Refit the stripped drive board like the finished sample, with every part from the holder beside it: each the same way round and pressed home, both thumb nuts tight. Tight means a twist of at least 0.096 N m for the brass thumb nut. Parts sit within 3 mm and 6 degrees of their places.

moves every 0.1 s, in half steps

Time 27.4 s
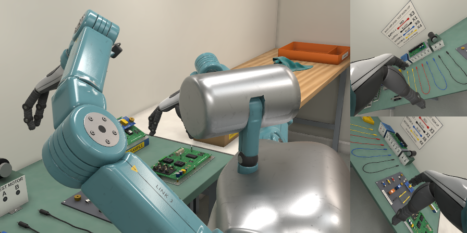C521 R502629550500600500403500525096t515488623i521606624m504606625e578626567 L446589465500600500597500474096t515512623i521394624m504394625e476569391

hold
Lm500502500
Li498500500m500519499
Li496500500m500544485
Li495500500m501554462
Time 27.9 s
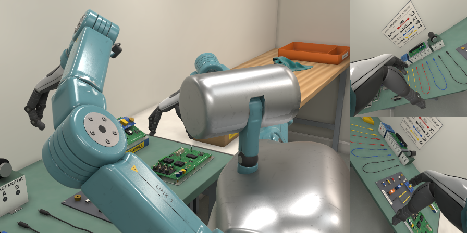C521 R502629550500600500403500525096t515488623i521606624m504606625e578626567 L446589465500600500597500474091t515512623i519394624m504417622e476569391

Lm502540457
Li498500500m502517470
hold
Lm500501494
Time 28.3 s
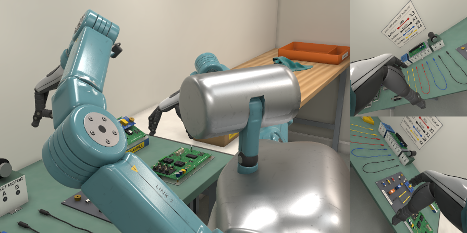C521 R502629550500600500403500525096t515488623i521606624m504606625e578626567 L446589465500600500597500474072t515512623i516395624m506457579e476569391

Lm500500495
B500498500
B501493498
B501486496
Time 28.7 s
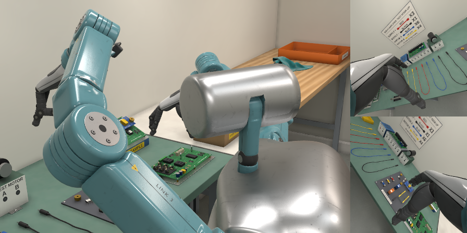C521 R503629552500600501403500526096t515488623i521606624m504606625e579626569 L447589466500600500597500474072t515512623i515394624m506456574e476569392

B501478495
B502471494
B503465492
B503459490
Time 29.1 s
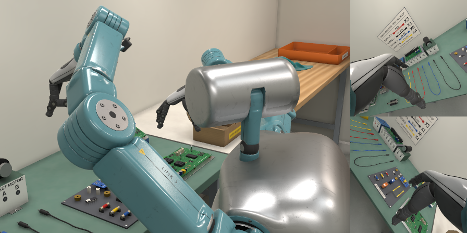C521 R507629564500600501404500527096t515488623i521606624m504606625e583626580 L450589480500600500596500472072t515512623i515394624m506456574e477569406

B503453489
B503448488
B503444486
B504440485
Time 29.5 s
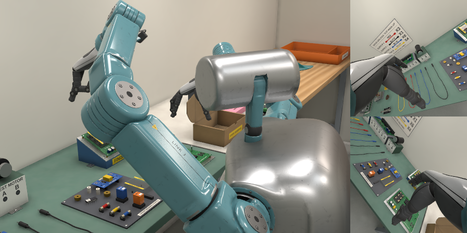C521 R518629592500600501405500532096t515488623i521606624m504606625e594626601 L457589510500600500595500468072t515512623i515394624m506456574e481569431

B504436485
B504433484
B504431483
B504429483
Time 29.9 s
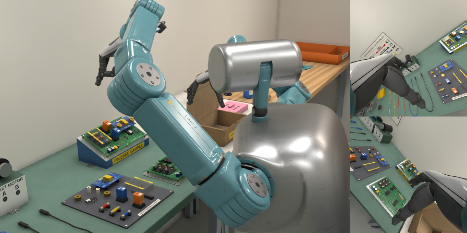C521 R533629624500600500407500536096t515488623i521606624m504606625e608626628 L467589545500600500593500464072t515512623i515394624m506456574e487569464

B504429483
B504429483
B504429483
B505431484
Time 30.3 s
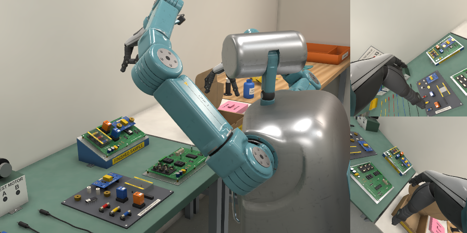C521 R547629652500600500409500540096t515488623i521606624m504606625e625626657 L478589576500600500591500459072t515512623i515394624m506456574e496569499

B505433484
B504436485
B503439486
B503443487
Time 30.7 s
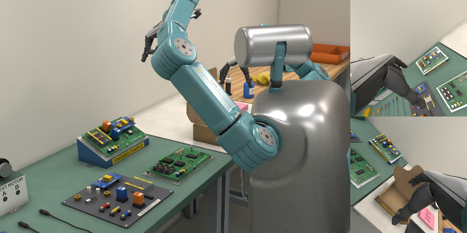C521 R563630681500600500410500545096t515488623i521606624m504606625e641626682 L491589608500600500589500455072t515512623i515394624m506456574e505569530

B503448487
B503454488
B503459490
B503465492
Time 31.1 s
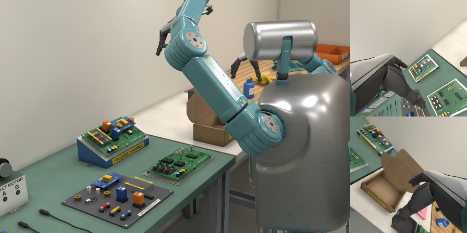C521 R578630703500600500412500548096t515488623i521606624m504606625e654626700 L503589634500600500588500452072t515512623i515394624m506456574e513569553

B502471494
B501478495
B501485496
B501493498
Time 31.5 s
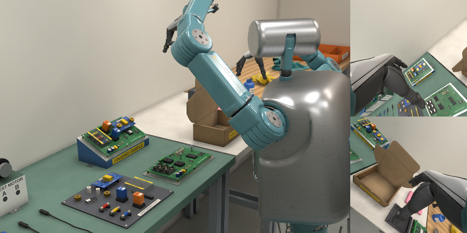C521 R584630712500600500413500549096t515488623i521606624m504606625e661626708 L508589643500600500587500451072t515512623i515394624m506456574e517569564

hold
hold
hold
hold
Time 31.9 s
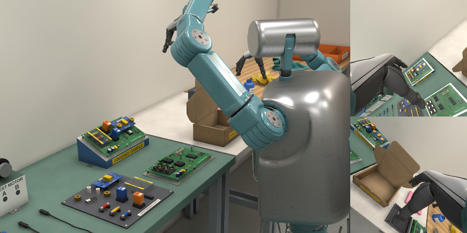C521 R583629711500600500413500549096t515488623i521606624m504606625e661626708 L507589643500600500587500451072t515512623i515394624m506456574e517569564

hold
hold
R496482488 L491514481t500497501i500502501
R490462477 L479530461t500492502i500508502
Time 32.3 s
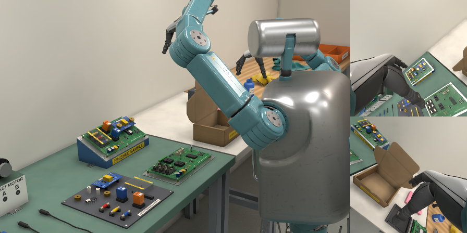C521 R583627710500600500413500549096t515488623i521606624m504606625e660625709 L506591641500600500587500451069t515511624i516396624m506456574e516570563

R482440462 L467546436t500489501i500512501
R478426453 L461556425t500488500i500511500
R477420449 L458560420500502500500t500490500i500507499e451534411
R478422451 L456562418t500489500i500508500e458538408
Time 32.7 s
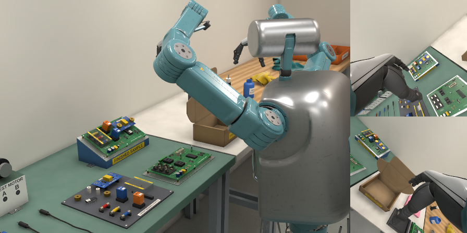C521 R578612701500600501413500549096t515488623i521606624m504606625e654610711 L498602625499600501587501450048t515496625i516410625m506456574e505576547

R481436461 L456562416t500488500i500512500e464544407
R487456472 L458562418t500489500i500511500e471548412
R493478485 L458562420t500490500i500510500e479548412
L458562420t500491500i500512500e487550411
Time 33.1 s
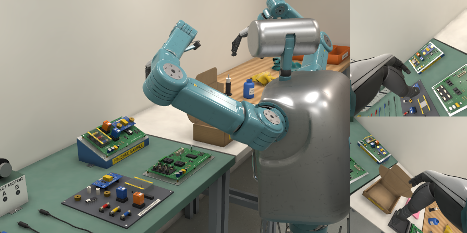C521 R576604695500600501413500549096t515488623i521606624m504606625e650599710 L489616608500600501586501450028t515483625i516424626m506456574e499585528

L456562418500502498500t500491500i500512500e494556412
R500500502 L456562418t500491500i500506500e501558411
L456562418t500498500e510556413
L458562418498500500500t500490497i501514496m500500499
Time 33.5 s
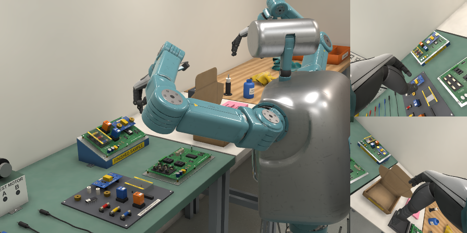C521 R576604696500600500413500549096t515488623i521606624m504606625e650599710 L481627593500600501586500449015t515475625i516433626m506457574e499597509

R500500500 L458562418t500498500i500503500m500500501
L458562418500502500500t500495499i500505499m499500500
L458562418500502500500t501484495i502513495m500500498
L458562418t500499500i500499500m500499500
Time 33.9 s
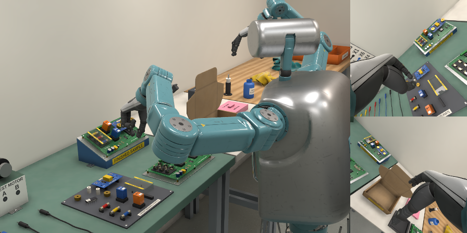C521 R576604696500600500413500549096t515488623i521606624m504606625e650599710 L473640576500600501585500448001t516466623i516443623m506457573e505609492

L458564420t500504502i499492502m500500501
L459566422
L461568425
L464566431
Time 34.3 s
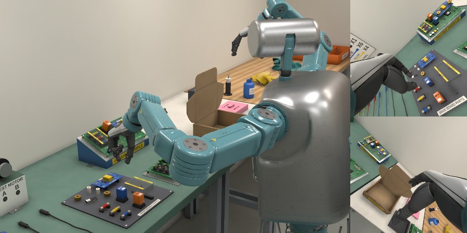C521 R576604696500600500413500549096t515488623i521606624m504606625e650599710 L463656557500600500585500448009t515470625i516436625m506456575e515618481

L470560442500502500500t500501500
L476554455
L480556465
L483558470
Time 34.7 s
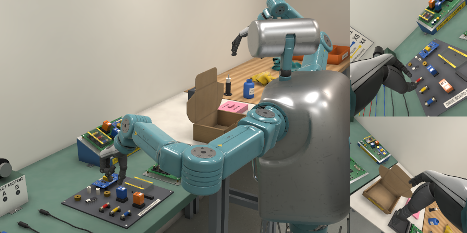C521 R576604696500600500413500549096t515488623i521606624m504606625e650599710 L459666549500600500585500447009t515471624i516436625m506456575e521622476

L491556481
L496550490
L499534496
L500520498
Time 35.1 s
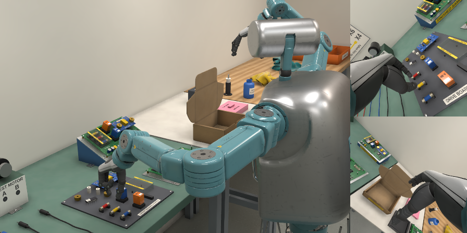C521 R576604696500600500413500549096t515488623i521606624m504606625e650599710 L458677546500600500585500447009t515471624i516436625m506456575e522623475

hold
L500502502
hold
hold
L500500500
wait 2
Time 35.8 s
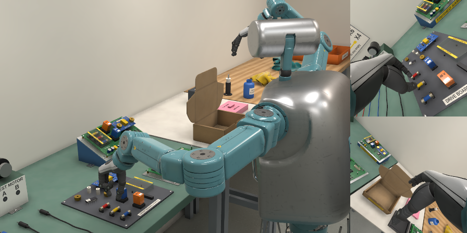C521 R576604696500600500413500549096t515488623i521606624m504606625e650599710 L458677546500600500585500447009t515471624i516436625m506456575e522623475

L502516500
L502530498
L502538500
L502538500500500502500
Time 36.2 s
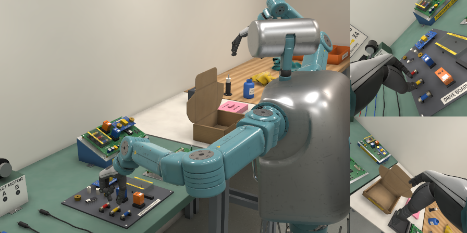C521 R576604696500600500413500549096t515488623i521606624m504606625e650599710 L458682546500600500585500447009t515471624i516436625m506456575e522623475

L502536500
L502530500t500497500i500502500
L500520500t500495500i500504500
L498512500t500495500
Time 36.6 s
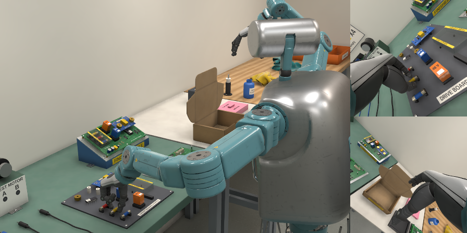C521 R576604696500600500413500549096t515488623i521606624m504606625e650599710 L458688546500600500585501447006t516468625i516438625m506456574e521624476

Lt499495500i500504500
L500502500t499495500i500504500
Lt500495500i501504500
Lt500500499i500503500
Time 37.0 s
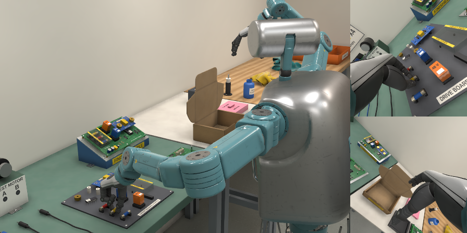C521 R576604696500600500413500549096t515488623i521606624m504606625e650599710 L458689546499600500585501447000t515464625i516441626m506456574e521624476

Lt501496499i501504499m500500499
Lt501492497i501507497m500500497
Lt501488496i501510496
L500486500m500500497
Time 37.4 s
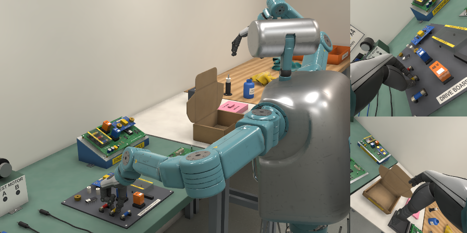C521 R576604696500600500413500549096t515488623i521606624m504606625e650599710 L458689546500600500585501447000t515463624i516443625m506456573e521624476

L500462500m500500497
L504438510t501490497m500500497
L512422526498500498500m500500497
L521430551
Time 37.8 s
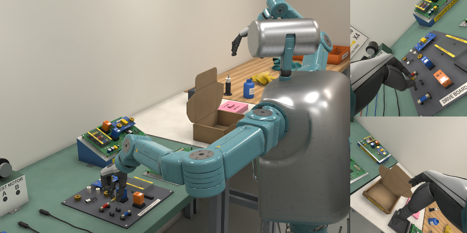C521 R576604695500600500413500549096t515488623i521606624m504606625e650599710 L459678548500600500585500447000t515463624i516443625m506456569e521623476

L531456580m500500497
L540482597e445482546
L544494604m500500497e437478559
L544498604e436478567
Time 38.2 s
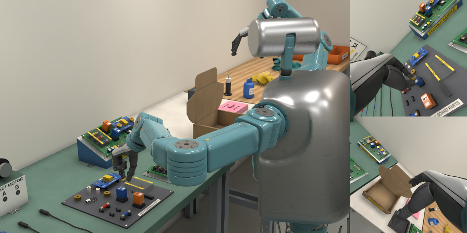C521 R576604696500600501413500549096t515488623i521606624m504606625e650599710 L467672567500600499585500447000t515463624i516443625m506456566e511620485

L544502604m500500497e437480573
L544500604
L543500602
L544500604
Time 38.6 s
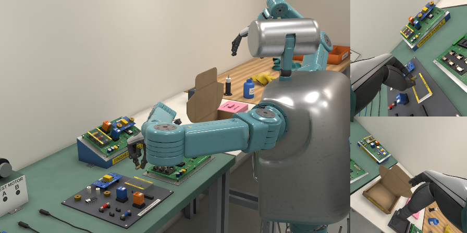C521 R576604696500600501413500549096t515488623i521606624m504606625e650599710 L476672589500600499585499447000t515463624i516443625m506456563e498616502

L542500605502502500500
L541504601e467488605
L540508593
L533516578
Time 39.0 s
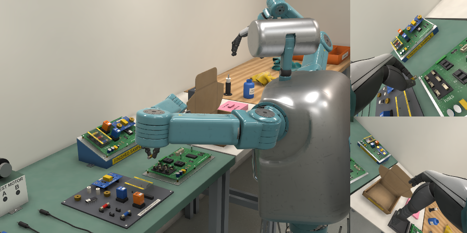C521 R576604696500600501413500549096t515488623i521606624m504606625e650599710 L484673610500600500585500447000t515463624i516443625m506456563e490614525

L523526555
L513526532
L506520511
L500512502
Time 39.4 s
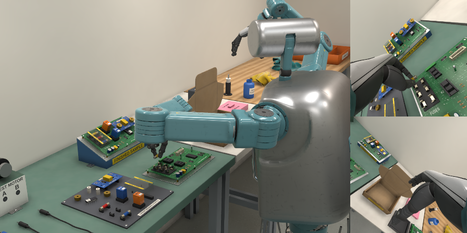C521 R576604696500600500413500549096t515488623i521606624m504606625e650599710 L488677618500600500585500447000t515463624i516443625m506456563e489617534

hold
hold
hold
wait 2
L502516500500494500500
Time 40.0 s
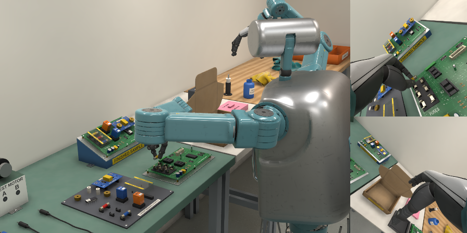C521 R576604696500600500413500549096t515488623i521606624m504606625e650599710 L487678618500600500585500447000t515463624i516443625m506456563e489617534

L502530498500490500500
L502534498
L500528498500496500500t501492498i501507498m500499500
L500520500t500497499i500502499m500499500e499504506
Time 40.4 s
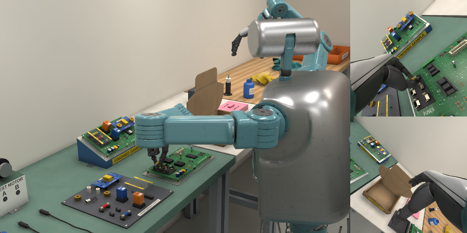C521 R576604696500600500413500549096t515488623i521606624m504606625e650599710 L488685617501600500587499451000t515463624i516442625m506455563e489621535

L500510500t500501500i500499500m500501500
L500504500i500499500m500501500
Lt501502500i500498500
Lt500502500i499498500
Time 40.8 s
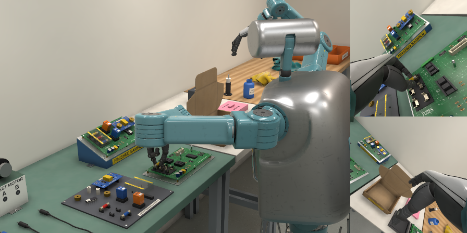C521 R576604696500600500413500549096t515488623i521606624m504606625e650599710 L488686617500600500587500451001t515464624i516441625m506456563e489621536

Lt500502500i499498500
Lt500503500i500499500m500500501
Lm500501505
Lm500500504
Lm500500507
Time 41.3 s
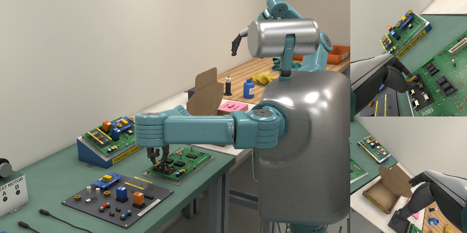C521 R576604696500600500413500549096t515488623i521606624m504606625e650599710 L488686617500600500587500451005t515468624i516439625m506457567e489621536

hold
L500494500i500499500m500499504
L500484500m500500502
L500482502t500495500i500504500m500500503
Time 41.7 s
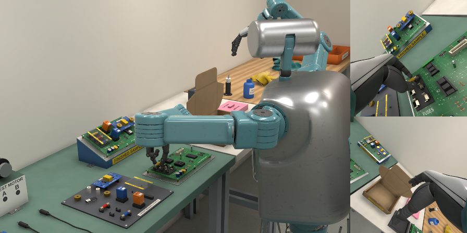C521 R576604696500600500413500549096t515488623i521606624m504606625e650599710 L488684617500600500587500451006t515468624i516438625m506456572e489620536

L498486502
L498492502t500495500i500505500
Lt500495500i501505500
L500502500t500496500i501505500
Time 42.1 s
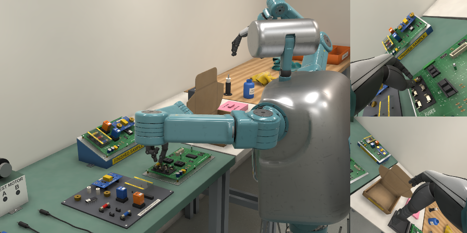C521 R576604696500600500413500549096t515488623i521606624m504606625e650599710 L488682618500600500587500451000t515462624i516444626m506456574e489619536

Lt500495500i501505500
L500508500t500498499i500502499
L500514500t501493498i501507498m500500499
L500522500t501489496i502511496m500500497
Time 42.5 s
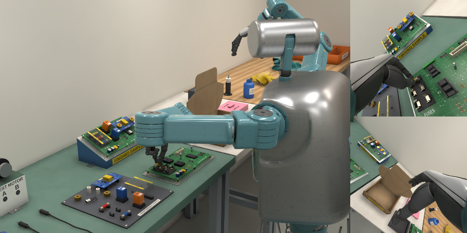C521 R576604696500600500413500549096t515488623i521606624m504606625e650599710 L488684618500600500587500451000t515459624i517447625m506456574e489620536

L502526500t501493498i501507498
L502526498498500500500m500500497
L500522498498500500500t501493498m500500497
L500522498m500500497
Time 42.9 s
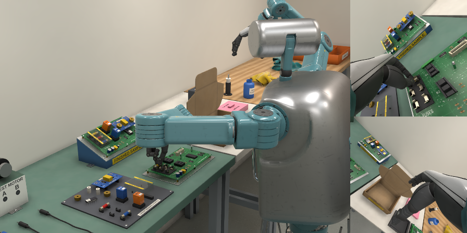C521 R576604695500600500413500549096t515488623i521606624m504606625e650599710 L488685618499600500587501451000t515459624i517448625m506456570e489622536

hold
hold
L500512500t501494498i501505498
L500500500t501500499i500499499m500500502
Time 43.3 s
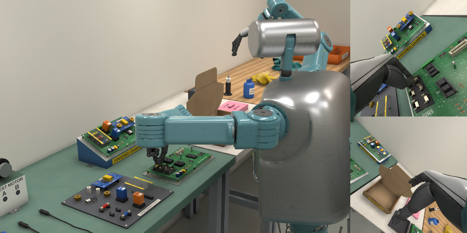C521 R576604695500600500413500549096t515488623i521606624m504606625e650599710 L488685618499600500587501451000t515459624i517448625m506456568e489622536

L500480500t501506500i499493500m500500505
L495458495t500503500i499497500m500500506e502472488
L483442470t500508501i499493501m500500502e505462459
L469440444t500508500i499492500m500500502e509466430
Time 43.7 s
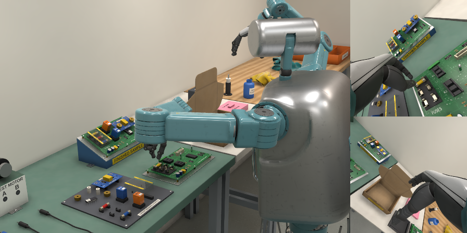C521 R576604696500600500413500549096t515488623i521606624m504606625e650599710 L485676614499600500587500451001t515465624i516441626m506456573e489617533

L455458424500502500500t500507500m500500501e515480404
L449478415
L449492411500502500500
L447498410500502500500
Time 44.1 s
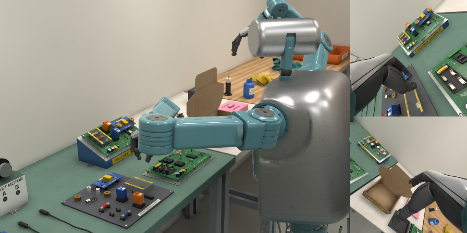C521 R576604696500600500413500549096t515488623i521606624m504606625e650599710 L475672596499600500587501450009t515470624i515436625m507456574e493615513

L447500410
L446500408500502500500
L447500410500502500500
L447500410500502500500
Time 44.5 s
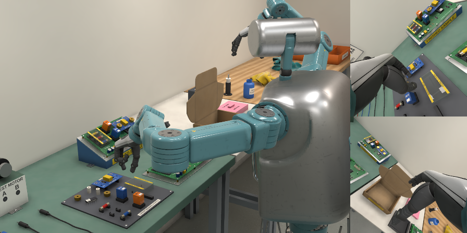C521 R576604696500600500413500549096t515488623i521606624m504606625e650599710 L464672577500600500586501449009t515470624i515436625m507456574e502618495

L447502410
L447504410498502500500
L449506415
L455508424500502500500
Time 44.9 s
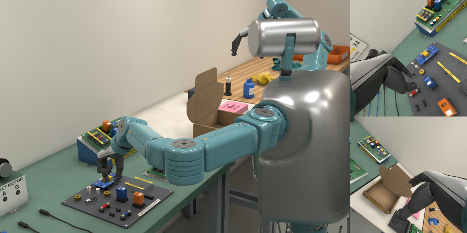C521 R576604696500600500413500549096t515488623i521606624m504606625e650599710 L453672559500600500585500447009t515470624i515436625m507456574e511620484

L466514443
L477520461
L489520482
L497514494
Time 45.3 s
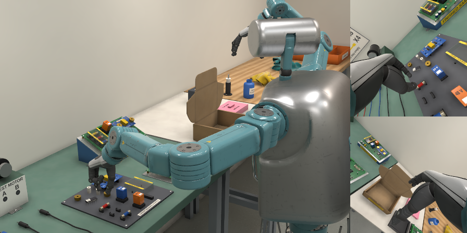C521 R576604696500600500413500549096t515488623i521606624m504606625e650599710 L449676552500600500585500447009t515470624i515436625m507456574e514622481

hold
hold
hold
L500516500
L500532500
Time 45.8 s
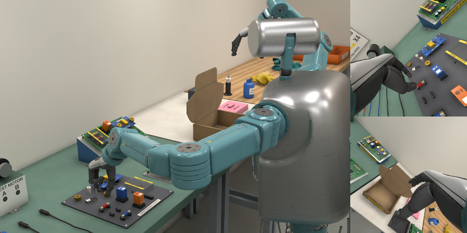C521 R576604696500600500413500549096t515488623i521606624m504606625e650599710 L449677552500600500585500447009t515470624i515436625m507456574e514622481

L500542498
L500542498
L500538500
L500532500t500497500i500502500
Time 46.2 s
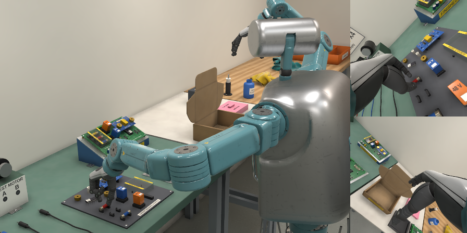C521 R576604696500600500413500549096t515488623i521606624m504606625e650599710 L449686552500600500585500447009t515470624i515436625m507456574e513623482

L500522500t500495500i500504500
L500512500
Lt500496500i501504500
L500502500t500496500i501504500
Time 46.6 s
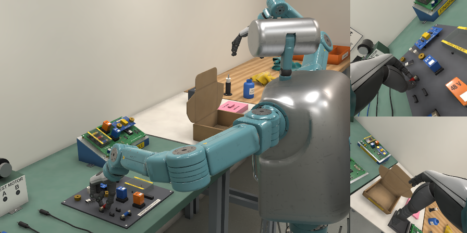C521 R576604696500600500413500549096t515488623i521606624m504606625e650599710 L449689552500600500585500447002t515466624i516440625m507456574e513624482

Lt500496500i501504500
Lt500498500i500503500
Lt500497499i500503499m500500499
Lt501493497i501507497m500500497
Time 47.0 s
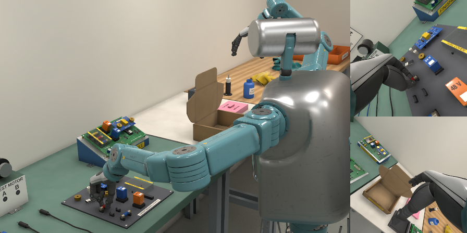C521 R576604696500600500413500549096t515488623i521606624m504606625e650599710 L449689552500600500585500447000t515464624i516442626m507456574e513624483

Lt501490496i501510496
Lt501491497i501509497m500500497
L500496500t501491497m500500497
L500476500m500500497
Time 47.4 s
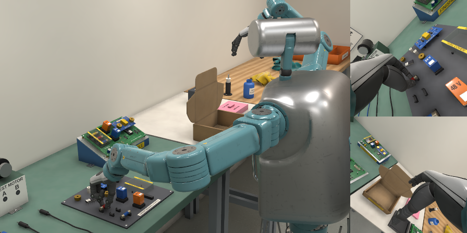C521 R576604696500600500413500549096t515488623i521606624m504606625e650599710 L449688552500600500585500447000t515463624i516443625m507456570e513624482

L500450502m500500497
L511428516500502498500
L524422533m500500497
L540440558
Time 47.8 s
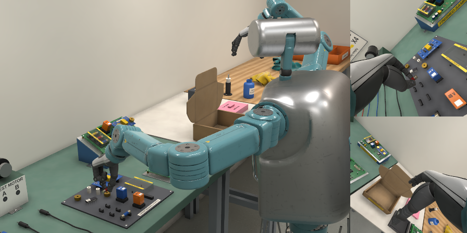C521 R576604696500600500413500549096t515488623i521606624m504606625e650599710 L452674556500600500584500447000t515463624i516443625m507456567e513622482

L555468578m500500497
L564488591
L566498592m500499497e459490545
L566500592
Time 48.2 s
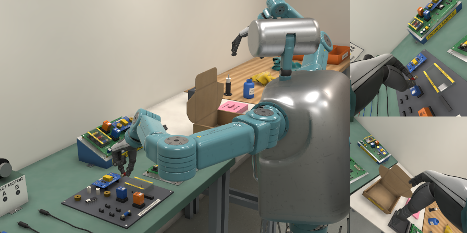C521 R576604696500600500413500549096t515488623i521606624m504606625e650599710 L465672575500600500584499447000t515463624i516443625m507455563e507620489

L564500591
L564502591
L564502591
L566500591e457492594
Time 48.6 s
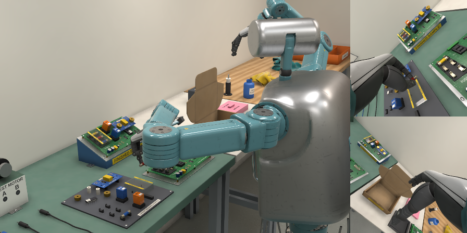C521 R576604696500600501413500549096t515488623i521606624m504606625e650599710 L479672594501600500585499447000t515463624i516443625m507455563e497620505

L566502591e462490602
L561506585
L553512574
L539522554
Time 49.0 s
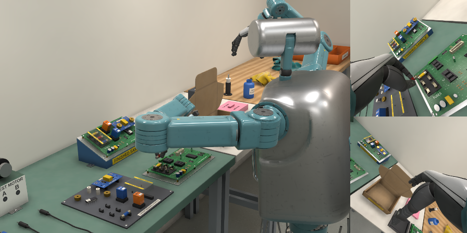C521 R576604696500600501413500549096t515488623i521606624m504606625e650599710 L491674611501600500584499446000t515463624i516443625m507455563e490619525

L526528536
L513524518
L503516506
hold
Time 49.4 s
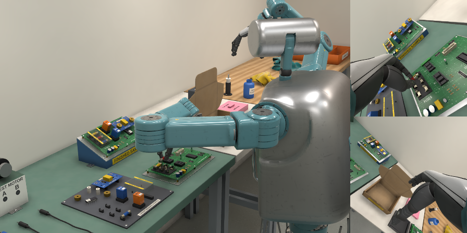C521 R576604696500600500413500549096t515488623i521606624m504606625e650599710 L493678614501600500584499447000t515463624i516443625m507455563e489622532

hold
L500500500
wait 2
L500514500500498502500
L500528500500494502500
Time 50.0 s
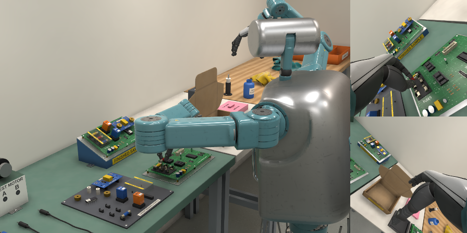C521 R576604696500600500413500549096t515488623i521606624m504606625e650599710 L493680614500600500585500447000t515463624i516443625m507455563e489623532

L500534498e502512510
L500530498t500493498i501507498
L500520500500498500500t500498499i500502499
L500512500t500501500i500499500
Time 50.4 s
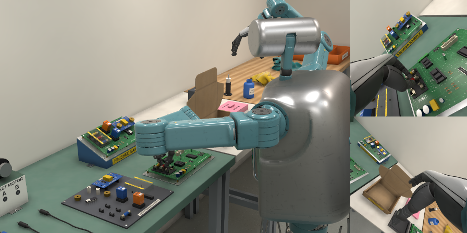C521 R576604696500600500413500549096t515488623i521606624m504606625e650599710 L493685614500600500586500449000t515463624i516443625m507455563e489625533

Lt500501500i500499500
L500502500t501502500i500498500
L500502500i500498500
hold
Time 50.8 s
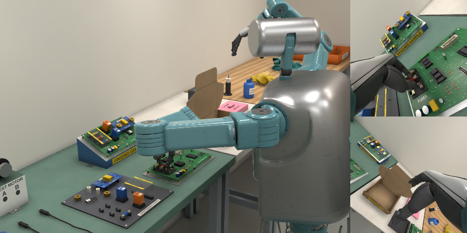C521 R576604696500600500413500549096t515488623i521606624m504606625e650599710 L493686614500600500586500449003t516466624i516441625m507455563e489626533

Lt500501500
hold
Li500499500m500501505
Lt500501500m500501504
Li499498500m500501507
L500494500
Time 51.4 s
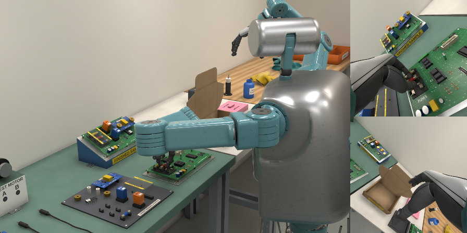C521 R576604696500600500413500549096t515488623i521606624m504606625e650599710 L493686614500600500586500449004t515467624i516439625m507456568e489626533

L500484500t500501500m499499504
L500482500t500496500i501504500m499500505
L500486500
L500492500i501504500
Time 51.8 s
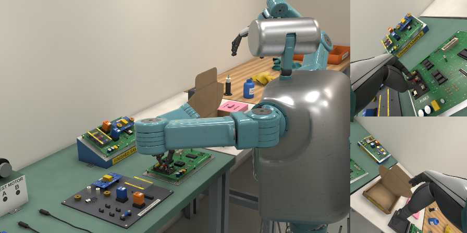C521 R576604696500600500413500549096t515488623i521606624m504606625e650599710 L493683614500600500586500449001t516465624i516441625m506457574e489624533

L500498500t500497500i500504500
Lt500497500i500504500
L500504500i500504500
L500508500t499497500i500505500
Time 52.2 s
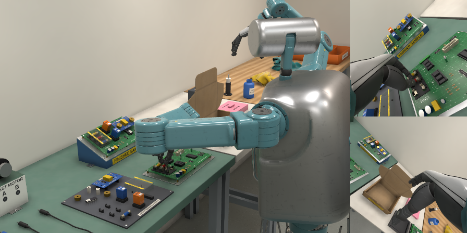C521 R576604696500600500413500549096t515488623i521606624m504606625e650599710 L493682614500600500586500449000t516461624i516445625m506457575e489624533

L500516500t499497501
L500522500t500497500
L500526500t500500499i500503499
L502526498t501496498i501507498m500500499
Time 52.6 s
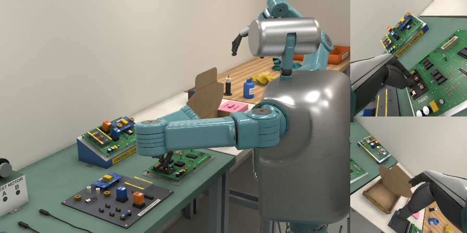C521 R576604695500600500413500549096t515488623i521606624m504606625e650599710 L493685614499600500586501450000t515460624i516448626m506457575e489626533

L502520498t501494498i501508498m500500497
hold
Lm500500497
Lm501500497
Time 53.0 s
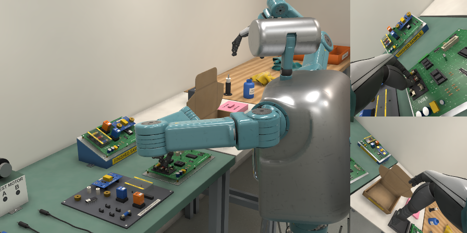C521 R576604695500600500413500549096t515488623i521606624m504606625e650599710 L493685614499600501586501450000t515461624i517449625m506457571e489626533

L502518498
L502510500t501497499i501503499m500500499
L500500500t501503500i500495500m500500503
L500480498t501507500i499491500m500500505
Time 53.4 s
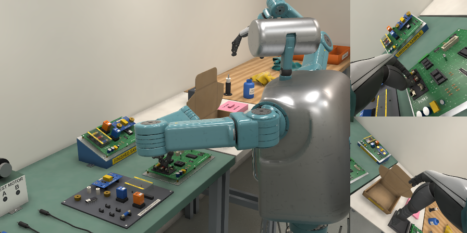C521 R576604696500600500413500549096t515488623i521606624m504606625e650599710 L493685614500600500586500450000t515462624i517447625m506457571e489626533

L497456492t500502500i499496500m500500504e500470490
L489440467t500505500i499493500e503460459
L478440439500502500500t500506500i499493500e510464423
L470458414e522478397
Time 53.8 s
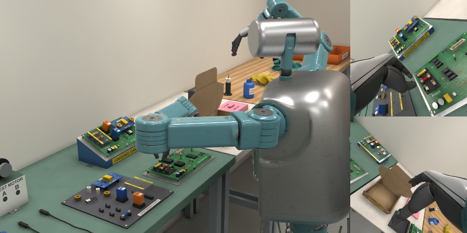C521 R576604696500600500413500549096t515488623i521606624m504606625e650599710 L489673605500600500586500449006t515469624i515438625m506457574e490620525

L466478404e532492385
L465490400e543500381
L465498398500502500500e554506388
L463500399
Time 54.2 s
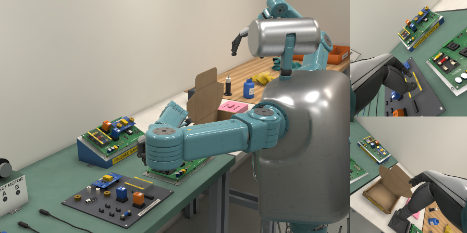C521 R576604696500600500413500549096t515488623i521606624m504606625e650599710 L482671584500600500585500448009t515471624i515436625m506457574e499619500

L465502398
L465502400
L465502400
L463500399498502500500
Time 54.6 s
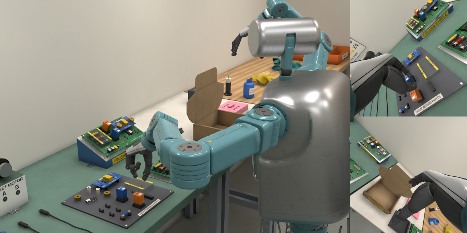C521 R576604696500600500413500549096t515488623i521606624m504606625e650599710 L476672566500600500585500448010t515471624i515436625m506457574e514621481

L463502399
L466504404
L470508416
L475516435
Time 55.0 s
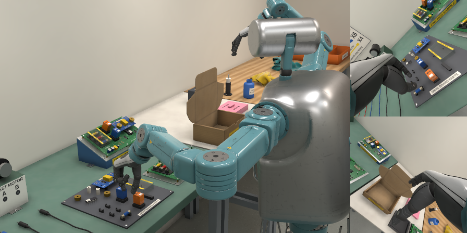C521 R576604696500600500413500549096t515488623i521606624m504606625e650599710 L468673544500600500585500447010t515471624i515436625m506457574e528622471

L483522456e524508486
L492520479
L497512494
L500506500
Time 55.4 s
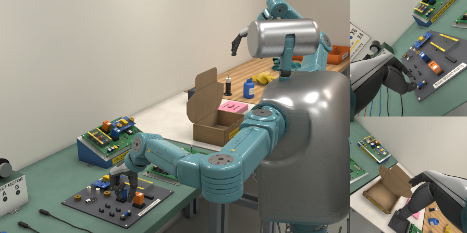C521 R576604696500600500413500549096t515488623i521606624m504606625e650599710 L467676540500600500585500447010t515471624i515436625m506457574e532623470

hold
hold
hold
L500516502
L502532502502502500500
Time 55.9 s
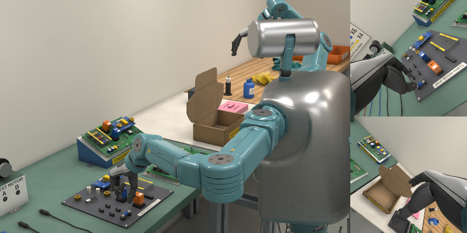C521 R576604696500600500413500549096t515488623i521606624m504606625e650599710 L467678540500600500585500447010t515471624i515436625m506457574e531623470

L502540500
L500540498
L500538500
L500532502t500498500i500503500
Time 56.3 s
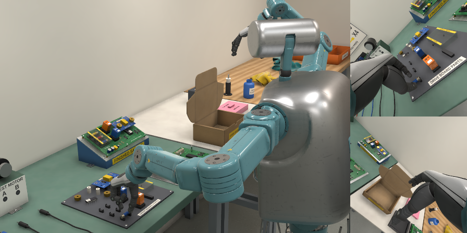C521 R576604696500600500413500549096t515488623i521606624m504606625e650599710 L467686540500600500584500446010t515471624i515436625m506457574e531623470

L500522500t500496500i501505500
L500512500t500496500i501505500
L500506500t500496500i501505500
Lt500497500i500505500
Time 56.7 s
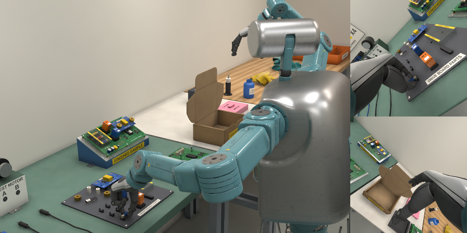C521 R576604696500600500413500549096t515488623i521606624m504606625e650599710 L467689541500600500584500446003t515467624i516441626m506457574e530624471

Lt500497500i500505500
Lt500496500i500501499
Lt500498499i501504498
Lt500494498i501508497m500500498
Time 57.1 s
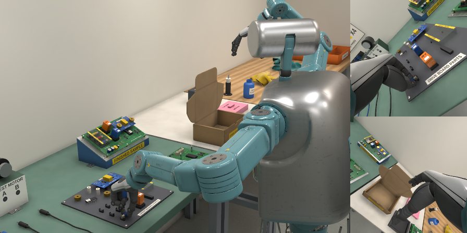C521 R576604696500600500413500549096t515488623i521606624m504606625e650599710 L467689541500600500584500446000t515465625i516443626m506457574e530624471

Lt501491497i502511497m500500497
L500486500m500500497
L502462500t501491497m500500497
L506438509m500500497
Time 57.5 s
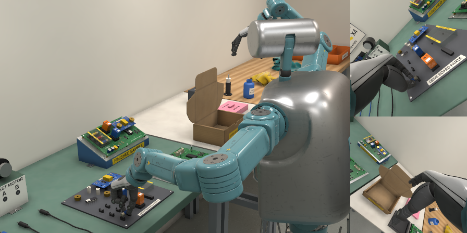C521 R576604696500600500413500549096t515488623i521606624m504606625e650599710 L467686541500600500584500446000t516465624i517445626m506456571e531623470

L512422526t501490497m500500497
L523430551m500500497
L535456577498500498500
L542480596m500500497
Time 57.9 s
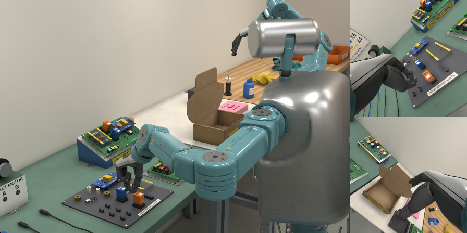C521 R576604696500600501413500549096t515488623i521606624m504606625e650599710 L472672550500600500584500446000t516465624i517445626m506456567e526622473

L545494602e424494553
L547500602m500500497e421486562
L547500602
L545500602
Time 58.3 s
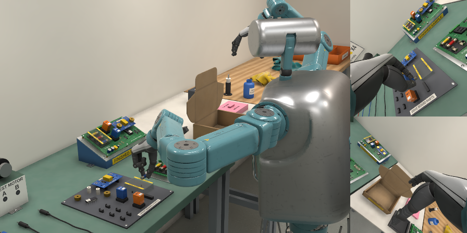C521 R576604695500600501413500549096t515488623i521606624m504606625e650599710 L481672572500600499585500447000t516465624i517445626m507456564e510620486

L548500604502500500500m500499499
L547500602
L547502602e439490620
L545504598
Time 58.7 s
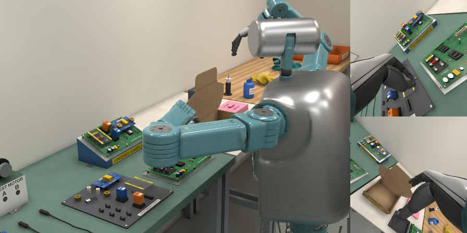C521 R576604696500600501413500549096t515488623i521606624m504606625e650599710 L490672590500600500585500447000t516465624i517445626m507455563e495619508

L542508592
L535516575
L525526553
L513528528
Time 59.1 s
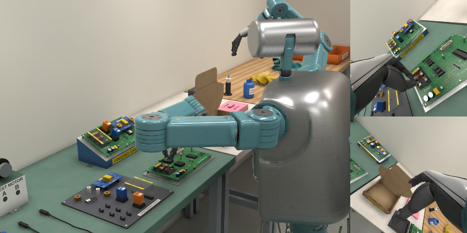C521 R576604696500600501413500549096t515488623i521606624m504606625e650599710 L498675609500600500585500447000t516465624i517445626m507455563e489620528

L506520511
L500510502
hold
hold
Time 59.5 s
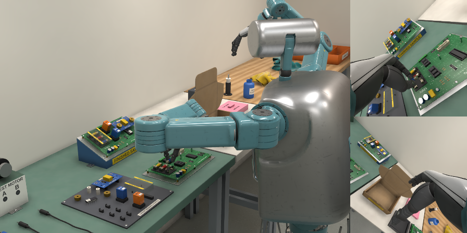C521 R576604696500600500413500549096t515488623i521606624m504606625e650599710 L498678610500600500585500447000t516465624i517445626m507455563e489622530

hold
L500516502500494500500
L500530502500488500500e498508514
L498534502500488500500e501512516
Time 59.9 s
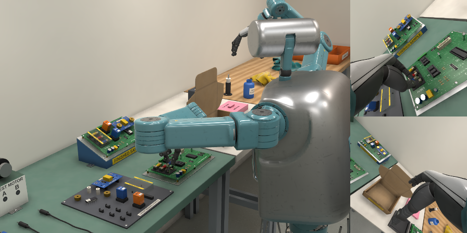C521 R576604696500600500413500549096t515488623i521606624m504606625e650599710 L499681611500600500587500450000t516465624i517445626m507455563e489623532

L498528500500492500500t501493498i500507498
L500522500t500498499i500502499
L500514500t500501500i500499500
Lt500501500
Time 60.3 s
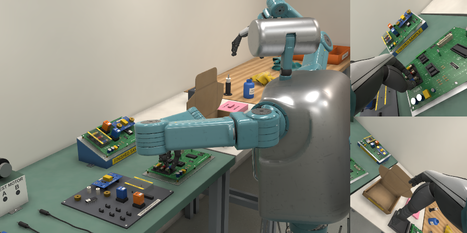C521 R576604696500600500413500549096t515488623i521606624m504606625e650599710 L498685611500600500588500453001t515466624i516444626m507455563e489625533

Lt500501500i500498500
Lt500502500i500498500
Lt501503500i500497500
hold
Lt500501500i499496500m500501504
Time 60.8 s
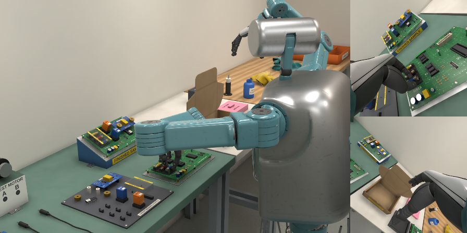C521 R576604696500600500413500549096t515488623i521606624m504606625e650599710 L498686611500600500588500453006t516469624i517441626m507455563e489626533

Lt499499500
Li499498500
Lt500499500i499498500m500500502
L498494500m500500502
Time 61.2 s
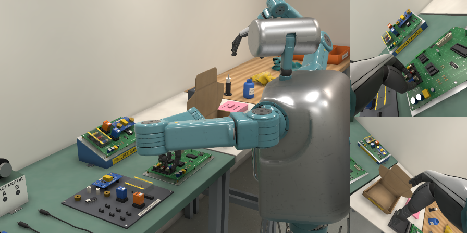C521 R576604696500600500413500549096t515488623i521606624m504606625e650599710 L498686611500600500588500453005t515468624i516440625m507456567e489626533

L498486500i499498500m500500502
L500482500t500496500i500504500m500500507
L502486500
L502492500t500496500
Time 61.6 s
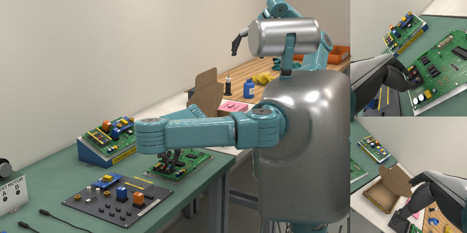C521 R576604696500600500413500549096t515488623i521606624m504606625e650599710 L498683611500600500588500453001t515465624i516442625m507457574e489624533

Lt500496500i501505500
Lt500496500
L498502500t500496500i501505500
L498508500t500496500i501504500
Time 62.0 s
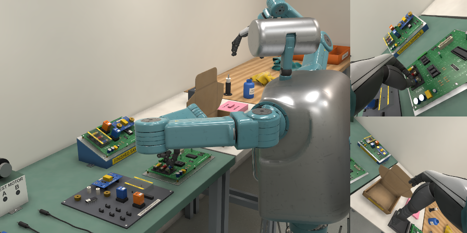C521 R576604696500600500413500549096t515488623i521606624m504606625e650599710 L498682611500600500588500453000t515461624i517446626m507456574e489624533

L500516500t500496500i500503500
L502522500t500497499i500504499m500500499
L502526500t501493497i501508497m500500498
L500526498m500500497
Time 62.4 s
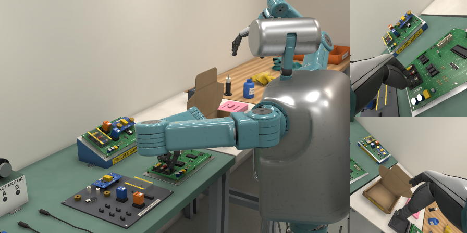C521 R576604695500600500413500549096t515488623i521606624m504606625e650599710 L498685611500600501588501453000t515460624i517449625m507456574e489626533

L500522498t501493498m500500497
Lm500500497
hold
Lm500500497
Li501506498
L500510498t501496499i500502499m499500500
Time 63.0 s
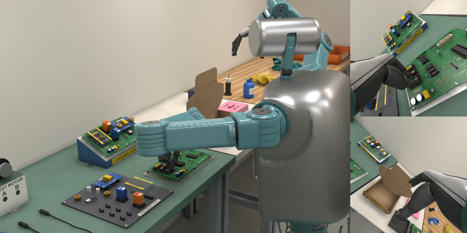C521 R576604695500600500413500549096t515488623i521606624m504606625e650599710 L498685611500600501588501453000t514460624i517449625m507456569e489626533

L498500500t501502500i499495500m500500504
L498476498498500500500t501507500i499491500m500500506
L497448494t500502500i499495500e499464492
L490424473t500506500i499493500e502450463
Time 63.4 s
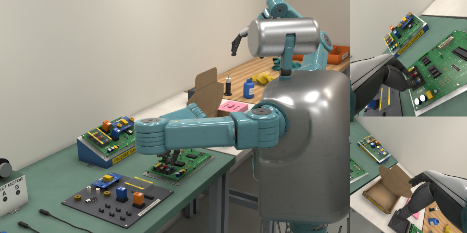C521 R576604696500600500413500549096t515488623i521606624m504606625e650599710 L498680610500600500588500453000t515465624i516443625m506456574e489623532

L479418449500502500500t500509500i499490500e511452429
L467436422t500515500i499485500e521468395
L460462405500504500500e536484376
L456484396e549504368
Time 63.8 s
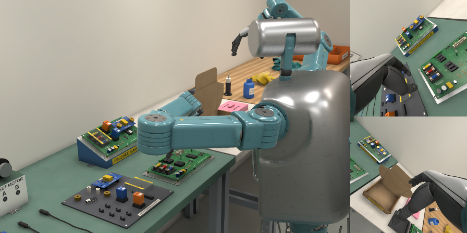C521 R576604696500600500413500549096t515488623i521606624m504606625e650599710 L492667596500600500588500452019t515477624i515429625m506456574e493616513

L454494394500502500500e562510374
L454500394500502500500
L454502394500504500500
L456506396
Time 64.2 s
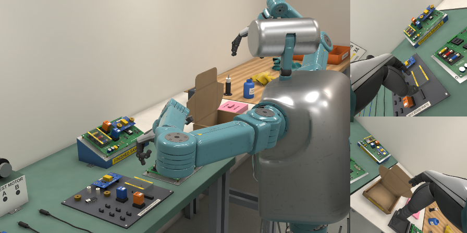C521 R576604696500600500413500549096t515488623i521606624m504606625e650599710 L482666574500600501586501450023t515480624i515427625m506456574e508619487

L460508405498502500500
L468514426498502500500
L477520449
L490520473
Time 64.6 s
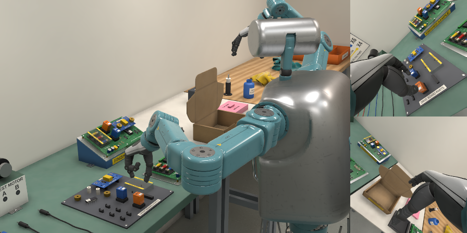C521 R576604696500600500413500549096t515488623i521606624m504606625e650599710 L476669558500600500586500448023t515480624i515427625m506456574e521622476

L497514492
hold
hold
hold
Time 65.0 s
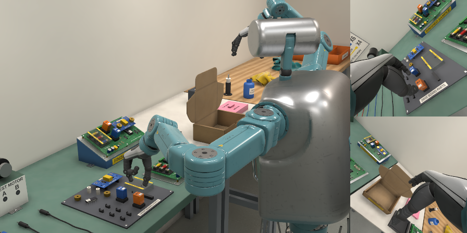C521 R576604696500600500413500549096t515488623i521606624m504606625e650599710 L475671557500600500586500448023t515480624i515427625m506456574e522622475

L500516500500502500500
L500532502
L500542502500502498500
L500540500500502500500
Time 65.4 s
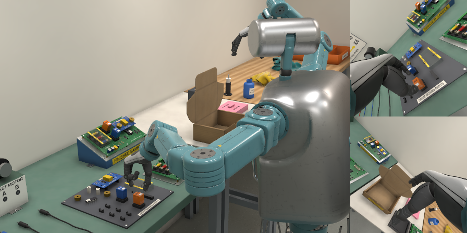C521 R576604696500600500413500549096t515488623i521606624m504606625e650599710 L475676557500600500585500447023t515480624i515427625m506456574e522622475

L500536500
L500532500t500497500i500502500
L500524500t500494500i500504500
L500514500i500504500
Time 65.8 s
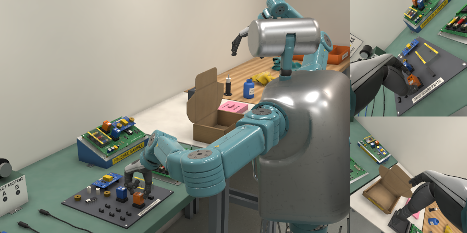C521 R576604696500600500413500549096t515488623i521606624m504606625e650599710 L475683557500600500585500447020t515477624i515429625m506456574e521623476

Lt500495500i500504500
Lt500496500i500504500
Lt500496500i500504500
Lt500499500i500501500
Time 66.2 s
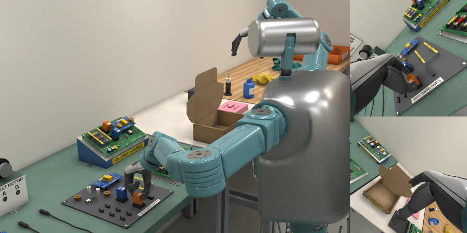C521 R576604696500600500413500549096t515488623i521606624m504606625e650599710 L475683557500600500585500447013t515473625i515432625m506456574e521623476

Lt502483495i503517495m500500499
Lt504467486i506532486m500500497
Lt506457477i508541477
L500486500t505458478m500500497
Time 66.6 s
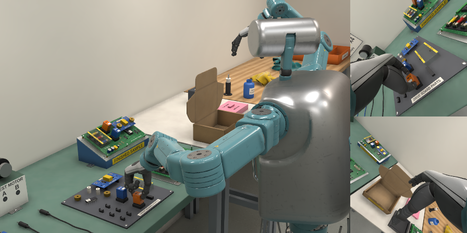C521 R576604696500600500413500549096t515488623i521606624m504606625e650599710 L475683557500600500585500447009t516470624i515434625m507456571e521623476

L500462500t505458478i508542477m500500497
L504440510m500500497
L508424525502500500500i508542477m500500497
L515432552
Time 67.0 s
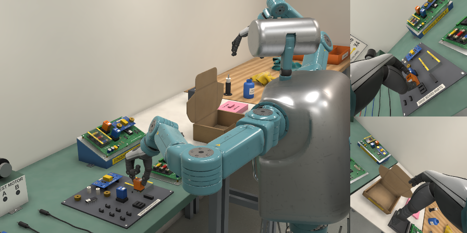C521 R576604696500600500413500549096t515488623i521606624m504606625e650599710 L476670560500600501585501447009t515469624i516434625m507456568e521622476

L524458581m500500497
L529482601e418480578
L530494607m500500497e418478591
L530498607e424480602
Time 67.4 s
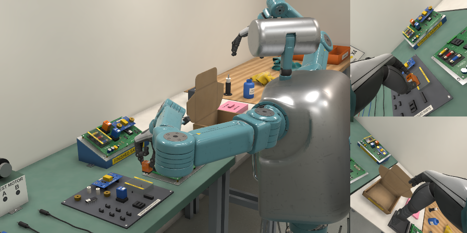C521 R576604696500600501413500549096t515488623i521606624m504606625e650599710 L482666581500600500585500447009t515469624i516434625m507456564e505618491

L532502608e431484611
L530500609t506459478m500499499
L532500606
L532500606
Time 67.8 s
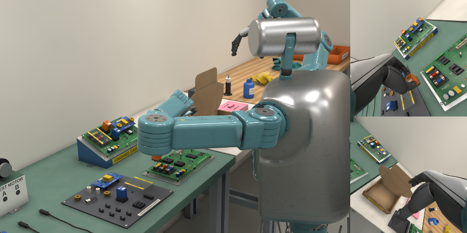C521 R576604696500600501413500549096t515488623i521606624m504606625e650599710 L489667603500600500585500447010t515469624i516434625m507455563e493616515

L532500606
L531502604e487490620
L528506599
L524510581500502500500
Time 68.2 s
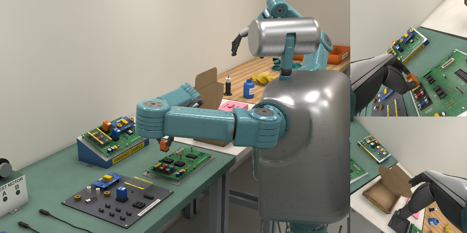C521 R576604696500600501413500549096t515488623i521606624m504606625e650599710 L494667622500600500585500447010t515469624i516434625m507455563e489615540

L518516558
L510518535
L505516515
L501510504
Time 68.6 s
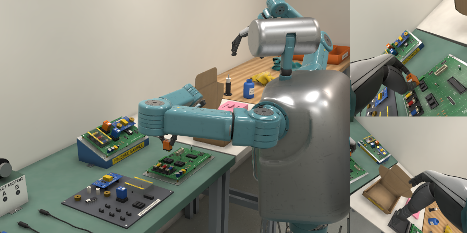C521 R576604696500600500413500549096t515488623i521606624m504606625e650599710 L497671631500600500584500446010t515469624i516434625m507455563e490617549

hold
hold
hold
L502520498500498500500
L501538496
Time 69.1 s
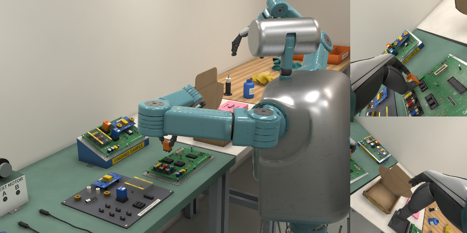C521 R576604696500600500413500549096t515488623i521606624m504606625e650599710 L497672631500600500585500447010t515469624i516434625m507455563e490618549

L501540496500498500500
L500530498
L502528500e501510504
L502530500
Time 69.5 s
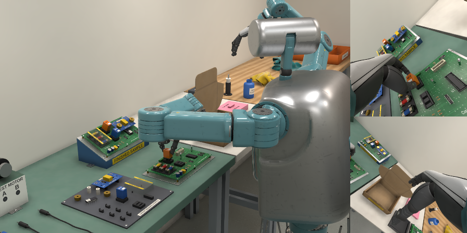C521 R576604696500600500413500549096t515488623i521606624m504606625e650599710 L497680630500600501585500448010t515469624i516434625m507455563e490622549

L500534500
L500544498
L497542496
hold
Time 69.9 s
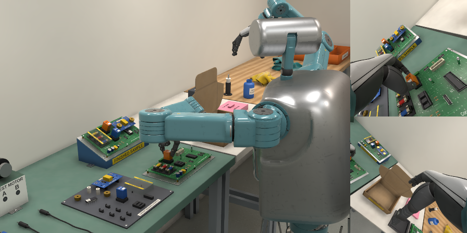C521 R577604695500600501413500549096t515488623i521606624m504606625e650599710 L497681630499600502585502448010t514470623i515434625m507455563e490623549

hold
hold
hold
L500520498t503477492i504523492
L500506498t500501500i500501500
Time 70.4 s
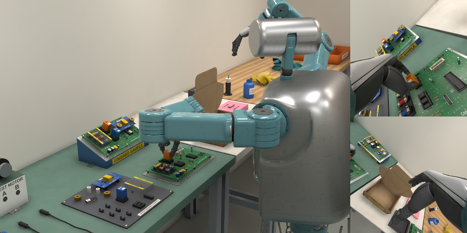C521 R576604695500600500413500549096t515488623i521606624m504606625e650599710 L497681630500600501585501448011t514470624i516434625m507455563e490623550

L500502500i500499500
L502500500t500501500i500499500
L502498500t500501500i500498500
L500494500t500502500i500498500
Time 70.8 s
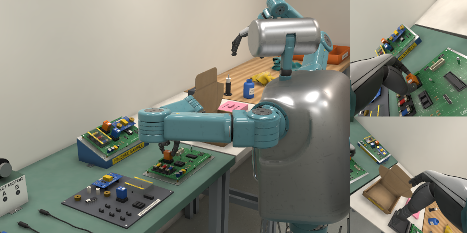C521 R576604696500600500413500549096t515488623i521606624m504606625e650599710 L497681630500600500585500448015t514473624i515431625m507455563e490623550

L500472500t500503500i500498500
L497448494t500505500i500496500m500500501e499466492
L483436468t501506500m500501505e495458460
L465438437i500498500m500502507e496464424
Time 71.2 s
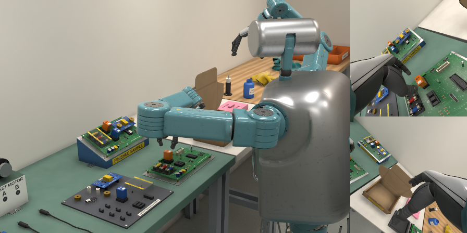C521 R576604696500600500413500549096t515488623i521606624m504606625e650599710 L495671626500600500585500448022t515478624i515427625m507456566e489618546

L451458413m500501507e499480397
L445480402m500500506e507492383
L443494400t500500501
L443500398
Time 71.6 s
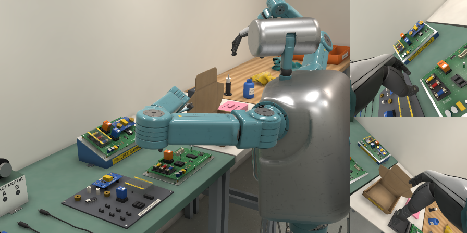C521 R576604696500600500413500549096t515488623i521606624m504606625e650599710 L483666606500600501585500447023t515480624i515427625m507457573e491615523

L443502398
L443502398m500500501
L443500398
L443502398
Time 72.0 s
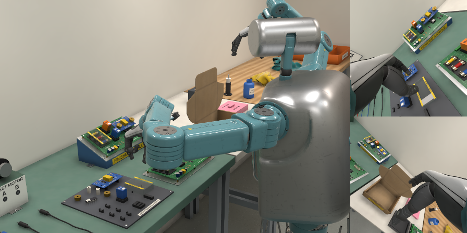C521 R576604696500600500413500549096t515488623i521606624m504606625e650599710 L472666585500600501585500447023t515480625i515427625m507457574e499618500

L445504402
L450508409
L460514430
L472520452
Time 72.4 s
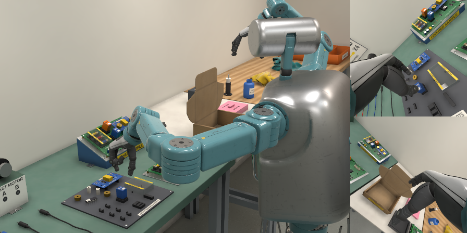C521 R576604695500600500413500549096t515488623i521606624m504606625e650599710 L462668568500600501585500447023t515480625i515427625m507457574e509620487

L486520478
L497514492
L500506500
hold
hold
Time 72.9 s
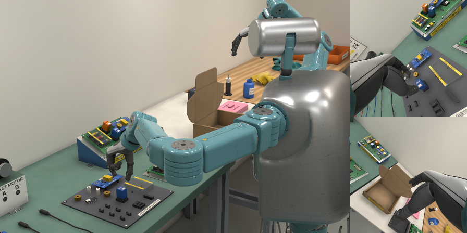C521 R576604696500600500413500549096t515488623i521606624m504606625e650599710 L461671566500600500585500448023t515480625i515427625m507457574e510621485

L500516500500498500500
L500532500
L500542500500498500500
L500542500
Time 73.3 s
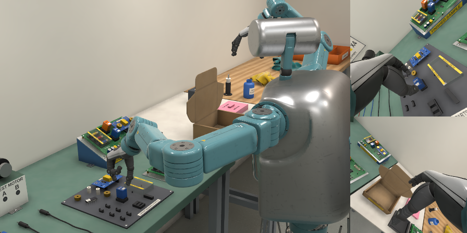C521 R576604696500600500413500549096t515488623i521606624m504606625e650599710 L461676566500600500586500449023t515480625i515427625m507457574e510622485

L500538500
L500532500t500497500i500502501e496498503
L500522500t500494500i500504501
L500512500i500504500
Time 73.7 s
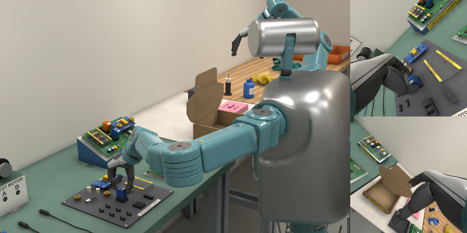C521 R576604696500600500413500549096t515488623i521606624m504606625e650599710 L461683566500600500586500449021t515478625i515428626m507457574e510623486

Lt500495500i500507500
L500502500t500495500i500506500
Lt500495500i500506500
Lt501491497i501509497
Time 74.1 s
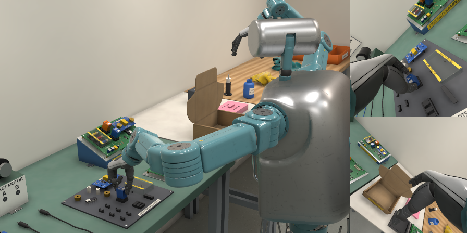C521 R576604696500600500413500549096t515488623i521606624m504606625e650599710 L461683566500600500586500449013t515473625i515433626m507457574e510623486

Lt502474490i504526489m500500497
Lt505459480i508539479
Lt506456477i509542476m500500497
L500486500m500500497
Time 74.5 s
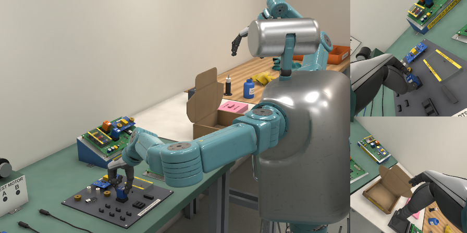C521 R576604696500600500413500549096t515488623i521606624m504606625e650599710 L461684566500600500586500449010t515471624i515435625m507456572e509623486

L500464500m500500497
L508442509498500500500m500500497
L521428527m500500497
L538432548
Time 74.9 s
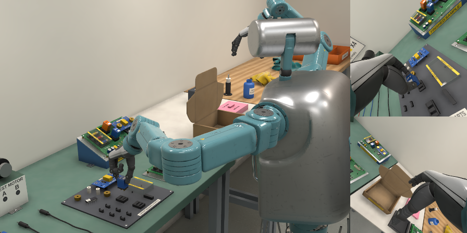C521 R576604695500600500413500549096t515488623i521606624m504606625e650599710 L463673568500600500586500449010t516470624i515435625m507456568e509621487

L552454566m500500497
L561476577
L566492582500502500500m500500497
L567498584e454488577
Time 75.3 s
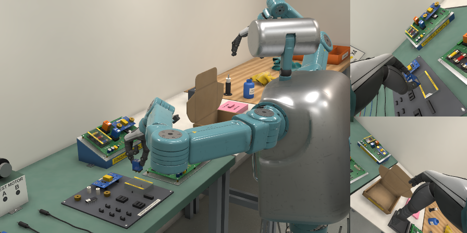C521 R576604696500600500413500549096t515488623i521606624m504606625e650599710 L473667581500600499586500449010t516470624i515435625m507456565e501618497

L567500584e455484584
L566500582t505458478m500499499e459486596
L566500582500502500500e464490601
L566500582e471492604
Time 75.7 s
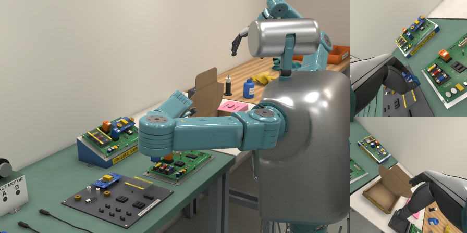C521 R576604696500600501413500549096t515488623i521606624m504606625e650599710 L487667598500600499585500448010t515470624i515435625m507456563e492616516

L565500585e480488613
L564502581
L561506575
L551512563502502500500
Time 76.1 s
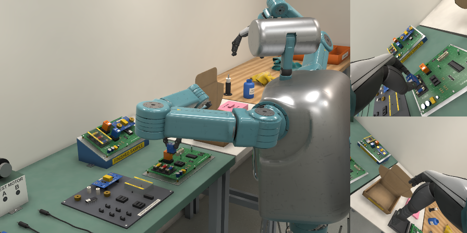C521 R576604696500600501413500549096t515488623i521606624m504606625e650599710 L501667615500600499585500447010t515470624i515435625m507455563e489614539

L536518545
L520518525
L508516511
hold
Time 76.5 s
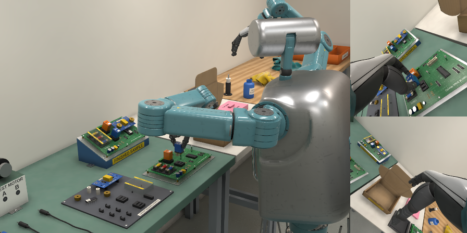C521 R576604696500600500413500549096t515488623i521606624m504606625e650599710 L507671624500600500585500447010t515470624i515435625m507455563e490617548

L500504500
hold
hold
hold
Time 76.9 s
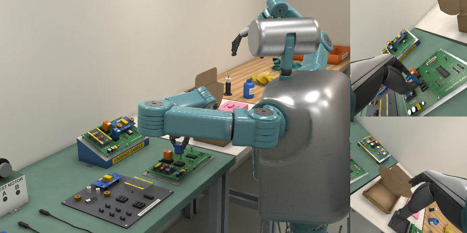C521 R576604696500600500413500549096t515488623i521606624m504606625e650599710 L507671624500600500585500447010t515470624i515435625m507455563e490617548

L500520500
L502538500e499516504
L502542500
L500532500
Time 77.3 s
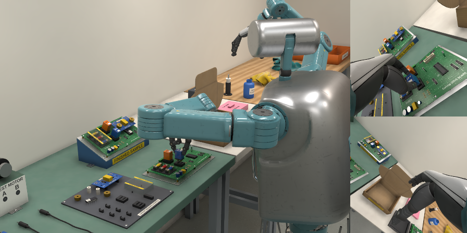C521 R576604696500600500413500549096t515488623i521606624m504606625e650599710 L507678624500600500585500447010t515470624i515435625m507455563e489620549

L500528500
L500528500
L500534498
L498544498498500498500
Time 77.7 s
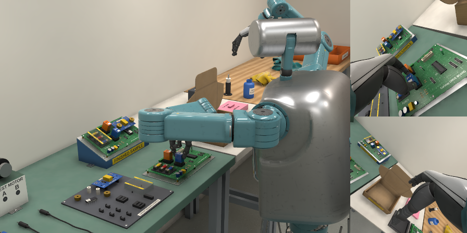C521 R576604695500600501413500549096t515488623i521606624m504606625e650599710 L508681624499600501585501447010t515470624i515435625m507455563e490623549

L497540496
hold
hold
hold
hold
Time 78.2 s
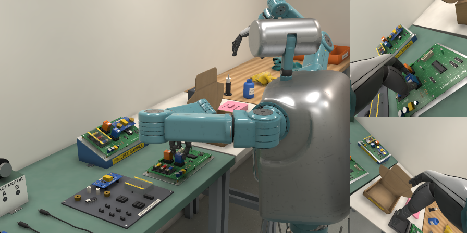C521 R577604695500600501413500549096t515488623i521606624m504606625e650599710 L507682624499600501585501447010t515471624i515435625m507455563e489623549

L500520500t503476492i504523492
L500506500t500501500i500501500
L500502500i500499500e500492502
L500500500t500501500i500499500
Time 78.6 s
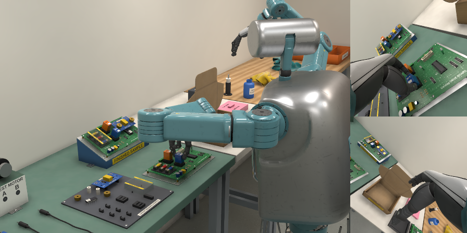C521 R576604696500600500413500549096t515488623i521606624m504606625e650599710 L507681624500600500585500447014t515473624i515433625m507455563e489623549

L500498500t500501500i500499500
L500494500t500502500i500498500
L500474500t500505500i500495500m500501504
L495454495t500501500i500499500m500501506
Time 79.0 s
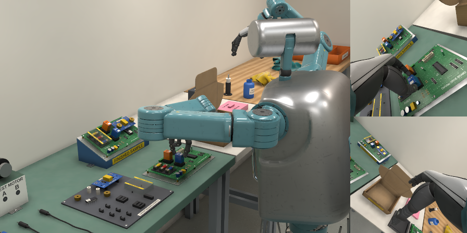C521 R576604696500600500413500549096t515488623i521606624m504606625e650599710 L507678624500600500585500447019t514477624i515430625m507456565e489621549

L467452473500504500500t501499500i501501500m499500506
L439462449500510500500i501503500m499500506
L422478434500512500500i500502500m500500502e501486384
L415490429500512500500m500500502e511492383
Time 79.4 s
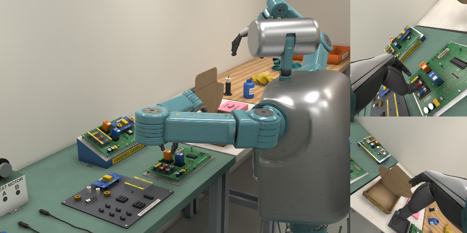C521 R576604695500600500413500549096t515488623i521606624m504606625e650599710 L497671615500600500582500442016t515475624i516432625m506456571e489617533

L415498429500512500500m500500502e518502390
L415500429500512500500e525506394
L415500427500510500500m500500502e529506408
L415500427500510500500m500500502e531506420
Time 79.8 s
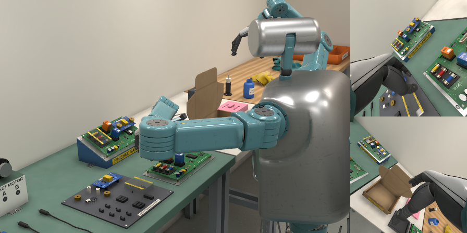C521 R576604695500600500413500549096t515488623i521606624m504606625e650599710 L477671598500600500576500435016t515475624i515432625m506457573e494617511

L415502429500512500500e531506430
L413500429500512500500
L415500429500512500500
L415500429498512500500
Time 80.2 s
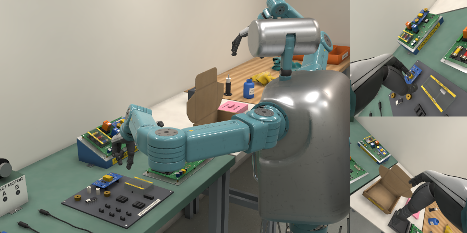C521 R576604696500600500413500549096t515488623i521606624m504606625e650599710 L462671585501600500571500429015t515475624i515432625m506457574e500619498

L415502429498512502500
L415504429500512502500
L422508434500512502500
L432514442500510500500
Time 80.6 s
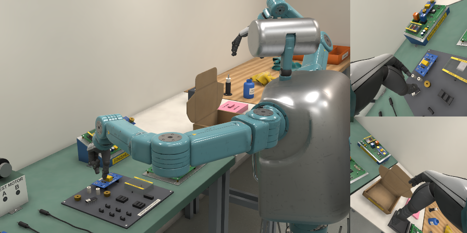C521 R576604696500600500413500549096t515488623i521606624m504606625e650599710 L442672569500600500564500423015t515475624i515432625m506457574e503620494

L448526458498508500500
L467532473
L486526488
L495514497e498496502
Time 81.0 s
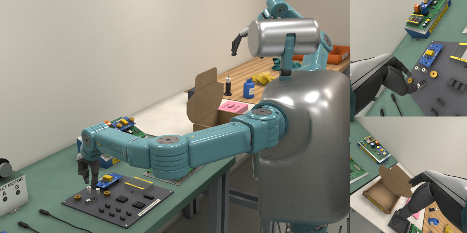C521 R576604696500600500413500549096t515488623i521606624m504606625e650599710 L437677564500600500562500422015t515475624i515432625m506457574e502622495

L500506500
L500502500
hold
hold
hold
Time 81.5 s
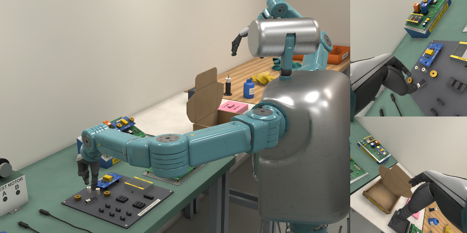C521 R576604696500600500413500549096t515488623i521606624m504606625e650599710 L436678564500600499562500422015t515475624i515432625m506457574e502622495

L500516500
L500532500
L502542502
L502540502502500500500
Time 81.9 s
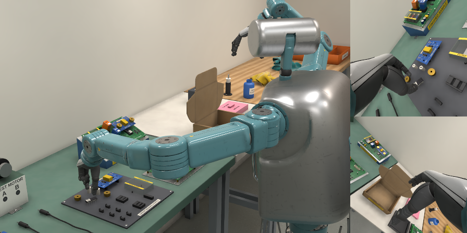C521 R576604696500600500413500549096t515488623i521606624m504606625e650599710 L436682564500600499562499422015t515475624i515432625m506457574e502623496

L500536500
L500532500
L500522500
L500514500
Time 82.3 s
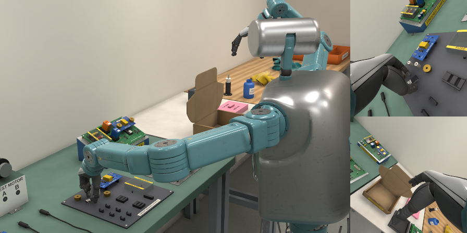C521 R576604696500600500413500549096t515488623i521606624m504606625e650599710 L437690564500600500562500422015t515475624i515432625m506457574e501626496

hold
hold
Lt500499500i500502500
Lt500496500i500504500
Li500504500
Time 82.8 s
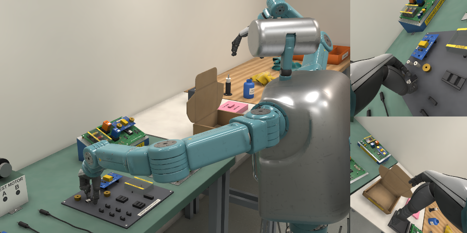C521 R576604696500600500413500549096t515488623i521606624m504606625e650599710 L437690564500600500562500422013t515474624i515434625m506457574e501626496

Lt500496500i500505500
Lt500497500i500505500
Lt500497500i501505500
Lt500497500i501505500
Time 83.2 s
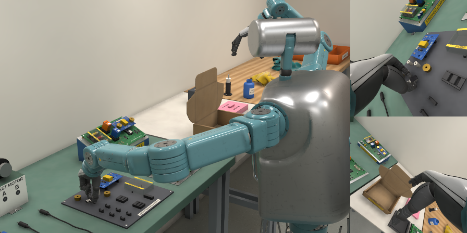C521 R576604696500600500413500549096t515488623i521606624m504606625e650599710 L437690564500600500562500422006t515469624i516439625m506457574e501626496

Lt500497500i501505500
Lt500499500i500501500
Lt500498499i500503498
Lt500495498i500506497m500500497
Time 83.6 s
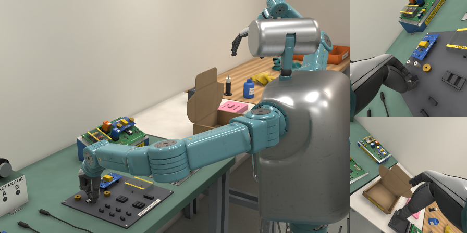C521 R576604696500600500413500549096t515488623i521606624m504606625e650599710 L437690564500600500562500422004t515468624i516441626m506457574e501626496

Li501506498
Lt500494499m500500497
Lm500500497
Lm500500497
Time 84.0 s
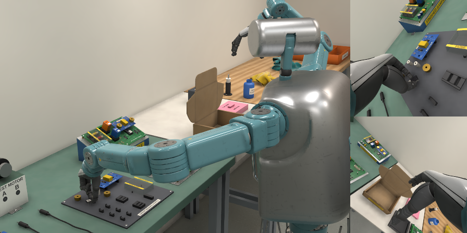C521 R576604696500600500413500549096t515488623i521606624m504606625e650599710 L437690564500600500562500422003t515468624i516443625m506456571e501626496

Lm500500497
L500486500
L500462500m500500497
L508436509500494500500
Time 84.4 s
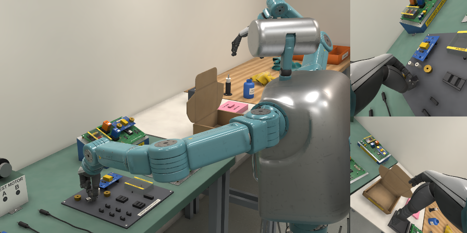C521 R576604696500600500413500549096t515488623i521606624m504606625e650599710 L437687564500600500562500422003t515467624i516443625m507456567e502625496

L524418522500484500500
L545424541498470500500m500499498
L565446560498458500500e497474505
L577472572500450500500e486478523
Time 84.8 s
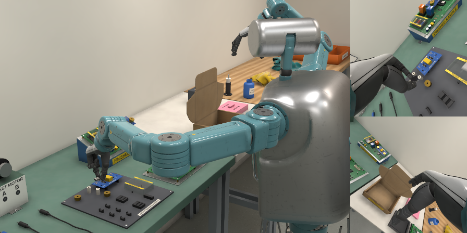C521 R576604695500600500413500549096t515488623i521606624m504606625e650599710 L445672572500600499576500435003t515467624i516443625m507455564e502620495

L580488578500444500500
L582496578502442500500
L582500578502444500500
L582502578502444500500e457490608
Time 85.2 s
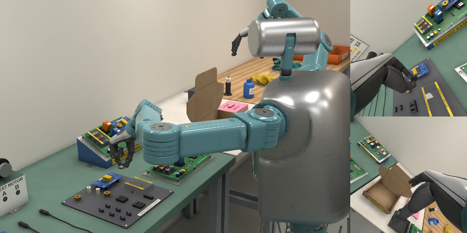C521 R576604696500600501413500549096t515488623i521606624m504606625e650599710 L460671586499600500594500465003t515467624i516443625m507455564e495618507

L582500578500444498500e461488630
L584500577500444500500e471490641
L584500577500444500500t501494499e484492649
L584500577500444498500e501480652
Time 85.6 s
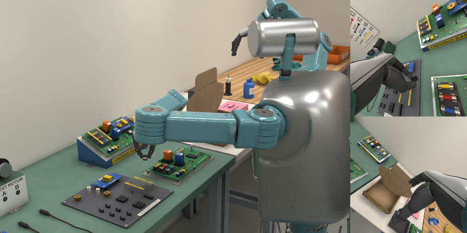C521 R576604696500600501413500549096t515488623i521606624m504606625e650599710 L477671602499600500600501503003t515467624i516443625m507455564e489615535

L584500577500444498500e519460651
L584500577500444500500e539448652
L584500577500444500500e554452643
L582500578500444500500e565472633
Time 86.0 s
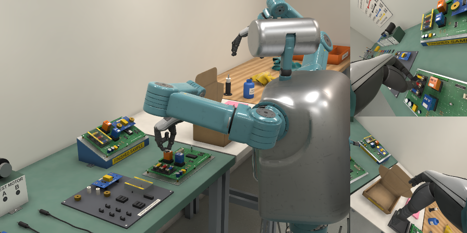C521 R576604696500600501413500549096t515488623i521606624m504606625e650599710 L497671620500600500588500547003t515467624i516443625m507455564e496607566

L582500578500444500500
L579504576500446500500e561540601
L574512569502452500500e561544587
L560522555502462500500e558532569
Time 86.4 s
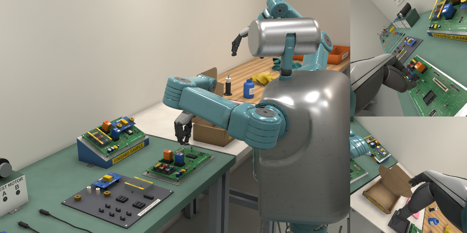C521 R576604696500600500413500549096t515488623i521606624m504606625e650599710 L513672636500600499564500577003t515467624i516443625m507455564e509611589

L541528538500474500500e547524549
L524530520500484500500
L508522509
L500512502
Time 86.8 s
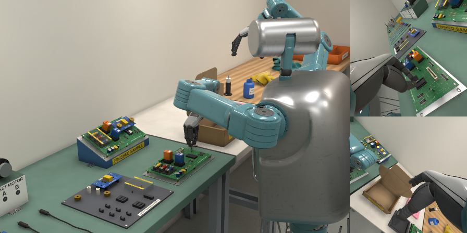C521 R576604696500600500413500549096t515488623i521606624m504606625e650599710 L519677641500600499553501585003t515467624i516443625m507455564e516616596

hold
hold
hold
L496518499502496500500t501494498
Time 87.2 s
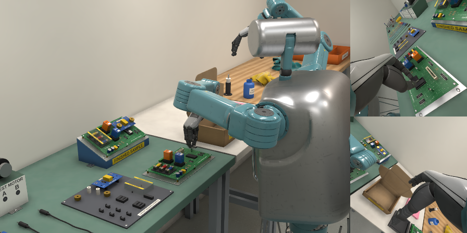C521 R576604696500600500413500549096t515488623i521606624m504606625e650599710 L519678641500600500553500585003t515467624i516443625m507455564e516616596

L493536497502490500500e496534501
L493540497500490500500e498542500
L498534498t501496499i500504499e500536500
L500522500500498500500t500499500i500501500
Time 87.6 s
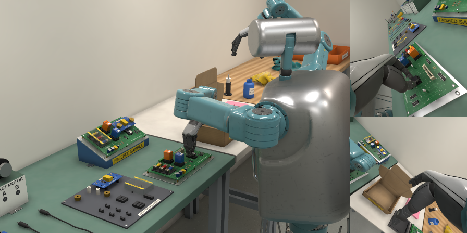C521 R576604696500600500413500549096t515488623i521606624m504606625e650599710 L518686641500600500548500588003t516466624i516442625m507455564e515623596

L500514500t500501500i500499500
Lt500501500
Lt500502500i500498500
Lt500502500i500497500
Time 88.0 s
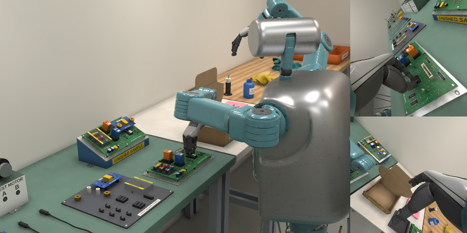C521 R576604696500600500413500549096t515488623i521606624m504606625e650599710 L518687641500600500548500588006t515469624i516441625m507455564e516624596

Lt500505500i499494500m500500502
Lt500505500i499494500m500502504
Lt500503500m500501503
Lm500502504
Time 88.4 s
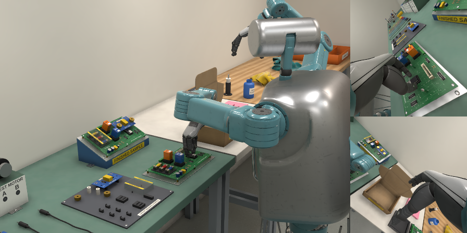C521 R576604696500600500413500549096t515488623i521606624m504606625e650599710 L518687641500600500548500588013t515473624i515435625m507457567e516624596

Lm500502504
Lm500501504
L500496500t500499500
L500486500m500499502
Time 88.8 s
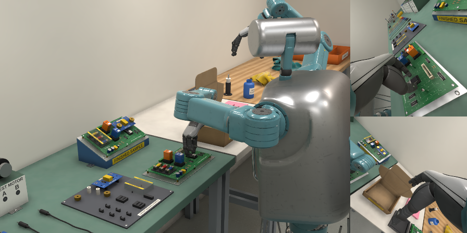C521 R576604696500600500413500549096t515488623i521606624m504606625e650599710 L518686641500600500548500588012t515473624i515434625m507458572e516624596

L500482502t500495500i500505500m500498503
L503486504t500495500
Lt500495500i500505500
Lt500496500i501505500
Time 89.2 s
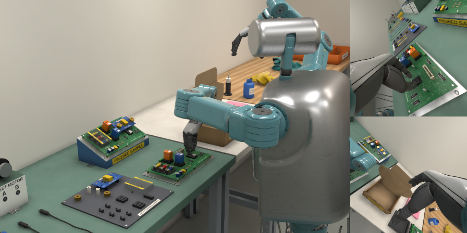C521 R576604696500600500413500549096t515488623i521606624m504606625e650599710 L518684641500600500548500588005t515468624i515439625m507456574e516623596

Lt500496500i501505500
Lt500496500i501505500
Lt500496500i500505500
L500502500t500496500i500505500
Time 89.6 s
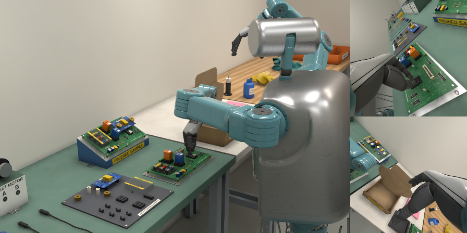C521 R576604696500600500413500549096t515488623i521606624m504606625e650599710 L518684641500600500548500588000t515463624i516445626m507456575e516623596

Lt500496500i501505500
Lt500495500
L500506500i500502500
L500514500t500495498i501506498m500500499
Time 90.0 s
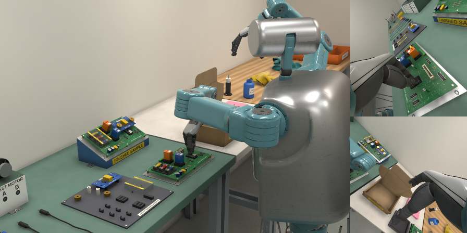C521 R576604696500600500413500549096t515488623i521606624m504606625e650599710 L518685641500600500548500588000t515460625i517448626m507456575e516623596

L500518500m500500497
L500520500t500496499i500504499
L500520502t500491497i501509497m500500497
Lt501489497i502510497m500500497
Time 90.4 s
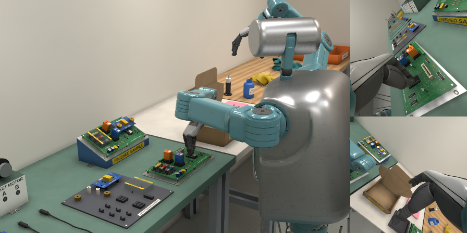C521 R576604695500600501413500549096t515488623i521606624m504606625e650599710 L518686641500600500548500588000t515460624i517449625m507456571e516624596

Lt501489497i502512496m500500497
Lm500500497
L500518500t501493498i501509497m500500497
Lt501492498i501510497
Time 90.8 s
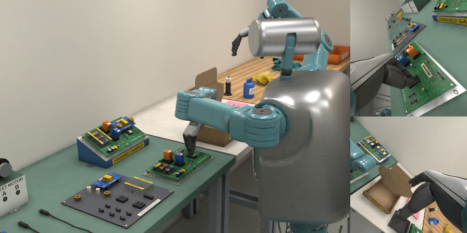C521 R576604695500600500413500549096t515488623i521606624m504606625e650599710 L518686641500600501548500588000t515459624i517449626m507456567e516624596

Lt501492497
L500510500t501495498i501505498m500500501
L500500500t501503499i500497499m500500505
L500480500t501508500i499491500m499500506e498480500
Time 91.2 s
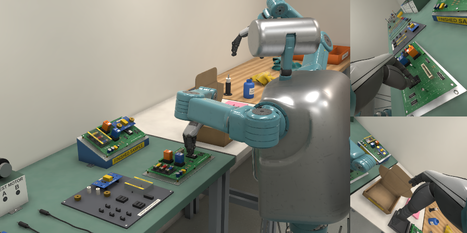C521 R576604696500600500413500549096t515488623i521606624m504606625e650599710 L518686641500600500548500588000t515461624i517447625m507456570e516624596

L495456495500504500500t500502500i499497500m499500506e493458495
L474436478500520500500t500506500i499493500e471442472
L451434459500536500500t500507500i499493500e451440447
L430454443500548500500e437446423
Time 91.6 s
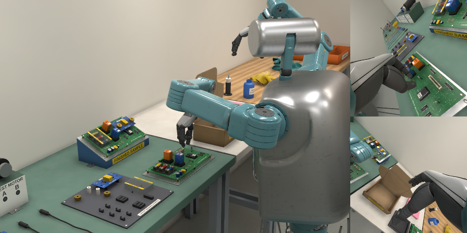C521 R576604696500600500413500549096t515488623i521606624m504606625e650599710 L511674636500600501563500578006t515468624i515439625m506456574e510614590

L420476434500554500500e436450409
L418492431498558500500e438462397
L418498431498560500500e445470389
L418500431500560500500e452478380
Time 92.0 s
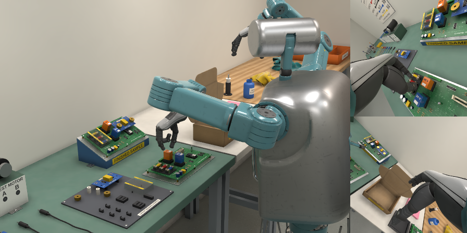C521 R576604696500600500413500549096t515488623i521606624m504606625e650599710 L494672621500600500589500545010t515471624i515437625m506456574e497605569

L418498431500560500500e460484371
L417500429500560500500e472490365
L415500429498560500500e483496363
L415500429498560500500e495504359
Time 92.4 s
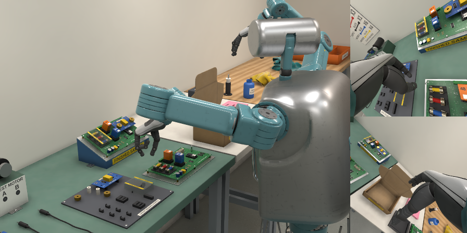C521 R576604696500600500413500549096t515488623i521606624m504606625e650599710 L477672607500600500600500503010t515471624i515436625m506456574e491603541

L416500431500560500500e506516363
L415500429500560500500e517520369
L417502429500560500500e525524382
L418500431500560500500e530524398
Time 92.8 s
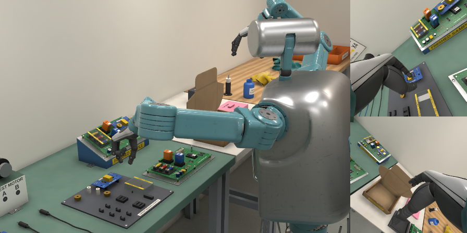C521 R576604696500600500413500549096t515488623i521606624m504606625e650599710 L461672594500600500594500466010t515471624i515436625m506456574e494607514

L418502431500560500500e528520422
L420506434500558500500
L427508441500552502500
L444514455500540502500
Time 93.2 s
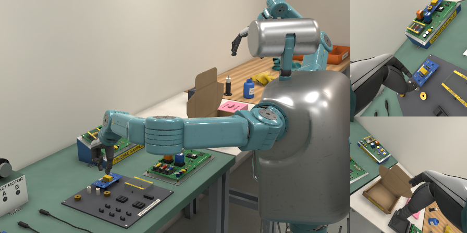C521 R576604696500600500413500549096t515488623i521606624m504606625e650599710 L444673579500600500571500429010t515471624i515436625m506456574e499611502

L463518470500528502500
L481518485
L495514495
L500506500500502500500
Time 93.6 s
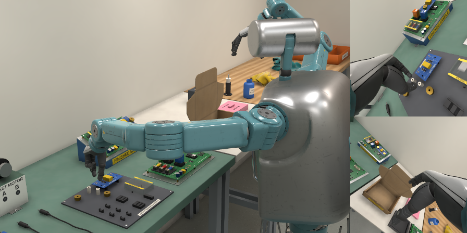C521 R576604696500600500413500549096t515488623i521606624m504606625e650599710 L440676576500600500564500423010t515471624i515436625m506456574e499614501

hold
hold
hold
L502516502
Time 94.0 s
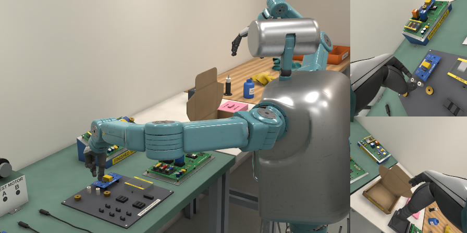C521 R576604696500600500413500549096t515488623i521606624m504606625e650599710 L440676576500600500564500423010t515471624i515436625m506456574e499614501

L502534502
L500544500
L500540500
L500536500
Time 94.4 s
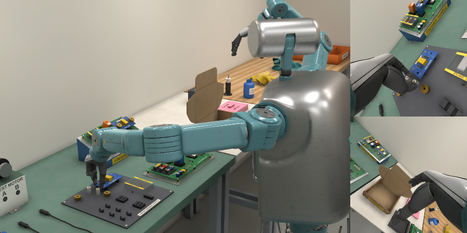C521 R576604696500600500413500549096t515488623i521606624m504606625e650599710 L440685576500600500564500423010t515471624i515436625m506456574e498617502

L500532500t500498500i500503500
L500522500t500495500i501505500e497500507
L500514500i501505500
L500504500500498502500t500496500i501505500
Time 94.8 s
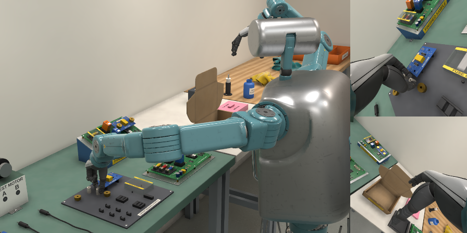C521 R576604696500600500413500549096t515488623i521606624m504606625e650599710 L440689576500600500564500423003t515467624i516441626m506456574e497617504

Lt500496500i500505500
L500500500i500505500
Lt500499500i500503499
Lt500495498i501506497m500500498
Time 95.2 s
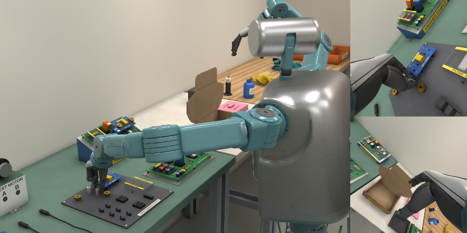C521 R576604696500600500413500549096t515488623i521606624m504606625e650599710 L440689576500600500564500423001t515466625i516444626m506456574e497617503

Lt501490497i502510496m501500497
Lt501488496i502510496
L500486500t501488496i502510496m500500497
L500464500i501511496m500500497
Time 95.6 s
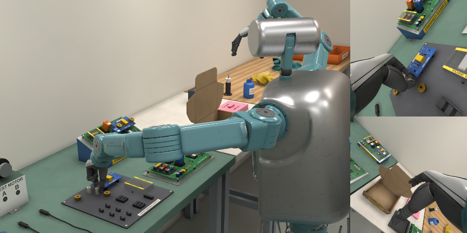C521 R576604696500600500413500549096t515488623i521606624m504606625e650599710 L440687576500600500564500423000t515464624i517445625m506456570e497617503

L505436507m500500497
L517416517t502489496i502511496m500500497
L536420535500496498500i502512496m500500497
L558444555500494498500m500500497e498466512
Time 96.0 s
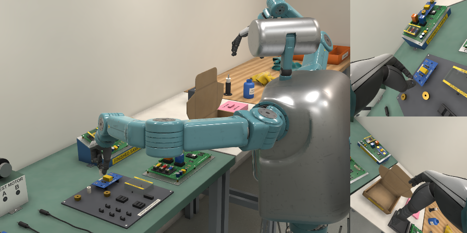C521 R576604696500600500413500549096t515488623i521606624m504606625e650599710 L445672581500600500566500425000t515464623i516445625m506456567e499612502

L571470571500492500500m500500497e492468526
L577488576498492500500
L580496578500490498500m500499497
L580500578500490498500
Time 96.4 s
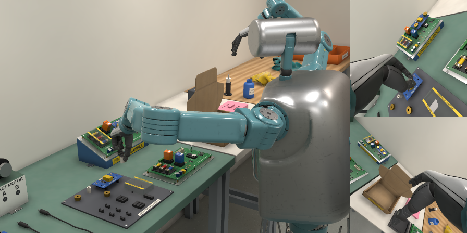C521 R576604696500600501413500549096t515488623i521606624m504606625e650599710 L459669595500600499570500428000t515464624i516445625m507455564e496607509

L580502578502492500500e482478564
L580500578502492500500e483478572
L580500578500490500500
L578500578500490498500
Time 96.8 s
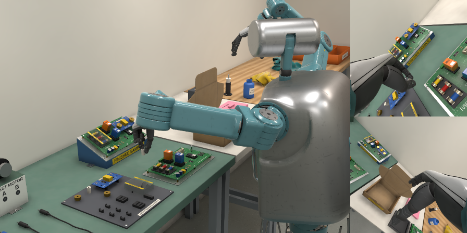C521 R576604696500600500413500549096t515488623i521606624m504606625e650599710 L476669611500600499574500433000t515464624i516445625m507455563e493603523

L580500578502492498500
L579500576502492500500e501486601
L579500576500492500500e507484604
L578500578500490500500e514490607
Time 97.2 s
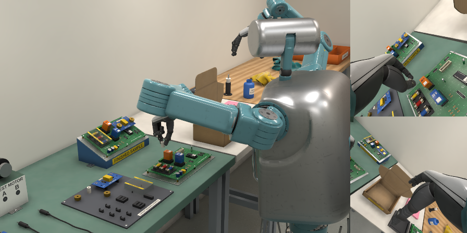C521 R576604696500600501413500549096t515488623i521606624m504606625e650599710 L494669630500600500579500438000t515464624i516445625m507455563e492600544

L578502578500490500500e522492610
L580500578500492500500
L577502574500492500500
L572506569502492500500
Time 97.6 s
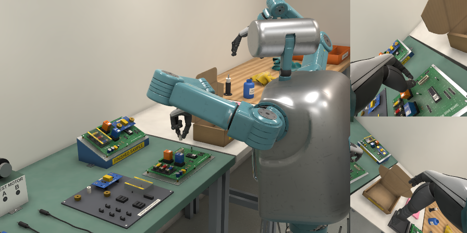C521 R576604696500600500413500549096t515488623i521606624m504606625e650599710 L509669644500600500582500443000t515464624i516445625m507455563e498600566

L560514557502494500500
L543520541500496500500
L524522524e520508535
L510518509
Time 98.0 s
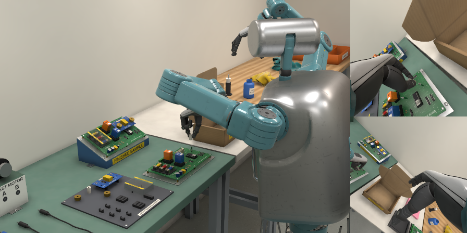C521 R576604696500600500413500549096t515488623i521606624m504606625e650599710 L519674653500600499584500446000t515464624i516445625m507455563e504603579

L500510502
hold
hold
hold
hold
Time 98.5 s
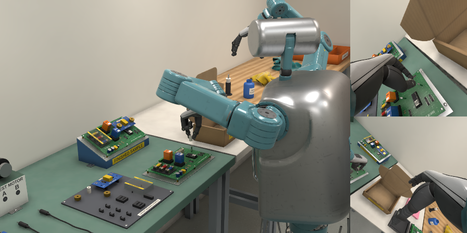C521 R576604696500600500413500549096t515488623i521606624m504606625e650599710 L518674653500600500584500446000t515464624i516445625m507455563e504603579

L502508500503498504500
L506514501505498507500
L508516501506500509500
L507514503506500509500
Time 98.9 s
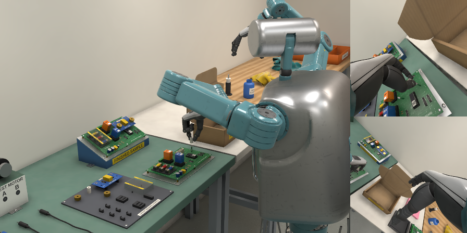C521 R576604696500600500413500549096t515488623i521606624m504606625e650599710 L519677654495600503584506446000t515464624i516445625m507455563e505604581

hold
L502504500
hold
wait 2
L498508500500502502500
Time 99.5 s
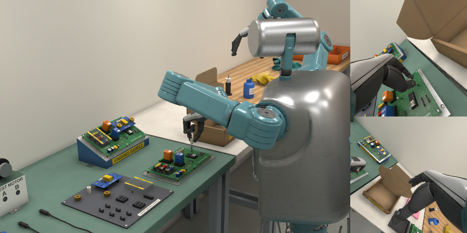C521 R576604696500600500413500549096t515488623i521606624m504606625e650599710 L520678654494600504584507447000t515464624i516445625m507455563e505605582

L498518500e496522503
L500526500500502502500e492538501
L498530500e492536499
L498532500e496530503
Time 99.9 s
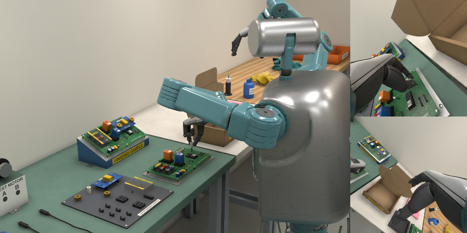C521 R576604696500600500413500549096t515488623i521606624m504606625e650599710 L519682654492600504583509445000t515464624i516445625m507455563e504611582

L500530500e496532503
L500520500e496524499
hold
hold
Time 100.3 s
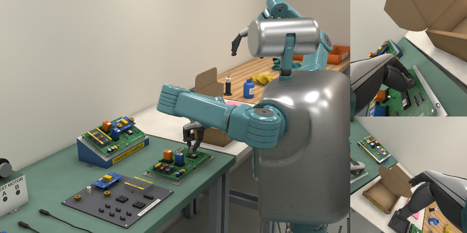C521 R576604696500600500413500549096t515488623i521606624m504606625e650599710 L519687654492600504583509446000t515464624i516446625m507455563e503615582

hold
hold
L500496500t501494499i501506498
L500494500t499500500i500501500
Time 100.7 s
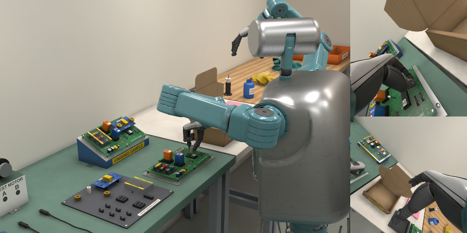C521 R576604696500600500413500549096t515488623i521606624m504606625e650599710 L519686654492600504583509446000t515465624i516445625m507455563e503615582

Lt500501500i500499500
Lt500501500i500498500
Lt501501499
Lt500502500i499497500
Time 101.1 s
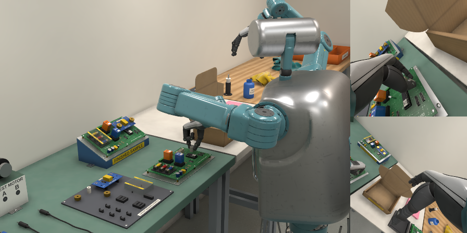C521 R576604696500600500413500549096t515488623i521606624m504606625e650599710 L519686654492600504583509446003t515467624i516443626m507455563e503615582

Lt500506500i499492500m500501504
L500496500500500498500
L500474500497500496500t500502501m500501507
L495452497495500493500t500501500i500497500m500500505
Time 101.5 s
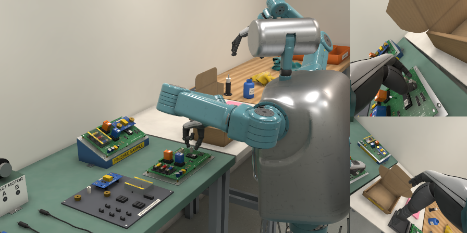C521 R576604696500600500413500549096t515488623i521606624m504606625e650599710 L519684654494600504584507446011t515472624i515436626m507456567e503614582

L474438480494500491500t500501500i500498500m500499504
L451440459494500491500m500500502
L430458443497500492500m500500502e462468417
L420480434e463482411
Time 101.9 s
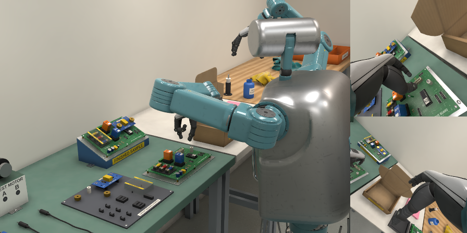C521 R576604696500600500413500549096t515488623i521606624m504606625e650599710 L511673646500600500584500445013t515473624i515434626m507456571e497607570

L415492429m500500502e466492404
L415498427e472498405
L415500427
L417502427m499500501
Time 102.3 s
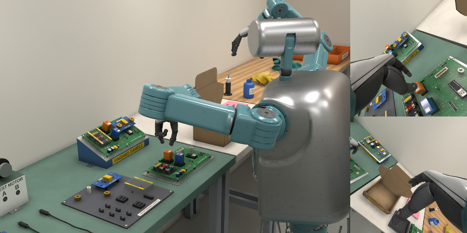C521 R576604696500600500413500549096t515488623i521606624m504606625e650599710 L493672631500600500584500445013t515473624i515434626m507456573e491606549

L415500429498498500500
L417500429e498502413
L415500429e503504418
L415500427e507506418
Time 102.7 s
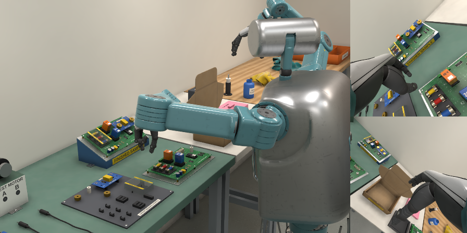C521 R576604696500600500413500549096t515488623i521606624m504606625e650599710 L476672616500600500584500446013t515473624i515434626m506456574e490608531

L415500427e510510423
L415500429e512508435
L415500429500498500500e513508443
L415500429e514512447
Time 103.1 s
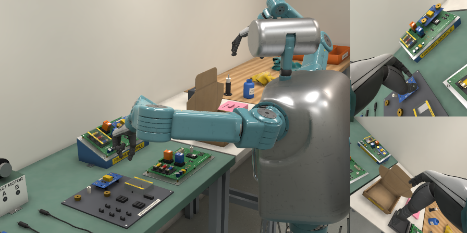C521 R576604696500600500413500549096t515488623i521606624m504606625e650599710 L458672601500600500584499446013t515473624i515434626m506456574e493610517

L417500427e513512455
L417502429e511510466
L420504432e510510472
L427508439e505512483
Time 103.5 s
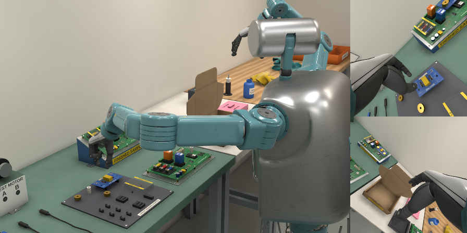C521 R576604696500600500413500549096t515488623i521606624m504606625e650599710 L441672586501600500585499447013t515473624i515434626m506456574e495612509

L445514452e503508491
L464520467e501508496
L481518485e500512498
L493514495e498510500
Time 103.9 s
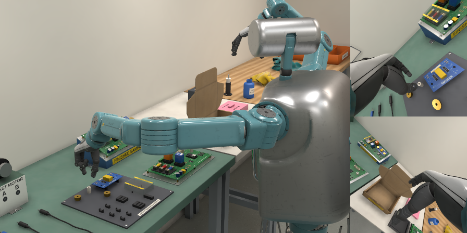C521 R576604696500600500413500549096t515488623i521606624m504606625e650599710 L432676579501600500585499447013t515473624i515434626m506456574e495614508

Le500502500
hold
hold
hold
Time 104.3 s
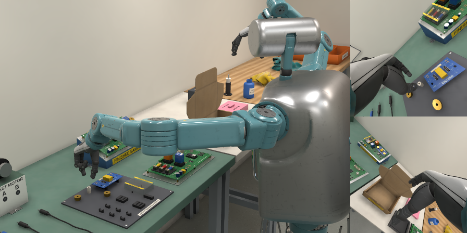C521 R576604696500600501413500549096t515488623i521606624m504606625e650599710 L432676579500600500585500447013t515473624i515434626m506456574e495614508

hold
L500516502
L500532502
L500542500
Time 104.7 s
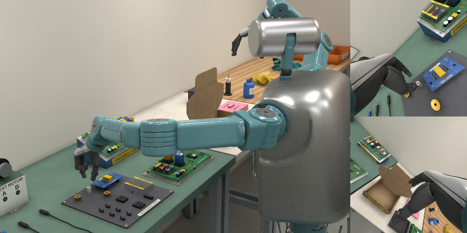C521 R576604696500600500413500549096t515488623i521606624m504606625e650599710 L432678579500600499585499447013t515473624i515434626m506456574e495616509

L500542500
L500538500
L500532500t500498500i500503500
L500520498t500496500i500506500
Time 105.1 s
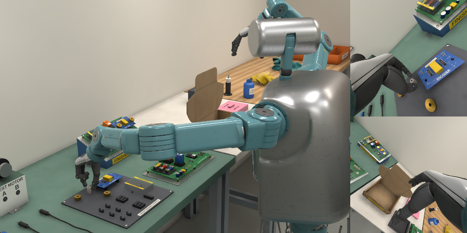C521 R576604696500600500413500549096t515488623i521606624m504606625e650599710 L432687579500600499585499447012t515472624i515434626m506456574e494619510

L500512500t500496500
L500506500t500496500i500506500
Lt500496500i501506500
Li501506500
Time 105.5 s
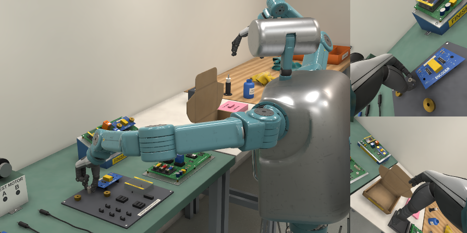C521 R576604696500600500413500549096t515488623i521606624m504606625e650599710 L432689579500600500585500447004t515467624i516442626m506456574e494620510

Lt500496500i501507499
Lt500497499i500505498
Lt501493498i501507497m501500497
hold
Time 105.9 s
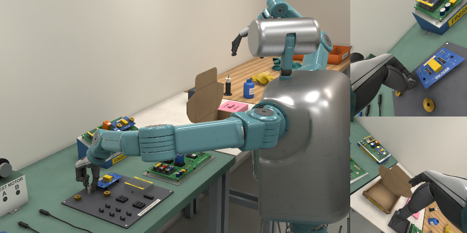C521 R576604696500600500413500549096t515488623i521606624m504606625e650599710 L432689579500600500585500447002t515467624i516445625m506456573e494620510

L500486500t500491498i501508498m500500497
L500464500502500502500m500500497
L507438505t501491497m500500497e506470489
L521420515i501509496m500500497
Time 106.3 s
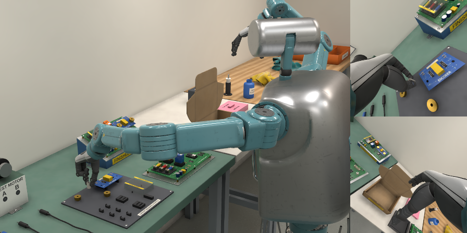C521 R576604696500600500413500549096t515488623i521606624m504606625e650599710 L433682579500600501585501447000t515465624i516444626m506456569e495617508

L542422532i502510496m500500497
L562442546m500500497
L577464558t501491497m500500497
L583484563t501489497i501510497m500500497
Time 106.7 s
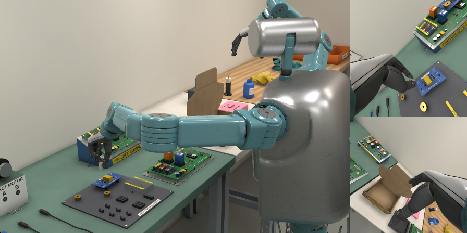C521 R576604696500600500413500549096t515488623i521606624m504606625e650599710 L444670588499600501585501447000t515466624i517445625m506456565e496611509

L586496565t502488497i502512496e491484530
L586500565t502487496i502513495m500499498e488486538
L586500565e487484547
L586500565
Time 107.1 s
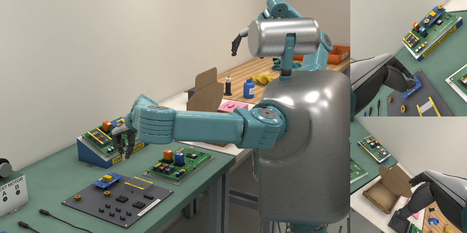C521 R576604696500600500413500549096t515488623i521606624m504606625e650599710 L462669602499600501585501447000t515465624i516445626m506455563e493609516

L586500565
L585502563
L585500563e492486574
L586500565e495486580
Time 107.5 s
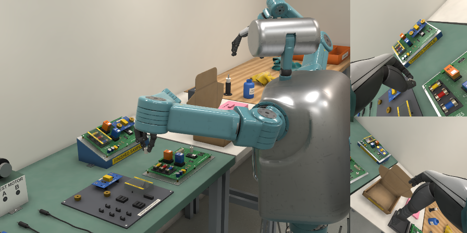C521 R576604696500600500413500549096t515488623i521606624m504606625e650599710 L480669615499600501585501447000t515465624i516445625m506455563e491606530

L586500565e500486587
L586502565e505490590
L583504561e511494593
L579508558e515500589
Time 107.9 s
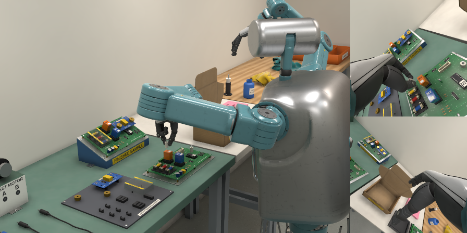C521 R576604696500600501413500549096t515488623i521606624m504606625e650599710 L498669628499600500585501447000t515465624i516445625m506455563e492604548

L565514548
L546520535
L526520520
L510516509
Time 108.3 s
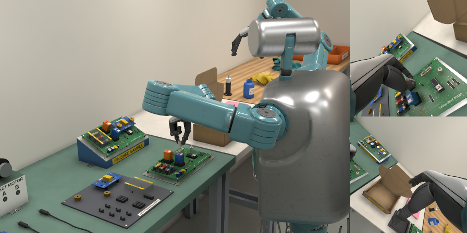C521 R576604696500600500413500549096t515488623i521606624m504606625e650599710 L508673636500600500585501447000t515465624i516445625m506455563e494606561

L500510500
hold
L500502500
hold
L500500500500498500500
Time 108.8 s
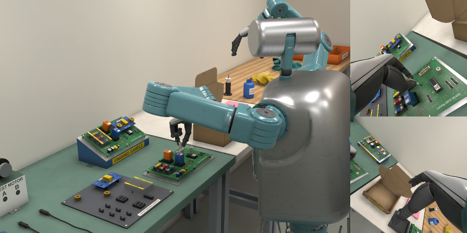C521 R576604696500600500413500549096t515488623i521606624m504606625e650599710 L508674636500600501585501447000t515465624i516445625m506455563e494607561

hold
hold
L501514504
L501526506
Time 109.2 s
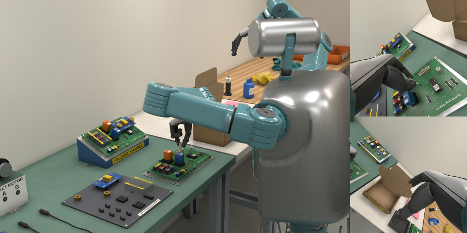C521 R576604696500600500413500549096t515488623i521606624m504606625e650599710 L508676637500600501585501447000t515465624i516445625m506455563e494608562

L503530504498500498500
L500526502
L500526500e501512508
L500530500e501512508
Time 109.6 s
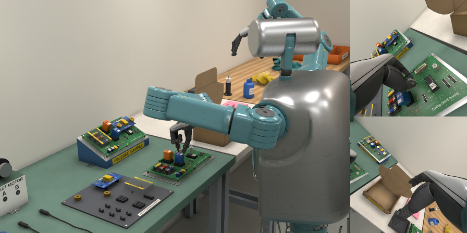C521 R576604696500600500413500549096t515488623i521606624m504606625e650599710 L508681637500600500585500448000t515465624i516445625m506455563e494611563

L500532500
L500530500
L500520500
hold
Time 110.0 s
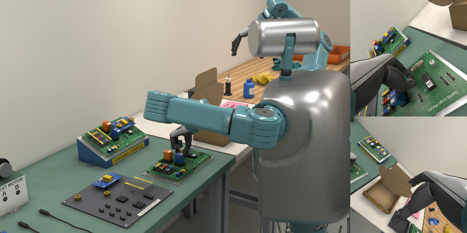C521 R576604696500600500413500549096t515488623i521606624m504606625e650599710 L508687637500600500585500447000t515465624i516445625m506455563e494614564

hold
L500498500t502490497i502509497
L500494500t501497499i501503499
Lt500501500i500499500
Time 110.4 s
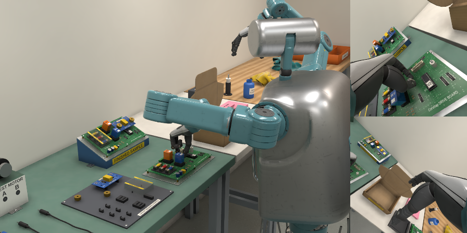C521 R576604696500600500413500549096t515488623i521606624m504606625e650599710 L508686637500600500585500447001t515466624i517444626m506455563e494614564

Lt500501500i499499500
Lt500502500i499499500
Lt500502500i499498500
Lt500506500i499493499m500500502
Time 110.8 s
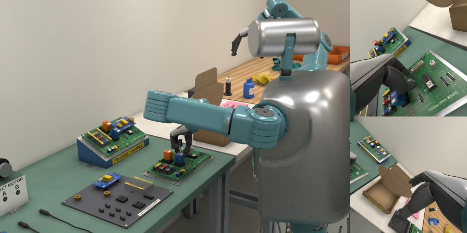C521 R576604696500600500413500549096t515488623i521606624m504606625e650599710 L508686637500600500585500447005t515468624i516442626m506455563e494614564

L500496500i499492499
L500476500t500503500m500501505
L497450496m500502508
L482430487t500505500i500493500m500501505e497454468
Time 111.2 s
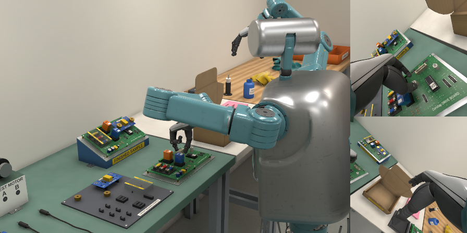C521 R576604696500600500413500549096t515488623i521606624m504606625e650599710 L508681637500600500585500447012t515472624i515435625m507456568e494611563

L463422474t500507500i500492500m500499504e493448446
L440438457m500500502e487464423
L422464444500500500500m500500502e485484409
L411484440m500500502e486500403
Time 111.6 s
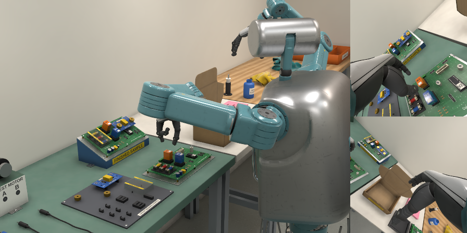C521 R576604696500600500413500549096t515488623i521606624m504606625e650599710 L495668627500600500585500447022t515479624i515427625m507456572e492604549

L411494438m500500502e491508408
L410500436e497508409
L410502436e502508415
L410500436500500502500e506512424
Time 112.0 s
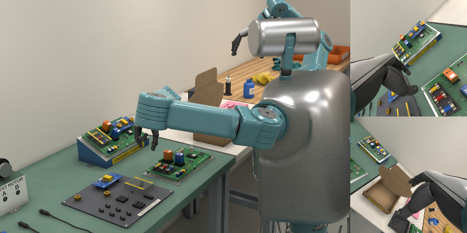C521 R576604696500600500413500549096t515488623i521606624m504606625e650599710 L476668614500600500585500447023t515479624i515427625m507456574e491605530

L410500436e509512430
L409500438
L411500438500500500500
L417506439
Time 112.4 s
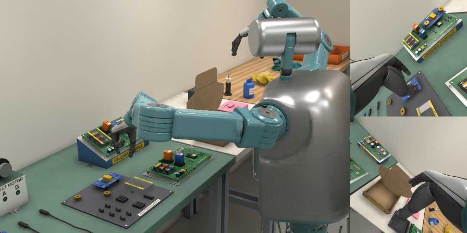C521 R576604696500600500413500549096t515488623i521606624m504606625e650599710 L460668602500600500585500447023t515479624i515427625m507456574e493608517

L422508446
L440514457
L461518472
L480518487
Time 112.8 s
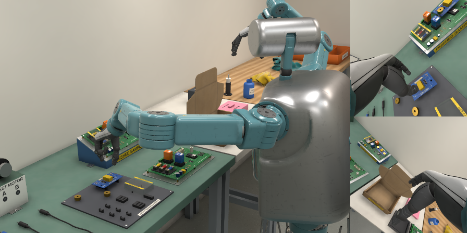C521 R576604696500600500413500549096t515488623i521606624m504606625e650599710 L446671593500600500585500447023t515479624i515427625m507456574e494612512

L493514495
hold
hold
L500500502
hold
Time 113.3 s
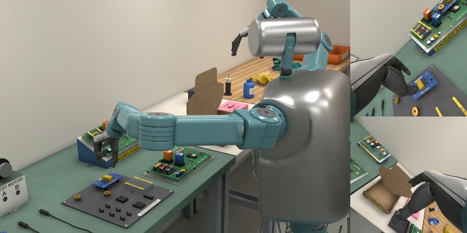C521 R576604696500600500413500549096t515488623i521606624m504606625e650599710 L446672592500600500585500447023t515479624i515427625m507456574e494612512

hold
L500516500e499496504
L500532500e497502507
L500540500e497514505
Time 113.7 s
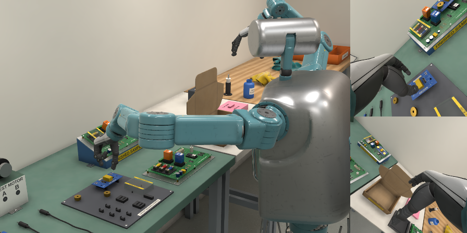C521 R576604696500600500413500549096t515488623i521606624m504606625e650599710 L446676593500600500585500447023t515479624i515427625m507456574e494612513

L500542500
L500538500
L500532500t500498500i500502500
L500522500t500495500i500504500
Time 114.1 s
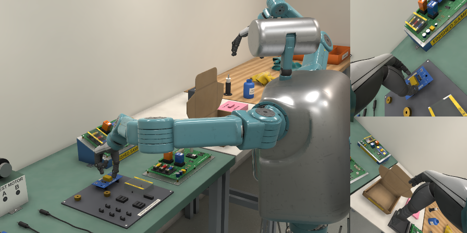C521 R576604696500600500413500549096t515488623i521606624m504606625e650599710 L446683593500600500585500447022t515479624i515427625m507456574e493616514

L500512500
L500506500t500496500i500504500
Lt500496500i500504500
hold
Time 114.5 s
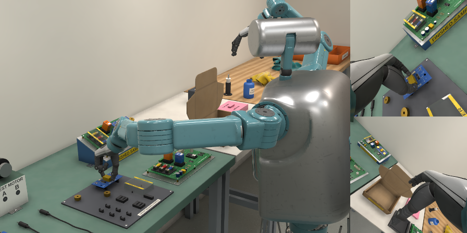C521 R576604696500600500413500549096t515488623i521606624m504606625e650599710 L446685593500600500585500447015t515474624i515431625m507456574e493617514

Lt500501500i500504500
Lt500493498i501507498
Lt502476492i503523492m500500497
Lt504461483i506535483
L500486500t505459480i507537480m500500497
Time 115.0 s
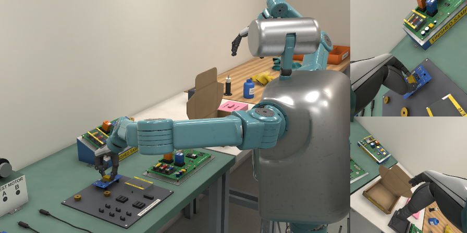C521 R576604696500600500413500549096t515488623i521606624m504606625e650599710 L446685593500600500585500447011t515471624i515435625m507456572e493617514

L500464500t505459480i507538480m500500497
L509440507i507539479m500500497
L526424520m500500497e503464504
L545428537m500500497e500460514
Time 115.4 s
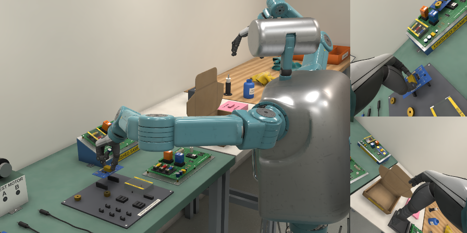C521 R576604696500600500413500549096t515488623i521606624m504606625e650599710 L447677593500600500585500447010t514470624i516435625m507456569e494612513

L565450552e496468527
L579474562t507460480m500500497e492478540
L584488565e490484550
L584496567m500500497e490486560
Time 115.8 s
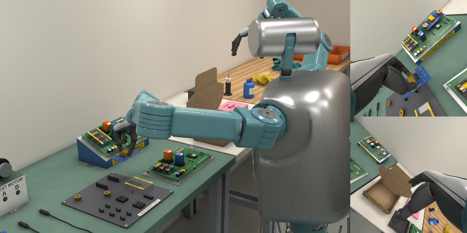C521 R576604696500600501413500549096t515488623i521606624m504606625e650599710 L461667604500600500585500447010t515471624i515435625m507456565e492607521

L584500567e491490566
L584500567e494488572
L584500567e497490578
L584500567e502488585
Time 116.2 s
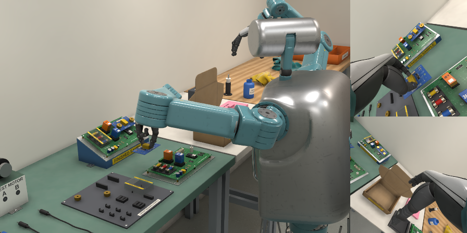C521 R576604696500600501413500549096t515488623i521606624m504606625e650599710 L481667620500600500585500447010t516471624i515435625m507456563e491604535

L584502565e506490586
L584500565e513488589
L584500567
L581502564
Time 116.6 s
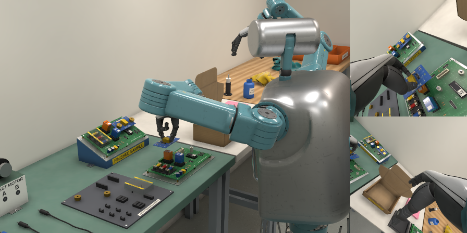C521 R576604696500600501413500549096t515488623i521606624m504606625e650599710 L498667634500600500585500447010t516471624i515435625m507456563e493602554

L577510558
L561516549
L542524534
L523522518
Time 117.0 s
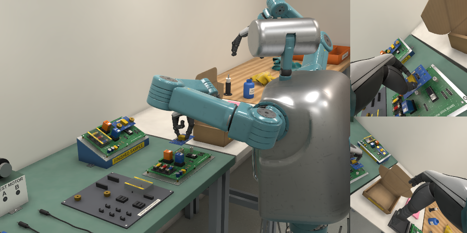C521 R576604696500600500413500549096t515488623i521606624m504606625e650599710 L510670644500600500585500447010t516471624i515435625m507456563e497605569

L510518509e507504515
L502510502
hold
hold
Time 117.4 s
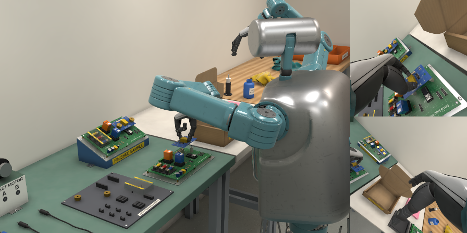C521 R576604696500600500413500549096t515488623i521606624m504606625e650599710 L512673645500600500585500447010t516471624i515435625m507456563e498605571

hold
L500500500
L500502500
L500516500
L500530500500502498500
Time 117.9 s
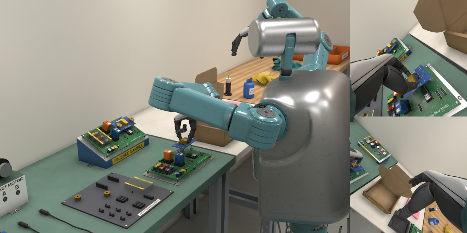C521 R576604696500600500413500549096t515488623i521606624m504606625e650599710 L512674645500600500585500447010t516471624i515435625m507456563e498606571

L502532500
L500528500500502500500
L500526500
L500528500
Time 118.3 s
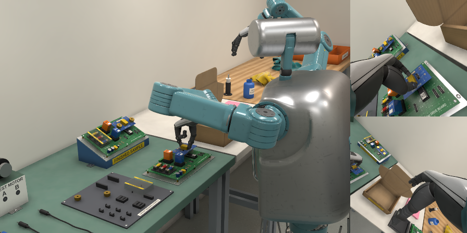C521 R576604696500600500413500549096t515488623i521606624m504606625e650599710 L513681645500600500584500446010t516471624i515435625m507456563e497610571

L500530500
L500530498
L500532498
hold
hold
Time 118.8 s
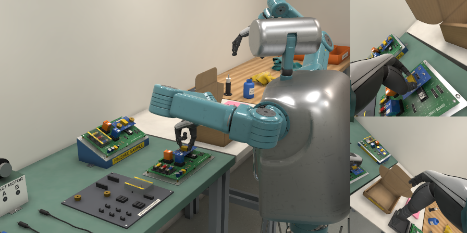C521 R577604695500600501413500549096t515488623i521606624m504606625e650599710 L513682646500600501584501446010t515471624i515435624m507456563e497612572

hold
L500516500t504468487i506530487m500499500e503500506
L500506500t501489497i502511497
L500502500t500501500i500499500m500501500
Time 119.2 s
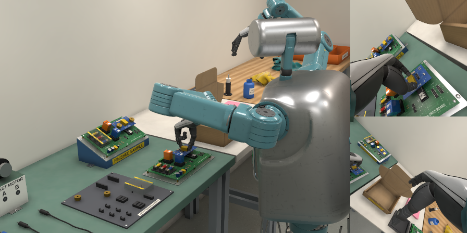C521 R576604695500600500413500549096t515488623i521606624m504606625e650599710 L513682646500600501584500446011t515472624i515435624m507455563e498611572

L500500500t500501500m500501500
Lt500501500i500499500
L500496500t500501500i500499500
L497476496t500505500i500496500m500500502
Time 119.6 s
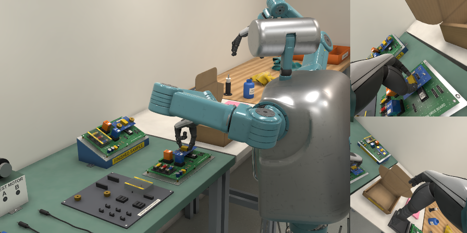C521 R576604696500600500413500549096t515488623i521606624m504606625e650599710 L513681646500600500584500446015t515474624i515432625m507456563e498611572

L492454489t500506500i500494500m500500505
L475448461t500510500i500489500m500500506
L456456432t500512500i500486500m499500506e477466421
L443474412t500515501i500483501m499500506e473476399
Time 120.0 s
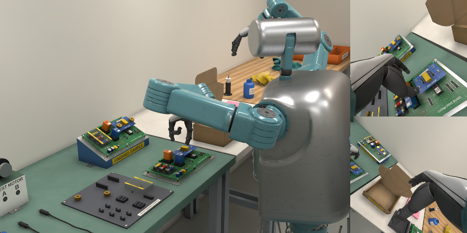C521 R576604696500600500413500549096t515488623i521606624m504606625e650599710 L508672638500600500584500446030t515484624i515421625m507457569e495605562

L440488407t500517500i500483500e475490389
L440498407498502500500t500518500i500483500m500500503e483498387
L440500407t500516499i500485498
L440500405i501493499
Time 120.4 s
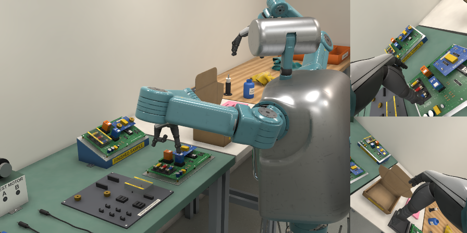C521 R576604696500600500413500549096t515488623i521606624m504606625e650599710 L494671616500600500584500445067t515508624i515396624m506457574e491604538

L438502405
L438502407e517514384
L440502409500502500500e527516392
L443504412e532520399
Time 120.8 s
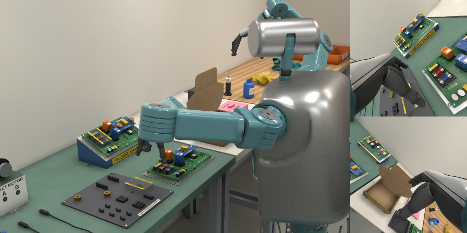C521 R576604696500600500413500549096t515488623i521606624m504606625e650599710 L481671597500600500583500444069t515510624i515396624m506457574e494607513

L446506418e535520415
L459514436
L472520456
L486520478
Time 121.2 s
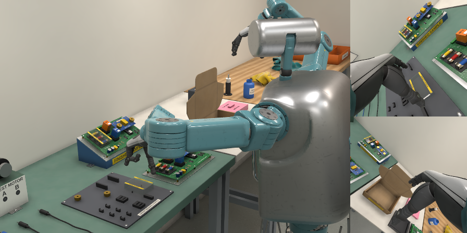C521 R576604696500600500413500549096t515488623i521606624m504606625e650599710 L474674584500600500583500444069t515510624i515396624m506457574e500611499

L495512495
L500506500
hold
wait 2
Lm500500501
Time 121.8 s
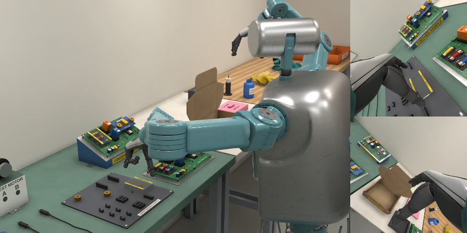C521 R576604696500600500413500549096t515488623i521606624m504606625e650599710 L473675584500600500583500444069t515510624i515396624m506457574e501612498

Lt500501500i502500500m500499512
Li505499500m499491532
Lt500502500i507498500m499462546
Li506498500m501441536
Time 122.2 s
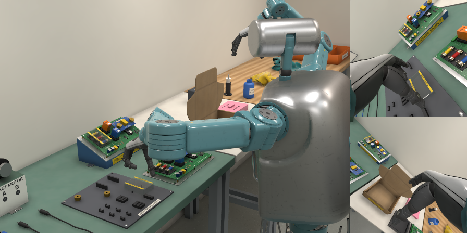C521 R576604696500600500413500549096t515488623i521606624m504606625e650599710 L473675584500600500583500444076t515511623i520395624m505446609e501612498

Lm501455517
Lm501472502
hold
hold
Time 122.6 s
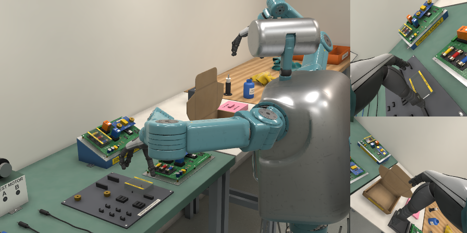C521 R576604696500600500413500549096t515488623i521606624m504606625e650599710 L473675584500600500583500444096t515511623i524394624m506396626e501612499

L500516498t500499501i500502501m500500499
L500532498500502500500m500501500
L498542498
L498542498
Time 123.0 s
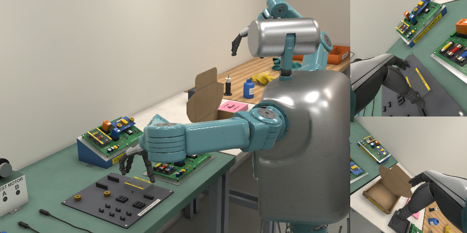C521 R576604696500600500413500549096t515488623i521606624m504606625e650599710 L473681584500600500583500444096t515511623i524396625m506396625e500615499

L500538500
L502532500t500496501i500503501m500503500
L500522500t500494501i500505501m500505500
L500512500t500494500
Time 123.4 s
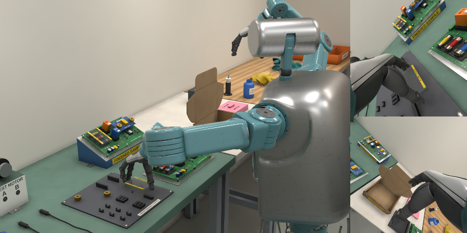C521 R576604696500600500413500549096t515488623i521606624m504606625e650599710 L473688584500600500583500444090t515505625i524400626m506399625e499617500

Lt500496500i500503500m500505500
Lt500496500i500503499m500505500
Lt500495500m500505500
Li500503500m500505500
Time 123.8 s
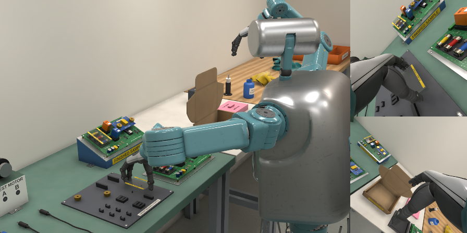C521 R576604696500600500413500549096t515488623i521606624m504606625e650599710 L473688584500600500583500444082t515501624i523404625m506404625e499618500

Lt500501500i500505500m501500500
Lt500485501i500508501m500507500
Lt501467499i499514501m500515499
Lt503453494i499520501m500521498
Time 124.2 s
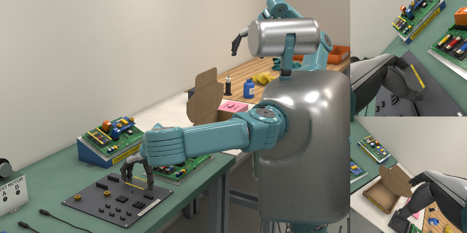C521 R576604696500600500413500549096t515488623i521606624m504606625e650599710 L473688584500600500583500444078t515499625i524406625m506406625e499618500

Lt503456494i499522501
L500490500t503456493i499523500m499523497
L500468500m499523497e504482497
L505444507e504472497
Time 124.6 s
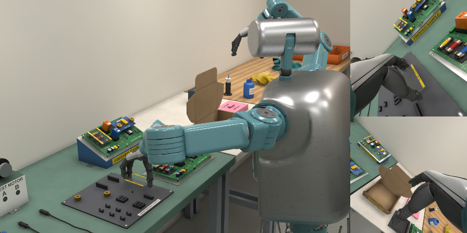C521 R576604696500600500413500549096t515488623i521606624m504606625e650599710 L473684584500600500583500444077t515498625i524406626m506405625e500616499

L513426520e499464508
L527428540500498500500
L540446560
L551470575500498500500
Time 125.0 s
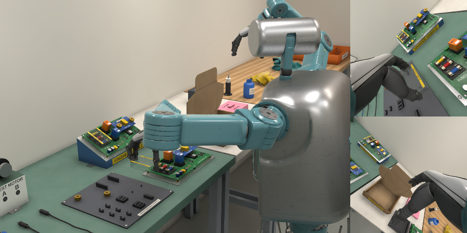C521 R576604696500600500413500549096t515488623i521606624m504606625e650599710 L480671593500600500583500445077t515497625i524406626m506405625e497609505

L554488580500498500500
L553500578500496500500e474478600
L551508575e479484597
L540514560500498500500e487494581
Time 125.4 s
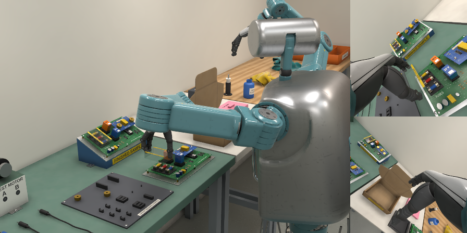C521 R576604696500600500413500549096t515488623i521606624m504606625e650599710 L490671609500600500584500446077t515497625i524406626m506405625e492605525

L527522540
L514522522
L506520509
L500510502
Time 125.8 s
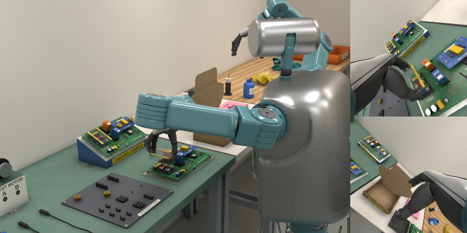C521 R576604696500600500413500549096t515488623i521606624m504606625e650599710 L493675614500600500585500447077t515497625i524406626m506405625e490607533

hold
hold
hold
L502518500
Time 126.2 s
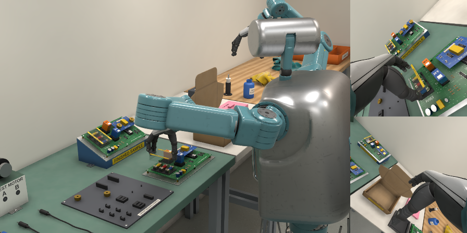C521 R576604696500600500413500549096t515488623i521606624m504606625e650599710 L493675614500600500585500447077t515498625i524406626m506405625e490607533

L502532500
L502534500
L502528500
L500530500
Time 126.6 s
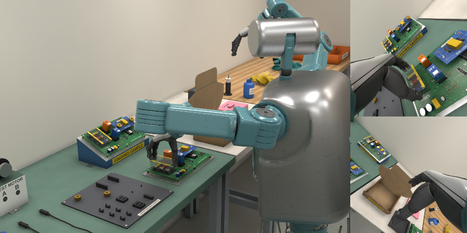C521 R576604696500600500413500549096t515488623i521606624m504606625e650599710 L494682613500600500585500447077t515498625i524406626m506405625e490611534

L500534500e497516509
L500536500e497516509
L500534500e500518510
L502532498500498498500
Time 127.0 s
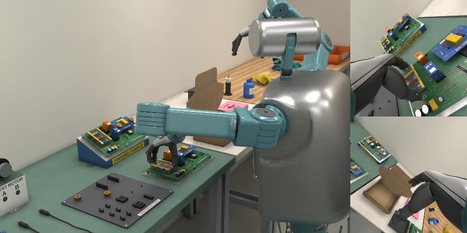C521 R577604695500600501413500549096t515488623i521606624m504606625e650599710 L493686614499600501585502447077t514499624i524407626m506407625e489613536

hold
hold
hold
hold
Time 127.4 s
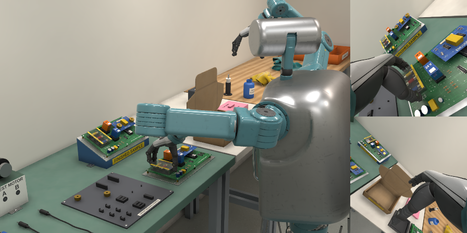C521 R576604695500600500413500549096t515488623i521606624m504606625e650599710 L493686614498600502585503447077t514499624i524407626m506407625e489614536

L502516498t501477500i499511501m500511500
L500506500t501500500i500500501m500501500
L500502500t500501500i500499500m500499500
L500500500t500501500i500499500m500499500
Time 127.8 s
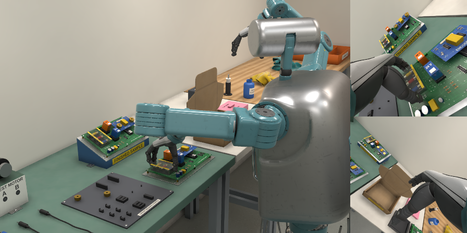C521 R576604696500600500413500549096t515488623i521606624m504606625e650599710 L493686614499600501585501447082t514502624i524405626m506405624e489614536

Lt500501500i500498500m500498500
L500498500t500502500i500498500m500498500
Lt500508500i500493500m500492501
L500494500t501507500
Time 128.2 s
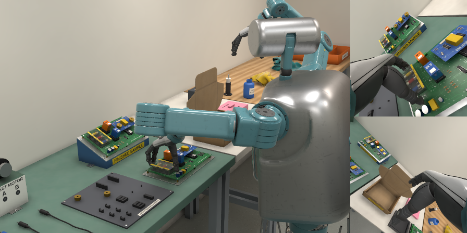C521 R576604696500600500413500549096t515488623i521606624m504606625e650599710 L493686614500600500585500447090t514506624i524401626m506401625e489613536

L500472500m500496501
L495448495t501497500i500502500m500504500
L471436474t500490501i500507500m500510500e511458454
L445440450t500487500i500508499m500511499e516464422
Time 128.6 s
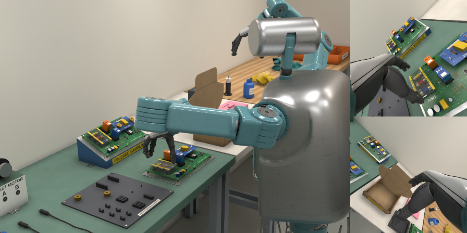C521 R576604696500600500413500549096t515488623i521606624m504606625e650599710 L489676611500600500585500447083t515502625i523404627m506404625e490608531

L426460433t500489500i500506499m500512500
L419482424t500490500i500508499m500512500
L414496423t500488500i500511500m500512500
L414500421t500489500i500511500m500512500
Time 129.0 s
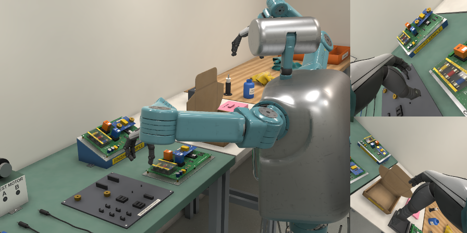C521 R576604696500600500413500549096t515488623i521606624m504606625e650599710 L472672595500600501585500447055t515488625i523416626m506419625e495608511

L414500421t500490500i500511500m500512500
L414502421t500491500i500512500m500505500e527508443
L417506427t500497500i500505500m500505500e523508456
L424508433t500497500i500506500
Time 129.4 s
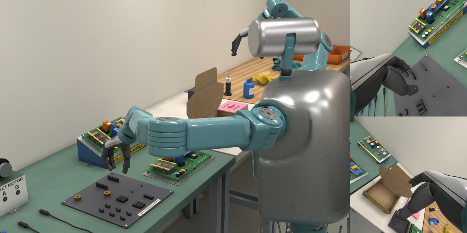C521 R576604696500600500413500549096t515488623i521606624m504606625e650599710 L455673579500600501585500447037t515479625i523427626m506428625e501611499

L443518447t500498499i500503499
L462524464t501487497i500508498m500506498
L481522483t500497500i500501500m500501500
L493514495t501491499i500504500m500505499
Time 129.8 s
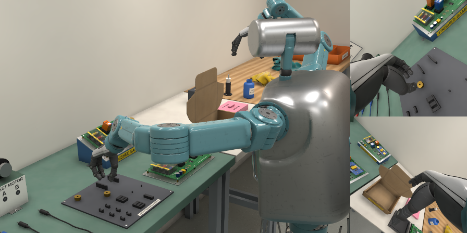C521 R576604696500600500413500549096t515488623i521606624m504606625e650599710 L448677573500600500585500447025t515472624i523432625m506432625e502614496

L500508500t500505501i500497501m500498501
hold
Lt499506501
hold
Lm500499500
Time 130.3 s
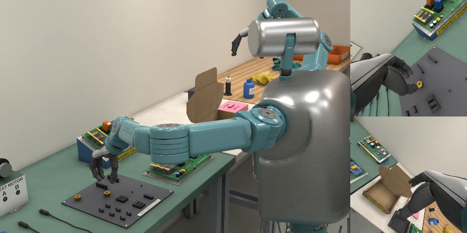C521 R576604696500600500413500549096t515488623i521606624m504606625e650599710 L448677573500600500585500447031t515476624i523430625m506431625e502614496

L500508500
L500522500498502500500
L500536500
L500540500
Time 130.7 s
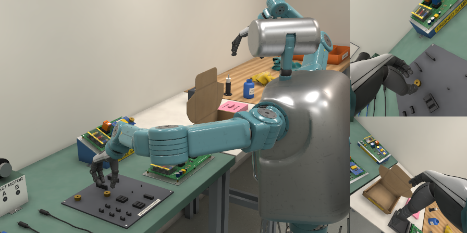C521 R576604696500600500413500549096t515488623i521606624m504606625e650599710 L448682573500600499584500446032t515477625i523430625m506430625e501615497

L500538500
L500534500
L500528500t500494500i500505500m500505500
L500516500
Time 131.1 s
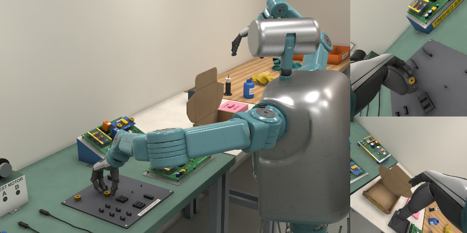C521 R576604696500600500413500549096t515488623i521606624m504606625e650599710 L448689573500600499584500447026t515474625i523432625m506433625e500618498

L500508500t500494500i500505500m500505500
Lt500495500i500505500m500505500
Lt500495500i500505500m500505500
L500500500t500495500i500505500m500505500
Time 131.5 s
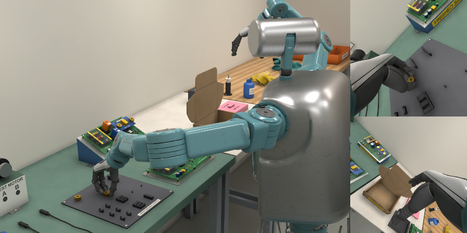C521 R576604696500600500413500549096t515488623i521606624m504606625e650599710 L448689573500600499584500447016t515469625i524438626m506438626e500618498

Lt500500499i500506500m500500499
Lt500495498i500502499m500502498
Lt501489497i499503498m500504498
Lt501488497m500505499
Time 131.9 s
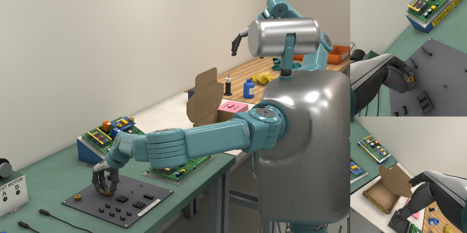C521 R576604696500600500413500549096t515488623i521606624m504606625e650599710 L448689573500600499584500447014t515468624i524440625m506438625e500618498

hold
L500496500t501491498i500504499m500506498
L500476500
L502452502e507480491
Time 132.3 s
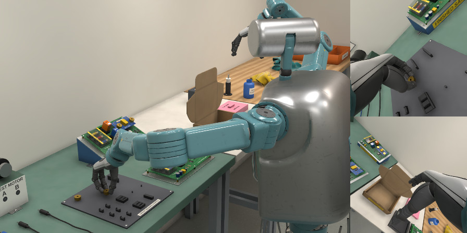C521 R576604696500600500413500549096t515488623i521606624m504606625e650599710 L448686573500600500585500447014t515467625i524440625m507438626e501618498

L512428514e505474495
L525416528502500500500e504470499
L543426550e496470513
L557450566e486472529
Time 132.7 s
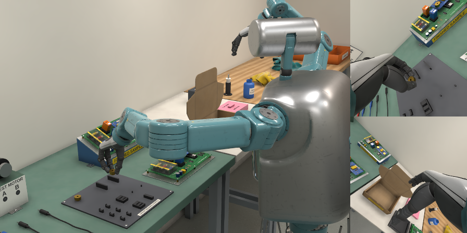C521 R576604695500600501413500549096t515488623i521606624m504606625e650599710 L455671580500600501584501446014t515468625i524440625m507438626e501612498

L565476576e477478546
L570490580t501489497i499504499e475476557
L572498579t501488496m499507497
L572498581t502487496i499505498m499508497
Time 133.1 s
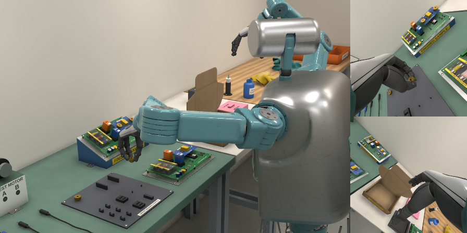C521 R576604696500600501413500549096t515488623i521606624m504606625e650599710 L469669597500600500585500447013t515467624i524440625m506438626e496607509

L572502581
L570502582t501488496e480484588
L570500580e485484592
L572500579e491482595
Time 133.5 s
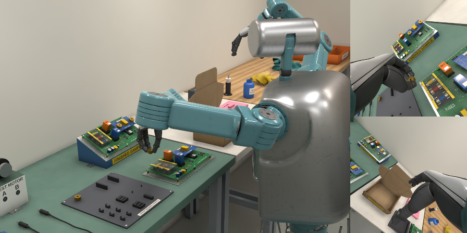C521 R576604696500600500413500549096t515488623i521606624m504606625e650599710 L484669613500600500585500447013t516467624i524440625m506438626e492604527

L572500579
L572498581
L572502579
L570500582e519492604
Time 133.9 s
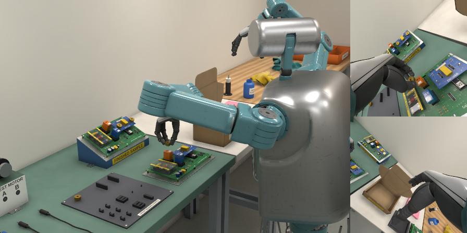C521 R576604696500600500413500549096t515488623i521606624m504606625e650599710 L499669630500600500585500447013t516467624i524440625m506438626e492602548

L570500580
L572500579
L567504576
L560508569
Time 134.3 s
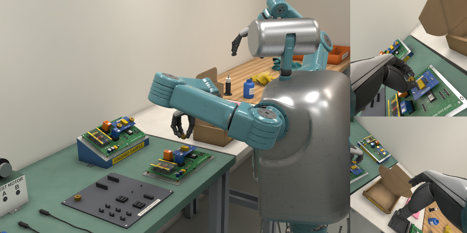C521 R576604696500600501413500549096t515488623i521606624m504606625e650599710 L513670647500600500585500447012t516467624i524440625m506438626e498603569

L545514551e533508564
L532518533
L515516518t499490497i499504499m500507497
L505514505t499492498i499503500m500506498
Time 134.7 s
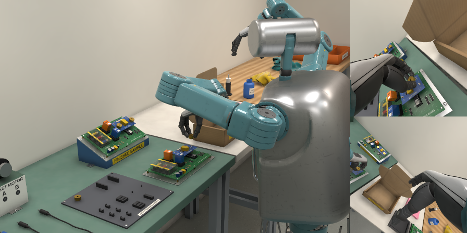C521 R576604696500600501413500549096t515488623i521606624m504606625e650599710 L519673653500600500585500447013t516467624i524440625m506438626e503605579

hold
Li499503499
hold
hold
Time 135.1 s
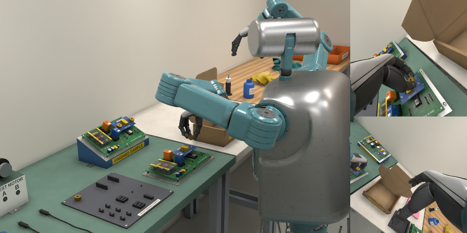C521 R576604696500600500413500549096t515488623i521606624m504606625e650599710 L519674653500600501584500447013t515468624i524440625m506438626e503605579

L500514500
L502526500
L502528502498500500500
L500522502
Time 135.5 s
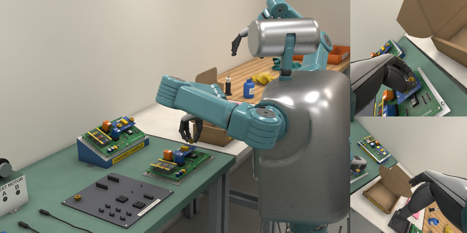C521 R576604696500600500413500549096t515488623i521606624m504606625e650599710 L519678653500600500585500447013t515468624i524440625m506438626e503608580

L500520500
L502516500
L500510500
hold
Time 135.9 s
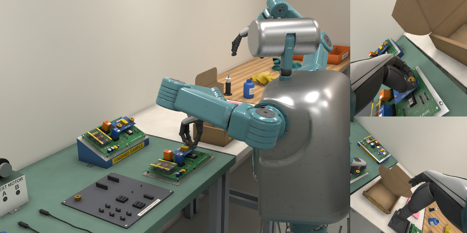C521 R576604696500600500413500549096t515488623i521606624m504606625e650599710 L519681653500600500584500446013t515468625i524440625m506439625e503610581

Lt501490497
Lt501488496i499504499m500506497
Lt501487496
Lt500494498i500502499m500503498
L500504498t500501500i501500500m500500501
Lt500501500i500499500m500499501
Lt500501500i500498500m500498500
L496502503t500502500i499497500m500498500
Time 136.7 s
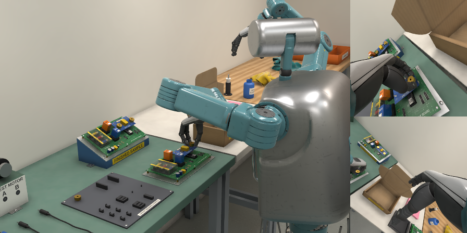C521 R576604696500600500413500549096t515488623i521606624m504606625e650599710 L519681653500600500585500447017t515470624i524438625m506437625e503610581

L489500508t500503500i500497500m500497500
L481498505500498500500t500507500i500493500m500494500
L475498498t500505500
L475500494t499502499
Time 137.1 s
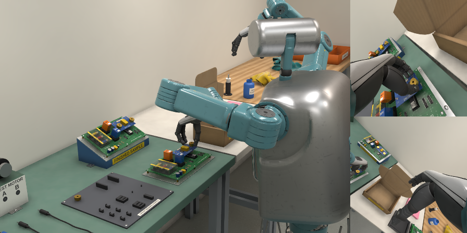C521 R576604696500600500413500549096t515488623i521606624m504606625e650599710 L516681653500600500585500447034t517481625i524432625m506431625e502610580

L473500496t498498499e491494485
L474500504t498495499e497496494
L480498513t498493499e503498504
L487498520t500491499
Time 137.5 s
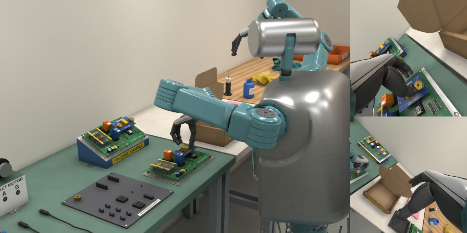C521 R576604695500600500413500549096t515488623i521606624m504606625e650599710 L512681654500600499585499447037t512483624i524431625m506431625e502610578

L496498525t503490499
L506498525t506490499
L516500524t508492500
L525500516t509497501
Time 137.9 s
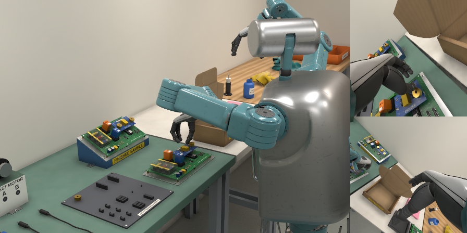C521 R576604696500600500413500549096t515488623i521606624m504606625e650599710 L512681658500600499585500447022t513468623i524431625m506431625e503611581

L527502506t507502501
L524502496t505506501e501514504
L520502487t502508502e493518495
L513500480t500511502e490514489
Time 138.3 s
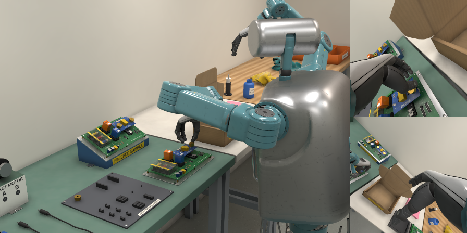C521 R576604696500600500413500549096t515488623i521606624m504606625e650599710 L517681657500600500585500447022t521468623i524431625m506431625e504613582

L506502477t497511502
L496500476t494510501
L485500480t493507501
L478498487t492503500
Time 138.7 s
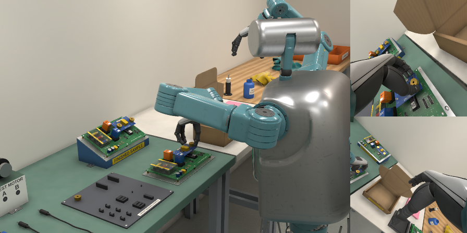C521 R576604696500600500413500549096t515488623i521606624m504606625e650599710 L515681653500600500585500447036t517482625i524431625m506431625e501613579

L477498498t494499500
L479498506t496496500
L482500513t499495500
L489500518t501493499
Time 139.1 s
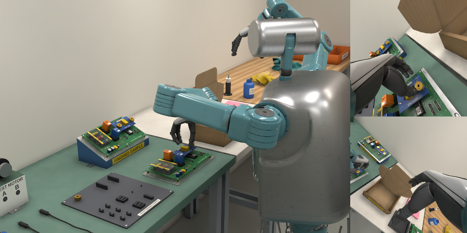C521 R576604695500600500413500549096t515488623i521606624m504606625e650599710 L511681654500600499585500447037t510483625i524431625m506431625e500614578

L498502523t503492499
L506500525t506491499
L516500522t508493499
L525502516t510496500
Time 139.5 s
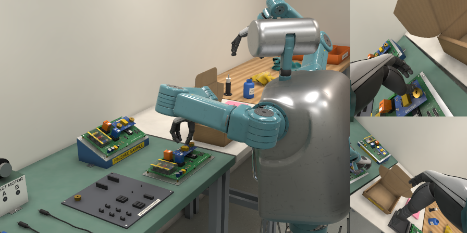C521 R576604696500600500413500549096t515488623i521606624m504606625e650599710 L512681658500600500585500447024t511470623i524431625m506431625e502614580

L529502505t510501501
L528502495t507505502e505494505
L522502486t504507502e500492498
L515502481t500509502e494494491
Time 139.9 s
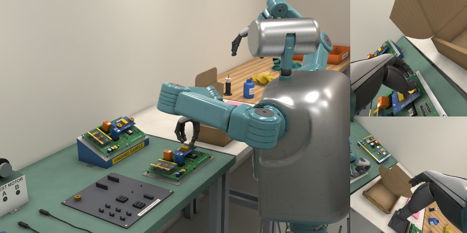C521 R576604696500600500413500549096t515488623i521606624m504606625e650599710 L517681657500600500585500447024t522469623i524431625m506431625e503614582

L506502477t497510502e492496487
L496502476t495509501
L487500480t493507501
L480500487t492503500
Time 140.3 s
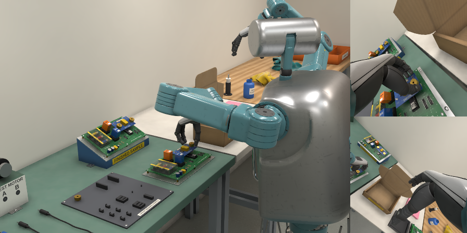C521 R576604696500600500413500549096t515488623i521606624m504606625e650599710 L516681654500600500585500447036t519482625i524431625m506431625e502613579

L475498494t493499500
L476500504t494495499
L480500513t496493499
L487500520t499491499
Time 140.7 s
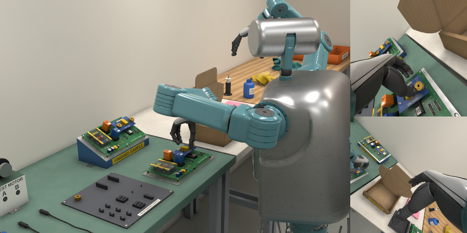C521 R576604695500600500413500549096t515488623i521606624m504606625e650599710 L512681654500600499585500447037t510483625i524431625m506431625e501613578

L498500523t502491499
L508502523t505491499
L516502522t508493499
L525502514t510496500
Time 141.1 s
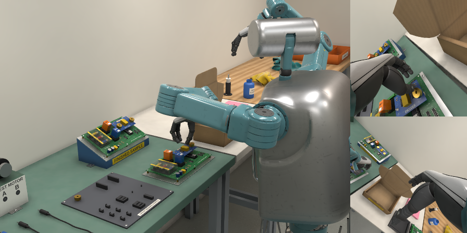C521 R576604696500600500413500549096t515488623i521606624m504606625e650599710 L512681658500600500585500447024t511469623i524431625m506431625e502614581

L527502506t509501501
L528502495t507505501
L522502486t504507502
L519502479t501510502e497490494
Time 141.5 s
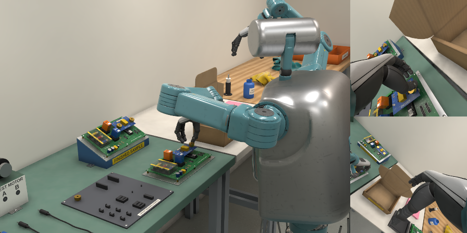C521 R576604696500600500413500549096t515488623i521606624m504606625e650599710 L517681658500600500585500447023t521469623i524431625m506431625e503614582

L515502469t498510502
L512502472t495510502
L505500483t494507501
Lt496500500
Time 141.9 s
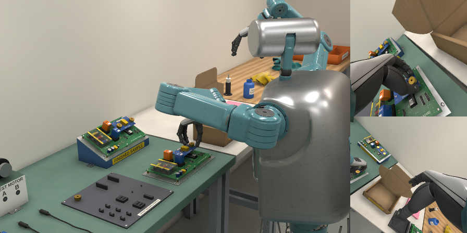C521 R576604695500600500413500549096t515488623i521606624m504606625e650599710 L518681653500600500585500447033t517479625i524431625m506431625e502613580

Lt498497499
hold
hold
L497500505
L491500508500502500500
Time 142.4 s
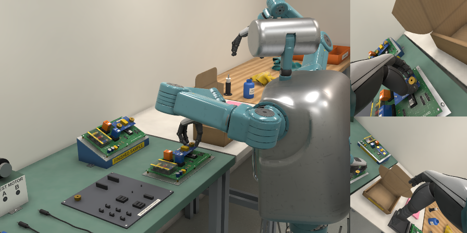C521 R576604696500600500413500549096t515488623i521606624m504606625e650599710 L518681653500600500585500447030t516476624i524431625m506431625e502613580

L484500501
L479498493
L475498494t499497500
L474498502t499495500
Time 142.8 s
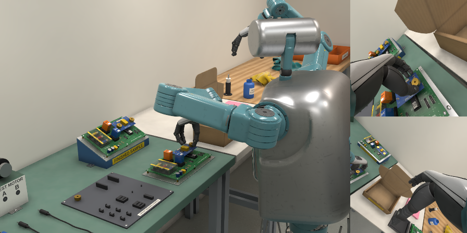C521 R576604695500600500413500549096t515488623i521606624m504606625e650599710 L515681653500600500584500446035t516481625i524431625m506431625e501613578

L477500510
L483500517t501491499
L492502524t503490499
L500502526502500500500t505490499
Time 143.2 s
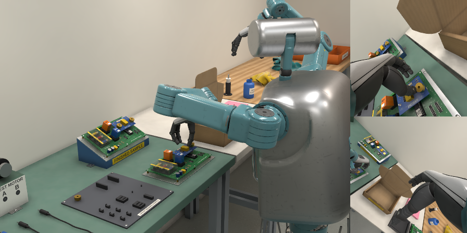C521 R576604695500600501413500549096t515488623i521606624m504606625e650599710 L511681655500600499584500446033t510479625i524431625m506431625e501614578

L512502522t507492499
L521502517t508497500
L526502508t507501501
L526502500t505505501
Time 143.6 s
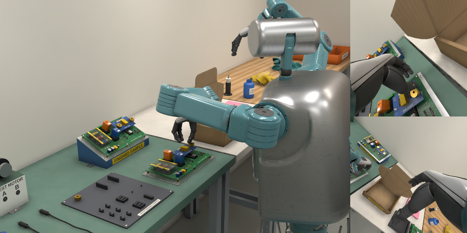C521 R576604696500600500413500549096t515488623i521606624m504606625e650599710 L514681659500600500584500446022t517468623i524431625m506431625e503615581

L521500490t502506501e502492502
L515500483t499508501
L505500481t498506501
L498500478t496507501
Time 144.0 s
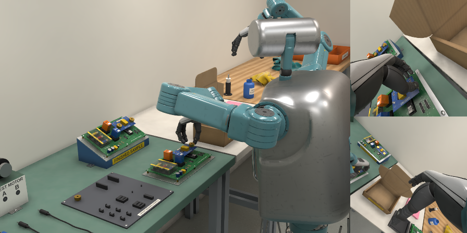C521 R576604696500600500413500549096t515488623i521606624m504606625e650599710 L517681657500600500584500446026t521472624i524431625m506431625e503614581

L489500480t494506501
L481498483t493504500
L476498492t493500500
L476498500t494497499
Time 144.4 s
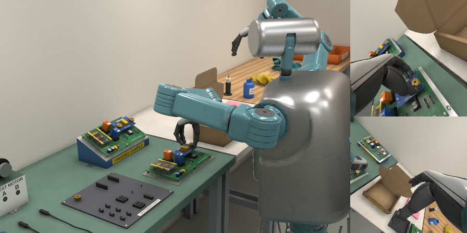C521 R576604696500600500413500549096t515488623i521606624m504606625e650599710 L515681653500600500584500446036t517482625i524431625m506431625e501613578

L477498510t496494499
L483500517t499494499
L491500522t501492499
L502502524t504492499
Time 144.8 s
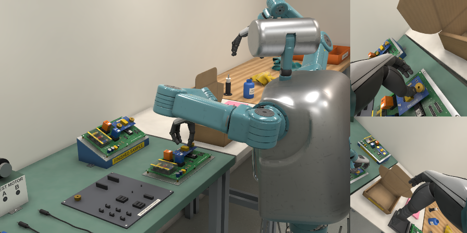C521 R576604695500600500413500549096t515488623i521606624m504606625e650599710 L511681655500600500584500446034t508480624i524431625m506431625e501614578

L512502522t507492500
L519502519t509495500
L527500514t512498501e513496518
L529500503t511504502
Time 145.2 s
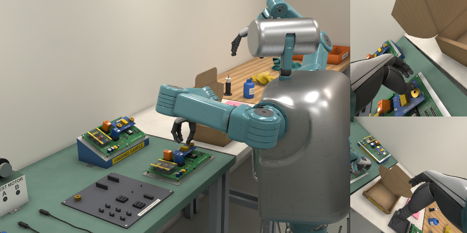C521 R576604696500600500413500549096t515488623i521606624m504606625e650599710 L513681658500600500584500446022t511468622i524431625m506431625e503614581

L525502492t507507502
L519502483t504510502
L516502473t500510502
L514500471t497508501
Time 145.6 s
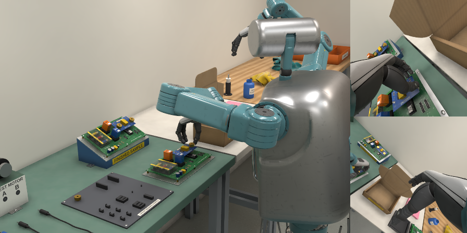C521 R576604696500600500413500549096t515488623i521606624m504606625e650599710 L518682656500600500584500446028t522474624i524431625m506431625e503614581

L509500480t495505500
Lt495500500
L500500500t496498500
hold
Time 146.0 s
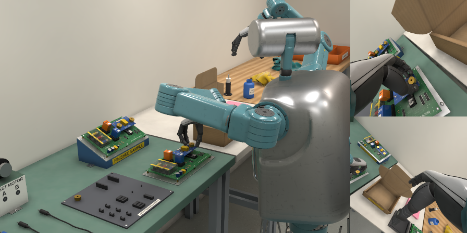C521 R576604696500600500413500549096t515488623i521606624m504606625e650599710 L519682653500600500584500446032t516478625i524431625m506431625e502614580

hold
L506498513
L510498523500498500500
L498500523
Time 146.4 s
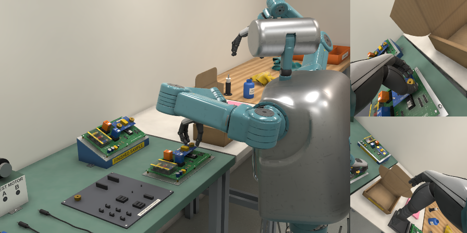C521 R576604696500600500413500549096t515488623i521606624m504606625e650599710 L520681656500600500585500447030t515476625i524431625m506431625e503614582

L480500513
L475500496e492494489
L478500479
L477498471t498497499
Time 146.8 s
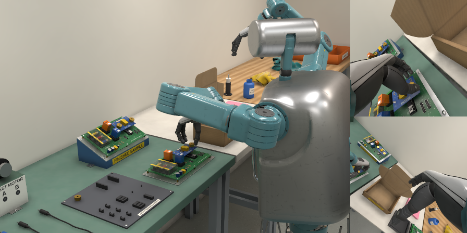C521 R576604696500600500413500549096t515488623i521606624m504606625e650599710 L517681656500600500585500447033t519478625i524431625m506431625e502613580

L479498469t494496499
L498500474t490494499
L520502485t488492498
L533502515
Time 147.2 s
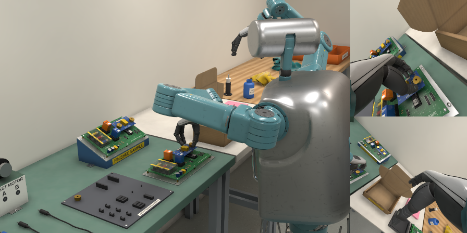C521 R576604695500600501413500549096t515488623i521606624m504606625e650599710 L516681651500600500585500448031t515477625i524431625m506431625e500613578

L526502536t500499500
L502502534t502501501e518500525
L481500519t502502501
L475498496
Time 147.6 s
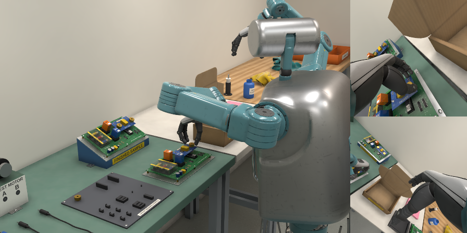C521 R576604696500600500413500549096t515488623i521606624m504606625e650599710 L518681657500600500585500447030t514476625i524431625m506431625e504613582

L478498479500500500500
L477498471t499497499
L477498471t495496499
L496500476t491494499
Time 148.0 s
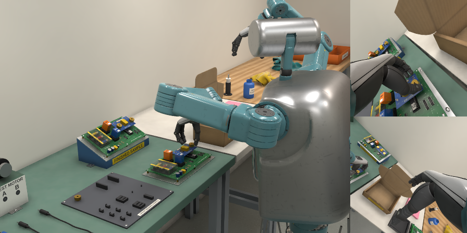C521 R576604696500600500413500549096t515488623i521606624m504606625e650599710 L515681653501600500585500447036t522482625i524431625m506431625e501613578

L520502487t490491498
L535502515t496494499
L526502536t501499500e524500537
L502500534t502501501
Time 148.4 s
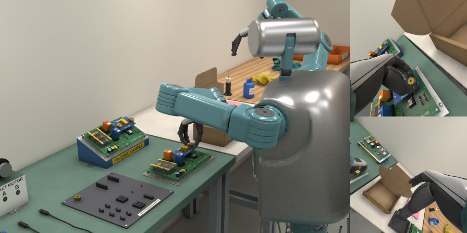C521 R576604696500600500413500549096t515488623i521606624m504606625e650599710 L519681655500600500585500447028t513474624i524431625m506431625e503613581

L481500517t502502501
L477498496t501501500
L478498479
L477498471
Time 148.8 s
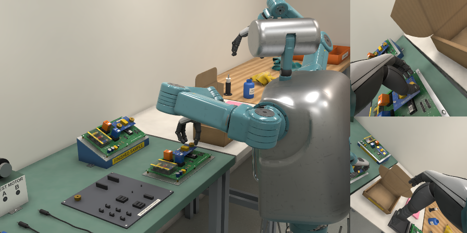C521 R576604696500600500413500549096t515488623i521606624m504606625e650599710 L517681656501600500585500447033t520479625i524431625m506431625e502613580

L477500471t495496499
L496500476t491494499
L520502487t490491499
L533502515t495493499
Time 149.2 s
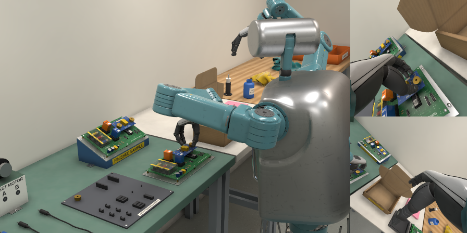C521 R576604695500600500413500549096t515488623i521606624m504606625e650599710 L516681651500600500585500447030t514476624i524431625m506431625e501613578

L526502536t500499500e524502535
L502502534t502502500e518498525
L483502517t503502500e503500504
L477500496
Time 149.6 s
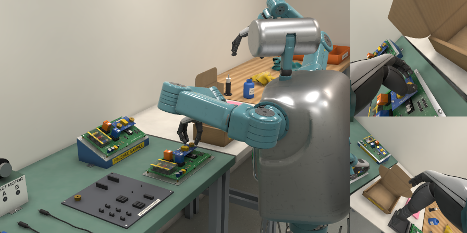C521 R576604696500600500413500549096t515488623i521606624m504606625e650599710 L518681657500600500585500447030t514476624i524431625m506431625e504613582

L478498479
L477498471
L477498471t495496500
L496500476t491494500
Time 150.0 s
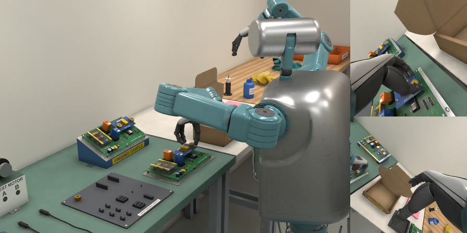C521 R576604696500600500413500549096t515488623i521606624m504606625e650599710 L516681654501600500585500447035t524481625i524431625m506431625e501613578

L520502485t489491499
L533502513t494493499
L526502536t500499500e524500535
L502502534t502502500
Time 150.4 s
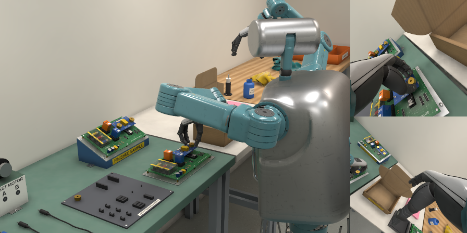C521 R576604696500600500413500549096t515488623i521606624m504606625e650599710 L519681654500600500585500447028t512473624i524431625m506431625e503614581

L481500517t503502500
L475500496
L478498479
L477498471
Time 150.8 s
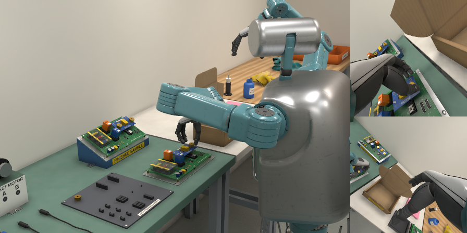C521 R576604696500600500413500549096t515488623i521606624m504606625e650599710 L517681656501600500585500447033t520479625i524431625m506431625e502614580

L477498471t495496499
L498500476498494500500t491494499
L519502483498488500500t490495499i500501500m500502500
L527502502500484500500t498491499i499503500m500504499
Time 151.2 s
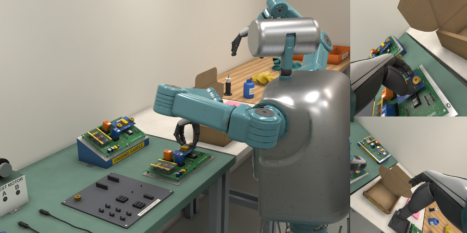C521 R576604695500600500413500549096t515488623i521606624m504606625e650599710 L516681651501600500587499451031t514477624i524431625m506431625e501613578

L518500511500482500500t502485496i499507498m500508497
L506500509500484500500t501499500i500500501m500499500
L503500504500486500500i501498501m500497501
Lt501506502
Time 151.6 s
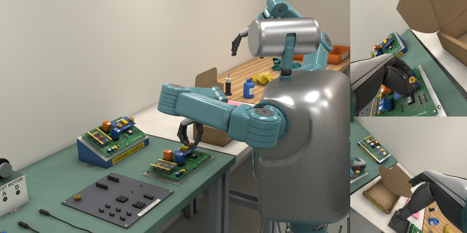C521 R576604695500600500413500549096t515488623i521606624m504606625e650599710 L519681653501600500592499461024t515472624i524433626m506433625e504615583

L500500500500496500500i500499500
Lt500501500
hold
Lt500499500
Lt500495500i500506500m500505500e498510500
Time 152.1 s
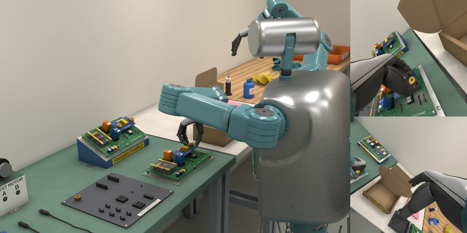C521 R576604696500600500413500549096t515488623i521606624m504606625e650599710 L519681653501600500593499463027t515475624i524432626m506432625e504615583

L502502500500500502500
Lt500495500i500506500m500505500e500512502
Lt500496500i500506500m500505500
Lt500501500i500506500m500505500
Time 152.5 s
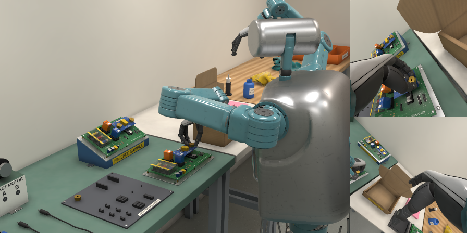C521 R576604696500600500413500549096t515488623i521606624m504606625e650599710 L519681653500600500593500463017t515470625i524438626m506438625e504617583

Li500501499m500505500
L500502500t501489497i499506498m500503498
Lt502477493i498510496m500507496
Lt503473491i498513496m499509495
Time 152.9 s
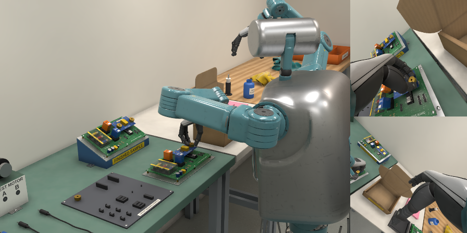C521 R576604696500600500413500549096t515488623i521606624m504606625e650599710 L519681653500600500593500463014t515470624i524440626m506441625e504617583

Lt503476491i497513495
L500500500500510500500t504476491m499510495e495510495
L500500500500526500500t504475490i497514495m500511495e485512480
L498500500500550500500t505473489i497516494m500512494
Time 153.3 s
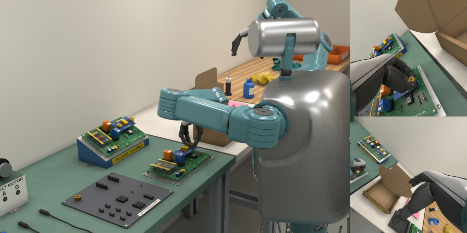C521 R576604696500600500413500549096t515488623i521606624m504606625e650599710 L519681653500600500589500455012t515467624i524440626m505441625e502618581

L498500502500578500500
L500500502500592500500t502473489e462492431
L501500504500596500500m500510495
L503498504500586500500
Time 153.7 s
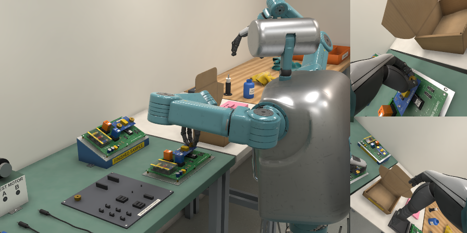C521 R576604695500600501413500549096t515488623i521606624m504606625e650599710 L519682653499600499549500413010t521467624i524440626m505444624e495617569

L505498503502568500500t495474489m501508496e486492466
L505498503502548500500
L505498505500532498500t492475489i497517493m501506496
L507498505500518498500
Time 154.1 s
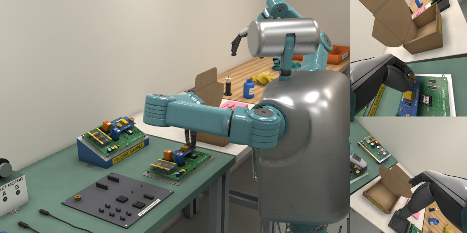C521 R576604695500600500413500549096t515488623i521606624m504606625e650599710 L518682653499600500514500401008t524466624i524440626m505445623e493616563

Lt489475489i497518493m500505497
Lt487475489
hold
hold
L500500500500500500500t486475489
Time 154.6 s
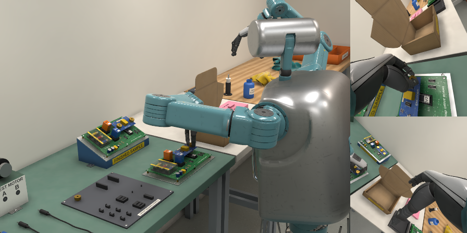C521 R576604695500600501413500549096t515488623i521606624m504606625e650599710 L518682653499600500511500401008t524466623i524440626m505446623e493616563

hold
Lt485475489m501505497
L500500502
L500500500500500500500
hold
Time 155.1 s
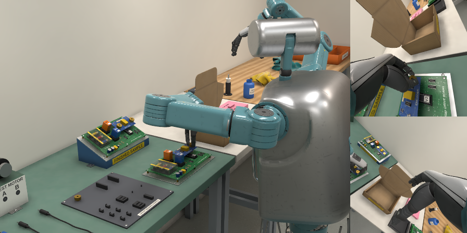C521 R576604696500600500413500549096t515488623i521606624m504606625e650599710 L518682653499600500512500401008t523466624i524439626m505445624e493616563

hold
hold
Lt489482493i498513495m500503498
L505498503500504498500t496495499i499504499m500501500
L507498503t500501500i500499500m500499500
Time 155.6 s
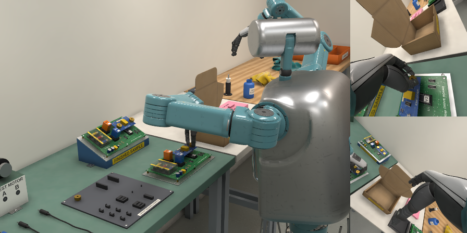C521 R576604696500600500413500549096t515488623i521606624m504606625e650599710 L518682653499600500512500401010t523467624i525439626m505445624e493616563

L507498503t500501500m500498500
L507498503t499501500i500498500m500497500
Lt499502500i500498500m500496500
Lt497506500i499493500m501491501
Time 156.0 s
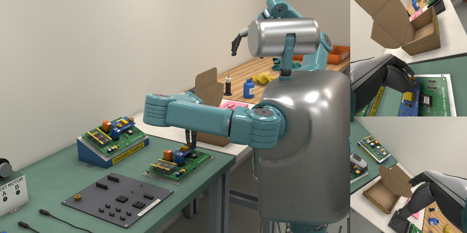C521 R576604696500600500413500549096t515488623i521606624m504606625e650599710 L519681653500600500511500401016t523469624i525436626m505441624e493616563

L502500500500502500500t494508500i499494499m501489501
Lt494505500m501491501
Lt495502500i500499499m501496500
L500500500m501500500
Lt498500500i500501500
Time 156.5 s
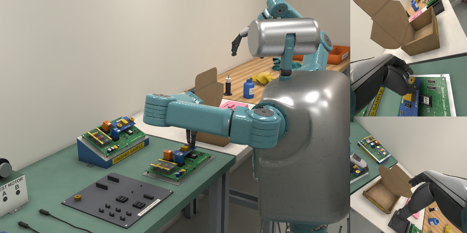C521 R576604696500600500413500549096t515488623i521606624m504606625e650599710 L519681653500600500510500401029t516475624i524431625m506432625e493616563

hold
L500498500
hold
hold
L500496500
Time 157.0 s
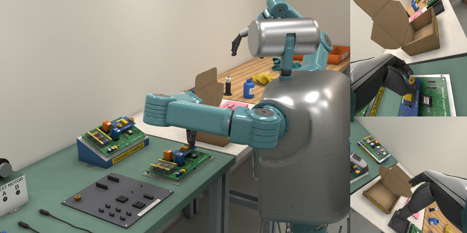C521 R576604696500600500413500549096t515488623i521606624m504606625e650599710 L519681653500600500510500401028t516475624i524432625m507432625e493616563

L495478497
L488458490500496500500t500501500i500498500m500498500
L464454467500490500500
L440466445500484498500e485476432
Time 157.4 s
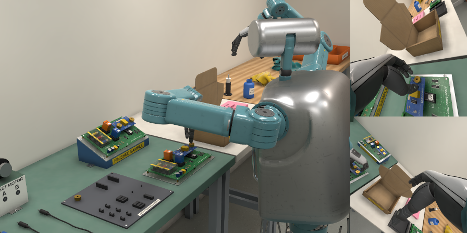C521 R576604696500600500413500549096t515488623i521606624m504606625e650599710 L516674650499600500513500401030t516476624i524430625m507431625e492612559

L423480430498478498500e485482419
L419492426498478500500e488492417
L419498426500478500500e492500416
L419500426500478500500e497500419
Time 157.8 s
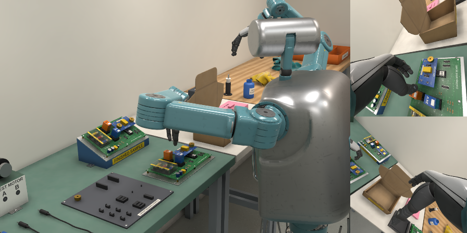C521 R576604696500600500413500549096t515488623i521606624m504606625e650599710 L500672635500600500528500404031t515476624i524430625m507430625e490610541

L419500426498478500500
L421500428498478500500
L421500428500478500500
L421500426500478500500
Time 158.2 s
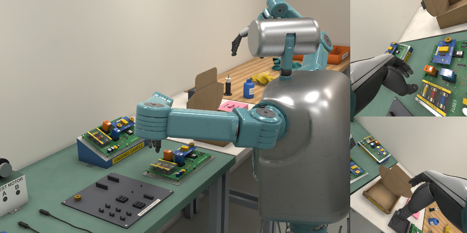C521 R576604696500600500413500549096t515488623i521606624m504606625e650599710 L485672622500600500542500409031t515476624i524430625m507430625e490612525

L419500426500476500500e513504441
L419500428498476500500e514502447
L419500428498478500500e515500453
L419500426500478500500
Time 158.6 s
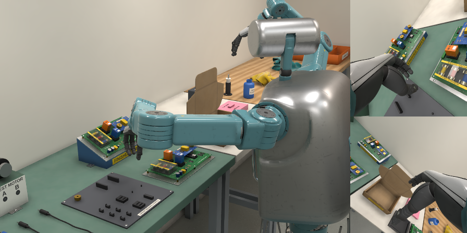C521 R576604696500600500413500549096t515488623i521606624m504606625e650599710 L468672606501600500556499417031t515476624i524430625m507430625e493613514

L419500426500478502500
L421502426500478502500
L421500428500478500500
L419500428500478500500
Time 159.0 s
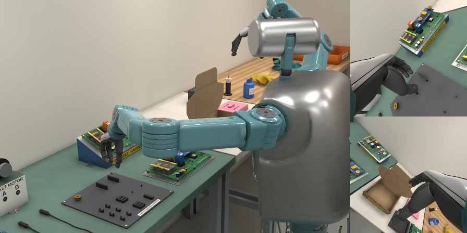C521 R576604696500600500413500549096t515488623i521606624m504606625e650599710 L451672591500600500568500427031t515476624i524430625m507430625e496615506

L419500428498478500500e508500485
L421502428498478500500e505498491
L426504433500478502500
L433510438500480502500
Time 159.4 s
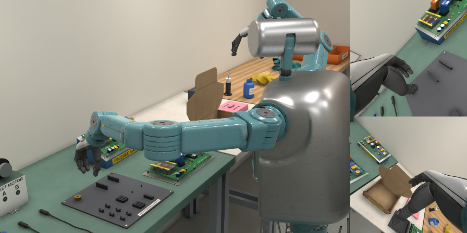C521 R576604696500600500413500549096t515488623i521606624m504606625e650599710 L433672574500600500580500441031t515476624i524430625m507430625e498615503

L450518454500486500500
L467524469498490500500
L484520486
L493512495
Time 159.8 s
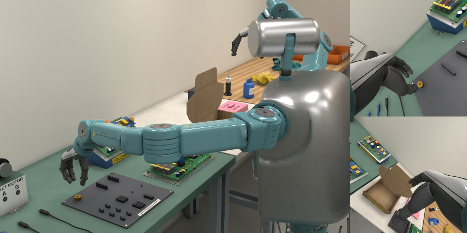C521 R576604696500600500413500549096t515488623i521606624m504606625e650599710 L425676567500600500585499447031t515476624i524430625m507430625e497617504

L500506500
hold
hold
hold
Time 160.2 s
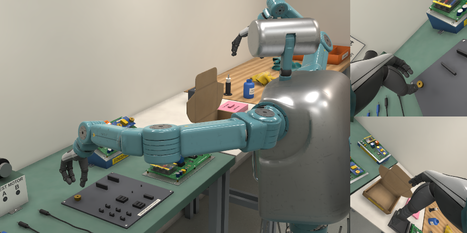C521 R576604696500600500413500549096t515488623i521606624m504606625e650599710 L425677567500600500585500447031t515476624i524430625m507430625e497618504

L500516500
L498534500502500500500
L498542500
L500540500
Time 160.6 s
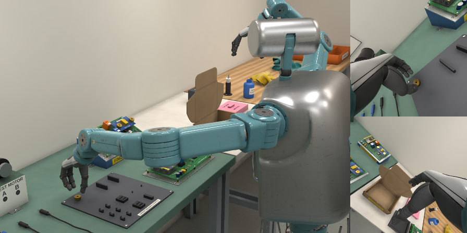C521 R576604696500600500413500549096t515488623i521606624m504606625e650599710 L425683567501600500585500447031t515476624i524430625m507430625e497620504

L500536500
L500532500t500498500i500502500m500502500e497504507
L500522500t500495500i500505500m500504500
L500512500
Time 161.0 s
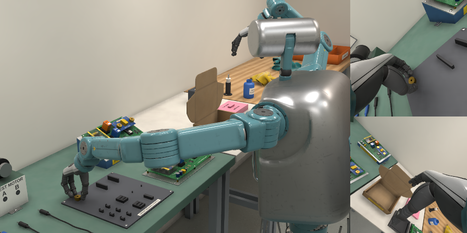C521 R576604696500600500413500549096t515488623i521606624m504606625e650599710 L425689567500600500585500447025t516473624i524433625m507433625e496621505

Lt500496500i500505500m500504500
Lt500497500i500505500m500504500
Lt499497500i500505500m500504500
L500500500t499497500i500505500m500504500
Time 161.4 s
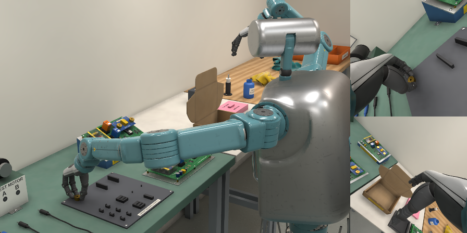C521 R576604696500600500413500549096t515488623i521606624m504606625e650599710 L425690567500600500585500447017t515470624i524439625m507437625e496622506

Lt500496500i500505500m500504500
Lt500501500i500505500m500499500
Lt501496499i499502499m500501499
Lt501490497i499503498m500504498
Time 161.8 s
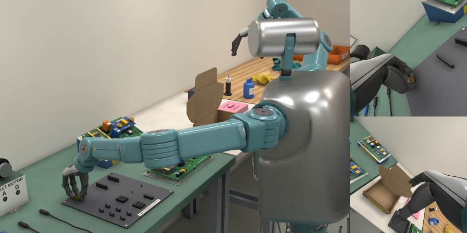C521 R576604696500600500413500549096t515488623i521606624m504606625e650599710 L425690567500600500585500447015t515470624i524442625m507438625e496622506

Lt501489497
L500492500t500496499i500502500m500502500
L500478500t500502500i500501500m500499500
L500460500t500503501i500500501m500499500
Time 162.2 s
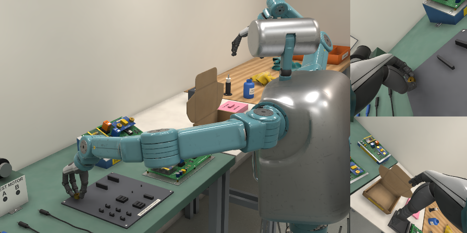C521 R576604696500600500413500549096t515488623i521606624m504606625e650599710 L425687567500600500585500447016t515470624i524441626m507438625e496621505

L500446500t500503501i500499500m500498500
L500446500t500503500i500498500m500497500
L500456502t500506500i500490500m500494500
L500478500498500500500i500489500m500494500
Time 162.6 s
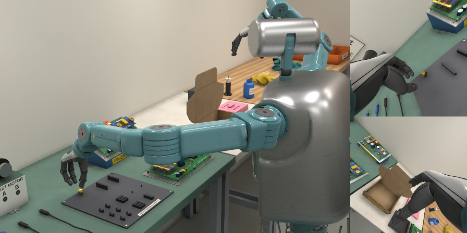C521 R576604696500600500413500549096t515488623i521606624m504606625e650599710 L425677567500600500585500447026t515475625i524435626m507433625e497618504

L500496500t500503500i500492500
L500506500
hold
hold
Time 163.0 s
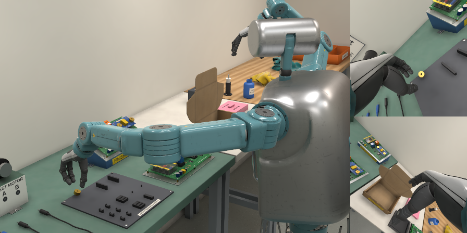C521 R576604696500600500413500549096t515488623i521606624m504606625e650599710 L425677567500600500585500447032t515477625i524430626m507430625e497618504

hold
hold
hold
L493492519
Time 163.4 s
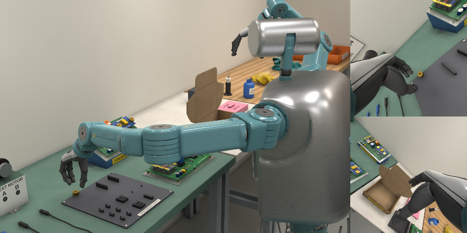C521 R576604696500600500413500549096t515488623i521606624m504606625e650599710 L425677567500600500585500447032t515477625i524430626m507430625e497618504

L488488536
L487492543502502500500
L489500534
L493506519
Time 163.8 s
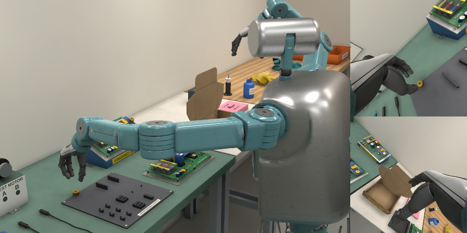C521 R576604696500600500413500549096t515488623i521606624m504606625e650599710 L422676575500600501584500446032t515477625i524430626m507430625e494618510

L497508507
hold
L500502498
hold
hold
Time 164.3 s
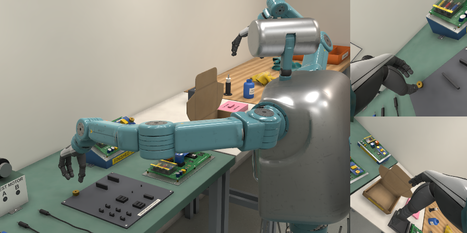C521 R576604696500600500413500549096t515488623i521606624m504606625e650599710 L422677575500600501584500446032t515477625i524430626m507430625e494618511

hold
L498516500
L498534498498498500500e499502506
L498542498
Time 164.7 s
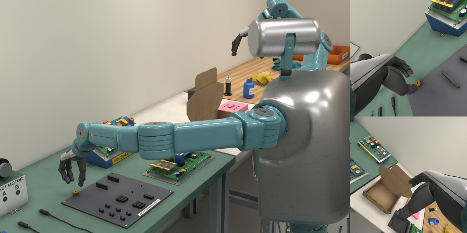C521 R576604696500600500413500549096t515488623i521606624m504606625e650599710 L422681575500600500585500447032t515477625i524430626m507430625e493619512

L498538498
L500538498
L500534500t500496500i500504500m500503500
L500522502t500494500i500507500m500505500
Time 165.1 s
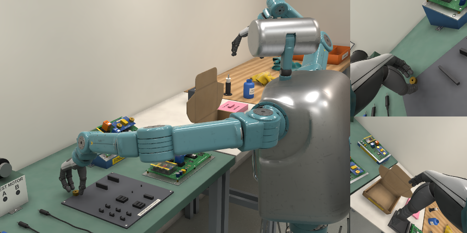C521 R576604696500600500413500549096t515488623i521606624m504606625e650599710 L422689574500600500585500447028t515475625i524432626m507432625e493621513

L500512500t500494500i500507500
L500504500t500495500i500507500m500505500
Lt500495500i500507500m500505500
L500500500t500495500i500507500m500505500
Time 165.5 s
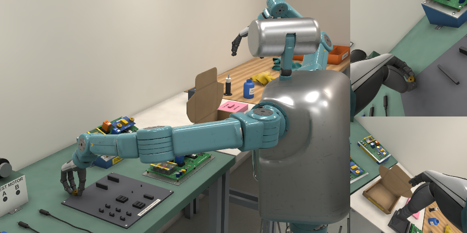C521 R576604696500600500413500549096t515488623i521606624m504606625e650599710 L422690574500600500585500447016t515470625i524439626m507437625e493622513

Lt500500499i500502499m500505500
Lt501494498i499504498m499502499
Lt502488497i499505498m499503498
Lt502484495i498507498m499504497
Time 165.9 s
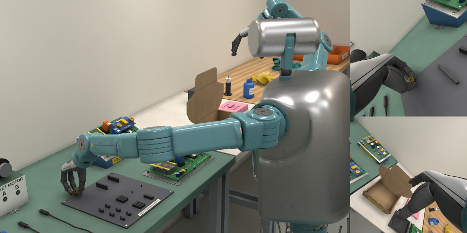C521 R576604696500600500413500549096t515488623i521606624m504606625e650599710 L422690574500600500585500447013t515468624i524441626m506439625e493622513

Lt502485496
Li498508497m500506497
L500486500t501487496
L500460500m500506498
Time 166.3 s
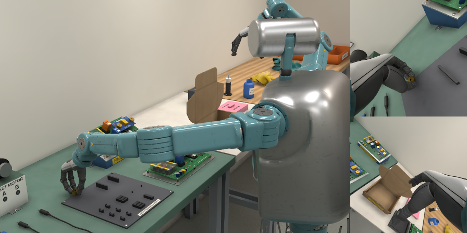C521 R576604696500600500413500549096t515488623i521606624m504606625e650599710 L422689574500600500585500447013t515468624i524442626m506439625e493622513

L511430508
L528412522
L551418536500502500500
L573442551500504500500e508464489
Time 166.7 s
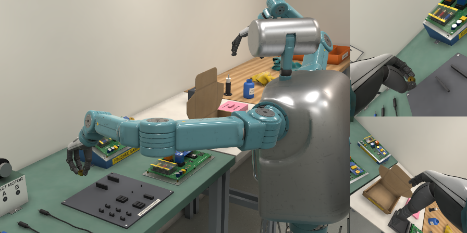C521 R576604696500600500413500549096t515488623i521606624m504606625e650599710 L427673578500600500585500447013t514468624i524442626m506438625e494616510

L587468561
L594486566500502500500
L594498568
L595500570500504498500e492486526
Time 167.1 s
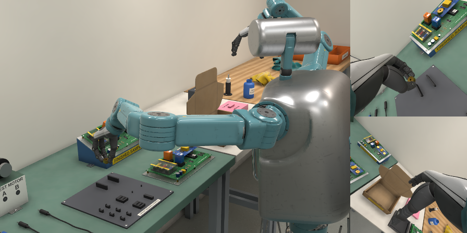C521 R576604696500600500413500549096t515488623i521606624m504606625e650599710 L448669594499600500584501445013t514468624i524442626m506438625e495612511

L597500569500504498500
L596500567
L594500568502504500500
L594500568e488490561
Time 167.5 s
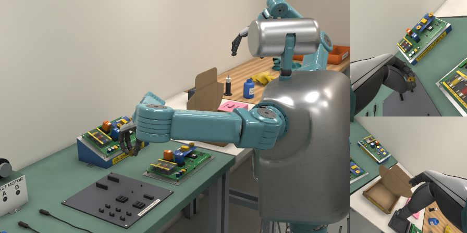C521 R576604696500600500413500549096t515488623i521606624m504606625e650599710 L468669608499600500582501443013t514468624i524442626m506438625e492610519

L594502568500504498500e489486571
L596500567e492482576
L596500567500502500500
L594500568500504500500
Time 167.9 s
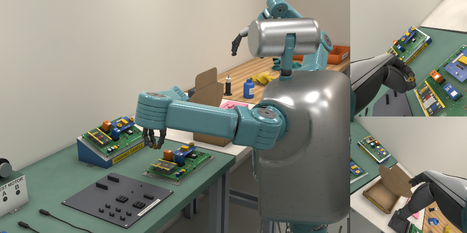C521 R576604696500600501413500549096t515488623i521606624m504606625e650599710 L488669622499600500581501441013t514468624i524442626m506438625e490607535

L592504566
L589504562e511494593
L576510552500502500500e513496581
L555518540e512502561
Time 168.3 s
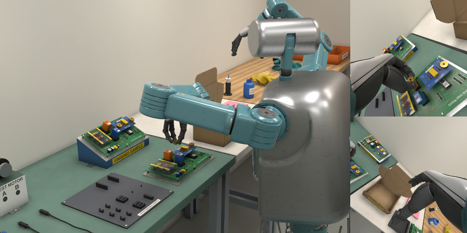C521 R576604696500600500413500549096t515488623i521606624m504606625e650599710 L505671634499600500580500440013t514468624i524442626m506438625e492606554

L532520523
L514516510
L502510502502502500500
hold
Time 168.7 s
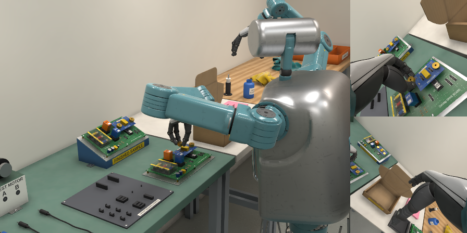C521 R576604696500600500413500549096t515488623i521606624m504606625e650599710 L508674636499600500580501439013t514468624i524442626m506438625e493608559

hold
hold
L502514500
L502526502498500498500
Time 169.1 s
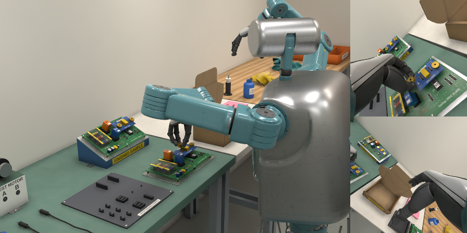C521 R576604696500600500413500549096t515488623i521606624m504606625e650599710 L508676636500600500579500439013t514468624i524442626m506438625e493608558

L502530502
L500524502
L500520500
L500516500
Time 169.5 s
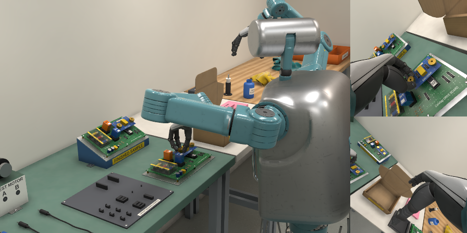C521 R576604696500600500413500549096t515488623i521606624m504606625e650599710 L509680636500600499579499439013t514468624i524442626m506438625e493612560

L500510500
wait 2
L500502500t501493498i499504499m500503499
Lt500499500i500500501m500501500
L500504500t500501500i500499500m500499500
Lt500501500i500498500m500498500
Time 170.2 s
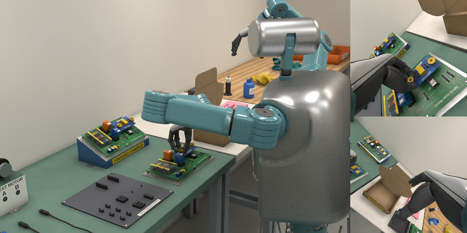C521 R576604696500600500413500549096t515488623i521606624m504606625e650599710 L509681636500600500579500439016t514470625i524441626m506437625e493613560

L493500505t500502500i500498499m500497500
L485498509502500500500t500502500i500497500m500497500
L478498504t501506500i500490500m500494500
L475498498t501504499m500496500
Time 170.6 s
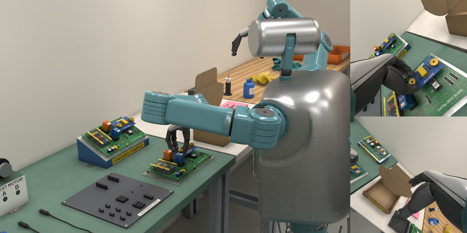C521 R576604696500600500413500549096t515488623i521606624m504606625e650599710 L507681637501600500579500439027t515477625i524436626m506434625e492613559

L473500498i500494500m500497500
L474500502
L477498510t499494499e503494504
L483498519500500502500t500491499
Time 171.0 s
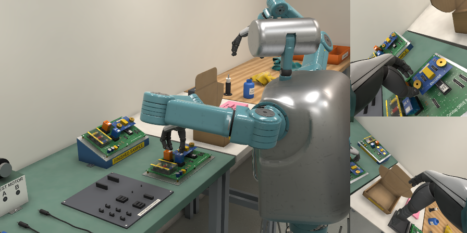C521 R576604695500600501413500549096t515488623i521606624m504606625e650599710 L502681638500600500579500439039t512485624i524431626m506431625e492613558

L492498526t502489499
L502500526t505488499
L514498524t509488499
L521498519t511491499
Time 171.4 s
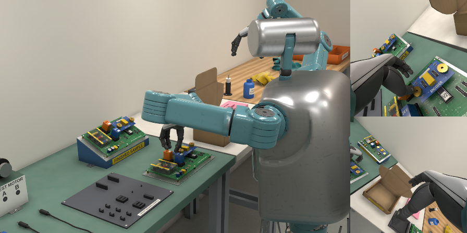C521 R576604695500600501413500549096t515488623i521606624m504606625e650599710 L501681641499600500579500439025t508471622i524431626m506431625e493613561

L528498512t514495500
L528500499t510502501
L518500489t502505502
L512500484t497506502
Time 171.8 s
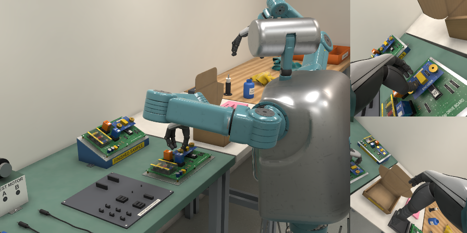C521 R576604696500600500413500549096t515488623i521606624m504606625e650599710 L506681641500600500579500439026t520471624i524431626m506431625e494613563

L505500479t495505501
L496500478t494505501
L487502480t493504500
L479502483
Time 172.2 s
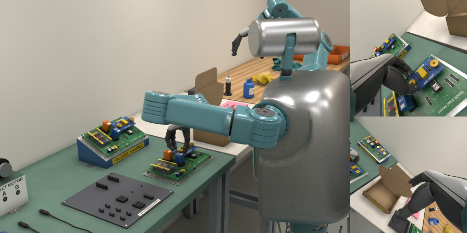C521 R576604696500600500413500549096t515488623i521606624m504606625e650599710 L506681637500600500579500439034t518480625i524431626m506431625e492613560

L474502492t492499499e495496485
L474500502t494496499e499492494
L478498512t497494499
L485498519t500493499
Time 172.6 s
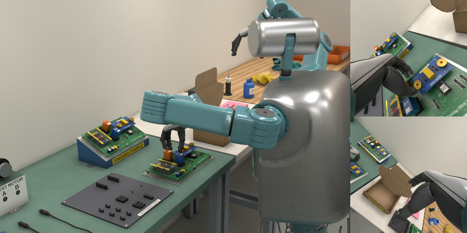C521 R576604695500600500413500549096t515488623i521606624m504606625e650599710 L502681637500600500579500439035t510481624i524431626m506431625e492612558

L494500523t502492500
L502500526t505492500
L512500522t507493500
L521500517t509496500
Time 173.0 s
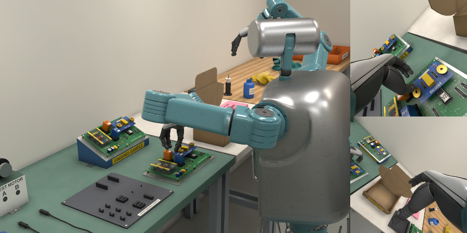C521 R576604696500600500413500549096t515488623i521606624m504606625e650599710 L501681641500600500579500439025t509471623i524431626m506431625e493613561

L526500508t509501501
L526500498t508505501
L520502489t505507501
L515502481t502509502
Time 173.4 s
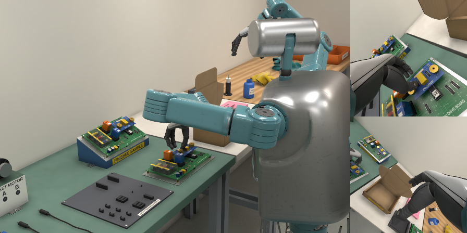C521 R576604696500600500413500549096t515488623i521606624m504606625e650599710 L506681641500600500579500439026t520471624i524431626m506431625e493613563

L507502479t498508501
L498502478t497507501
L489502482t495505501
L479502485t494503500
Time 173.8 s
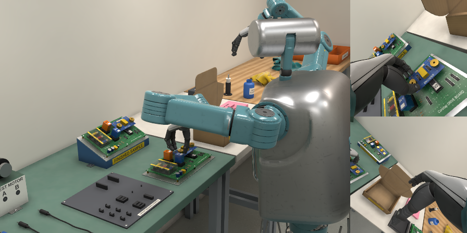C521 R576604696500600500413500549096t515488623i521606624m504606625e650599710 L506681637500600500579500439034t520480625i524431626m506431625e492613560

L475502494t493500500e498492488
L474500502t493497499e499494492
L478500512t495494499e500498502
L483500519t498492499
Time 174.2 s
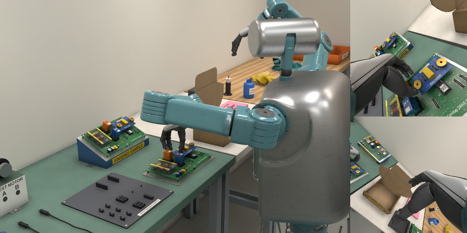C521 R576604695500600500413500549096t515488623i521606624m504606625e650599710 L502682638500600500579500439037t511483625i524431626m506431625e492612558

L492500524t501490499
L502498526t504490499
L514498524t507491499
L521498519t509494500
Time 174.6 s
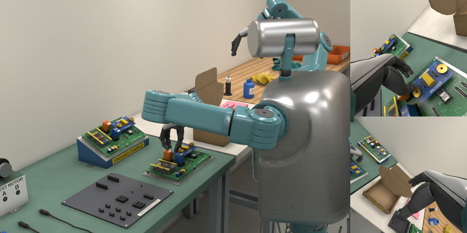C521 R576604696500600500413500549096t515488623i521606624m504606625e650599710 L502681642500600500579500439024t510470623i524431626m506431625e493613561

L526498510t509500501
L526500500t507504502
L522502488t505506502
L517502481t503509502
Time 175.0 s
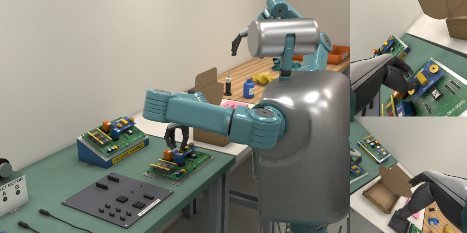C521 R576604696500600500413500549096t515488623i521606624m504606625e650599710 L506681642500600500579501439022t519467623i524431626m506431625e493613563

L514502473t500510502
L511504470t497510501
L505502479t495508501
L501500492t496501500
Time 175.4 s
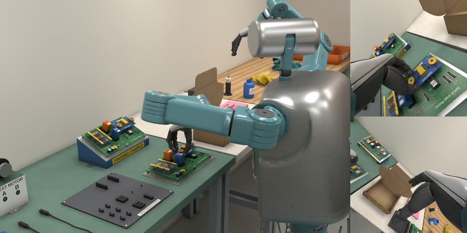C521 R576604695500600500413500549096t515488623i521606624m504606625e650599710 L508681636500600500579500439033t518479625i524431626m506431625e492613560

Lt497498500
hold
hold
L497500505
L491500508
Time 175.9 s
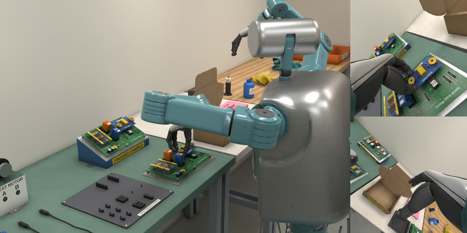C521 R576604696500600500413500549096t515488623i521606624m504606625e650599710 L508681636500600500579500439031t515476625i524431626m506431625e492613560

L484500503
L479500497
L473502498500500500500t499497499e498494488
L472502503
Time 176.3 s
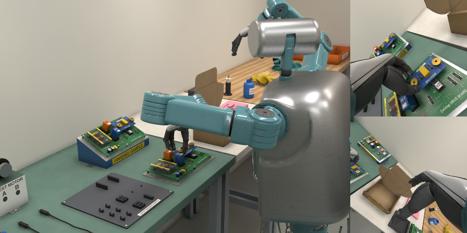C521 R576604695500600501413500549096t515488623i521606624m504606625e650599710 L504682637500600500579500439036t516482625i524431626m506431625e492613558

L476500512500500500500t498492498
L483500519t500489498
L492500524t503488498
L504498526t506489499
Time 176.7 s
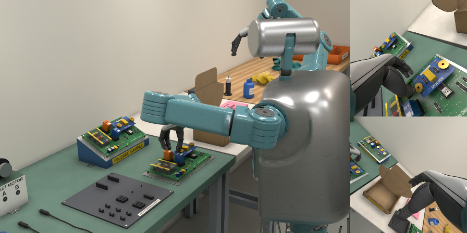C521 R576604695500600500413500549096t515488623i521606624m504606625e650599710 L500682639500600500579500439031t509477624i524431626m506431625e492613559

L516498522t508492500
L521498517
L523500506t505502501
L522498496t501505501
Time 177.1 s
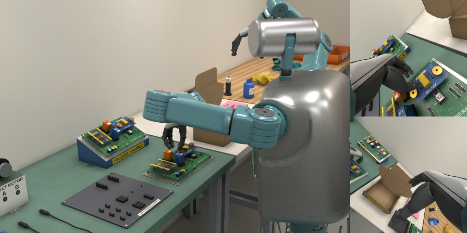C521 R576604696500600500413500549096t515488623i521606624m504606625e650599710 L504681643500600500579500439023t517469623i524431626m506431625e494613563

L518500487t499507501
L511500482t497507501
L504504477t496507501
L496504476t495508501
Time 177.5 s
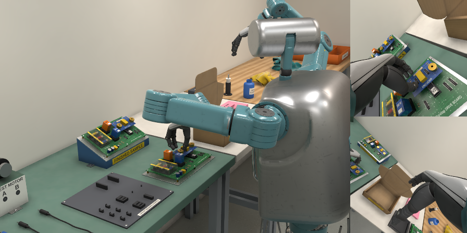C521 R576604696500600500413500549096t515488623i521606624m504606625e650599710 L507681640500600500579500439027t519472624i524431626m506431625e493613562

L486504478t494507501e495494481
L479502483t493504500
L475500494t494500500
L474500502t495497499
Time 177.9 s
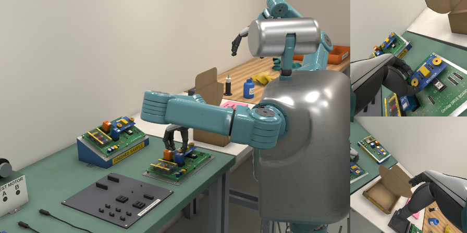C521 R576604695500600500413500549096t515488623i521606624m504606625e650599710 L504681637500600500579500439036t513482625i524431626m506431625e492612558

L480500511t498495499
L487500518t501493499
L498500523t503493499
L504500524t506493500
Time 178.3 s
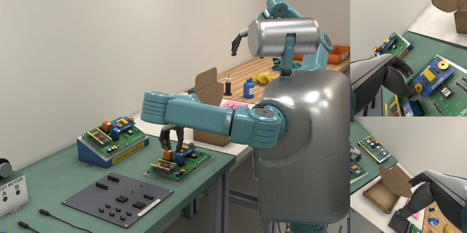C521 R576604695500600500413500549096t515488623i521606624m504606625e650599710 L501682639500600500579500439034t508480624i524431626m506431625e492613559

L514500522t508494500
L523498516t510496501
L528498508t511500501
L528498497t509504501
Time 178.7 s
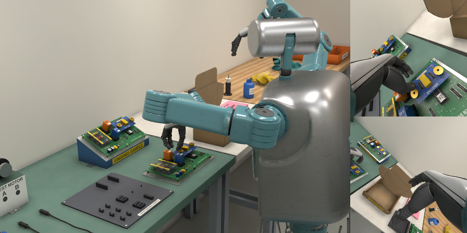C521 R576604696500600500413500549096t515488623i521606624m504606625e650599710 L504681643500600500579500439023t515468623i524431626m506431625e493613563

L522500488t506507501
L517502481t502509502e499492494
L512502474t498505501
L509502470t495503500
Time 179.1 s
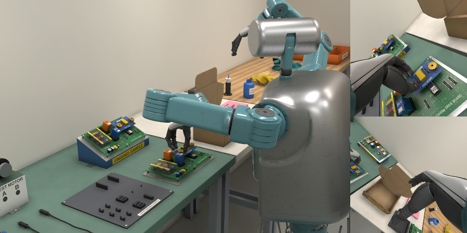C521 R576604696500600500413500549096t515488623i521606624m504606625e650599710 L507681639500600500579500439030t520476625i524431626m506431625e493612562

L507502479t495501500
Lt497500500
hold
hold
hold
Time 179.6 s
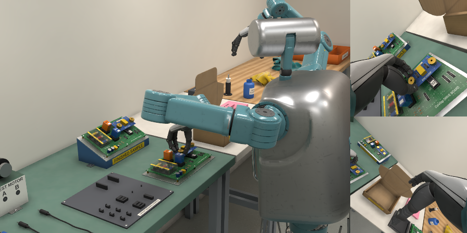C521 R576604696500600500413500549096t515488623i521606624m504606625e650599710 L508682636500600500579500439031t515476625i524431626m506431625e493612560

L506498513
L510498523
L500498524
L483498517
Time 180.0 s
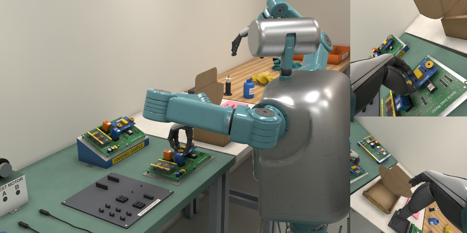C521 R576604696500600500413500549096t515488623i521606624m504606625e650599710 L509681640500600500579500439031t515476625i524431626m506431625e494613563

L475500498
L477502482
L475504474t498497499
L475504472t494496499e491496469
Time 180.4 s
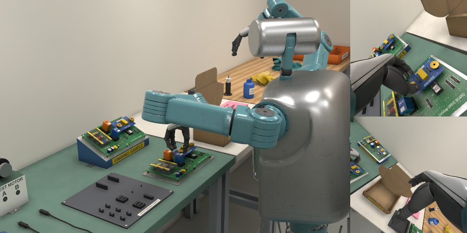C521 R576604696500600500413500549096t515488623i521606624m504606625e650599710 L505681638501600500579499439035t522481625i524431626m506431625e492613559

L496502474t491493499e495492481
L520500487t491490499e500496500
L535498513t496493499e509498527
L530498534t501499500e513498542
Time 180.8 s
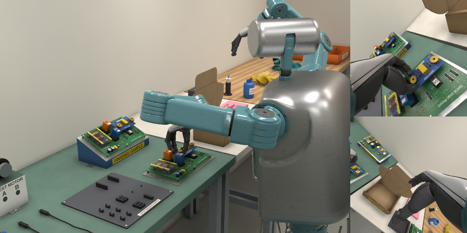C521 R576604695500600500413500549096t515488623i521606624m504606625e650599710 L508681636500600500579500439028t512474624i524431626m506431625e492612559

L504498534t503502500
L483500519
L475500498
L477502482
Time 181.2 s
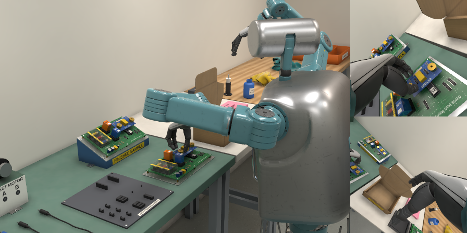C521 R576604696500600500413500549096t515488623i521606624m504606625e650599710 L507681640501600500579499439032t517478625i524431626m506431625e493612562

L475502474
L475504472t494496500
L494502475t491493499
L517502483t489490499
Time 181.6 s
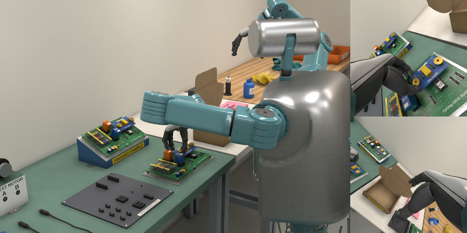C521 R576604696500600500413500549096t515488623i521606624m504606625e650599710 L504681636501600500579500439037t519482625i524431626m506431625e492613557

L534500511t495492498
L530498534t501499500e515496544
L506498534t503502500
L483498521
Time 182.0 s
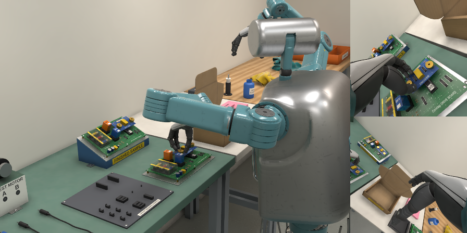C521 R576604696500600500413500549096t515488623i521606624m504606625e650599710 L509681640500600500579500439028t514474624i524431626m506431625e494612563

L475502498
L477502482
L475504474t498497500
L475504472t494496500
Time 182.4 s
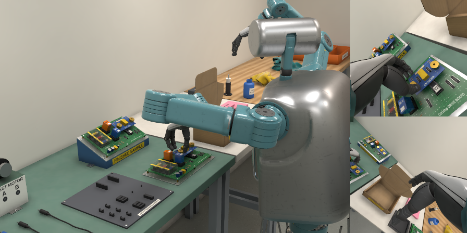C521 R576604696500600500413500549096t515488623i521606624m504606625e650599710 L505681638501600500579499439035t521481625i524431626m506431625e492613559

L494502475t492493499
L519500483t490490499
L535498513t495492499e509494529
L530498534t500499500
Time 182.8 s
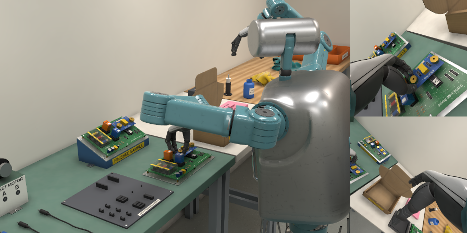C521 R576604695500600500413500549096t515488623i521606624m504606625e650599710 L508681636500600500579500439028t512474624i524431626m506431625e492612559

L504498534t502502500
L483500519
L475502498t502502500
L477502482t501499500
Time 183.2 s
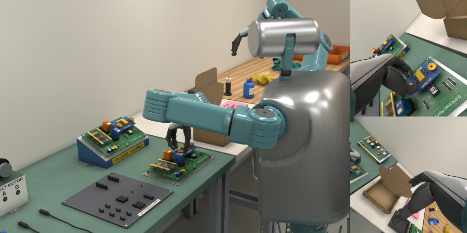C521 R576604695500600500413500549096t515488623i521606624m504606625e650599710 L507681640501600500579500439033t517479625i524431626m506431625e493613562

L475504474
L475504472t495494499
L496502476t492492499
L518500485t490489498e502492502
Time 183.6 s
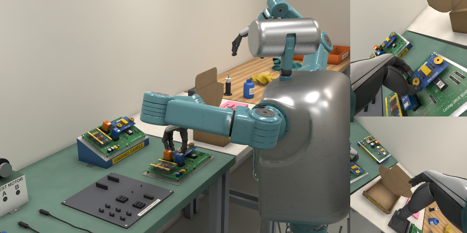C521 R576604695500600500413500549096t515488623i521606624m504606625e650599710 L504682635500600500579500439033t516479625i524431626m506431625e492613557

L535498513
L530498534t500499500
L504500534t502502501
L483500519t502503501
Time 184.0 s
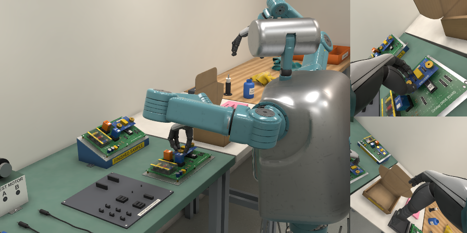C521 R576604696500600500413500549096t515488623i521606624m504606625e650599710 L509681640500600500579500439028t513474624i524431626m506431625e494613563

L475500498
L477502482
L475502474t498497499
L475502472498498502500t495495499
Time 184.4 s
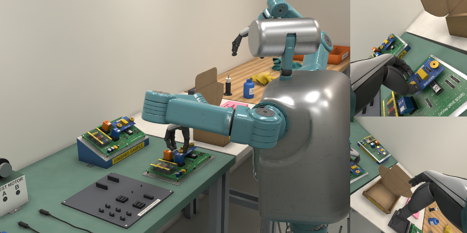C521 R576604696500600500413500549096t515488623i521606624m504606625e650599710 L505681638501600500579499439036t521481625i524431626m506431625e492613559

L494500477500488502500t493493499e499492492
L517500481500476502500t492494499i500501500
L528500497500468500500t499491498i500504499m500503499
L520500509498464500500t501486497i499508498m500507498
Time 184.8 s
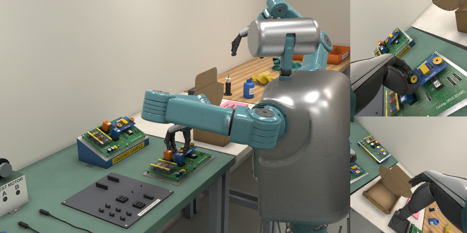C521 R576604696500600500413500549096t515488623i521606624m504606625e650599710 L507681635500600500587500451029t515475624i524432625m506431625e493613562

L506500509498464500500t502483496i499509498m500509498
L501500504500468500500t500502501i500499501m500499501
L498498502500480500500t500506502i501494502m500495502
Lt501507501i501494501m500494501
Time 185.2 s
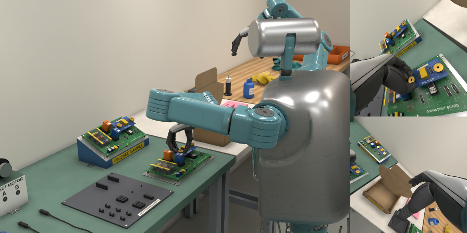C521 R576604696500600500413500549096t515488623i521606624m504606625e650599710 L508681636500600500596500471022t515472624i524435625m507434625e495614568

Li500497500m500498500
Lt500501500
hold
Lt500494500i500505500m500505500
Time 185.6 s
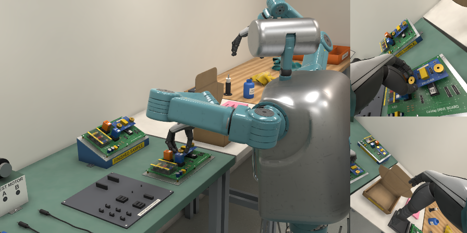C521 R576604696500600500413500549096t515488623i521606624m504606625e650599710 L508681636500600499596500471028t515475624i524432625m507432625e496614568

L500502500502500502500
Lt500495500i500505500m500505500
L500502498t500496500i500505500m500505500
Lt500501500i500505500m500505500
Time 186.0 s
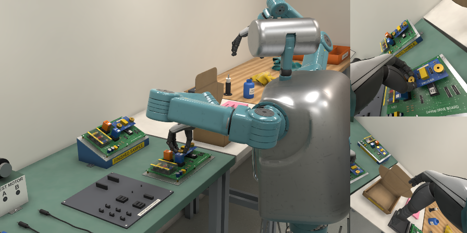C521 R576604696500600500413500549096t515488623i521606624m504606625e650599710 L508681636500600501596501471016t515470625i524439626m507438625e495614568

Li500506500m499500500
Li500506500m500499500
Lt500494499i499502499m500503499
Lt501485496i498506497m500508497
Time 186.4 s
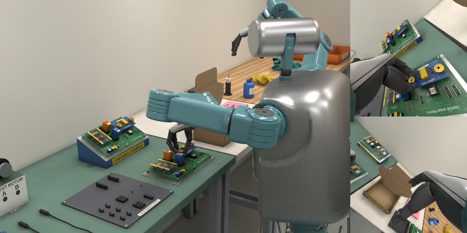C521 R576604696500600500413500549096t515488623i521606624m504606625e650599710 L508681636500600500596501471014t515470624i524442626m506439625e495614568

hold
L500500500500508500500t501484495i499508497m499508497
L500498500500524500500t501482494i499509496m499509496e493490481
L500498500500548500500t501481494i498510496
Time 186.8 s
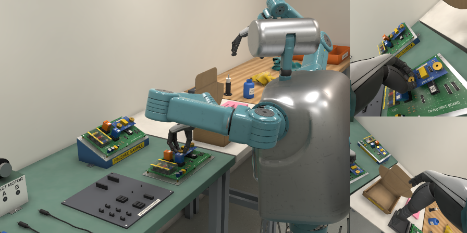C521 R576604696500600500413500549096t515488623i521606624m504606625e650599710 L508682636500600500592500460012t516468624i524442625m506441625e495614567

L500500500500574500500m500509496e479488437
L500500500500590500500
L500498500500592500500t498478492i498511496m500508496
L500498500500582500500t496476491i498513495m500509496e488490439
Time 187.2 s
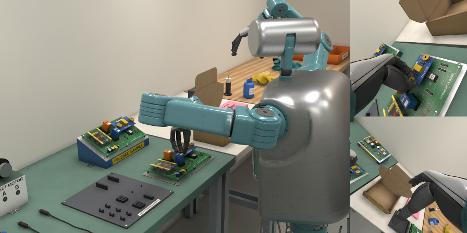C521 R576604696500600500413500549096t515488623i521606624m504606625e650599710 L508682636500600500552500415010t522467624i524442625m505442624e491612553

L500498502502566500500t494475489i497515494m500510495
L500498502502546500500
L500498502502530500500t492476490m500510495
L500498502500516500500t490476490
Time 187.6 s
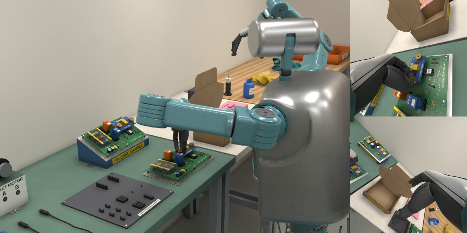C521 R576604695500600500413500549096t515488623i521606624m504606625e650599710 L508682636500600501525501403008t524466624i523442625m505443624e490611547

hold
L500498502500502498500t488476489
hold
Lt486476489i498514494
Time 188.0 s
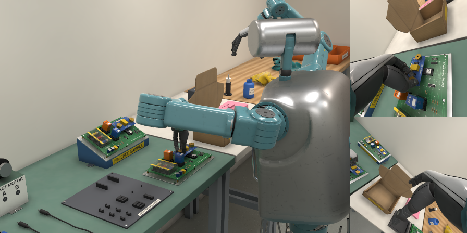C521 R576604695500600500413500549096t515488623i521606624m504606625e650599710 L508682636500600501524501403008t524466623i524442625m505443624e490611547

Lt495483494i499511496m501507497
Lt496494498i499504499m500502499
Lt500501500i499499500m500499500
Lt499501500i499498500m500498500
Lt499501500i500498500m500498500
Lt499501500i500497500m500497500
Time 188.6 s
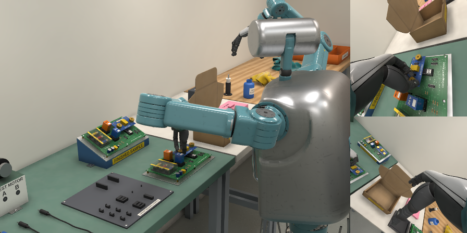C521 R576604696500600500413500549096t515488623i521606624m504606625e650599710 L508681636500600501523501403013t524469624i523440625m504441624e490611547

Lt498505500i500493500m500493500
Lt494507500i500493500m501491500
Lt492506500m501493501
Lt494502500m501497501
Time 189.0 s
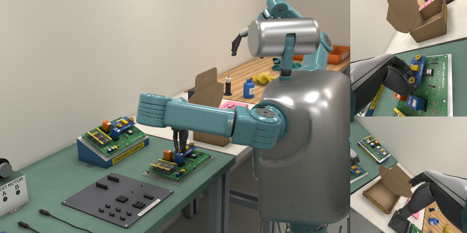C521 R576604696500600500413500549096t515488623i521606624m504606625e650599710 L508681636500600501523501403028t518475624i523433625m505432625e490611547

Li500499500
Lm501500500
L500498500
Lt499499500
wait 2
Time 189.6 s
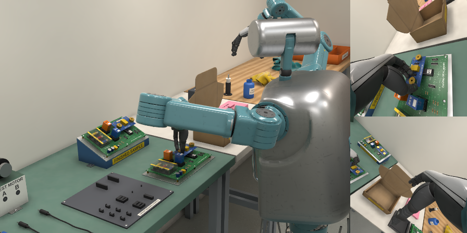C521 R576604696500600500413500549096t515488623i521606624m504606625e650599710 L508681636500600501523501403027t515475624i523432625m506432625e490610547

L500472500e504476497
L500442498498498500500t500504500i500496500m500496500e507458493
L497412492498488500500t500509500i500490500m500490500e512442486
L491400485498478500500t500514500i500486500m500486500e515436479
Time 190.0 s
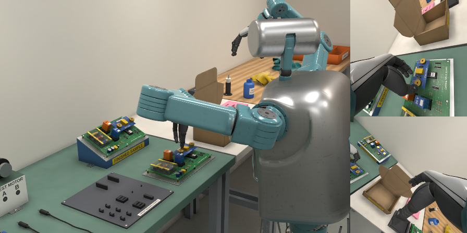C521 R576604696500600500413500549096t515488623i521606624m504606625e650599710 L508671636500600500527500404035t515478624i523428625m506428625e491603545

L488402478500468500500t500517500i500484500m500484500e518438477
L486418476500464500500i500488500m500488500
L484432474500460500500t500508500
L484442474498460500500
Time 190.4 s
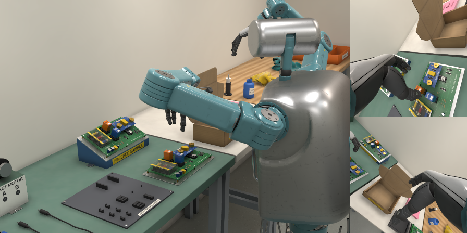C521 R576604696500600500413500549096t515488623i521606624m504606625e650599710 L505654632500600500546500411067t515494624i523412625m506412625e495592540

L484450474498460500500
L486452474500460500500
L486452474500460500500e519464493
L486454474500462500500e521462494
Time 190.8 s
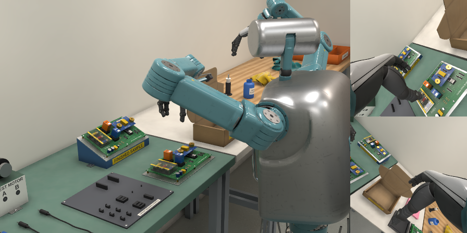C521 R576604696500600500413500549096t515488623i521606624m504606625e650599710 L502642625500600500573500431070t515496624i523411625m506411625e498585538

L487462480498468500500
L489472486498476500500
L492484491500486500500
L497494496
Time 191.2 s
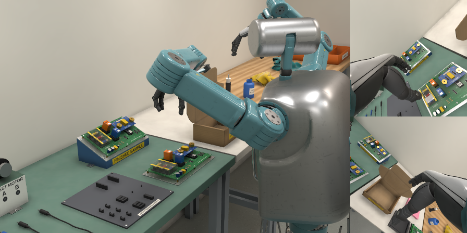C521 R576604696500600500413500549096t515488623i521606624m504606625e650599710 L500636622500600500584500446070t515496624i523411625m506411625e501580537

hold
hold
hold
hold
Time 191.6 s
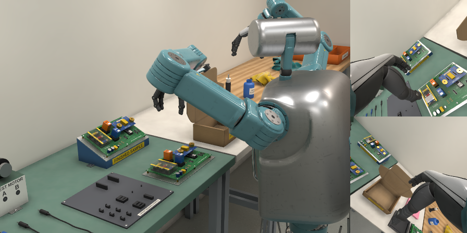C521 R576604696500600500413500549096t515488623i521606624m504606625e650599710 L500636622500600500584500446070t515496624i523411625m506411625e501580537

hold
hold
hold
hold
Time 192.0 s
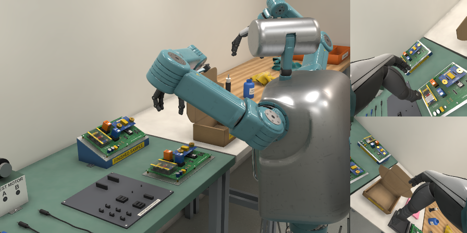C521 R576604696500600500413500549096t515488623i521606624m504606625e650599710 L500636622500600500584500446070t515496624i523411625m506411625e501580537

done
